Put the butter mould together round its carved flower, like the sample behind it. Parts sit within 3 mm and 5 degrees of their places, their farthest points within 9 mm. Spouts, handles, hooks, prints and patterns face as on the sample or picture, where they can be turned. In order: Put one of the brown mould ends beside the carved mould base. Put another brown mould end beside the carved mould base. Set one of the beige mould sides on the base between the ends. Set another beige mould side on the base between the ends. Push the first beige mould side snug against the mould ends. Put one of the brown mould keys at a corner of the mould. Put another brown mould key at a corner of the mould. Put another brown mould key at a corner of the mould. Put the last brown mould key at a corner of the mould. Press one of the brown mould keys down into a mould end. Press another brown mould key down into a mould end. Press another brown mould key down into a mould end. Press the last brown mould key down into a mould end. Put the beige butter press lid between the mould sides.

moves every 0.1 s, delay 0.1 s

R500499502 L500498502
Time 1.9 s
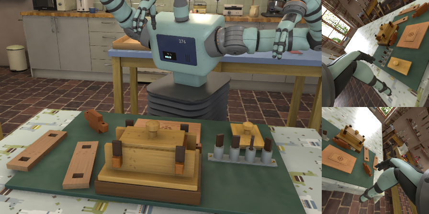C523 R488531507500600500448500415081t513490603i518589604m503590605e433488562 L590542466500600500552500585080t513510603i518411604m503410605e649539525

R499500501 L500499501
Re499498498 L499500501e501496501
Re500494499 Le503492503
R500499502e500490499 Le504489504
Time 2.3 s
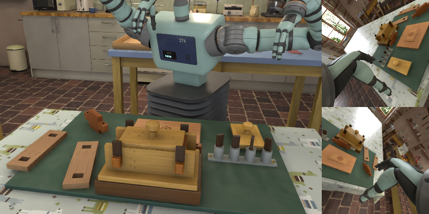C523 R488531507500600500448500415081t513490603i518589604m503590605e433487562 L590542466500600500552500585080t513510603i518411604m503410605e649539526

Re500490498 Le504488504
R500499501e500490498 L500498501e504487505
R500499501e500492498 L500499501e503489504
Re500493499 L499498501e502491503
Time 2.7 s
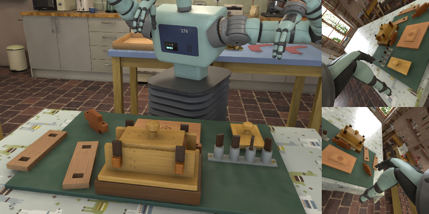C523 R488531507500600500448500415081t513490603i518589604m503590605e434482562 L590542466500600500552500585080t513510603i518411604m503410605e651534528

Le501494501
hold
hold
hold
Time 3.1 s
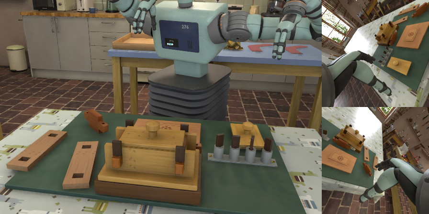C523 R488531507500600501448500415081t513490603i518589604m503590605e434481561 L590542466500600500552500585080t513510603i518411604m503410605e651531529

hold
hold
B501500503
B504499512
B509497527
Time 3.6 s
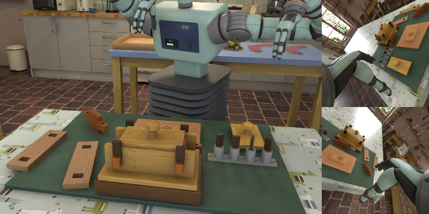C523 R488531507500600500448500415081t513490603i518589604m503590605e434480561 L590542466500600500552500585080t513510603i518411604m503410605e652531529

B515496543
R498499500 B519495556
B522495564
B523495567
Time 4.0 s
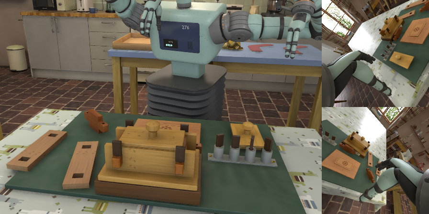C523 R495531497500600500459500409081t513490603i518589604m503590605e434481545 L601542469500600500541500591080t513510603i518411604m503410605e654531539

B523495566
B521495562
B518496553
B513497539
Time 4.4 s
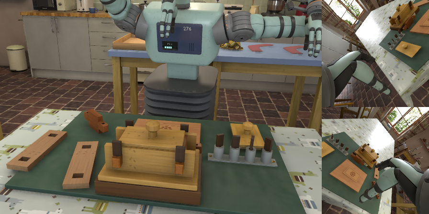C523 R509531483500600500477500403081t513490603i518589604m503590605e440480518 L618542477500600500523500597080t513510603i518411604m503410605e657531557

B508498524
hold
hold
hold
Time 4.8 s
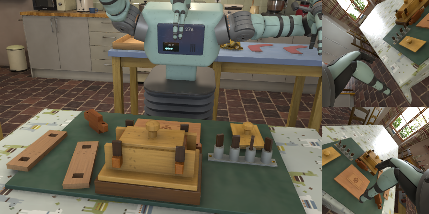C523 R515531479500600500486500401081t513490603i518589604m503590605e444480507 L625542481500600500514500599080t513510603i518411604m503410605e657531564

hold
hold
hold
L499498500
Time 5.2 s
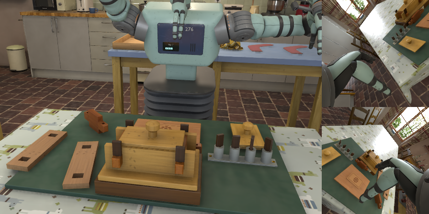C523 R515531479500600500485500401081t513490603i518589604m503590605e444480508 L625542481500600500515500599080t513510603i518411604m503410605e657531563

L500499499499499501500
L500500496498498502500e501509495
L499500492497498504500e501513491
L499500488496497505500e501515489
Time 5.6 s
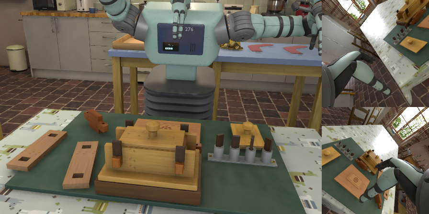C523 R515531479500600500485500401081t513490603i518589604m503590605e444480508 L625542480498600499513501599080t513510603i518411604m503410605e657533562

L499501485495496505500e501516488
Re501499500 L497502482495496506500e500517484
L495502479494496507500e498520478
L493501475494497507500e498522475
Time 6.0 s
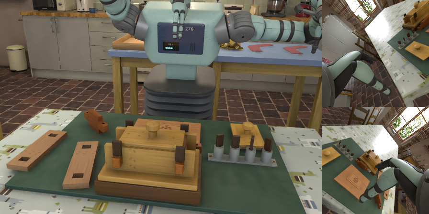C523 R515531479500600500485500401081t513490603i518589604m503590605e444480508 L624543473490599492508508599080t513510603i518411604m503410605e657539557

L489499471493497508500e496520470
L485498468493497508500e494522466
L480496465493497508500e492518462
L475493464492498508500e490515460
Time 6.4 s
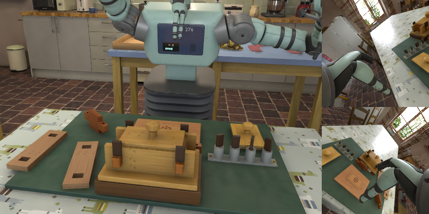C523 R515531479500600500485500401081t513490603i518589604m503590605e444480508 L620544459479596483501518598080t513510603i518411604m503410605e655549544

L470489463491499507500e487514457
L466483462490500505500e484510453
L465475464489502502500e480506451
L466465469486504497500e476505449
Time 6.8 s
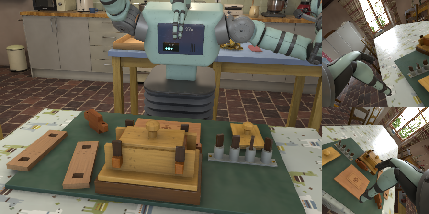C523 R515531479500600500485500401081t513490603i518589604m503590605e444480508 L606539439470590470498531595080t513510603i518411604m503410605e648553520

L465457474484505493500e471501448
L459462475488506494500e466498447
L444482472499507499500e458496446
L424510470513508504500e449496446
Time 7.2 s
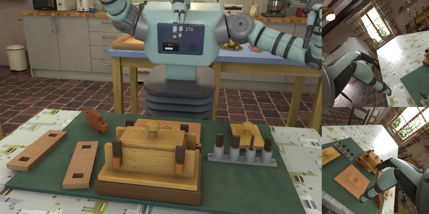C523 R515531479500600500485500401081t513490603i518589604m503590605e444480508 L592525427474586457507546589080t513510603i518411604m503410605e639552503

L410527475522509504500e443491450
L404530485523508499500
L406525497520507493500
L414519506516505489500e441473470
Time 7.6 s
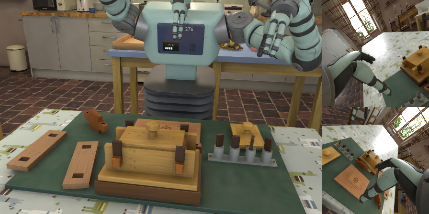C523 R515531479500600500485500401081t513490603i518589604m503590605e444480508 L556534417468594486517521596080t513510603i518411604m503410605e616547481

L425514511511502486500e444469478
L437511512506500484500e447469485
L449507512503498483500e451469492
L460503512500497484500e456471496
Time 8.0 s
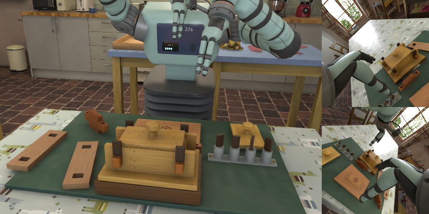C523 R515531479500600500485500401081t513490603i518589604m503590605e444480508 L523542420488599504522498598080t513510603i518411604m503410605e592533471

L469499510497496485500e461473500
L478497507496496487500e469477503
L484494505496496490500e474481504
L489494504496496492500e479487504
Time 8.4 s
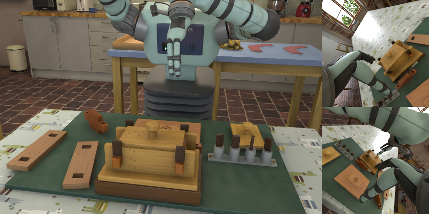C523 R515531479500600500485500401081t513490603i518589604m503590605e444480508 L509542423511599502515496599080t513510603i518411604m503410605e575521470

L494495503496497494500e485492503
L497497503497499497500e493494502
L499498502
hold
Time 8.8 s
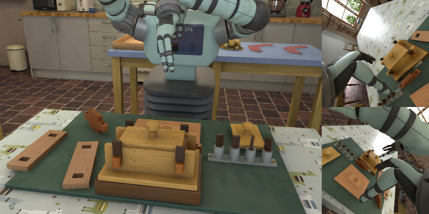C523 R515531479500600500485500401081t513490603i518589604m503590605e444480508 L506541424521598498511500599080t513510603i518411604m503410605e569515472

hold
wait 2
L501497502
L502497503
L501497503
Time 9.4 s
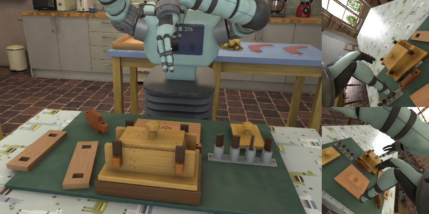C523 R515531479500600500485500401081t513490603i518589604m503590605e444480508 L506541424520598498511500599080t513510603i518411604m503410605e569515472

hold
hold
hold
R501499502500500499500
R503501503502501497500
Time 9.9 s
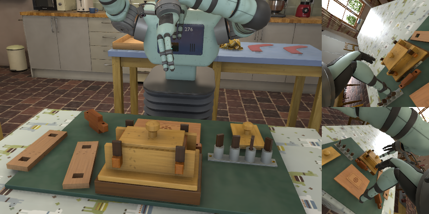C523 R515531479500600500485500401081t513490603i518589604m503590605e444480508 L506540424520598498511500599080t513510603i518411604m503410605e569515472

R505505505505502494500e498505497
R509508508507503490500e496505497
R513510512510504486500e495507496
R516512516514506482500e493510495
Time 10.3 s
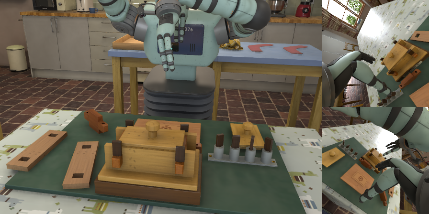C523 R518534482512599509483511402081t513490603i518589604m503590605e443482507 L506540424520598498511500599080t513510603i518411604m503410605e569515472

R519513519519509479500e491513494
R523510522523513475500e490514494
R526505525528517472500e490515494
R529499527533522470500e488516494
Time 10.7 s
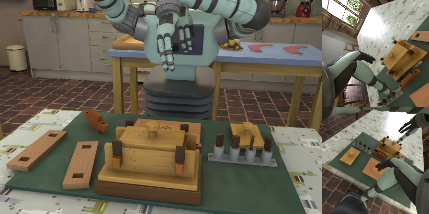C523 R527539490541586529477541411081t513490603i518589604m503590605e440486505 L506541424520598498511500599080t513510603i518411604m503410605e569515472

R530491526539527468500e487517495
R530483521546531468500e486520494
R527475512552536468500e485523494
R523469500559540469500e483524495
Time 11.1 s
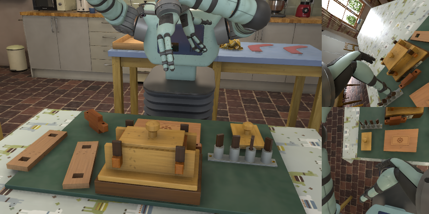C523 R541534501585535539482590460081t513490603i518589604m503590605e435492503 L506540424520598498511500599080t513510603i518411604m503410605e569515472

R516467485566542470500e483525496
R507469470571543471500e483526496
R496478456575544472500
R484491446578545473500
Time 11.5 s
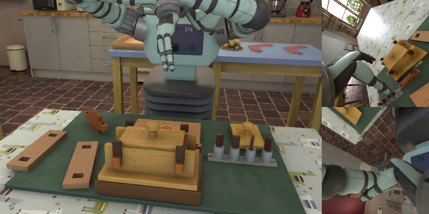C523 R549519492596480480528581552081t513490603i518589604m503590605e429500502 L506540424520598498511500599080t513510603i518411604m503410605e569515472

R473508441579545472500
R463525441578546471500e484528501
R453542447575548472500e485524503
R446553458570550473500e486523504
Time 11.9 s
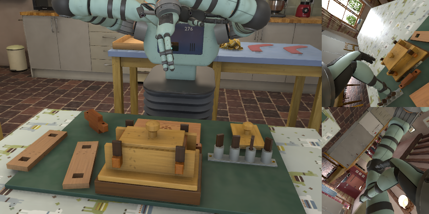C523 R537523465553518417585480550081t513490603i518589604m503590605e422511502 L506540424520598498511500599080t513510603i518411604m503410605e569515472

R440558470563552474500e485520506
R434556481556554476500
R431548489546555479500
R430537496537555482500e488509510
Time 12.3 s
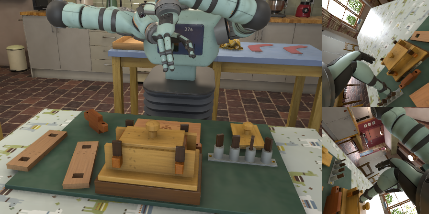C523 R510550451514581443565449443081t513490603i518589604m503590605e416520505 L506540424520598498511500599080t513510603i518411604m503410605e569515472

R431528503529553486500e488506511
R435521508523550490500e488504511
R441515512518546493500e490503510
R448510515514541496500e491504509
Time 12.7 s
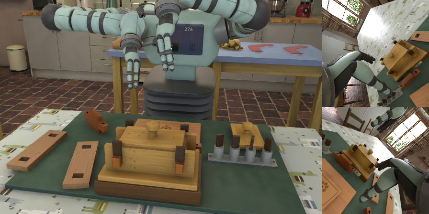C523 R479565452506598480489481402081t513490603i518589604m503590605e409522510 L506540424520598498511500599080t513510603i518411604m503410605e569515472

R455507516511535499500e492502508
R461504516508530501500e495502506
R468501515506525502500e496502505
R475499512505519502500e497501504
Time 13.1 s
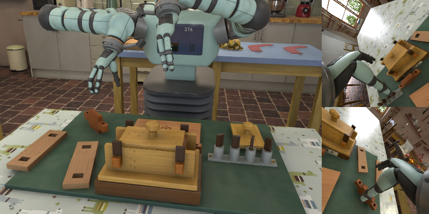C523 R458569459503600495439498420081t513490603i518589604m503590605e405523515 L506540424520598498511500599080t513510603i518411604m503410605e569515472

R481498510503514502500e498501503
R487498507502510502500e498502502
R492498505501506501500e499502501
R497498503501503501500e499501500
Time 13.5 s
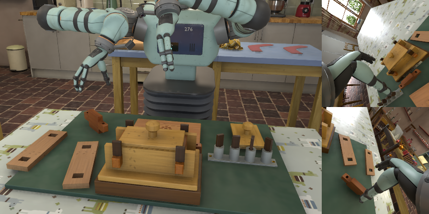C523 R449569463501600499423500436081t513490603i518589604m503590605e403523517 L506540424521598498511500599080t513510603i518411604m503410605e569515472

hold
hold
hold
hold
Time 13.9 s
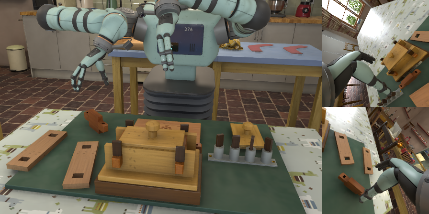C523 R448569464500600500421500438081t513490603i518589604m503590605e403523517 L506540424521598498511500599080t513510603i518411604m503410605e569515472

hold
R502497501
R503496501
hold
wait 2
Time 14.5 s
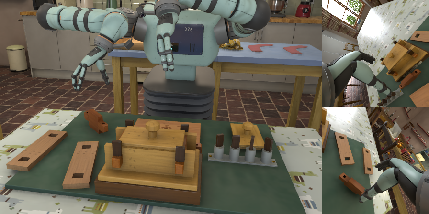C523 R449569464500600500421500438081t513490603i518589604m503590605e403522517 L506540424521598498511500599080t513510603i518411604m503410605e569515472

R501503501t500504501i500496501m500496500 L501505501t500496501i500504501m500504500
R501509501t500510501i500490501m500490500 L502512501t500490501i500510501m500510500
R501517501t500511501i500488501m500488500 L502523501t500489501i500512501m500512500
R501524501499500500500t500513500i500488500m500488500 L501533501t500487500i500512500m500512500
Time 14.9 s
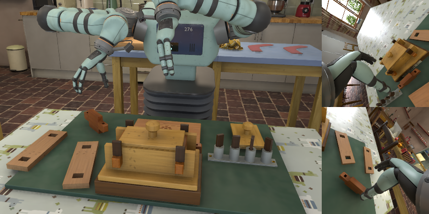C523 R448572464500600500421500438074t513496605i518582606m503583605e403524517 L506545424521598497511500599074t513504605i518418606m504417605e570517471

R501527501t500511500i500489500m500488500 L501541501t500489500i500511500m500512500
R501526501t500511500i500489500m500488500 L501546501t500489500i500511500m500512500
R501520501t500513500i500489500m500488500 L501548502t500487500i500511500m500512500
R501512502t500505500i500498500m500499500 L502548502t500488500i500511500m500512500
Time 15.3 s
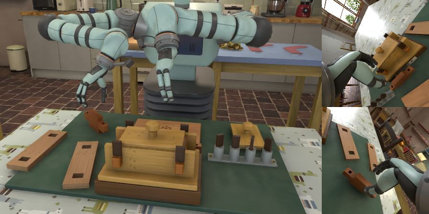C523 R448584464500600500421500438046t513509605i518568606m503568605e403531517 L506564424521598498511500599046t513491605i518432606m504432605e571527470

R501504502t501516497i500491498m500496499 L501543502t500496500i500503500m500501500
Rt500501500i500497500m500496500 L501536502500500500500t501484497i500511498m500505499
Rt500504499i500495499m500497499 L501526501t500498500i500502500m500503500
Rt501515497i500488498m500493499 L501516501t500493498i500507498m500504499
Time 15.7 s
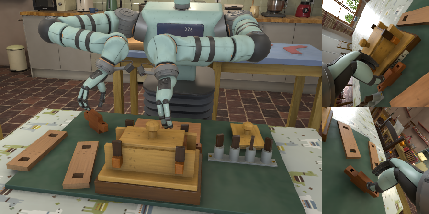C523 R448586464500600500421500438030t513520604i518561605m504563605e403534517 L506582424521598498511500599024t513477604i518443605m504439605e572538470

Rt500501500i500499500m500499500 L501507501t499504501i500498501m500501501
Rt500496501i500504501
Rt499490502 Lt500504501
hold
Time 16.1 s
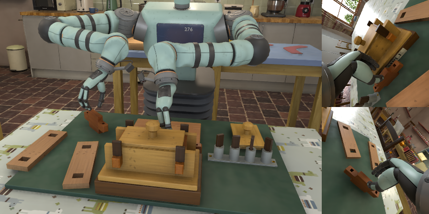C523 R448586464500600500421500438026t513521604i518559605m504561605e403534517 L506586424521598498511500599024t512479604i518442606m504441606e572541471

Ri500501500 Lm500500499
Rt500499500
hold
L502498501
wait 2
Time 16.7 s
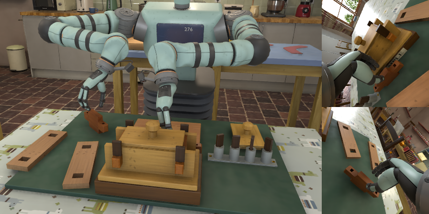C523 R448586464500600500421500438031t513518604i518561605m504561605e403534517 L507585424521598498511500599026t513480604i518442606m504441605e572541471

hold
R501503500 L502502501
R502508500 L503507501
R502513501e503515498 L504513501
R501516501 L505516501500499500500
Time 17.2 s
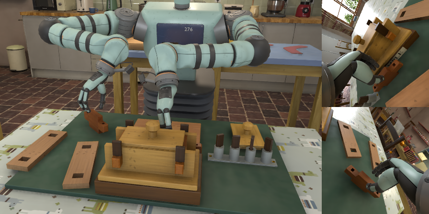C523 R449588464500600500421500438031t513518604i518561605m504561605e403535516 L507587424521598498511500599026t513480604i518442606m504441605e573542471

R501514501 L505514501
R501509501 L504509501
R501504501 L502504501
hold
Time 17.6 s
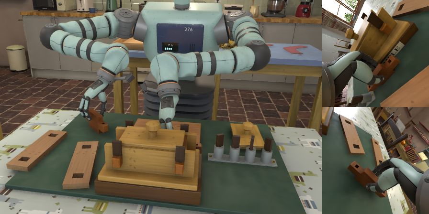C523 R449595463500600500421500438031t513518604i518561605m504561605e404540516 L508594424521598498510500599026t513480604i518442606m504441605e574545471

hold
hold
Lt500494501i501504500m499504501
Lt502485497i501509498m500508497
Lt502484496m500508497
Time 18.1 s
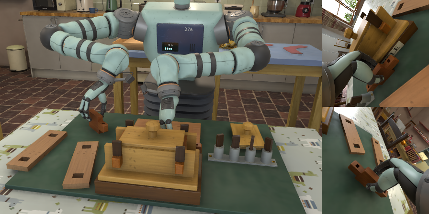C523 R449595463500600500421500438031t513518604i518561605m504561605e404540517 L508594424521598498510500599022t513478605i518444606m503443605e573545471

Lt502484495i500508498m501508497
Lt501484494i499508498m501508497
Lt501484493i499508497
Lm500507496
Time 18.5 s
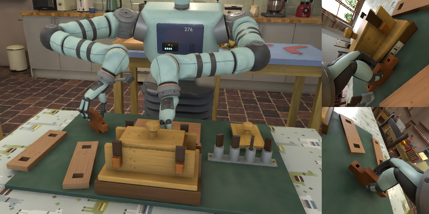C523 R449595463500600500421500438031t513518604i518561605m504561605e404540517 L508594424521598498510500599013t514472604i519446605m504447604e573545471

Lt500484494
hold
hold
Rt500507501i501496501m500496501
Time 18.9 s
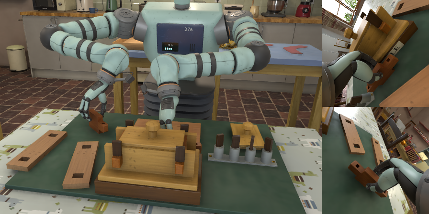C523 R449595463500600500421500438031t513518604i518561605m504561605e404540517 L508594424521598498510500599013t514472603i519446605m504447603e573545471

Rt501513498i501491498m500492497
Rt502516496m500492497
Rt502516496i500492498m500492497
Rt502515494i500492497m500492496
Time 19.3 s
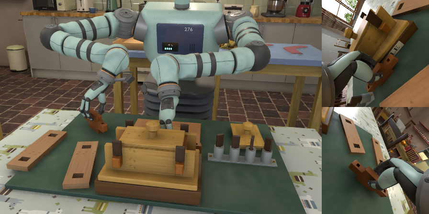C523 R449595463500600500421500438014t514528603i519555604m503555603e404540517 L508594424521598498510500599013t514472604i519446605m504447603e573545471

Rt502516494
Rt501516493
hold
Rm501494498
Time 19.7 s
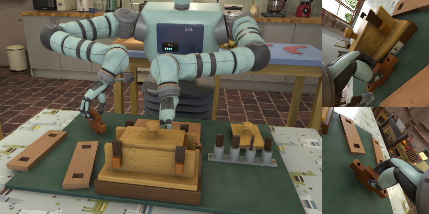C523 R449595463500600500421500438013t515529603i519554604m503554602e404540517 L508594424521598498510500599013t514472604i519446605m504447603e573545471

hold
hold
R501491501 L502492502500501500500
R503485501500498500500 L502486503500502500500
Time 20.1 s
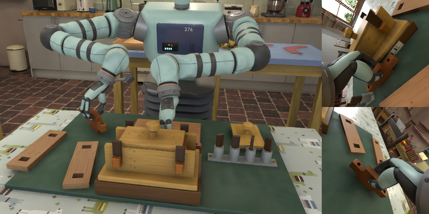C523 R449595463500600500421500438013t515529603i520555604m504554603e404540517 L508594424521598498510500599013t514472604i519446605m504447603e573545471

R506486501500492500500 L503480506500506500500
R508490500500487500500 L506477509500511500500
R510493500500484500500 L507482512500515500500
R512495500500482500500 L507489514500517500500
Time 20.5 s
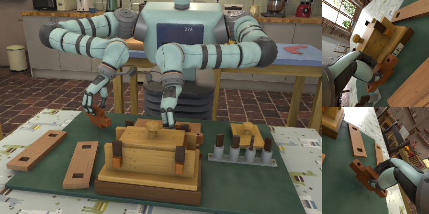C523 R451590463500600500431500428013t515529603i520555604m504554603e403539517 L510586426520598495523500597013t514472604i519446605m504447603e578542471

R513497500500481500500 L507495514501518500500
R512497499500481500500 L507497513501518500500
R511497499500481500500 L507498514500517500500
R512497500500481500500 L507498514500517500500
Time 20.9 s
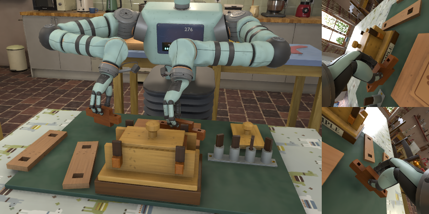C523 R456590463500600500454500411013t515529603i520555604m504554603e401541520 L512584432519598490548500588013t514472604i519446605m504447603e588542471

R512497500500481500500 L507498514500518500500
R511498500500481500500 L507499514500518500500
R511497500499481500500 L507500513501518500500
R512498500499481500500 L507500513501518501500
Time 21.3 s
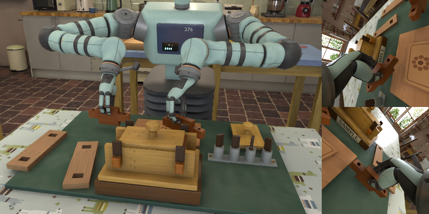C523 R461589462500600500482500402013t515529603i520555604m504554603e400542522 L515585438515598485570500571013t514472604i519446605m504447603e597544473

R512498499500481500500 L507500514500517501500
R511497499500482500500 L507500514500517500500
R511497500500482500500 L508499513500518500500
R511498500500481500500 L507499513500518500500
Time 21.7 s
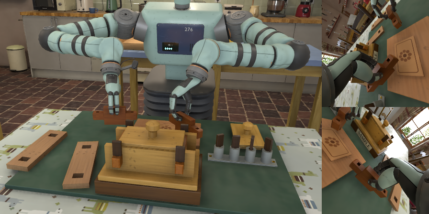C523 R466589462500600500510500401013t515529603i520555604m504554603e399543524 L518585443510598482587500550013t514472604i519446605m504447603e605545476

R512498500500481499500 L507500514501517500500
R512498500500481499500 L507499514501517500500
R511497500500481500500 L507499513500518500500
R511497499500481500500 L507500513500518500500
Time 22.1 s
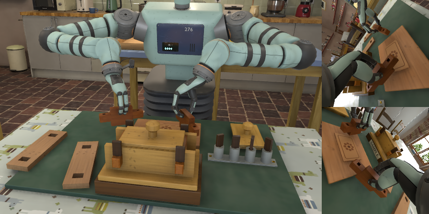C523 R471589461500600500538500408013t515529603i520555604m504554603e399544524 L520585449505598480597500525013t514472604i519446605m504447603e612545478

R512497499500481500500 L507500513500518500500
R511498500500481500500 L507500513500517500500
R511498500500481500500 L506499511500515500500
R511497500499481500500 L505499509500513500500
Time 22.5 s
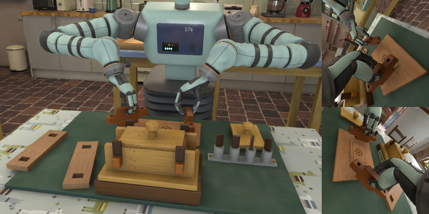C523 R476588461500600500563500423013t515529603i520555604m504554603e400544522 L523586454499598479600500499013t514472604i519446605m504447603e616546481

R511497500500482500500 L504499508500510499500
R511498499500482500500 L503499506500507499500
R511498499500481500500 L501499504500504500500
R511498500500481500500
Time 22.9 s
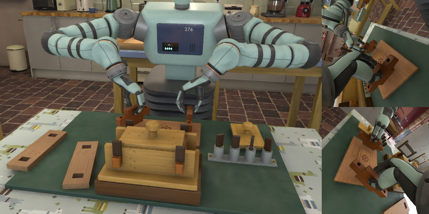C523 R480588460500600500582500443013t515529603i520555604m504554603e403545518 L524586457497598479599500485013t514472604i519446605m504447603e617546482

R512497500500481500500
R511497500499482500500
R509498500499484500500
R508498500500487500500
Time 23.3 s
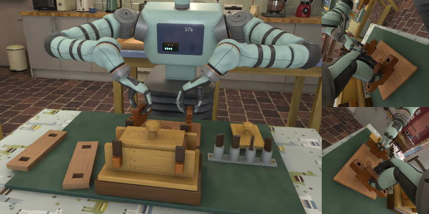C523 R485588459500600500595500468013t515529603i520555604m504554603e407547514 L524586457497598479599500485013t514472604i519446605m504447603e618546482

R507498500500489500500
R505498501500491500500
R503498501500495500500
R501498501
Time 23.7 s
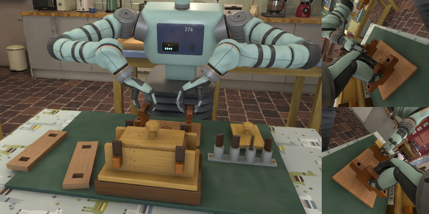C523 R488588459500600500599500484013t515529603i520555604m504554603e411548510 L524586457497598479599500485013t514472604i519446605m504447603e618546482

hold
R500498501500500500500
R500498501
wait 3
R499499502
hold
hold
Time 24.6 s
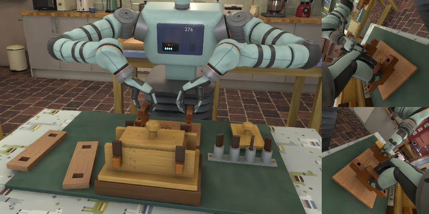C523 R488588459500600500599500484013t515529603i520555604m504554603e411548510 L524586457497598479599500485013t514472604i519446605m504447603e618546482

L500499501
hold
R500500501500499500500 L500500501
R500502501499498499500 L499502502500501500500
R500504501498497498500 L499505502500502499500
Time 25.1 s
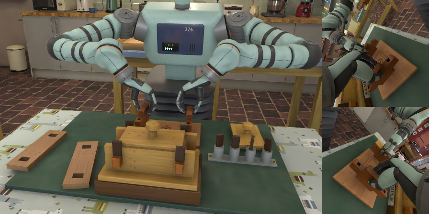C523 R488588459500600500599500485013t515529603i520555604m504554603e411548510 L524587457497598479599500485013t514472604i519446605m504447603e617546482

R499505501499496497500 L500505502499502499500
R500505501499497498500 L499504502
R502503501 L498503502
R502502501 L499503501
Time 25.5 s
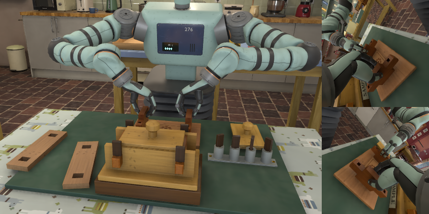C523 R488591459503600498599496489013t515529603i520555604m504554603e411551511 L524590457497598479598499482013t514472604i519446605m504447603e617548482

R501502501 L500502501
L500501501
R500499501
hold
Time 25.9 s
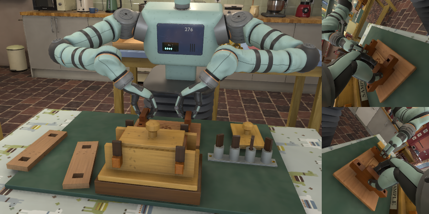C523 R488592459503600498599496489013t515529603i520555604m504554603e411552511 L523591457497598479598499482013t514472604i519446605m504447603e616549482

hold
R500500501t500508497i500496499m500497499 L500500501t500492498i500504499m500504499
Rt500500501i500499500m500499500 Lt501500500i500500501m500501500
Rt500499500i500501500m500501500 Lt500501500i500499500m500499500
Rt500499500i500502500m500502500 Lt500501500i500498500m500498500
Rt500499499i500503500m500503500 Lt500501500i500498500m500497500
R500498501t500498500i500503500m500503500 L500498501t500502500i500497500m500497500
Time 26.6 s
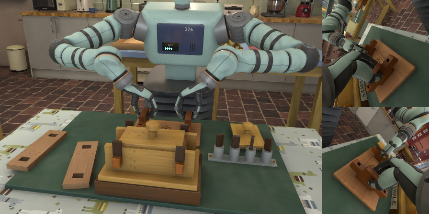C523 R488592459503600498599496489016t514527603i520556604m504556603e412552511 L523591457497598479598499482016t514474604i519445605m503445603e616549482

R500492501t499488501i500509501m500509501 L500492501t500509500i500494500m500493501
R499484501t499482501i499515501m500515502 L501484501t499508500i499495500
R492475499t499478501i499519501m500520502 L505473500501498500500t499507500i499496500m500496501
R483471497t499478500i498520500m499521501 L511466498503496500500i499498500
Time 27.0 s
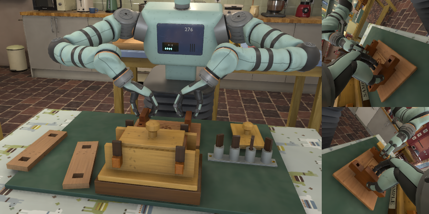C523 R488590459503600498599497489035t514518604i520565605m504564604e411551511 L524588457497598479598499482028t513480604i519440605m503439604e617547481

R468483494501501500500t499481499i499515499m499518500 L524470495505491500500m500499501
R456497490501502501500t500487499i499508500m500510500 L535479492507486501500
R451504489500502501500i499504500m500504500 L540485490509484501500
R450506489500502501500 L541487490509484500500
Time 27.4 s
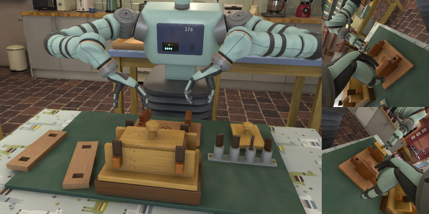C523 R475583456503600499599497488080t513494604i518586605m503587605e406546515 L533577455499599485600501496033t513484604i518438605m503437605e624538485

R449507489500502501500 L538488491508486500500
R449507489500502501500 L533489492506488500500
R450506489501503502500 L524492495505491500500
R450507489 L514494497503494500500
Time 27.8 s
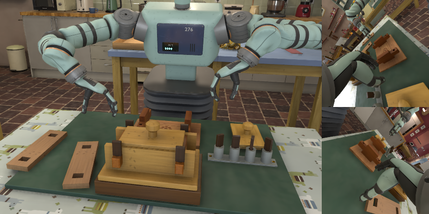C523 R452586450503600499599497485081t513491604i517586605m504588605e402546520 L550572451500600497598501518033t513484604i518438605m503437605e634532494

R450507489500502501500 L507497499
R451507489500502501500
R456510490500502502500
R463513492500502502500
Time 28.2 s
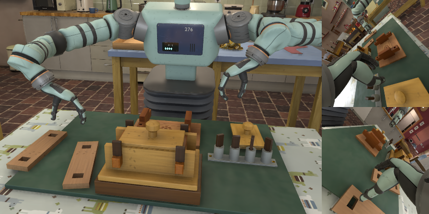C523 R430590445502600500598498482081t513491604i517586605m504588605e403546519 L554571450500600500597500523033t513484604i518438605m503437605e636530496

R476513495
R490511498 L500498501
R497506500
hold
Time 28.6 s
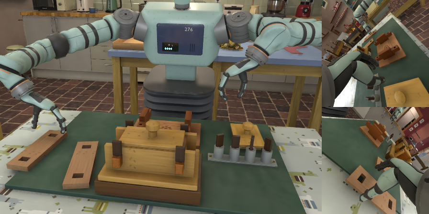C523 R419596442501600500598499480081t513491604i517586605m504588605e406548515 L554571450500600500597500523033t513484604i518438605m503437605e636530496

hold
hold
R502501501t500506501i500499500m500498500 L498497500502495499500
R502505501500501501500t500508501i500497500m500495500 L496496499503491499500
R502511502i500498500 L495495499503490499500
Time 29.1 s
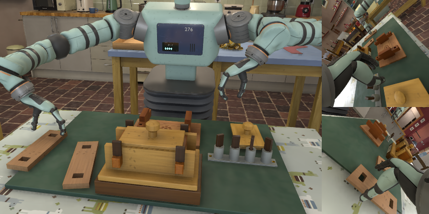C523 R419597442500600500598500480081t513492604i517585606m504587605e406548515 L553570450500600501597499526033t513484604i518438605m503437605e636530495

R502514502t500505500m500495500 L494495499503490499500
R501512502t500504500m500495500 L493494498504487499500
R501507501t500504500m500495500 L492493497504484498500
R501502501t500505500i501508498m500495500 L491492497505483498500
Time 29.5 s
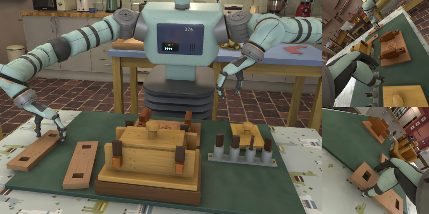C523 R419603442499600500598501479067t513500605i517579607m504581605e407551515 L551569449501600507591496542033t513484604i518438605m503437605e634528493

Rm500495500 L491492497505482498500
Rt499504500m500495500 L491492497505482498500
Rt499499500m500495500 L491492497505483498500
Rt500501500m500499500 L491492497505483498500
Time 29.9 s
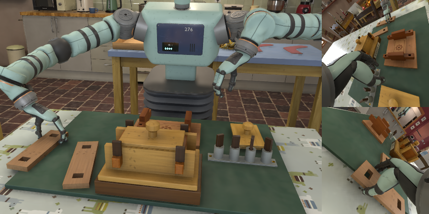C523 R419604442499600500598501479064t513504605i518586605m504575605e407552515 L547566447502599515576489564033t513484604i518438605m503437605e629524489

Rt501513499i499492502m500496499 L492492497505482498500
Rt502527497i499483503m500493499 L492492497505482498500
Rt502534493i499478503m500489498 L491493497505482498500
Rt501529494i500483501m500485498 L491493497505483498500
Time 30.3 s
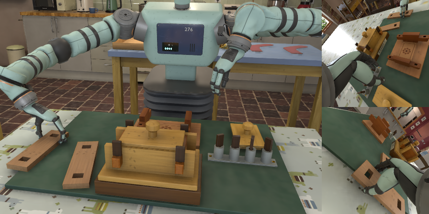C523 R419604442499600500598501479056t514509604i517580607m503576605e407552515 L543563446499597523556481580033t513484604i518438605m503437605e624520485

Rt501530493i500482500m500481497 L492492497505483498500
L492492497505482498500
Rt501531492 L492492497505482498500
R501493501i500484500 L492492497505483498500
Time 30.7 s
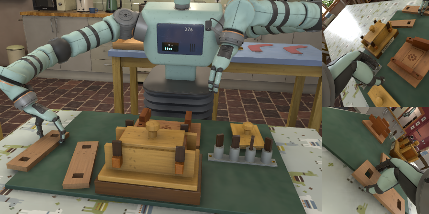C523 R419604442499600500598501479054t514510605i517576607m503576605e407552515 L539560444495595531532472590033t513484604i518438605m503437605e617516482

R502485502 L492492498505483498500
R505473502499501499500 L492492497505482498500
R511465503498502497500e492486505 L492492497505482497500
R526468505496504494500e488491513 L492492498504483497500
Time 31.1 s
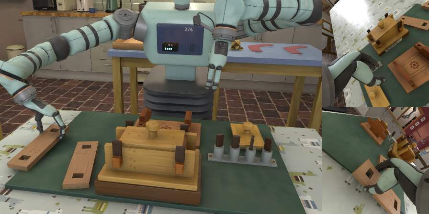C523 R420598442500600500598500479054t514510605i517576607m503576605e406549516 L534558442489592537506464593033t513484604i518438605m503437605e610511479

R540477507494507491500e487501519 L492492498504483498500
R547483508492508489500e488507520 L492493497505482498500
R549485508492508488500e492510518 L492492497505482498500
R549486508492509487500e494511515 L493493498505483498500
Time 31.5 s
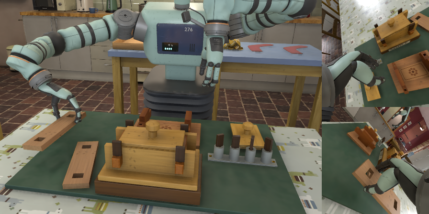C523 R435587444511599491595487470054t514510605i517576607m503576605e399548525 L530555441482590540480457588033t513484604i518438605m503437605e602505477

R549486508492509487500e496510513 L493493498505484498500
R549487508492508488500 L494494498504486499500
R549486508492508488500 L496494499503488499500
R550487507492509488500 L497495499502490499500
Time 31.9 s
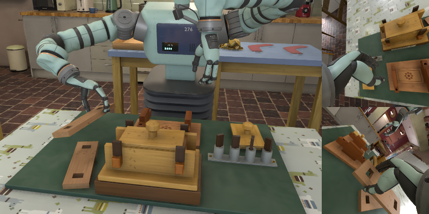C523 R457582447526594478586467461054t514509605i517576607m503576605e397551531 L527552439474587541459451577033t513484604i518438605m503437605e594501477

R550487507491509488500 L497495499502491499500
R549487508491509488500t499532492m501482497 L498497500
R550487508492508487500
R553487509491507487500e521540491 L501498501500500500500
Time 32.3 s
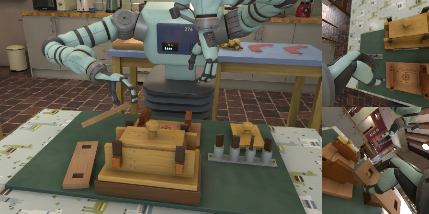C523 R478577449537585463573448455054t514509605i517576607m503575605e398554531 L525551438471586541449450569033t513484604i518438605m503437605e590499477

R553487510491507488500e536565494
R550486508492509488500
R549486507492509488500
R549487508491509488500
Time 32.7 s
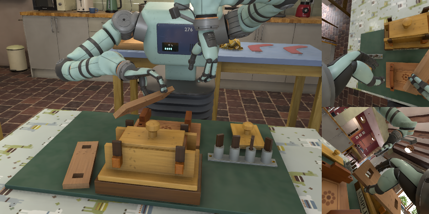C523 R500571452547572449556431455054t513509605i518576607m503576605e412578529 L525551438471586541448450569033t513484604i518438605m503437605e590499477

R549488508491509489500
R546492507492508490500
R540498507493507491500
R526503505495505494500
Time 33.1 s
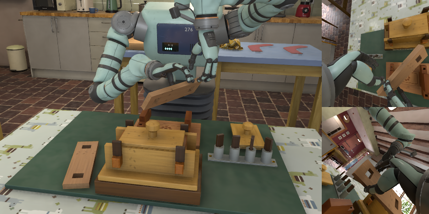C523 R521566455550556435537418457054t513509605i518576607m503576605e443600533 L525551438471586541449450569033t513484604i518438605m503437605e590499477

R513507503498502497500
R505505502
R501501502499500500500
hold
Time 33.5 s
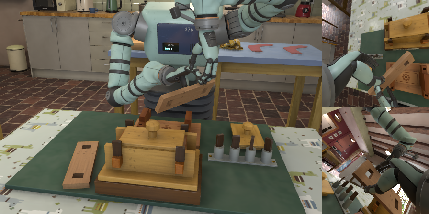C523 R529569456551551430530414459054t513509605i518576607m503576605e455605539 L525551438471586541449450569033t513484604i518438605m503437605e590499477

hold
L499503503500499499500
L497510505500498498500
L494519507501498497500
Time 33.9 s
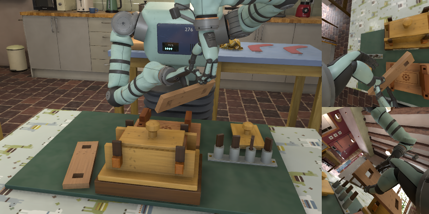C523 R529569456550550430530414460054t513509605i518576607m503576605e455605540 L525552439471586541448450569033t513484604i518438605m503437605e590500477

L492525510501498496500
L492525511
L493522511500499499500
L495516510
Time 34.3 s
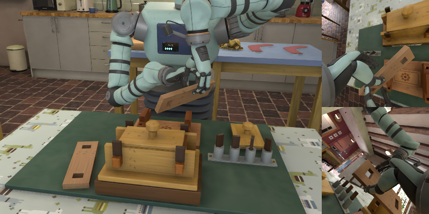C523 R529569456551550430530414460054t513509605i518576607m503576605e455605540 L522562442474587541444452567033t513484604i518438605m503437605e586503475

L497511508
hold
L500500502
hold
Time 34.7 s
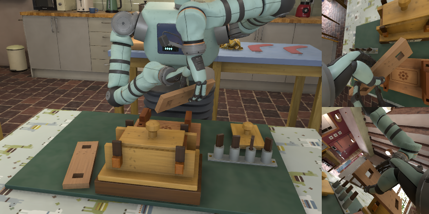C523 R529569456551550430530414460054t513509605i518576607m503576605e455605540 L520568445474587541443452567033t513484604i518438605m503437605e586505474

hold
Lt500496500i500506500m500506500
Lt500492501i501506501m500506501
Lt502483497i501511497m500510496
Lt503481495i500511497m500510496
Lt503480494i499511497m500510496
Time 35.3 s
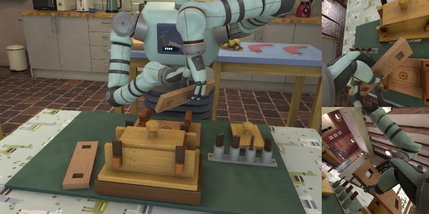C523 R529569456551550430530414460054t513509605i518576607m503576605e455605540 L520568445474587541443452567019t513476604i519444605m503444605e586505474

Lt503481492i499510496m501510495
Lt502481491i499510496
Lt502481491
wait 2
Rt501517498i499492501m501491500
Rt499500500i500499500m500499500
R499498502t500499500i500501500m500501500
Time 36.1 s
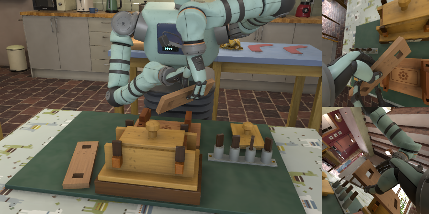C523 R529569456551550430530414460054t513509605i517577607m503576605e455605540 L520568445474587541443452567008t515469603i519448604m504448602e586505474

Rt500499500i500501500m500501500
R500499501t500499500i500502500m500502500
R500498501t500498500i500502500m500503500
R498496505t500490500i500506499m500509500
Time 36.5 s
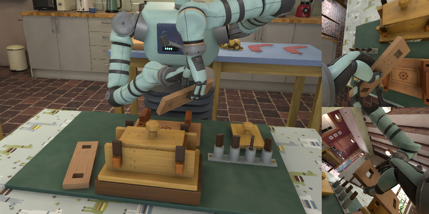C523 R528569456550550430530413460059t512506605i517579607m503578606e455605540 L520568445474587541443452567008t515469602i519448604m504449602e586505474

R493493509t500483498i500507498m500511499
R482489512501498502500t500487499i500507498
R470486511502496504500m500503500
R460488503502494507500m500499500 L498498503499502500500
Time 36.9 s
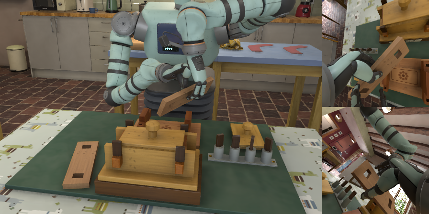C523 R525566459551551431532414460081t512493604i517585606m503588605e450605540 L520568445474587541443451567008t515469602i519448604m504449602e586505474

R453491495503492510500i500502499 L497499506497505500500
R450492491503490512500m500499500 L496499511496507500500
R450492491504490512500 L496499514494510499500
R451492491504490512500 L495499517492513499500
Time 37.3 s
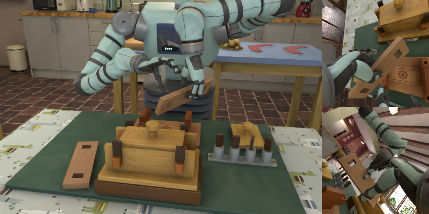C523 R505563458550561439548421461081t512491604i517586605m503588605e419587533 L519568447476589539448454572008t515469602i519448604m504449602e586505474

R454493492504490512500 L495499519492514500500
R461496492503492510500i501503499e465406503 L496499517494511500500
R469499491503496507500i501502499 L498499513495509500500
R475500491503496507500 L498499510496508500500
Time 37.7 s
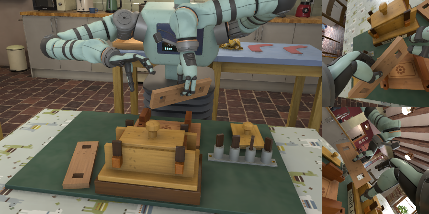C523 R485561454547572449566433466081t512491604i517585605m503588605e395547533 L517569454484593533462464585008t515469602i519448604m504449602e587503475

R479502493503494508500i500502499 L497499511496508499500
R477507490503492509500 L496499514494510499500
R473512486504490512500 L495499519492513499500
R475517484504488513500 L494500521492515499500
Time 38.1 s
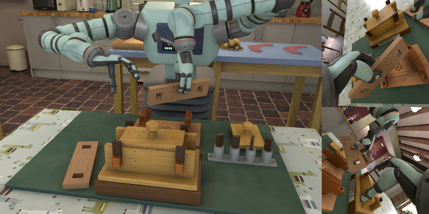C523 R474564449542579456576443469081t512491604i518584606m503588605e395546533 L515569459489596527474471592008t516469602i519448604m504449602e587502475

R479520484504488514500 L494500520492515500500
R483523483504489514500 L495501520492515500500
R485524482505490514500 L495502521491515499500
R485525481505490515500 L494504521491515499500
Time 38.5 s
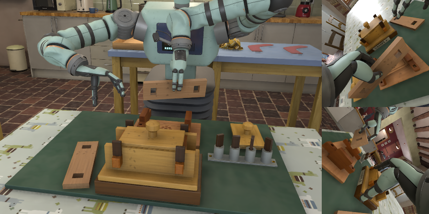C523 R463573442532589468590461481081t512491604i518584606m503588605e400549525 L512570467496599516496483599008t516469602i519448604m504449602e585502475

R484525482504489515500 L494509521492515499500
R485526482504489514500 L495519520492514499500
R485525482504490514500 L496529517493512500500
R487523483503491514500 L498534511496508500500
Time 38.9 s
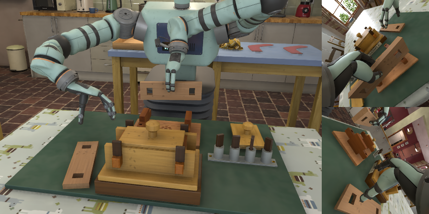C523 R456586434518596478598481496081t512491604i518584606m503588605e409549513 L509575475500600503518497598008t516469602i519448604m504449602e580504474

R489520485503492512500 L501535505
R492514490502494509500 L502526502
R496508495501496506500 L501515501
R498503499 L501506501
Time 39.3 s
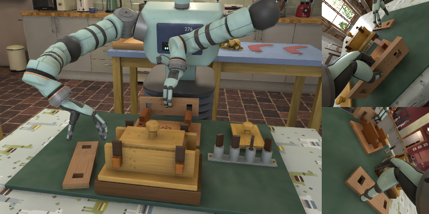C523 R450595427504599484600497508081t512491604i518584606m503588605e421548502 L509590478501600500525500597008t516469602i519448604m504449602e575515471

R500499501500500502500
hold
hold
L500498501
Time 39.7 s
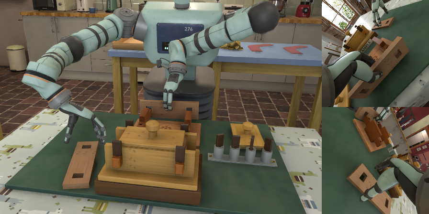C523 R449596426502599485600500509081t512491604i518584606m503588605e423548500 L509592478500600500525500597008t516469602i519448604m504449602e575517471

hold
hold
R502498502
hold
hold
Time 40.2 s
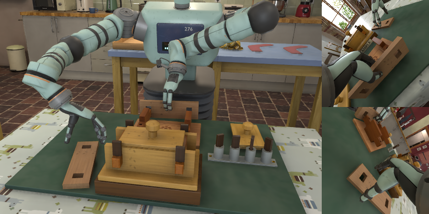C523 R449596426501599485600500509081t512491604i518584606m503588605e423548500 L509592478500600500525500597008t516469602i519448604m504449602e575517471

hold
L502501499500501502500
L503503496499501503500
L503503495499501502500
L501503496
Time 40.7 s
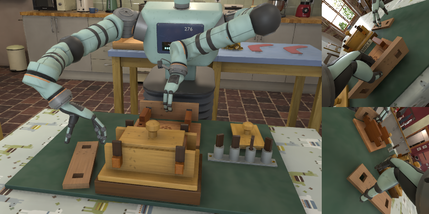C523 R449597426501599485600500509081t512491604i518584606m503588605e423548501 L509593477498600499526501597008t516469602i519448604m504449602e577518471

L500501496
L500499496
L500499496
R501498502 L500499496500500501500
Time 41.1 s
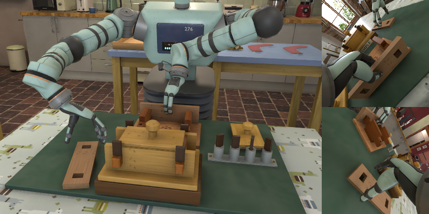C523 R449596426501599485600500509081t512491604i518584606m503588605e423548501 L509594475498600499526501596008t516469602i519448604m504449602e579520470

L500499498
hold
hold
L501499502
L501499503
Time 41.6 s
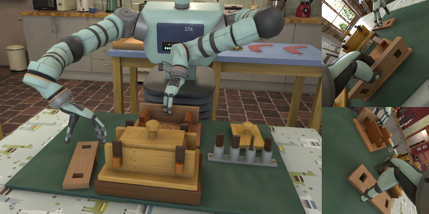C523 R449596426501599485600500509081t512491604i518584606m503588605e423548501 L509594473497600499526502596008t516469602i519448604m504449602e579520470

hold
hold
L500499500499500500500
L500499498
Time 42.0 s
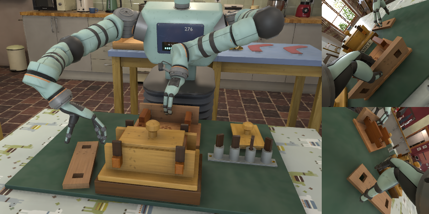C523 R449596426501599485600500509081t512491604i518584606m503588605e423548501 L509594474497600499526502596008t516469602i519448604m504449602e579520470

L500499496
L500499496
hold
hold
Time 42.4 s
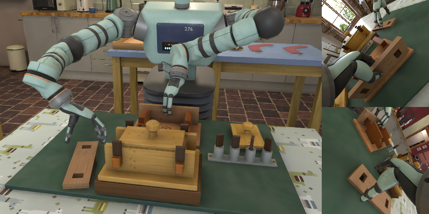C523 R449596426501599485600500509081t512491604i518584606m503588605e423548501 L508594472497600498526502596008t516469602i519448604m504449602e579520470

hold
L501499502
L501499503
L501499503
hold
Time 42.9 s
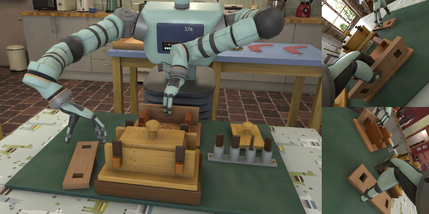C523 R449596426501599485600500509081t512491604i518584606m503588605e423548501 L508594472497600498526502596008t516469602i519447604m504449602e579520470

L501499500
L500499498
L500499496
L500499496
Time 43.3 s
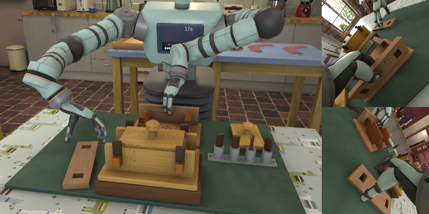C523 R449596427501599485600500509081t512491604i518584606m503588605e423548501 L508594472497600498526502596008t516469602i519448604m504449602e579520470

L500499497
hold
hold
hold
R501501501t500507501i500499499m500495500 L501500501t500490496i500505498m500504498
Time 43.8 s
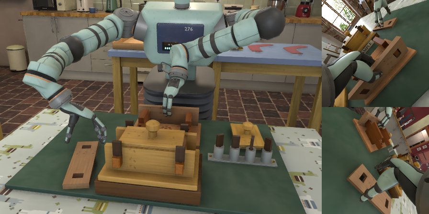C523 R449596426501599485600500509081t512491604i518584606m503588605e423548501 L508594471497600498526502596008t516469602i519448604m504449602e580521470

R500505501i500499499 Lt500501500i500501500m500501500
R500511500t500507500i500500499m500495500 Li500499500m500499500
R501514499t500504500i500502499m500495500 Lt500501500i500498500m500498500
R502512499t500504500i500503498m500495500 Lt500501500i500498500m500498500
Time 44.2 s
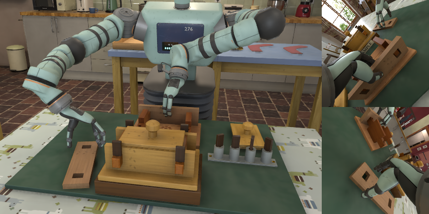C523 R449601426501599485600500509070t513498605i517579607m503582605e425549500 L508594471497600498526502596011t516471603i519446604m504448602e580521470

R502507500t500505500i500504498m500495500 L501498501t500502500i500497500m500497500
Rt500505500i500508498m500495500 L501492501t498511501i500493501m500493502
Rt500505500m500495500 L501484501501500500500i499493501m500492502
Rt500505500m500495500 L502475498502498500500t497509501i499496501m499494502
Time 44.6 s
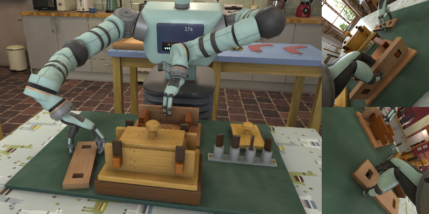C523 R449604425501599485600500509063t512503605i517583606m504576605e427551499 L508592470497600498526502596022t515477603i519441604m504443603e580520470

Rt500505500m500495500 L505468493504494500500t498505501i499498501
R501498502t500506500i500497501m500498500 L508467486507490501500m499498501
Rt501519499i500488503m500494500 L511470480508487501500
Rt502531495i500479503m500489498 L513472478509485501500
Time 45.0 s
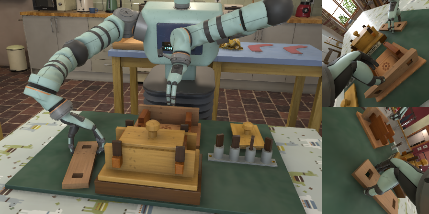C523 R449604425501599485600500509062t513506604i517585606m503575605e427551499 L511580466496600506516495599033t513484604i518438606m503438605e585511472

Rt502531494i500480502m500487498 L513473478510484501500
Rt501530493i500483501m501483497 L512473479510484501500
R501497502t501531492 L512473479509485501500
R500492502i499485500 L512473478509485501500
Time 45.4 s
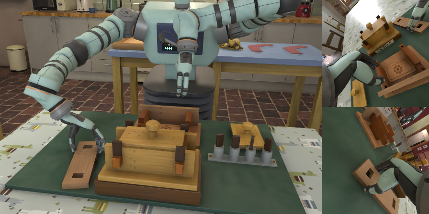C523 R449604425501599485600500509054t513509605i518577607m503576605e427551499 L516568457491598519492480598034t513484604i518438606m503438605e591504475

R501484502 L513473478509485501500
R504472503499501499500 L513473479509485501500
R507461505498502498500e485485505 L513473479509485501500
R510453507498503496500e482482507 L513473480509485501500
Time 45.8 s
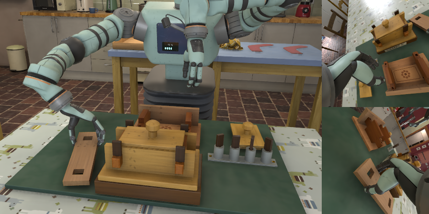C523 R450595425502599484600499508054t513509605i517576607m504576605e424548500 L521557447483594530471466589034t513484604i518438606m503438605e593499478

R513450508498505494500e484483508 L512474480509485501500
R519451509497507493500e484486510 L511477482508487501500
R524455511496508491500e484490512 L510481486506489501500
R529465514495509488500 L508485489505492501500
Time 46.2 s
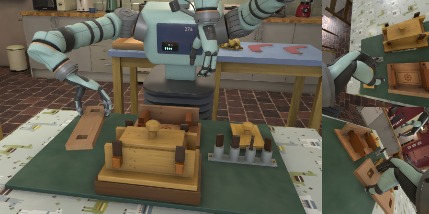C523 R457575429509597479600491500054t513509605i517576607m504576605e415541505 L526547438474589538454454576034t513484604i518438606m503438605e592495479

R533474515494511487500 L505488492503494500500
R534483515494512487500 L503494497
R534489515494511487500 L501497500500499500500
R535494515494511487500
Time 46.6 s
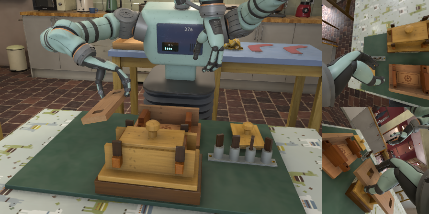C523 R471565434521593469595473485054t513509605i517576607m504576605e407541512 L527543435471587540449451570034t513484604i518438606m503438605e590494479

R535497515494512486500
R535498515494512486500
R535499516494512487500
R535500516494511488500
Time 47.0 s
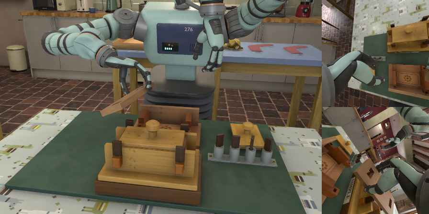C523 R486564440532584456584453471054t513509605i517576607m504576605e404545518 L527543435471587540449450570034t513484604i518438606m503438605e590494479

R537500517493510487500
R538499517493510487500
R536498516493511487500
R534499515493512487500
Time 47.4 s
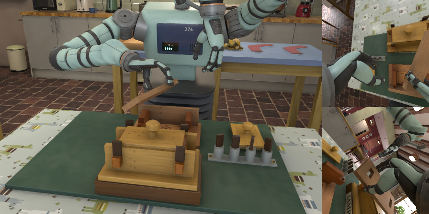C523 R503564447539573444568436464054t513509605i517576607m504576605e408560518 L527543435471587540449450570034t513484604i518438606m503438605e590494479

R534499515494513487500
R535499515494513487500
R535500514493512488500
R533503514494511489500t500531493i500485501
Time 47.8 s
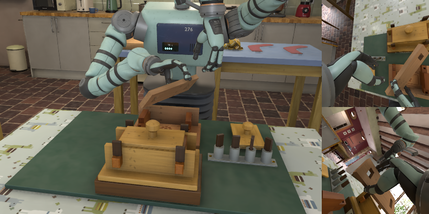C523 R517564453541559430545421459054t513509605i517576607m504576605e432591525 L527543435471587540449450570034t513484604i518438606m503438605e590494479

R528506513495510490500e553529531
R519509509496507494500e531516522
R511509505497503497500e514507513
R504505502e505503506
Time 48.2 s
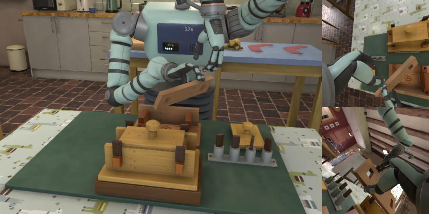C523 R528567457538550422530414460054t513509605i517577607m504576605e454604538 L528543435470587540449450570034t513484604i518438606m503438605e589494479

Re500500501
R500499502
hold
L500499502
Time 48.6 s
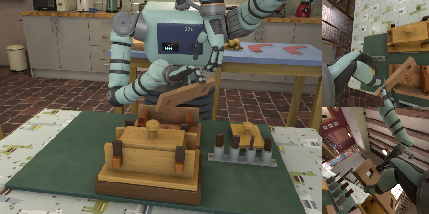C523 R529568457539549422529413460054t513509605i517576607m504576605e455605540 L527543435470587540449450570034t513484604i518438606m503438605e589494479

L499503503500499499500
L497509505501499499500
L494518509501498498500
L491526513501498497500
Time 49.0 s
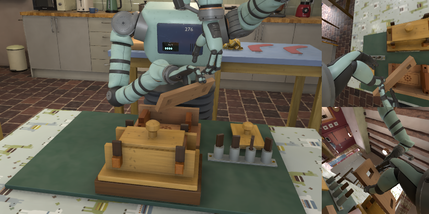C523 R529568457539549422529413460054t513509605i517576607m504576605e455605540 L527546437471587540448450569034t513484604i518438606m503438605e589495479

L490531515501498497500
Rt499531492i500486500 L489531515501497497500
L491528514501498498500
L493522512
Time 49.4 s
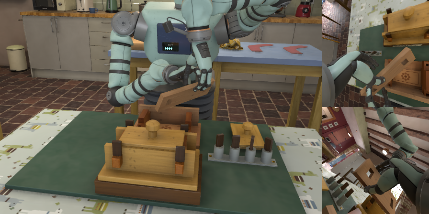C523 R529568457539549422529413460054t512509605i518576607m504576605e455605540 L522560442474587541443452566034t513484604i518438606m503438605e586498477

L495515510
R500498501 L497510507
L498504504
L499500502
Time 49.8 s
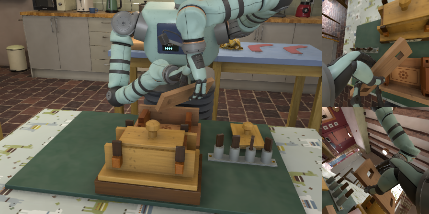C523 R529568457539549422529413460054t512509604i518576607m504576605e455605540 L520567446474587541443452566034t513484604i518438606m503438605e585501475

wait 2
Lt500490501i501505501m500505502
Lt501485499i501511498m500510497
Rt502531493 Lt502480495i501511498m500510497
Lt503480493i500511497m501510496
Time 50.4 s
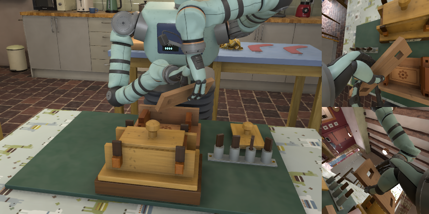C523 R529568457539549422529413460054t512509604i518576607m504576605e455605540 L520567446474587541443452566022t513477605i518442606m503442606e584501475

Lt503480492i499511496m501510495
Lt502481491m501510495
Lt502480490
Li499509497
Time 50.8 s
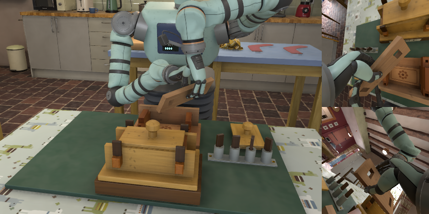C523 R528568457539549422530413460054t512509604i518576607m504576605e455605540 L520567446474587541443452566008t515469603i519447604m504448602e584501475

hold
hold
R500498502500501500500t501516498i500493501m500491499
Rt501500500i500499500m500499500
Rt500499500i500501500m500501500
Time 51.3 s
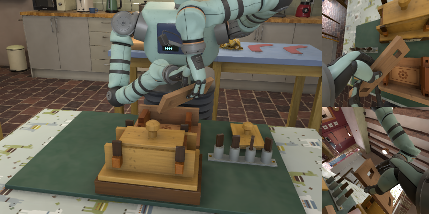C523 R528568457538549422529413460055t512509604i518577607m504576605e456605540 L520567446474587541443452566008t515468602i519447604m504448602e585501475

Rt500499500i500501500m500501500
Rt500499500i500502500m500502500
R499498502t500498500i500502500m500503500
R497496506t501490500i500506499m500508500
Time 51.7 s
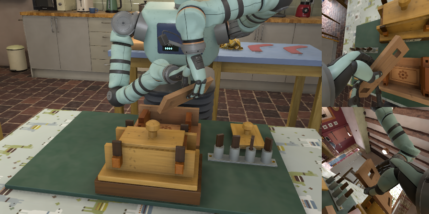C523 R528568457538549422529413460060t511506604i518579607m504578605e456605540 L520567446474587541443452566008t515468602i519447605m504448602e585501475

R495492510t501489500i500507498m500506500
R493483515500499501500t501492500i500507498m500502500e488496493
R491476518500498504500t501498500m500498500e482492484
R491484515501496509500i500504499e476487479 L499499500499502500500
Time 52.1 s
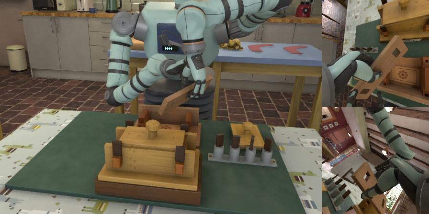C523 R526563462538550422531414460076t512496605i518585605m504584605e453605540 L520567446474587541443452566008t516468602i519446605m504448602e584501475

R492496510501494514500 L497499499498504500500
R493503507502493516500 L495499498496507499500
R493506507502493517500i500499501 L493499496494510499500
R492506507502493517500i500497501 L491499495493513500500
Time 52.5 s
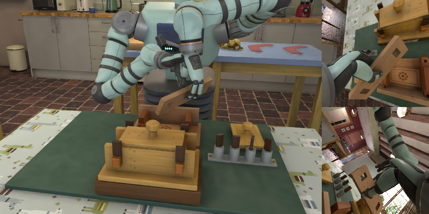C523 R522562466534559426552423462076t513497605i518588605m504582606e442599531 L518568444478589539448455573008t516468602i519446605m504448602e584502475

R493506507502493517500i500496501 L490500495492514500500
R493506507502492517500i500496500 L489500495491515499500
R493506507502492517500i500496500 L489500494491515499500
R494506508502493517500 L490500494491515500500
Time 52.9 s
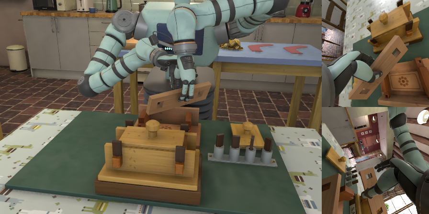C523 R518566469525568431574440468073t513497605i518583606m504582606e431589523 L514568441487594532465465587008t516468602i519446605m504448602e581504474

R494507508502493517500 L490500494491515500500
R494507507502493517500 L490501495491515500500
R494507507503493517500 L490501495491515500500
R494508507503492517500 L490503494491515499500
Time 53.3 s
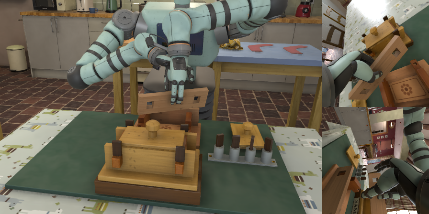C523 R515570472513575435589462475072t513497605i518581605m504582606e424578517 L510569438494597521487478597008t516468602i519446605m504448602e580507473

R494510508502492517500 L491505494492515499500
R494513508502493517500 L490506495492515500500
R494516508502493517500 L490510495491514500500
R494523507502493517500 L491518495491514500500
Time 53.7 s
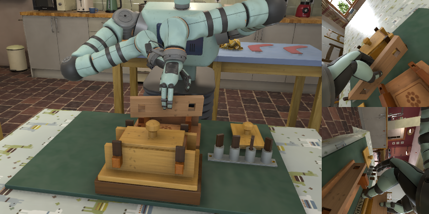C523 R512576475501578438598488485072t513497605i518581605m504582606e420568511 L505573434499600510509490599008t516468602i519446605m504448602e580511472

R494530507502493515500 L492526495492513500500
R497536505502495510500 L495532497495509500500
R499538503501498505500 L499534500
R500529502 L501526501
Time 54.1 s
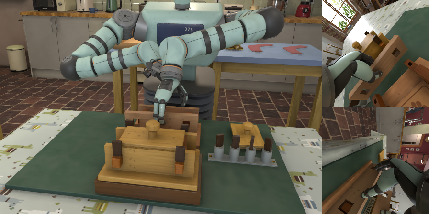C523 R509591477491579439600506494072t513497605i518581605m504582606e420568512 L502585432500600501525499597008t516468602i519446605m504448602e579520470

R500517502 L501515502
R501507502 L501506502
hold
hold
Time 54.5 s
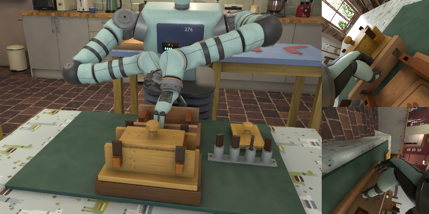C523 R509598477491579439600507494072t513497605i518581605m504582606e420573516 L502592432500600501525499597008t516468602i519446605m504448602e578526470

hold
L500498501
R500499500
hold
R500498501
R500498501
hold
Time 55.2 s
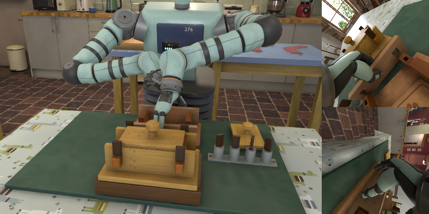C523 R509598477491579439600507494072t513497605i518581605m504582606e420573516 L502592432500600501525499597008t516468602i519446605m504448602e578526470

hold
L501499503498502500500
L502499505496503500500
L502499506495504501500
L502499508495504501500
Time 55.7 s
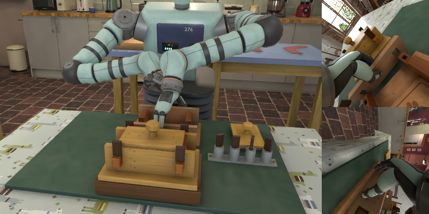C523 R509598477491579439600507494072t513497605i518581605m504582606e420573516 L502592433500600498527502596008t516468602i519446605m504448602e579526470

L502499509497503500500
L502499509
L502499509
L502498509
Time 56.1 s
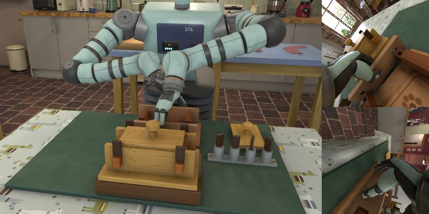C523 R509598477491579439600507494072t513497605i518581605m504582606e420573516 L503592436499600493531507595008t516468602i519446605m504448602e581526470

hold
L500498502
L499498497
L499498494
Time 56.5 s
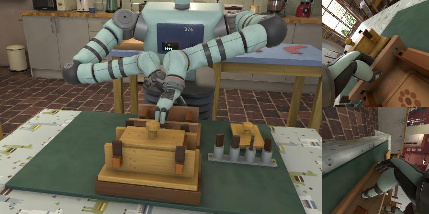C523 R509598477491579439600507494072t513497605i518581605m504582606e420573516 L503593437499600493531507595008t516468602i519446605m504448602e582526470

L500498496
hold
hold
L502501501499499501500
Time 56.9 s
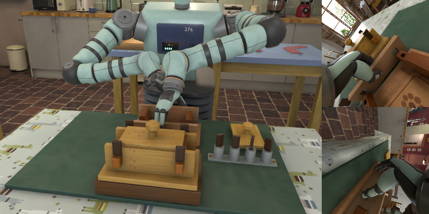C523 R509598477491579439600507494072t513497605i518581605m504582605e420573516 L503593436500600493531507595008t516468602i519446605m504448602e581526470

L504503502
L504503503500499501500
L502501504
L501500505
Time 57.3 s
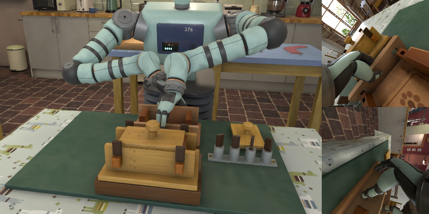C523 R509598477491579439600507494072t513497605i518581605m504582605e420573516 L504594436498600493530507595008t516468602i519446605m504448602e583528470

L501499506
L499499505
L497499504
L498499504
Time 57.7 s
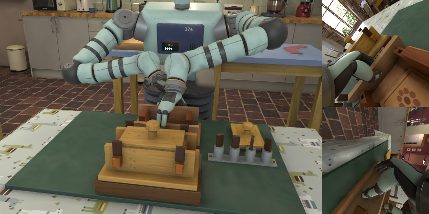C523 R509598477491579439600507494072t513497605i518581605m504582605e420573516 L504594438498600493530508595008t516468602i519446605m504448602e583528470

L500499505
Rm499499500 L501499506
L501499506
hold
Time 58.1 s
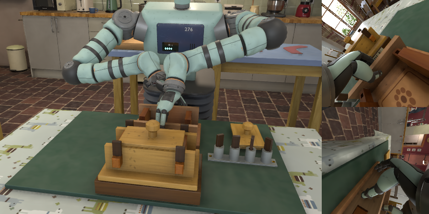C523 R509598477491579439600507494072t513497605i518581605m504583605e420573516 L503595439498600493530508595008t516467602i519446605m504448602e582528470

hold
hold
R500498498 L501499504
R499498495 L501499507500499500500
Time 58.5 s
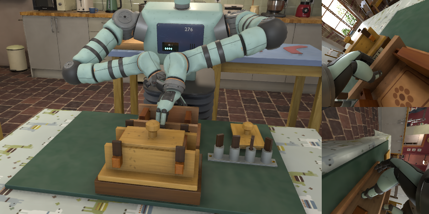C523 R509598477491579439600507494072t513497605i518581605m504582605e420573516 L503595440498600493530508595008t516467602i519446605m504448602e582528470

R499499493 L502499508
R499499493 L502499509
R499499493501500500500 L502499510
R499498493 L501499509
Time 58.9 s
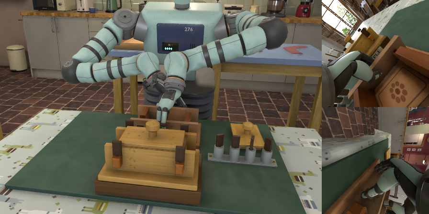C523 R508598474491579439600507494072t513497605i518581605m503582605e419572515 L504595443498600493529508595008t516467602i519446605m504448602e583528470

R500498495 L501499508
R500499496 L502499507
R500499497 L501499506
R499498497 L501499505500501501500
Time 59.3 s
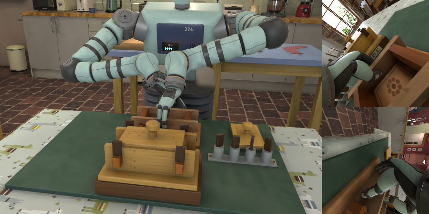C523 R508598472491579440600507494072t514497605i518581605m504581605e419571514 L504594446498600492529508595008t516467602i519446605m504447602e583527470

R499499497
R500499498499500501500t497500500m499500500
R500499502t496501500 L500499501501499500500
R501499506t495501499m498500500 L500499499
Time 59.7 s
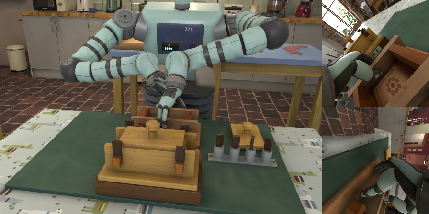C523 R508598471491579440600508495072t516497605i518581605m505582605e419570514 L504595447497600492529508595008t516466602i519445605m504446603e583528470

R501499506t495500499 L500499500500499500500
Rt499500500
Rt501499500
R501499501m501500500
Rt501503500i500498500m501497500 Lt501486494i499508498m500508497
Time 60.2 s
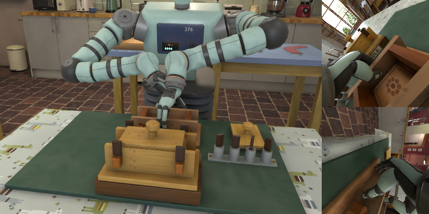C523 R508598473490579439600508494072t512497604i518581605m503582605e419571515 L504595446497600493528508596008t516467602i519445605m504447602e583528470

Rt501509500i500492500m500491500 Lt500495498i500503499m500503499
Rt501513500i500489500m500488500 L500500500t500501500i500499500m500499500
Rt500512500i500489500m500488500 Lt500501500i500499500
Rt500503500i500499500m500499500 Lt500501500i500498500m500498500
Rt500513499i500492499m500496499 Lt500501500i500498500m500498500
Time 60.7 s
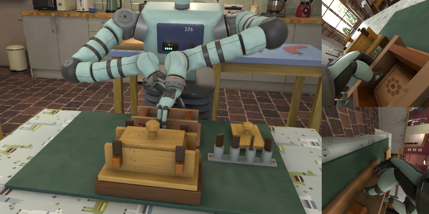C523 R508598473490579439600508494050t513508604i518571606m503570605e419571514 L504595446497600493528508596011t516469602i519444605m504446603e583528470

R500497501t500503500i500496500m500497500 L501498501
R501492503t500509499i500493499m500495499 L501493501i500501500m500501500
R501485504t500498500i500499500m500499500 L501485501m500502500
R501472504m500499500 L502475500m500503500e502482501
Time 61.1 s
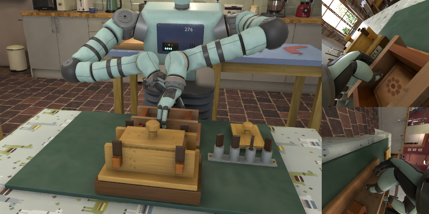C523 R508597473490579439600508494038t513516604i518565605m503567605e419570514 L504594446497600493528508596014t516470602i519443605m504444603e583527470

R499459502501501500500m500500501 L506468498
R489455499504503498500i500501500 L519473491501498499500
R478458496508506496500 L533483482502496499500t499504500i500499500m500499500
R469471494511509495500 L540492478502495500500t498506501m499497501
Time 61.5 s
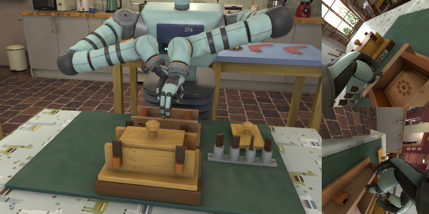C523 R506582474490581442600507493039t513514604i518565605m503566605e417560509 L508583444498600493527507596012t516470602i519444605m504447603e588519471

R464484493513511495500 L542498477502495500500t498507502i499499500m499496502
R461491492514511494500 L542500477502495499500t498505502
R460493492514511494500 L542500477502495499500
R460494493513511494500 L542501477502495499500t499502501m500499501
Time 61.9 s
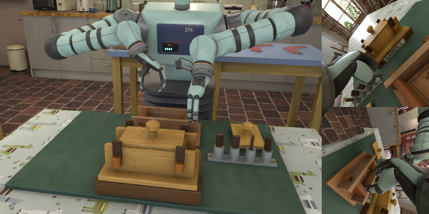C523 R491574471490591460598501479039t513514604i518565605m503566605e406548516 L526582434499600496520504598021t514477604i518443605m504444604e602519474

R461495493513511494500 L541500477501495499500t499501500e523500510
R461495493514511494500 L538500479501496500500e516499508
R461495493514511494500 L532499482501496500500
R463496494513511495500 L523500488501497500500
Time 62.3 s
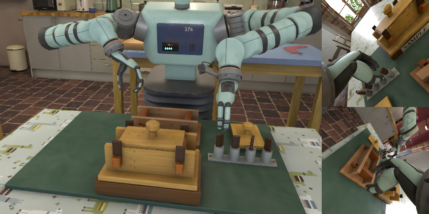C523 R473572468494598481593498463039t513514604i518565605m503566605e397541527 L544582424499600499513501599023t513479605i518443605m504442605e613518479

R468497495511509496500 L515499493
R476497496508507497500 L507499497500499499500
R485497498505504498500
R493498500502502499500 L500498501
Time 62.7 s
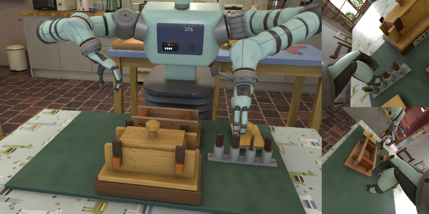C523 R460571465500600498587499450039t513514604i518565605m503566605e394538533 L551583420500600500510500599023t513479604i518443605m504442605e616519481

hold
R501498501
hold
hold
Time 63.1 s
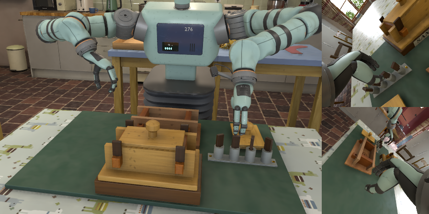C523 R458571465501600500586499448039t513514604i518565605m503566605e393537533 L551583420500600500510500599023t513479604i518443605m504442605e616519481

L500502501
L500506501
L501510501
L501512501
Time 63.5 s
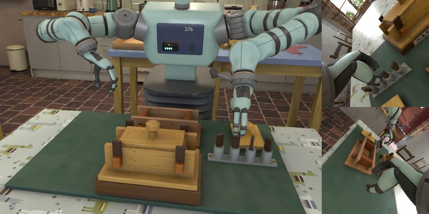C523 R458571465501600500586499448039t513514604i518565605m503566605e393537533 L551584420500600500510500599023t513479604i518443605m504442605e616519480

L500511501
L500508501
hold
hold
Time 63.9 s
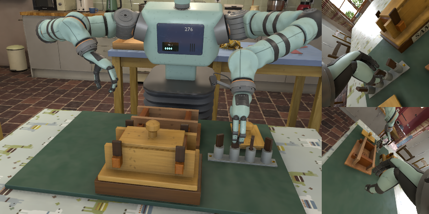C523 R458571465501600500586500448039t513514604i518565605m503566605e393537533 L551590420500600500510500599023t513479604i518443605m504442605e615522480

hold
Lt500493501i501504501m500504501
Lt502484496i501509498m500509497
Lt503483495
Lt503483494i500509497m500509496
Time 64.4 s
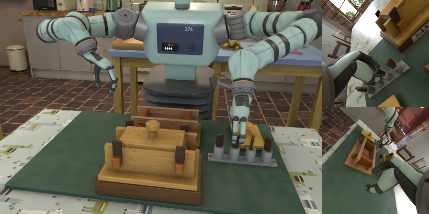C523 R458571465501600500586500448039t513514604i518565605m503566605e393537533 L551590420500600500510500599014t513473605i518447605m504446605e615522480

Lt503484493i499509497m500508496
Lt502484492m501508496
hold
hold
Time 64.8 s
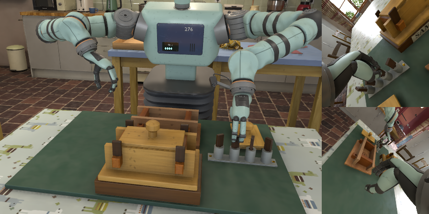C523 R458571465501600500586499448039t513514604i518565605m503566605e393537533 L551590420500600500510500599003t515466602i519450604m503451603e615522480

Lt501484492
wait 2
L500492501
L500484501
L501476501
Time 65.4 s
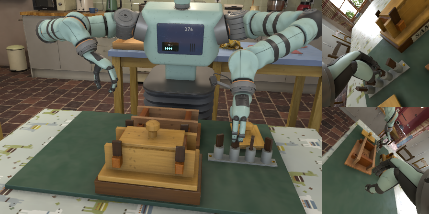C523 R458571465501600500586500448039t513514604i518565605m503566605e393537533 L551589420500600500510500599002t515466602i519450604m505451603e616522480

L500470502
L495464506500501501500
L488462513500502501500
L476473524500503500500
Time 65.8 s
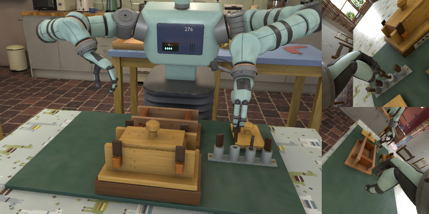C523 R458571465501600500586500448039t513514604i518565605m503566605e393537533 L550577421499600500511500599002t515466602i519450604m505451603e617516481

L465487533499503500500e484489494
L460494537498504501500e480491492
L460495537498504501500e478493491
L461496538499504501500e472494490
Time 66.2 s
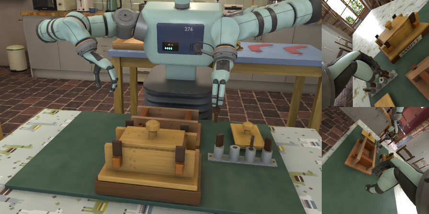C523 R458571465501600500586500448039t513514604i518565605m503566605e394537533 L536569433499600498516502599002t515465602i519450604m505451603e611510480

L462496538499504501500
L461495538499504501500
L461495538499505502500
L461494538499505502500
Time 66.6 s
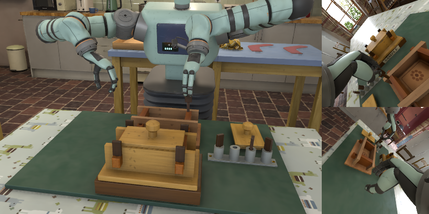C523 R458571465501600500586500448039t513514604i518565605m503566605e393537533 L519568449497600496521505598002t515465602i519450604m505451603e598507476

L461495537499504501500
L461495537498504501500
L463497536498504501500
L471508530499503501500
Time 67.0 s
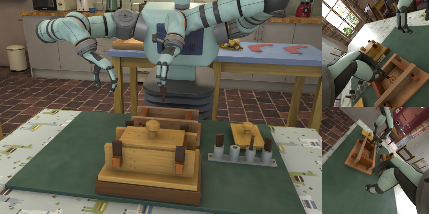C523 R458571465501600500586500448039t513514604i518565605m503566605e393537533 L501566465495600493528508596002t515465602i519450604m505451603e579503475

L479520521500503501500
L490521511500502501500
L498515504
L502508501
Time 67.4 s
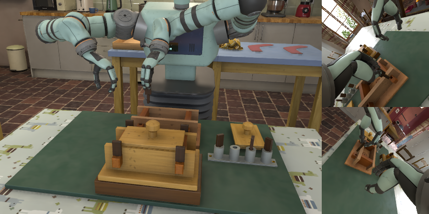C523 R458571465501600500586499448039t513514604i518565605m503566605e394537533 L490573474494600493531509595002t515465602i519450604m505451603e566505475

L502501501
hold
hold
hold
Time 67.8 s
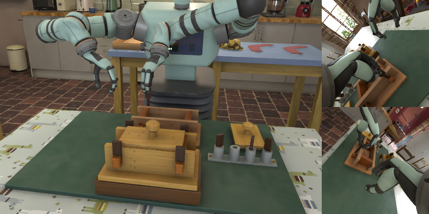C523 R458571465501600500586499448039t513514604i518565605m503566605e393537533 L491575475494600493531509595002t515465602i519450604m505451603e566507474

hold
hold
L502498500
hold
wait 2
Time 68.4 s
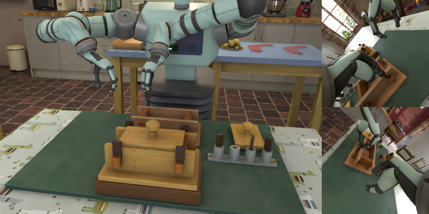C523 R458571465501600500586499448039t513514604i518565605m503566605e393537533 L491575474494600493531509595002t515465602i519450604m505451603e566507474

L500502499500500501500
L500504497500499502500
L500504497
L500503498
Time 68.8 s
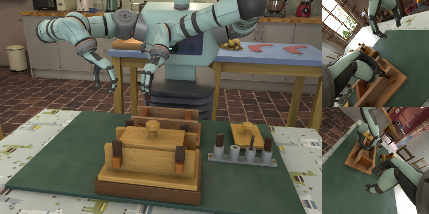C523 R458571465501600500586499448039t513514604i518565605m503566605e393537533 L490577473493599493530509595002t515465602i519450604m505451603e566508474

L500502499
hold
L501499501
L502500501
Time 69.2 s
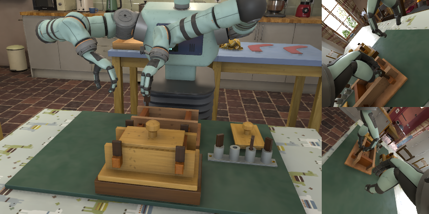C523 R458571465501600500586499448039t513514604i518565605m503566605e393537533 L490578472492599493530509595002t515465602i519450604m505451603e566509473

hold
L502500501
hold
L501500502
L501501501
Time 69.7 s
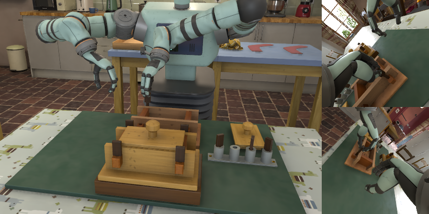C523 R458571465501600500586499448039t513514604i518565605m503566605e393537533 L490578473492599493530509595002t515465602i519450604m505451602e566510473

L501503500
L501504500
L501504501
hold
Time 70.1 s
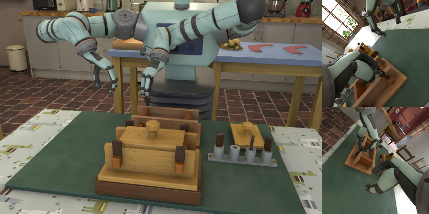C523 R458571465501600500586499448039t513514604i518565605m503566605e394537533 L490579472492599492530510595002t516465601i519450604m505451602e566511473

L501502501500500500500
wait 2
Lt500492497i500505499m500503499
L501501501t499500500i500501500m500501500
Lt500501500i500499500m500499500
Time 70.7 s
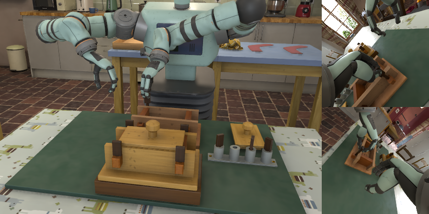C523 R458571465501600500586499448039t513514604i518565605m503566605e394537533 L490579473492599492530510595002t516465601i519449604m505451602e566511473

Lt500501500i500499500m500499500
Lt500501500i500498500m500498500
L502497501t500502500i500497500m500497500
L502493501t500503500i500497500m500497500
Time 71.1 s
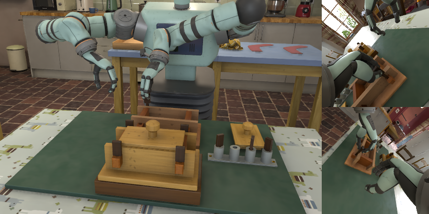C523 R458571465501600500586499448039t513514604i518565605m503566605e393537533 L490580472492599492530510595006t516467602i519447605m505449603e566511473

L502487500t500504500
L504477497500499500500t499507501i499499500m500497501
L509472492500496500500t498507502i499499500m499497502
L521484481501491500500t498507502i499498500m499497502
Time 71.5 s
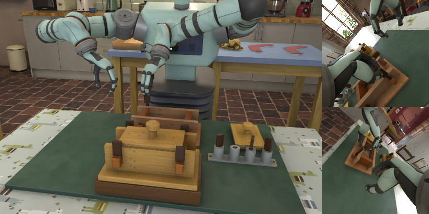C523 R458571465501600500586499448039t513514604i518565605m503566605e393537533 L491575472492599492530510595013t515471602i519444605m505446603e568507474

L532499469501487499500m499498501
L537508464502486499500t499503501
L537509463502485499500m500499500
L537508464501485499500
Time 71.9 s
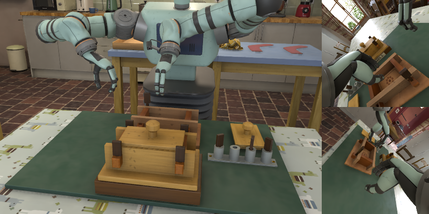C523 R458571465501600500586499448039t513514604i518565605m503566605e394537533 L503573460494600494513507599022t514478604i518443605m504443605e578506474

L536507464501485499500t499500500
L536508464502485499500
L537508464501485499500
L537508464501485499500
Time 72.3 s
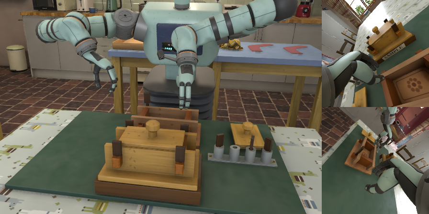C523 R458571465501600500586499448039t513514604i518565605m503566605e393537533 L519577444497600496491504599024t513479604i518442605m504443605e589509473

L536508465501485499500
L532507469501487499500
L527505473501489499500
L521504480501491499500
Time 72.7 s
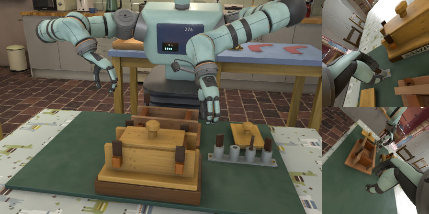C523 R458571465501600500586499448039t513514604i518565605m503566605e393537533 L534581428499600498469502595024t513479604i518442605m504443605e595512474

L515502487500494500500
L508501494499497500500
L503499499
hold
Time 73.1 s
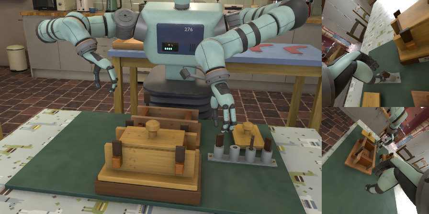C523 R458571465501600500586499448039t513514604i518565605m503566605e393537533 L541583422499600499460501592024t513479604i518442605m504443605e597514474

L501498501500500500500
L500499501
L500502501
L500505501
L500510501
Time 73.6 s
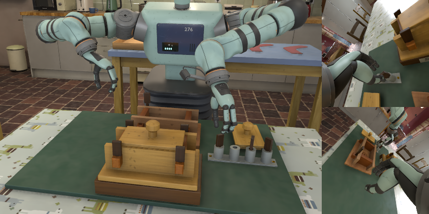C523 R458571465501600500586499448039t513514604i518565605m503566605e393537533 L541583422500600498460501592024t513479604i518442605m504443605e597514473

L500513501
L501511501
L501507501
L501503501
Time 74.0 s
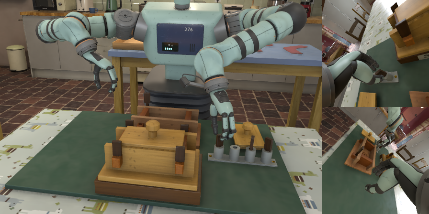C523 R458571465501600500586499448039t513514604i518565605m503566605e393537533 L541589421500600499460501592024t513479604i518442605m504443605e596518473

hold
hold
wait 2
Lt501494500i500504500m500504501
Lt501489499i501509498m500509497
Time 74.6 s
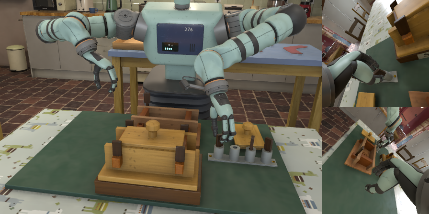C523 R458571465501600500586499448039t513514604i518565605m503566605e393537533 L541590421500600498460501592023t513479604i518442605m504443605e596518473

Lt502483495i501509498
Lt502483494i500509497m500508496
Lt503484493i499509497m500508496
Lt502484492m500508496
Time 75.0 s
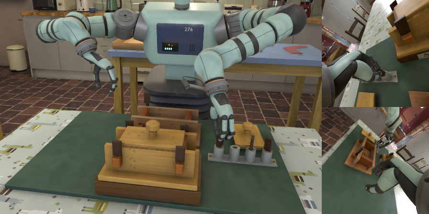C523 R458571465501600500586499448039t513514604i518565605m503566605e393537533 L541590421500600498460501592004t514467602i519450603m504451602e596518473

Lt502484492
hold
hold
Lt500485492i500508497
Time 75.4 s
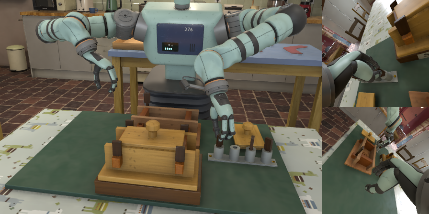C523 R458571465501600500586499448039t513514604i518565605m503566605e393537533 L541590421500600498460501592002t515466602i518450604m503452602e596518473

hold
L500498502
hold
hold
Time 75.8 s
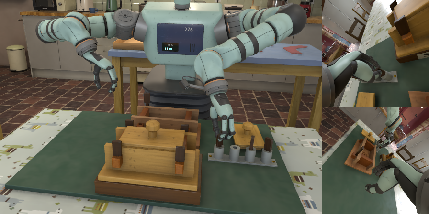C523 R458571465501600500586499448039t513514604i518565605m503566605e393537533 L541590422500600498460501592002t515466601i519450604m503452602e596518473

hold
L501492501
L500485501
L498478502500501500500e498487502
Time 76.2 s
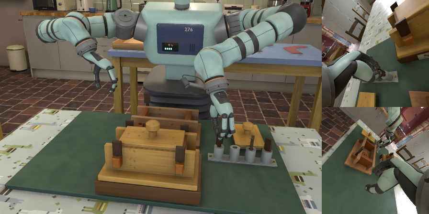C523 R458571465501600500586499448039t513514604i518565605m503566605e393537533 L541588422500600498460501592002t515466601i519450604m503452602e596518473

L493475505500503500500
L479481511499508500500
L464490517498514500500
L456494520497517501500
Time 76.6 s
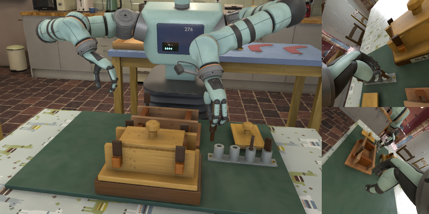C523 R458571465501600500586500448039t513514604i518565605m503566605e393537533 L534580425499600497469502595002t515466601i519450604m503452602e595512474

L453494521497519501500
L453494522498519501500
L453494522498519501500
L453493522497519501500
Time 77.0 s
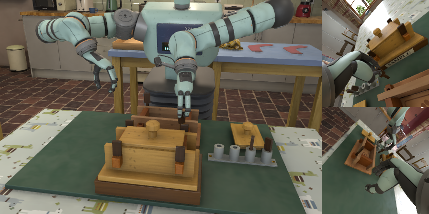C523 R458571465501600500586499448039t513514604i518565605m503566605e393537533 L513578433498600494496506600002t515466601i519450604m503452602e585513472

L454493522497518502500
L458494520497517502500
L464495517498515501500e478503501
L473496513498511501500
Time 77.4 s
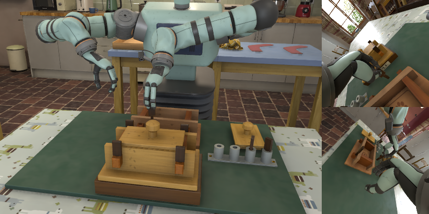C523 R458571465501600500586499448039t513514604i518565605m503566605e393537533 L493576442494599491522510597002t515466601i519450604m503452602e575515471

L483496509499507501500
L493498506500504501500
L499498503
L501498501
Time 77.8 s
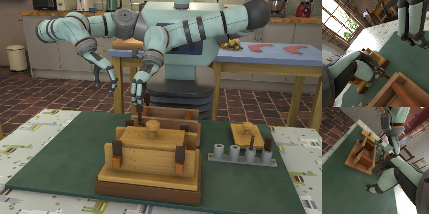C523 R458571465501600500586499448039t513514604i518565605m503566605e394537533 L486575445493599490532512594002t515466601i519450604m503452602e569515472

hold
L501499501
L502502502
L502504503501499501500
L502504503
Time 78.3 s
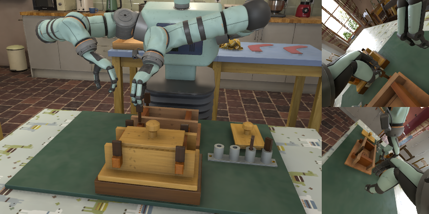C523 R458571465501600500586499448039t513514604i518565605m503566605e394537533 L486576445493599490532512594002t515466601i519450604m503452602e569515472

L502503503
L501502503
hold
L501500501
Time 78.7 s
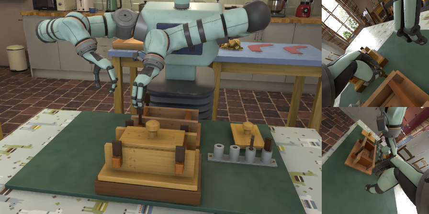C523 R458571465501600500586499448039t513514604i518565605m503566605e394537533 L486578446492599491531511595002t515466601i519450604m503452602e569516472

hold
L502500501
hold
L502499500
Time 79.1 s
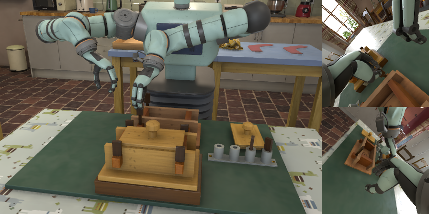C523 R458571465501600500586499448039t513514604i518565605m503566605e394537533 L486579446492599491531511595002t515466601i519450604m503452602e569517471

L501500500
L501501500
L501502501
L501503501
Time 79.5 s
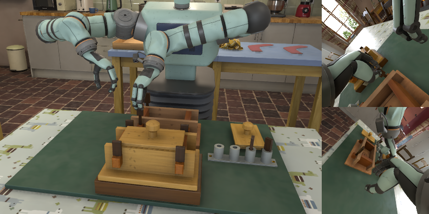C523 R458571465501600500586499448039t513514604i518565605m503566605e394537533 L486579446492599491531511595002t515466601i519450604m503452602e569517471

L501504501
hold
hold
hold
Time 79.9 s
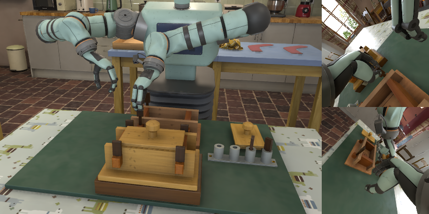C523 R458571465501600500586499448039t513514604i518565605m503566605e394537533 L486580446492599491531511595002t515465601i519449604m503452602e569518471

L501501501t500492497i500504499m500503499
L501500501t500501500i500501500m500501500
Li500499500m500499500
Lt500502500i500499500m500499500
Lt500501500i500498500m500498500
L501497501t500502500i500497500m500497500
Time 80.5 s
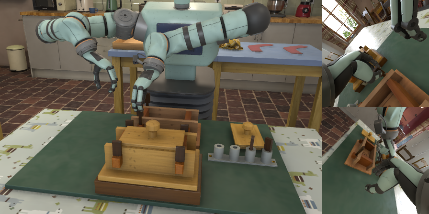C523 R458571465501600500586499448039t513514604i518565605m503566605e394537533 L486580446492599491531511595006t515468601i519448604m503451602e569518471

L501493501
L502487501500501500500i500499500m500499500
L508478499500502500500t499506501i499500500m500498501
L516473496500503499500t498507502i499499500m500496502
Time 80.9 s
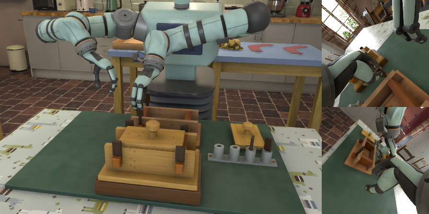C523 R458571465501600500586499448039t513514604i518565605m503566605e394537533 L486578446492599491531511594010t515469601i519445604m503448602e570516471

L530483491501506499500t498508503i499498501m500496503
L542496487501510499500m501496502
L547503484501511498500t499503501i499498501
L548506484501511498500e548506506
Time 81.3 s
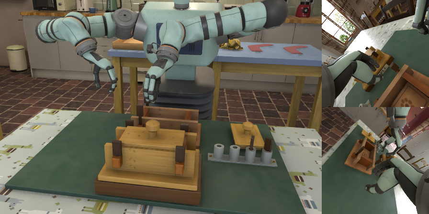C523 R458571465501600500586499448039t513514604i518565605m503566605e394537533 L498571442493599492540510591021t513477604i518444605m503444605e584514472

L547506485501511498500
L547506485501511498500
L547506485501511498500t500501500
L547506485501511498500
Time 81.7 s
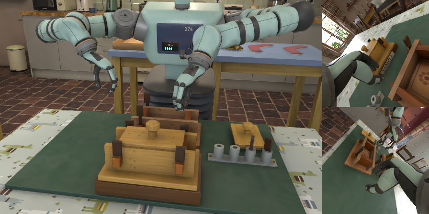C523 R458571465501600500586499448039t513514604i518565605m503566605e393537533 L519574435494600495555507583023t513478604i518443605m504443605e605516476

L547506484501511498500
L547506484501511498500
L547506485501511498500
L547506485500511498500
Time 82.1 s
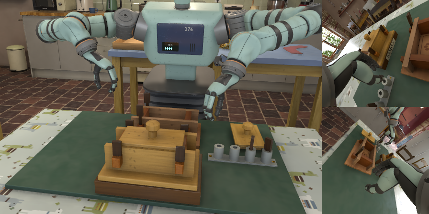C523 R458571465501600500586499448039t513514604i518565605m503566605e393537533 L539578428496600498569504573024t513479604i518443605m504443605e620519483

L546506485500511498500
L544505485501511498500
L539505488501510498500
L532504490500508499500
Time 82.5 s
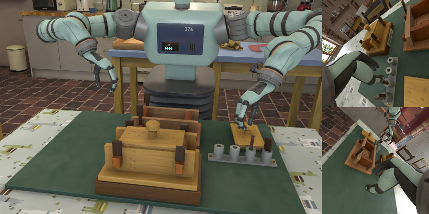C523 R458571465501600500586499448039t513514604i518565605m503566605e393537533 L560581421498600499579502561024t513479604i518443605m504443605e628523488

L525502492500506499500
L518501495500505499500
L510500498
hold
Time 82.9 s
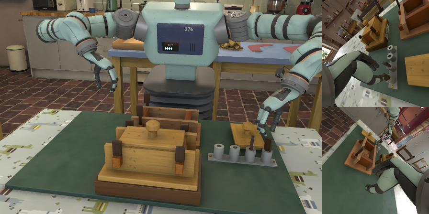C523 R458571465501600500586500448039t513514604i518565605m503566605e393537533 L572583417499600500585501552024t513479604i518443605m504443605e630527490

hold
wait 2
R500499501
L499499501
hold
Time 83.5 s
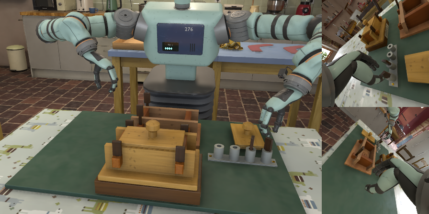C523 R458571465501600500586500448039t513514604i518565605m503566605e393537533 L572583417500600500585500552024t513479604i518443605m504443605e630527490

hold
hold
L500501501500501500500e497498498
L500505501500501499500e497501498
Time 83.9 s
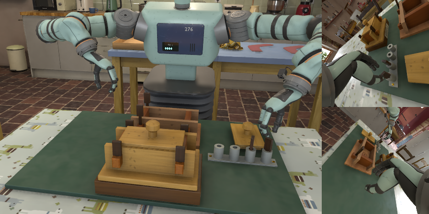C523 R458571465501600500586500448039t513514604i518565605m503566605e393537533 L572583417500600500586500552024t513479604i518443605m504443605e630527490

L499509501e497506497
L500513502e497508497
L500511501
L500507501
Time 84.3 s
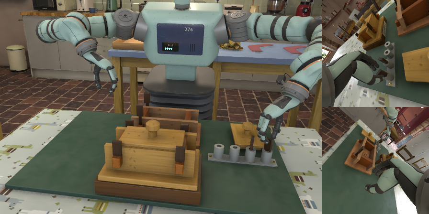C523 R458571465501600500586500448039t513514604i518565605m503566605e393537533 L572588417501600500586500551024t513479604i518443605m504443605e629528489

hold
hold
hold
Lt500495501i501504500m499504501
Lt501486497i501509498m500509497
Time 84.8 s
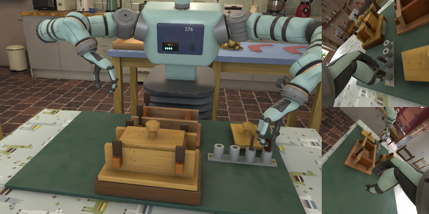C523 R458571465501600500586500448039t513514604i518565605m503566605e393537533 L572590417500600500586500551024t513479604i518443605m504443605e629529489

Lt502483495i501509498
Lt503483494i500509497m500508496
Lt503485494i499509497m500508496
Lt502484492m500508496
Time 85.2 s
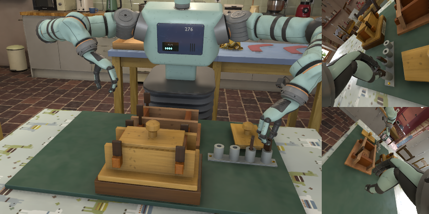C523 R458571465501600500586500448039t513514604i518565605m503566605e393537533 L572590417500600500586500551004t515467602i519450604m503451602e629529489

hold
Lt501484491
hold
hold
L500492501
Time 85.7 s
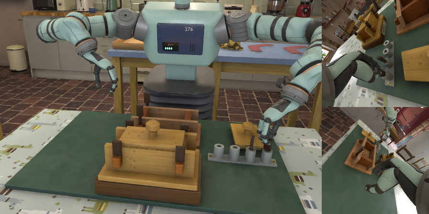C523 R458571465501600500586500448039t513514604i518565605m503566605e393537533 L572590417500600500586500551002t515466601i518450604m503452602e629529489

L500486501
L499479502
L497474505500499500500
L488478516499494501500
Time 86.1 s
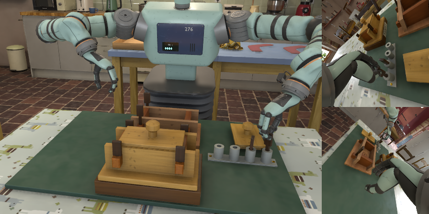C523 R458571465501600500586500448039t513514604i518565605m503566605e393537533 L572585417500600500586500551002t515465601i518450604m503452602e629527489

L476486528499490501500
L470488535499487501500
L467488538500486502500
L466488539500486503500
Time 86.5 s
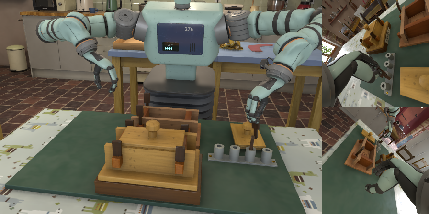C523 R458571465501600500586500448039t513514604i518565605m503566605e393537533 L563578427500600498578501562002t516465601i518449604m503452602e632519493

L467488539500486502500
L467488538499486502500
L466488538499485502500
L467488538500485502500e477490483
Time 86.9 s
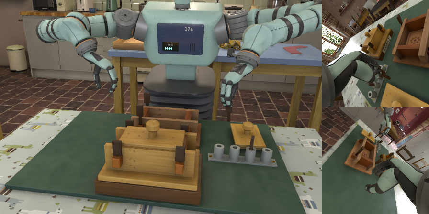C523 R458571465501600500586500448039t513514604i518565605m503566605e394537533 L548573444497600496563505577002t516465601i518449604m503452602e631514493

L467488539500485502500
L467489539500485502500
L468491537500486502500
L475504529500489502500
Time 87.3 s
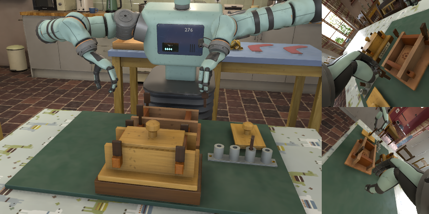C523 R458571465501600500586500448039t513514604i518565605m503566605e393537533 L533568460496600494544507589002t516465601i518449604m503452602e619509484

L483517520500492501500
L492519511500496501500
L499514504
L501507501
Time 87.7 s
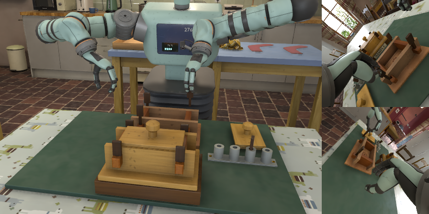C523 R458571465501600500586499448039t513514604i518565605m503566605e393537533 L524574469495600493533508594002t516465601i518449604m503452602e604510477

hold
hold
hold
L501499501
hold
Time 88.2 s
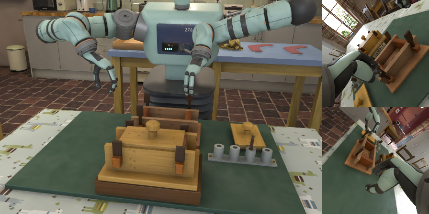C523 R458571465501600500586499448039t513514604i518565605m503566605e393537533 L524576469495600493533508594002t516465601i518449604m503452602e604511477

L502499501
L502499500
hold
hold
hold
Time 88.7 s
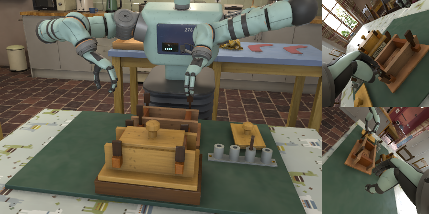C523 R458571465501600500586499448039t513514604i518565605m503566605e393537533 L525576469495600493533508594002t516465601i518449604m503452602e604511477

L501499501498499501500
L501500500497499502500
L501501499495499503500
L501502499494499504500
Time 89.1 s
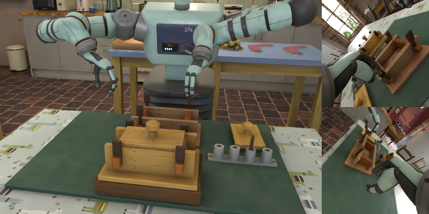C523 R458571465501600500586499448039t513514604i518565605m503566605e393537533 L525576468493599490532512594002t516465601i518449604m503452602e604512476

L500502499496500503500
L500502500
hold
L500500501
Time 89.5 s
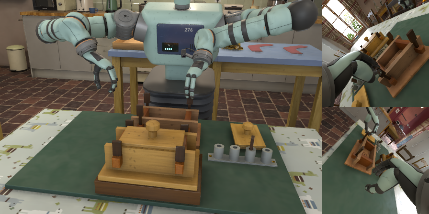C523 R458571465501600500586499448039t513514604i518565605m503566605e393537533 L525578468490598485531517593002t516465601i518449604m503452602e605515476

hold
L501500500
L502500500
hold
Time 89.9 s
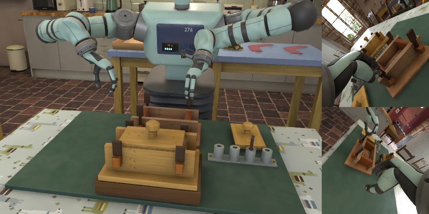C523 R458571465501600500586499448039t513514604i518565605m503566605e393537533 L525578467490598485531517593002t516465601i518449604m503452602e605515476

L501500502
hold
L500501502
L500502501
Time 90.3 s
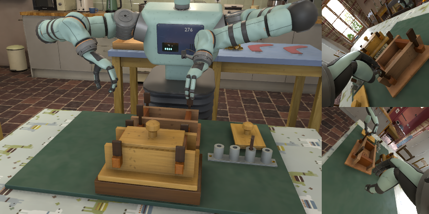C523 R458571465501600500586499448039t513514604i518565605m503566605e393537533 L525579467490598485531517593002t516465601i518449604m503452602e605516476

L501503500
L501503500
hold
L501502501
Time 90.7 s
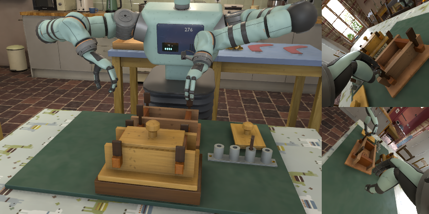C523 R458571465501600500586499448039t513514604i518565605m503566605e393537533 L525579467490598485531517593001t516464600i518449605m503452602e605517476

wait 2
L501500501t500489495i499508498m500505498
Lt500496498i500503499m500502499
Lt500501500i500499500m500499500
Lt500501500
Lt500502500i500499500m500498500
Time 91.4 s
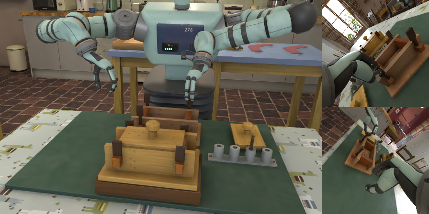C523 R458571465501600500586499448039t513514604i518565605m503566605e393537533 L525580467490598485531517593004t516465600i518447605m503450602e605517476

L501498501t500502500i500498500m500498500
L501493501t500504501i500497500m500497500
L501487500500499500500m500498500
L503479497500496500500t499506502m500497501
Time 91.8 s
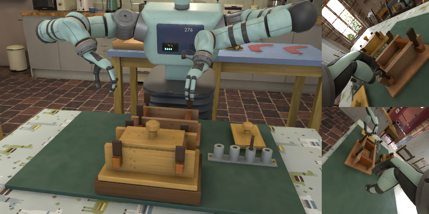C523 R458571465501600500586499448039t513514604i518565605m503566605e393537533 L525578467490598485531517593009t516468601i518444605m503448602e605516476

L506474493501493500500t498507503m501497502
L510482488502489499500t497507502i499499500m501496502
L513494483503485498500t498506502e497488503
L514501480503482498500m500498501e495493500
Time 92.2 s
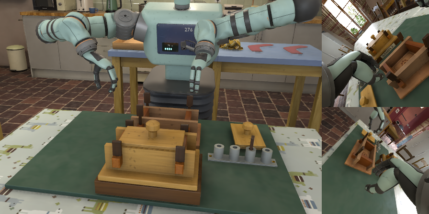C523 R458571465501600500586499448039t513514604i518565605m503566605e393537533 L528571463493599487519515597019t514476603i518443605m504444604e606509478

L514503480503482498500e495496499
L514505481503483498500e495500498
L515504481502483498500t499501500
L515504481502482498500
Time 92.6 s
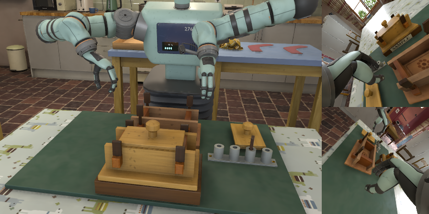C523 R458571465501600500586499448039t513514604i518565605m503566605e394537533 L534573454499600491493509599023t513479604i517443605m503443605e604507478

L514503481503482499500
L514503481503483499500
L515504480503483498500
L515504480503483498500
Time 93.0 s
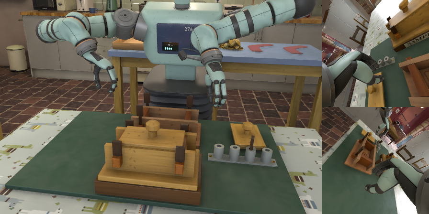C523 R458571465501600500586499448039t513514604i518565605m503566605e393537533 L541575445503600496467505594024t513479604i517443605m503443605e602506477

L515504481502483498500
L515504481502483498500
L514504481503483498500
L514504480503483498500
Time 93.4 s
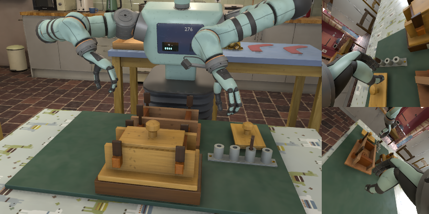C523 R458571465501600500586499448039t513514604i518565605m503566605e393537533 L547577436506600501443502582024t513479604i517443605m503443605e599507476

L515504480502482498500
L515504481503483498500
L515504481503483499500
L515504481502483499500
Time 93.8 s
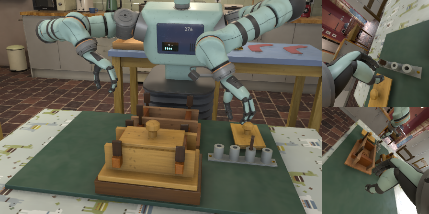C523 R458571465501600500586499448039t513514604i518565605m503566605e393537533 L554580427507599509423500564024t513479604i517443605m503443605e594508474

L514503481502484498500
L512503484502486498500
L510502488502489499500
L509502490501491499500
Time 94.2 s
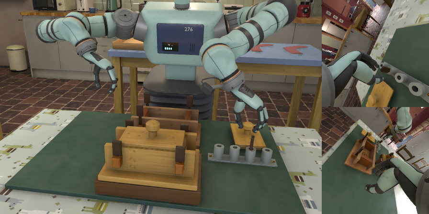C523 R458571465501600500586500448039t513514604i518565605m503566605e393537533 L559582420507599515411500545024t513479604i517443605m503443605e588512472

L508501492500492499500
L504500496
L502499500500499500500
hold
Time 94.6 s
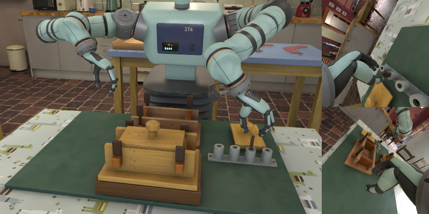C523 R458571465501600500586499448039t513514604i518565605m503566605e393537533 L561583417506598516407500536024t513479604i517443605m503443605e585515471

hold
hold
hold
L501502501
L501505502
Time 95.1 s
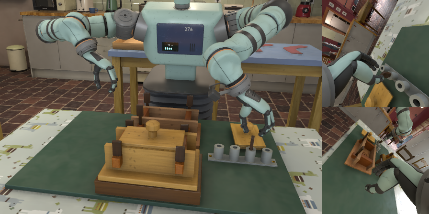C523 R458571465501600500586499448039t513514604i518565605m503566605e393537533 L562583417506598516407500536024t513479604i517443605m503443605e585515471

L501510503
L501513504
L501511503500500500500
L502507502
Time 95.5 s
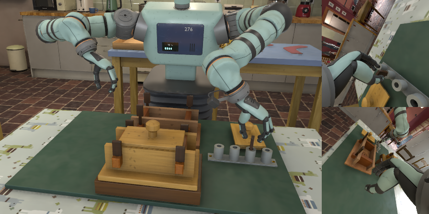C523 R458571465501600500586499448039t513514604i518565605m503566605e393537533 L562588417506598516407500536024t513479604i517443605m503443605e585517471

hold
L501499502
hold
hold
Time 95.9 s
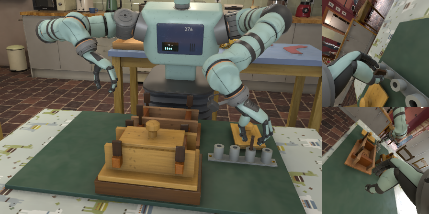C523 R458571465501600500586499448039t513514604i518565605m503566605e393537533 L562590418507598516407500536024t513479604i517443605m503443605e585518471

hold
hold
hold
L500498502
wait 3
Lt500495501i501504500m500504501
Lt502486497i501509498m500509497
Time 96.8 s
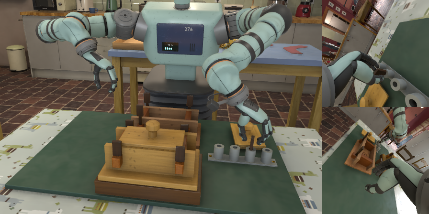C523 R458571465501600500586499448039t513514604i518565605m503566605e393537533 L562590418507598516407500536024t513479604i517443605m503443605e585518471

Lt503483495
Lt503483494i500509497m500508496
Lt502485494i499509497m501508496
Lt502484492m501508496
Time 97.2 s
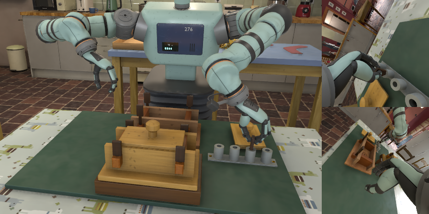C523 R458571465501600500586499448039t513514604i518565605m503566605e393537533 L562590418507598516407500536004t515467602i519450604m503451602e585518471

hold
Lt501484491
Lt500485492i500509496
Li500508496
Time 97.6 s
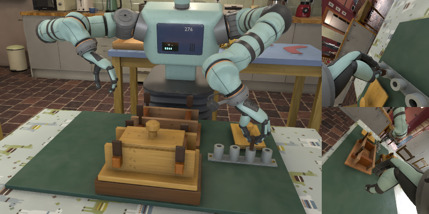C523 R458571465501600500586499448039t513514604i518565605m503566605e393537533 L562590418507598516407500536002t516465601i518450604m504452602e585518471

Li500508497
hold
L501497501
L501492501
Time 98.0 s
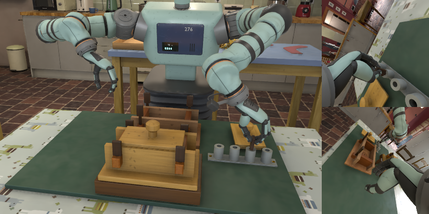C523 R458571465501600500586499448039t513514604i518565605m503566605e393537533 L562590418507598516407500536002t516465601i519449604m504452602e585518471

L501486501
L500479502500501500500
L498476503500503500500
L493482505500508500500
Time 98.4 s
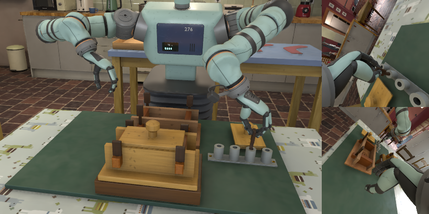C523 R458571465501600500586499448039t513514604i518565605m503566605e393537533 L561583418507598516407500538002t516465601i519449604m504452602e585515471

L488490507499513500500
L485494509499516500500
L484494510499518500500
L484494510499518500500
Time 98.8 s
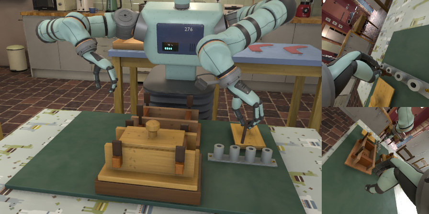C523 R458571465501600500586499448039t513514604i518565605m503566605e393537533 L556579421510599513417501556002t516465601i519449604m504452602e587511473

L484494511499518501500
L484494511499518501500
L484495510499518500500
L484495510499518500500
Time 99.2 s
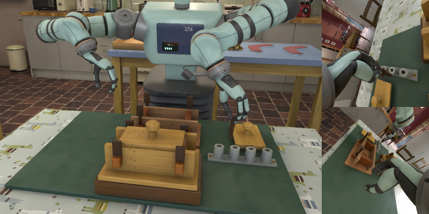C523 R458571465501600500586499448039t513514604i518565605m503566605e393537533 L548577425513599508436502577002t516465601i519449604m504452602e590509473

L484495510500518501500
L484494510499518501500
L484494510499518500500
L484494511499518500500
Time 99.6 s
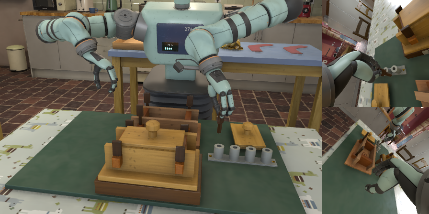C523 R458571465501600500586499448039t513514604i518565605m503566605e393537533 L541575428514599503459503591002t516465601i519449604m504452602e592509474

L484495511499518501500
L484495510499519501500
L484494510499519501500
L484494510499518500500
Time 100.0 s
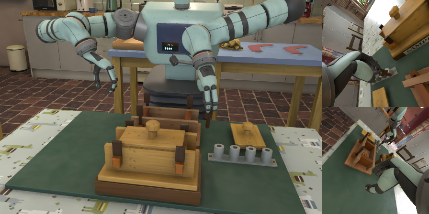C523 R458571465501600500586499448039t513514604i518565605m503566605e393537533 L533574432514599497487505599002t516465601i519449604m504452602e594510474

L484494510499518500500
L484496510499518501500
L485497510499518501500
L486500509499517500500
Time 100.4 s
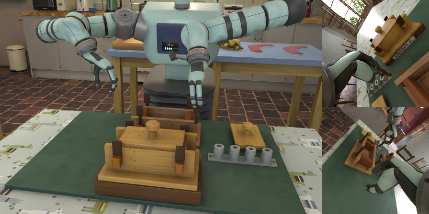C523 R458571465501600500586499448039t513514604i518565605m503566605e393537533 L525572436513599492514506599002t516465601i519449604m504452602e596511474

L488503508499515500500
L492506506500510501500
L496508504500506501500
L498505503
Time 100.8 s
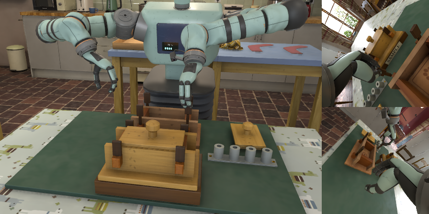C523 R458571465501600500586499448039t513514604i518565605m503566605e393537533 L520574439510599489533507594002t516465601i519449604m504452602e597515474

hold
hold
hold
L503501503
L504504504501501500500
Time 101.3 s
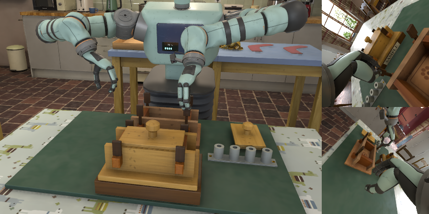C523 R458571465501600500586499448039t513514604i518565605m503566605e393537533 L520575439510599488534507594002t516465601i519449604m504452602e597516473

L503504503
L502503503
L501501502
L500500501
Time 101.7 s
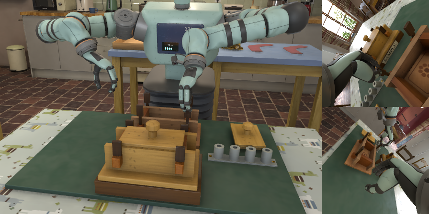C523 R458571465501600500586499448039t513514604i518565605m503566605e393537533 L521577440510599489535506593002t516465601i519449604m504452602e598517473

hold
L502500502
L502500501
hold
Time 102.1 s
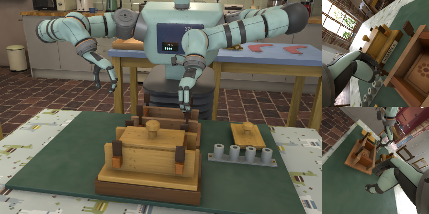C523 R458571465501600500586499448039t513514604i518565605m503566605e393537533 L521578440510599489535506593002t516465601i519449604m504452602e598517473

L501500500
hold
L500501501
L500502501
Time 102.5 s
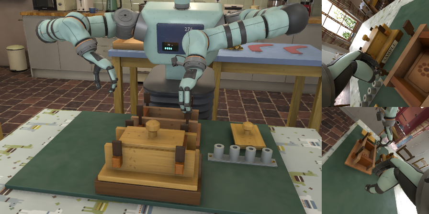C523 R458571465501600500586499448039t513514604i518565605m503566605e393537533 L521578440510599489535507593002t516465601i519449604m504452602e598518473

L501503501
L501503501
L501503501
hold
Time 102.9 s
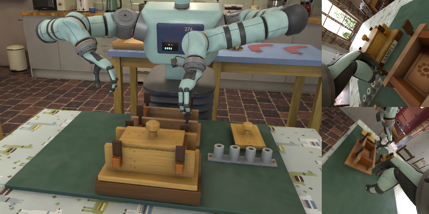C523 R458571465501600500586499448039t513514604i518565605m503566605e394537533 L521579440510599489535507593002t516465601i519449604m504452602e597518473

hold
L501501501t500489495i499506498m500505498
L501500501t500496498i500502499m500502499
Lt500501500i500499500m500499500
Lt500501500i500499500m500499500
Lt500502500i500498500m500498500
R502498501 L501498502t500502500i500498500m500498500
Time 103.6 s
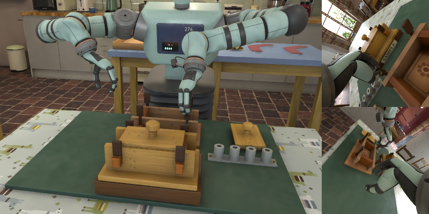C523 R458571465501600500586499448039t513514604i518565605m503566605e393537533 L521580440510599489535507593006t516467601i519447604m504450602e597518473

R506498501 L501494502t499508501i500494500m500494501
R511497502 L501489501t498516503i500488501m500487502
R521496503500499501500 L500484500500505501500t498516503i499489501m499488502
R531496503 L499483500501510501500t498512502i499494501m499491502
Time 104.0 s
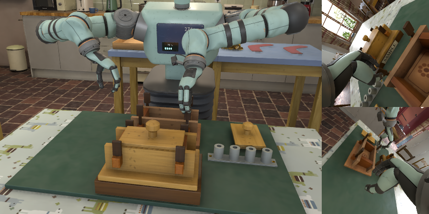C523 R461570465500600500586500449039t513514604i518565605m503566605e394537532 L521577440510599489536507593025t515477603i519439605m504441604e598517473

R540495503500499500500 L498488500502514501500i499498500
R545494504500499500500 L498492500503516501500t499503500
R547494504500498500500 L497494499503517501500
R546495504 L497495500503517500500m500499500
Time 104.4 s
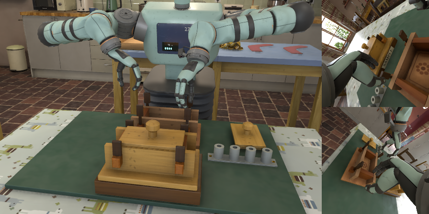C523 R479569467500600501587501450039t513514604i518565605m503566605e400538522 L519572440507599491555504583038t513486604i518435605m503435605e602517475

R540501504 L497495500502517500500
R532506504499499500500 L497495500502518501500
R520508503 L496495500503518501500
R510508502 L496495500503517501500
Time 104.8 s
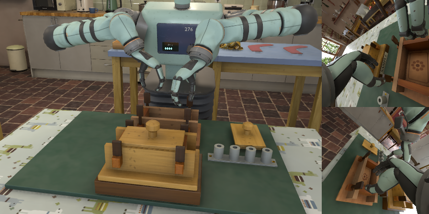C523 R495571468499600500588501452039t513514604i518565605m503566605e409540511 L518571439504600493575501566039t513486604i518435605m503434605e605518475

L496495500502517501500
R500500501 L497496500502517501500
R500499501 L497497500502517500500
L496498500502517500500
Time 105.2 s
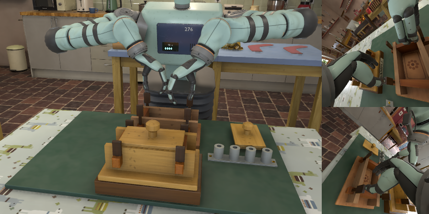C523 R496573468499600500588500452039t513514604i518565605m503566605e410541509 L516570439501600497590500544039t513486604i518435605m503434605e606521475

L496501500502516501500
L497504500502514501500
L498506501501510500500
L499506501501506500500
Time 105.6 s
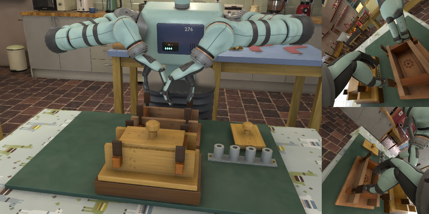C523 R496573468499600500588500452039t513514604i518565605m503566605e410542509 L514571438500600500597500523039t513486604i518435605m503434605e603525474

L500504501
hold
hold
hold
R500501502 L501501501
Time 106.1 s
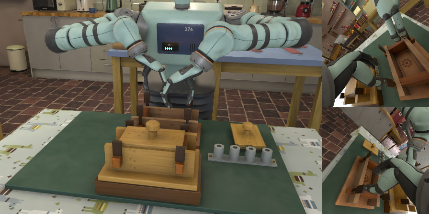C523 R496573468499600500588500452039t513514604i518565605m503566605e410541509 L514573438500600500598500519039t513486604i518435605m503434605e602527474

R500504502501500499500 L501504500499500500500
R500506502e501511501 L500505500
R501506502 L500505501
R501506502 L500506501
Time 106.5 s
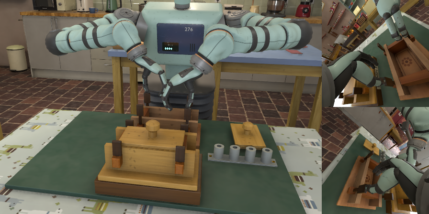C523 R496575469501600501588500452040t513513604i518565605m503566605e410544510 L514575438500600500598500519039t513486604i518435605m503434605e602529473

R501509502 L500509500t500501500
R501511500t500500501 L500511499t500501501
R500513499 L501513499t499501501
R500515499 L501515498
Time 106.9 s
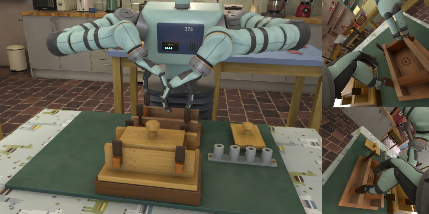C523 R496577470500600501588501452042t513511604i518565605m503566605e411545510 L514577439501600499598499519040t513487604i518435605m503434605e602530473

R500514499t500504500 L501515498
R500515499t499505500 L501514499t499498501
R499516499t499505500 L500513499
R499514499t499505500 L500513499
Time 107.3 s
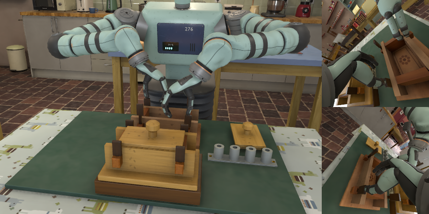C523 R497580469499600501588501452042t513511604i518565605m503566605e411547510 L514581438501600500598499520041t513489605i518435605m503434605e601532473

R499510499 L501511499t499497500
R500508499
hold
L501509498500500502500t499497500
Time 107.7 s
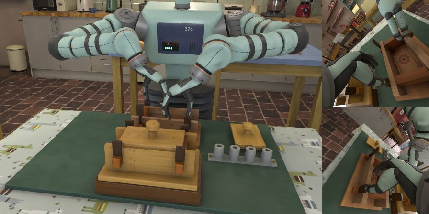C523 R496582470499600501588501452040t513513604i518565605m503566605e411549510 L514582438502600500598499520040t513488605i518435605m503434605e601533473

hold
Rt498503501
R499507499 L501508499
R499502499 L501504500
R500495498 L502498501
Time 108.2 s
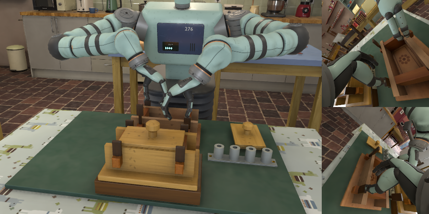C523 R496582469499600502587502452040t513513605i518565605m503566605e411549510 L514582438501600500598499520039t513487605i518435605m503434605e601533473

R499482493 L508489503
R498471486t500500499 L517479507
R496476473t501498499 L529475513t500501500
R494488460 L537478516t501502499
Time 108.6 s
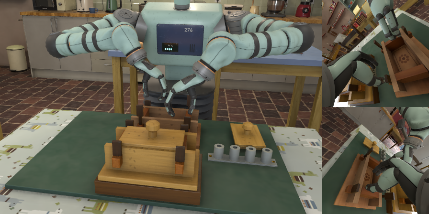C523 R496576465500600501588501452037t512516605i518565605m503566605e411544509 L517578439500600500598500520038t512485605i518435605m503434605e606530475

R493496456t501498500 L533484522e532487517
R493499459499500500500 L521488529t501501500e524487515
R494500471 L500495534e508491506
R496500483 L481502537e493497496
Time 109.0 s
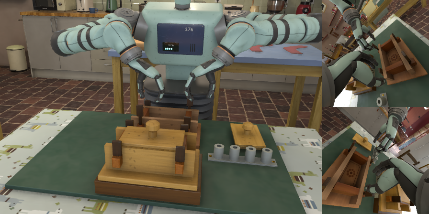C523 R493572447500600501588500452040t513513604i518565605m503566605e418543503 L530570448499600499598501520039t513487604i518435605m503434605e620524482

R498500493 L474505534
R499499498 L476505527
L483503518
L489501511
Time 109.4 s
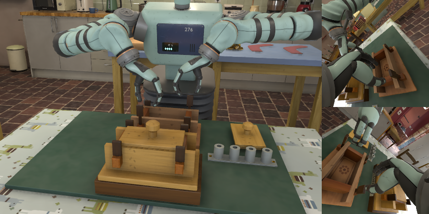C523 R492573442500600501588500452040t513513604i518565605m503566605e420543502 L521572462500600499598500520039t513487605i518435605m503434605e616523480

L495501506
L499500503
hold
hold
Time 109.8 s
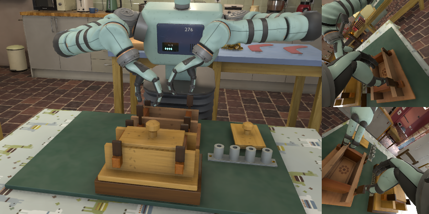C523 R492573442500600500588500452040t513513604i518565605m503566605e420543502 L518573465500600500598500520039t513487605i518435605m503434605e613523478

hold
hold
hold
L499500501
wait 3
R500502501 L501501501
R500505500 L501503502
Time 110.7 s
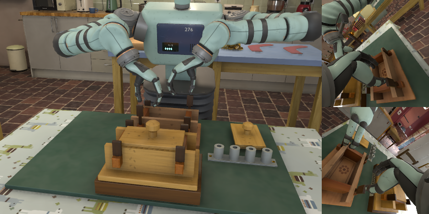C523 R492573442500600500588500452040t513513604i518565605m503566605e420543502 L518573465500600500598500520039t513487605i518435605m503434605e613523478

R500506500 L501504502
R500505501 L500505502
R500507501 L500506501
R500510500 L500510500
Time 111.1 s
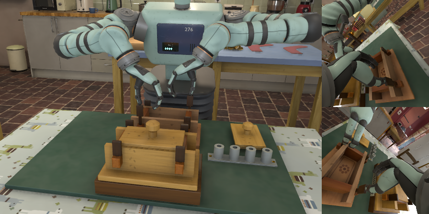C523 R492575442500600500588500452040t513513604i518565605m503566605e420545502 L518575465500600500598500520040t513487605i518435605m503434605e613524478

R500512498 L500512499501500500500
R500514498 L500513498
R500514498t499502500 L500513499
R500513499 L500512500
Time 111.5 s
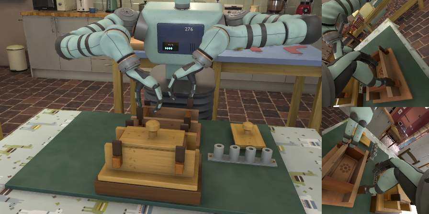C523 R492578442500600501588501452042t513511604i518565605m503566605e421546502 L518578465501600500598499520041t513488604i518435605m503434605e613526478

R499513500 L500512500t499498500
R499513500t499502500 L500512500
R499511500t499502500 L500511500
R499509500t499503501 L500509499
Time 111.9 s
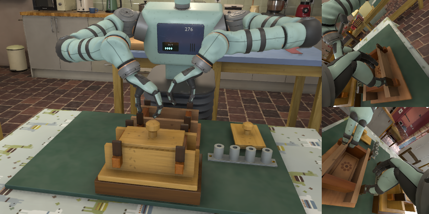C523 R492582442500600501588501452041t513512604i518565605m503566605e421549502 L518581465501600500598499520040t513487604i518435605m503434605e613529478

R499509499
hold
hold
R499503500t499501500 L500503499t500503501i499497500m500497500
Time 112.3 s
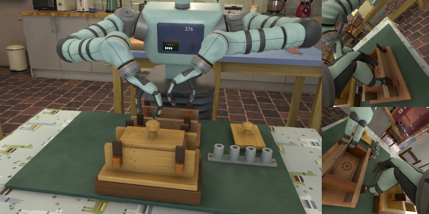C523 R492582442499600501588501452040t513513605i518565605m503566605e421549502 L518582465501600500598499520039t512486604i518435605m503434605e612529477

R498497502 L502497499t500505501i499496500m500496500
R490489508 L513493496t500506501
R479482517 L526491494
R469481526499501500500t500499500 L538494493499501501500t500501500
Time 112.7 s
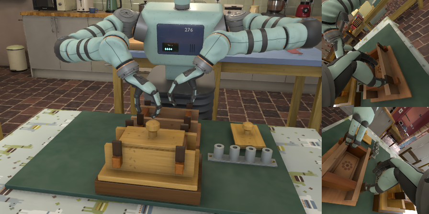C523 R490581442500600501588501452039t512514605i518565605m503566605e419548503 L520581464501600501598499520046t513490605i517432605m503431605e615528479

R461485531 L546501489499502500500
R458489531500501500500 L549506486
R458491528t501499500 L549508484500501500500
R460491526501501500500 L549508483
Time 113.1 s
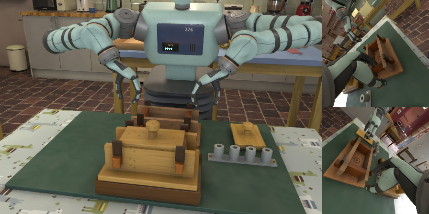C523 R474574454500600499587500450039t512514605i518565605m503566605e404543517 L539581459500600500598500518048t513491605i517431605m503431605e629527489

R465491524 L548507484500502499500
R475493518501501500500 L544506487
R485496511 L538505489
R492498505 L528504491500501500500
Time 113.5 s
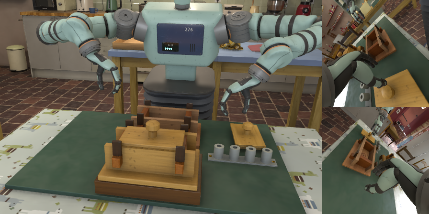C523 R460571464500600499586500449040t513513605i518565605m503566605e394538531 L560584452500600500599500516048t513491605i517431605m503430605e639527499

L518502494
L509500497
L502500500500500499500
hold
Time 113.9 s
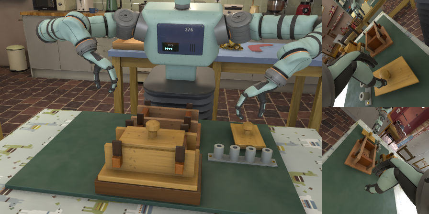C523 R458571465500600500586500449040t513513605i518565605m503566605e394537533 L569586449499600500599501515048t513491605i517431605m503430605e641527502

hold
hold
hold
L500502501e498499497
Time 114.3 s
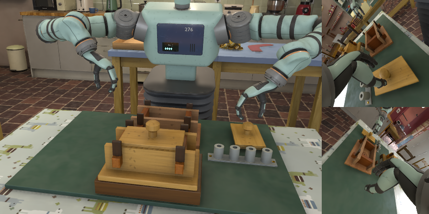C523 R458571465500600500586500449040t513513605i518565605m503566605e394537533 L569586449500600500599500515048t513491605i517431605m503430605e641527502

L500507502
L500511501
L500514501
L500512501
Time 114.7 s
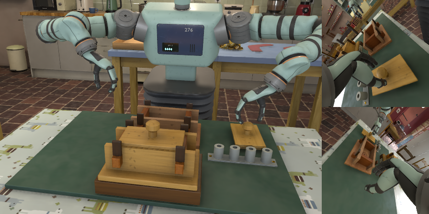C523 R458571465500600500586500449040t513513605i518565605m503566605e394537533 L569590449500600500599500515048t513491605i517431605m503430605e641528502

L500509501
hold
hold
hold
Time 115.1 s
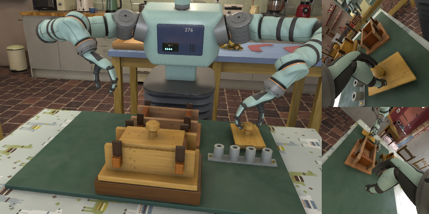C523 R458571465500600500586500449040t513513605i518565605m503566605e394537533 L569594449500600500599500515048t513491605i517431605m503430605e641530501

hold
Lt501496499i500507500m500506500
L500499501t502486500i502504501m499505502
Lt501486500i502510499m500510498
Lt502483497i502510498m500510497
Lt502482496i500510498m501509497
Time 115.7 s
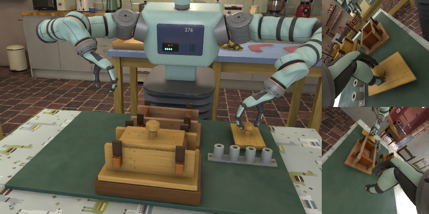C523 R458571465500600500586500449040t513513605i518565605m503566605e394537533 L569594449500600500599500515032t514481605i519437605m503436606e641530501

Lt502482495i500510498m500509497
Lt500482495
Lt500482494
Lm501509497
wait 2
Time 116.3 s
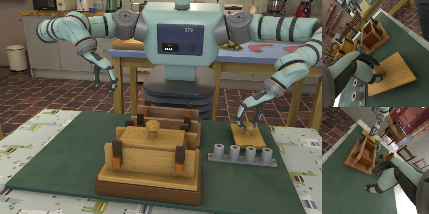C523 R458571465500600500586500449040t513513605i518565605m503566605e394537533 L569594449500600500599500515024t514477604i521441605m503440604e641530501

hold
hold
hold
L499497501
hold
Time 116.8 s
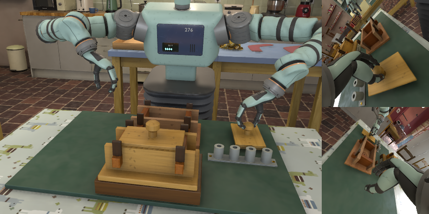C523 R458571465500600500586500449040t513513605i518565605m503566605e394537533 L569594449500600500599500515024t514477604i521441605m503440604e641530501

L500498502
hold
L500497501
L500492501
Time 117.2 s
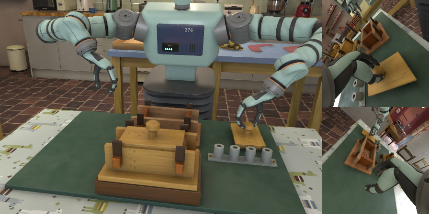C523 R458571465500600500586500449040t513513605i518565605m503566605e394537533 L569594449500600500599500515024t514477604i521441605m503440604e641530501

L498486501500499500500
L492476502500495500500
L486469503500490500500
L480471504500486500500
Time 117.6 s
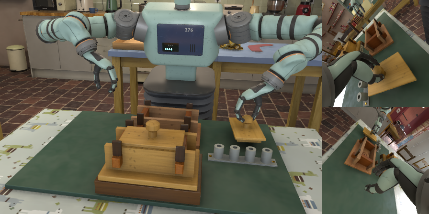C523 R458571465500600500586500449040t513513605i518565605m503566605e394537533 L567586450500600500598500520024t514477604i521441605m503440604e641527502

L476476504500484500500
R500499501 L474481504500483501500
L474483504500482501500
L474484504500482500500
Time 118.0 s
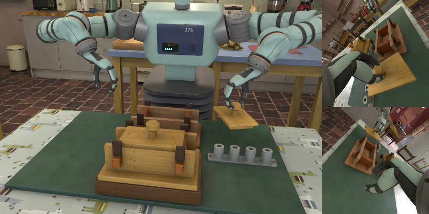C523 R458571465500600500586500449040t513513605i518565605m503566605e394537533 L556577451500600500590500544024t514477604i521441605m503440604e639522500

L474484504500482500500
L475484505500482501500
L475484505500482501500
L474484505500482500500
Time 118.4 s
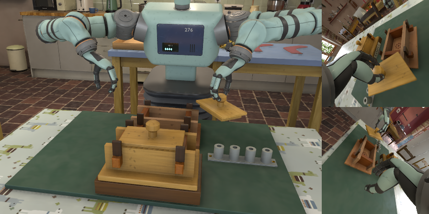C523 R458571465500600500586500449040t513513605i518565605m503566605e394537533 L545571452500600500575500566024t514477604i521441605m503440604e633519493

L474484504500482500500
L474484504500482501500
L475484505500482501500e467486482
L475484505500482500500e466481484
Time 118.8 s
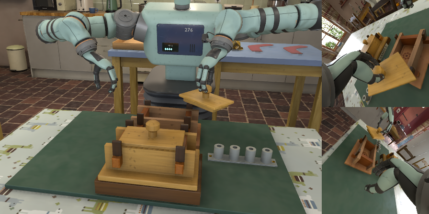C523 R458571465500600500586500449040t513513605i518565605m503566605e394537533 L533565453500600500554500584024t514477604i521441605m503440604e622516485

L475485505500482500500
L474486505500482500500
L475487504500482500500
L475489504500482500500
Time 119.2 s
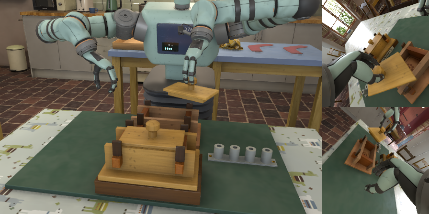C523 R458571465500600500586500449040t513513605i518565605m503566605e394537533 L522559455500600501530499596024t514477604i521441605m503440604e606507478

L475493505500482501500
L476502505499482501500
L477512504499483500500
L480523504500486500500
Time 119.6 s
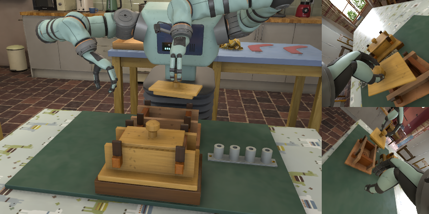C523 R458571465500600500586500449040t513513605i518565605m503566605e394537533 L511559456500600500503500600024t514477604i521441605m503440604e587500476

L485530503500489501500
L493525502500494501500
L498515502500498500500
L501506502
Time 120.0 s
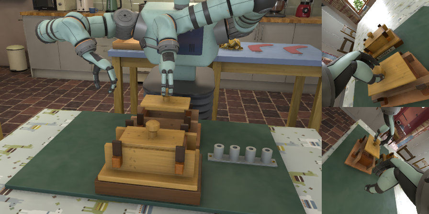C523 R457571465500600500586500449040t513513605i518565605m503566605e394537533 L505571457500600501489499599024t514477604i521441605m503440604e574502475

hold
hold
hold
hold
hold
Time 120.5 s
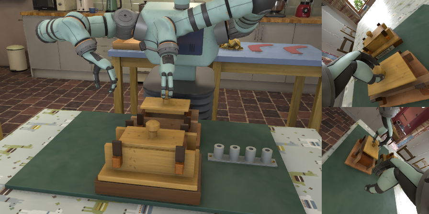C523 R457571465500600500586500449040t513513605i518565605m503566605e394537533 L505572457500600501489499599024t514477604i521441605m503440604e573503475

L502498500
hold
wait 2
L501499501
L501502501499500501500
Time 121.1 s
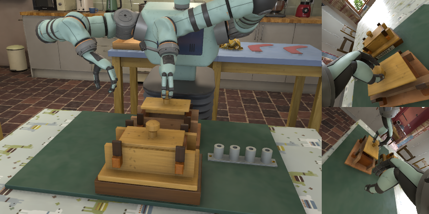C523 R458571465500600500586500449040t513513605i518565605m503566605e394537533 L505572456500600501489499599024t514477604i521441605m503440604e573504474

L502503501
L502503501500499501500
L501503501
L501503501
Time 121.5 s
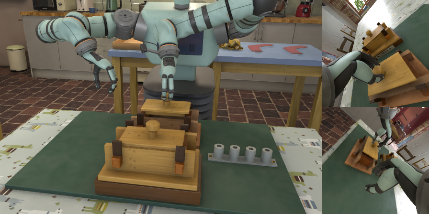C523 R458571465500600500586500449040t513513605i518565605m503566605e394537533 L505574456499600500488500599024t514477604i521441605m503440604e573505474

L501501501
L501500501
L501499500
hold
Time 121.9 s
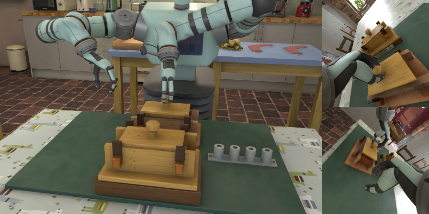C523 R457571465500600500586500449040t513513605i518565605m503566605e394537533 L505575456499600500488500599024t514477604i521441605m503440604e573506474

L502499501
L502500502
L501502502
L501503501
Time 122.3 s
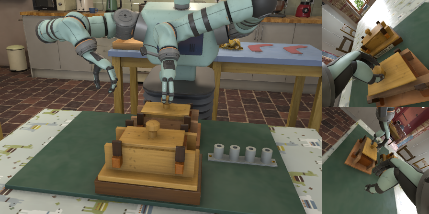C523 R458571465500600500586500449040t513513605i518565605m503566605e394537533 L505576456499600500488500599024t514477604i521441605m503440604e573506474

L502503502
L502503503
L502503503500501500500
L502502502
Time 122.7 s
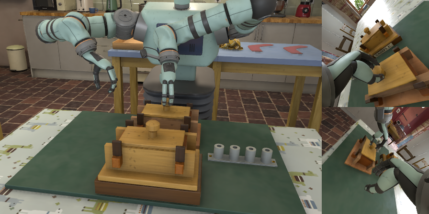C523 R457571465500600500586500449040t513513605i518565605m503566605e394537533 L505578457499600500488500599024t514477604i521441605m503440604e573507473

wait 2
L501500501t500490497i499505499m500505498
Lt500499500i500501500m500501500
Lt500501500i500499500m500499500
L501500501t500501500i500498500m500498500
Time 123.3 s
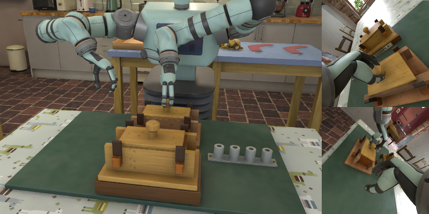C523 R458571465500600500586500449040t513513605i518565605m503566605e394537533 L505579457499600500489500599026t515478604i521440605m503439604e573508473

L501500501t500502500i500498500m500498500
L501498501t500502500i500497500m500498500
L501491501t499511500i499492501m500492501
L503483501t499515500i498487501m500487501
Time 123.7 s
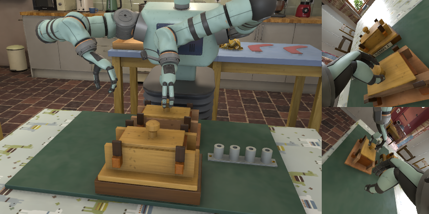C523 R458571465500600500586500449040t513513605i518565605m503566605e394537533 L505579457499600500489500599031t515480604i521437605m503437604e573508473

L512473502t499513500i498490500m500490501
L521466503t499508500i498495500m500496500
L527464504t499503500e532482507
L529466504i499500500
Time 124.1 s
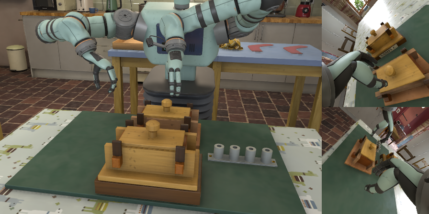C523 R457571465500600500586500449040t513513605i518565605m503566605e394537533 L511567458499600500489500599056t513494605i519426605m503426605e579501475

L523475502
L514484501
L507492501
hold
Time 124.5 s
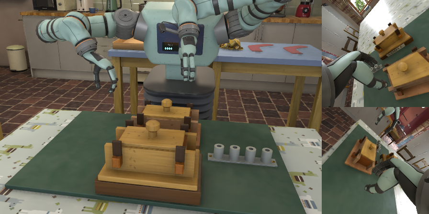C523 R458571465500600500586500449040t513513605i518565605m503566605e394537533 L520558459499600500489500599056t513495605i518426605m503426605e590495479

hold
hold
hold
hold
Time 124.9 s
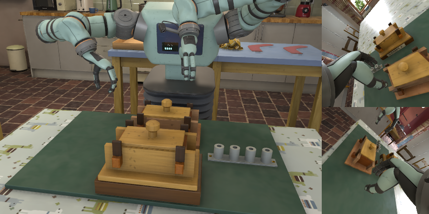C523 R458571465500600500586500449040t513513605i518565605m503566605e394537533 L520558458499600500489500599056t513495605i518426605m503426605e590495479

hold
hold
hold
hold
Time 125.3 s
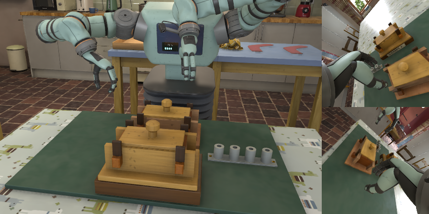C523 R458571465500600500586500449040t513513605i518565605m503566605e394537533 L520558458499600500489500599056t513495605i518426605m503426605e590495479

done
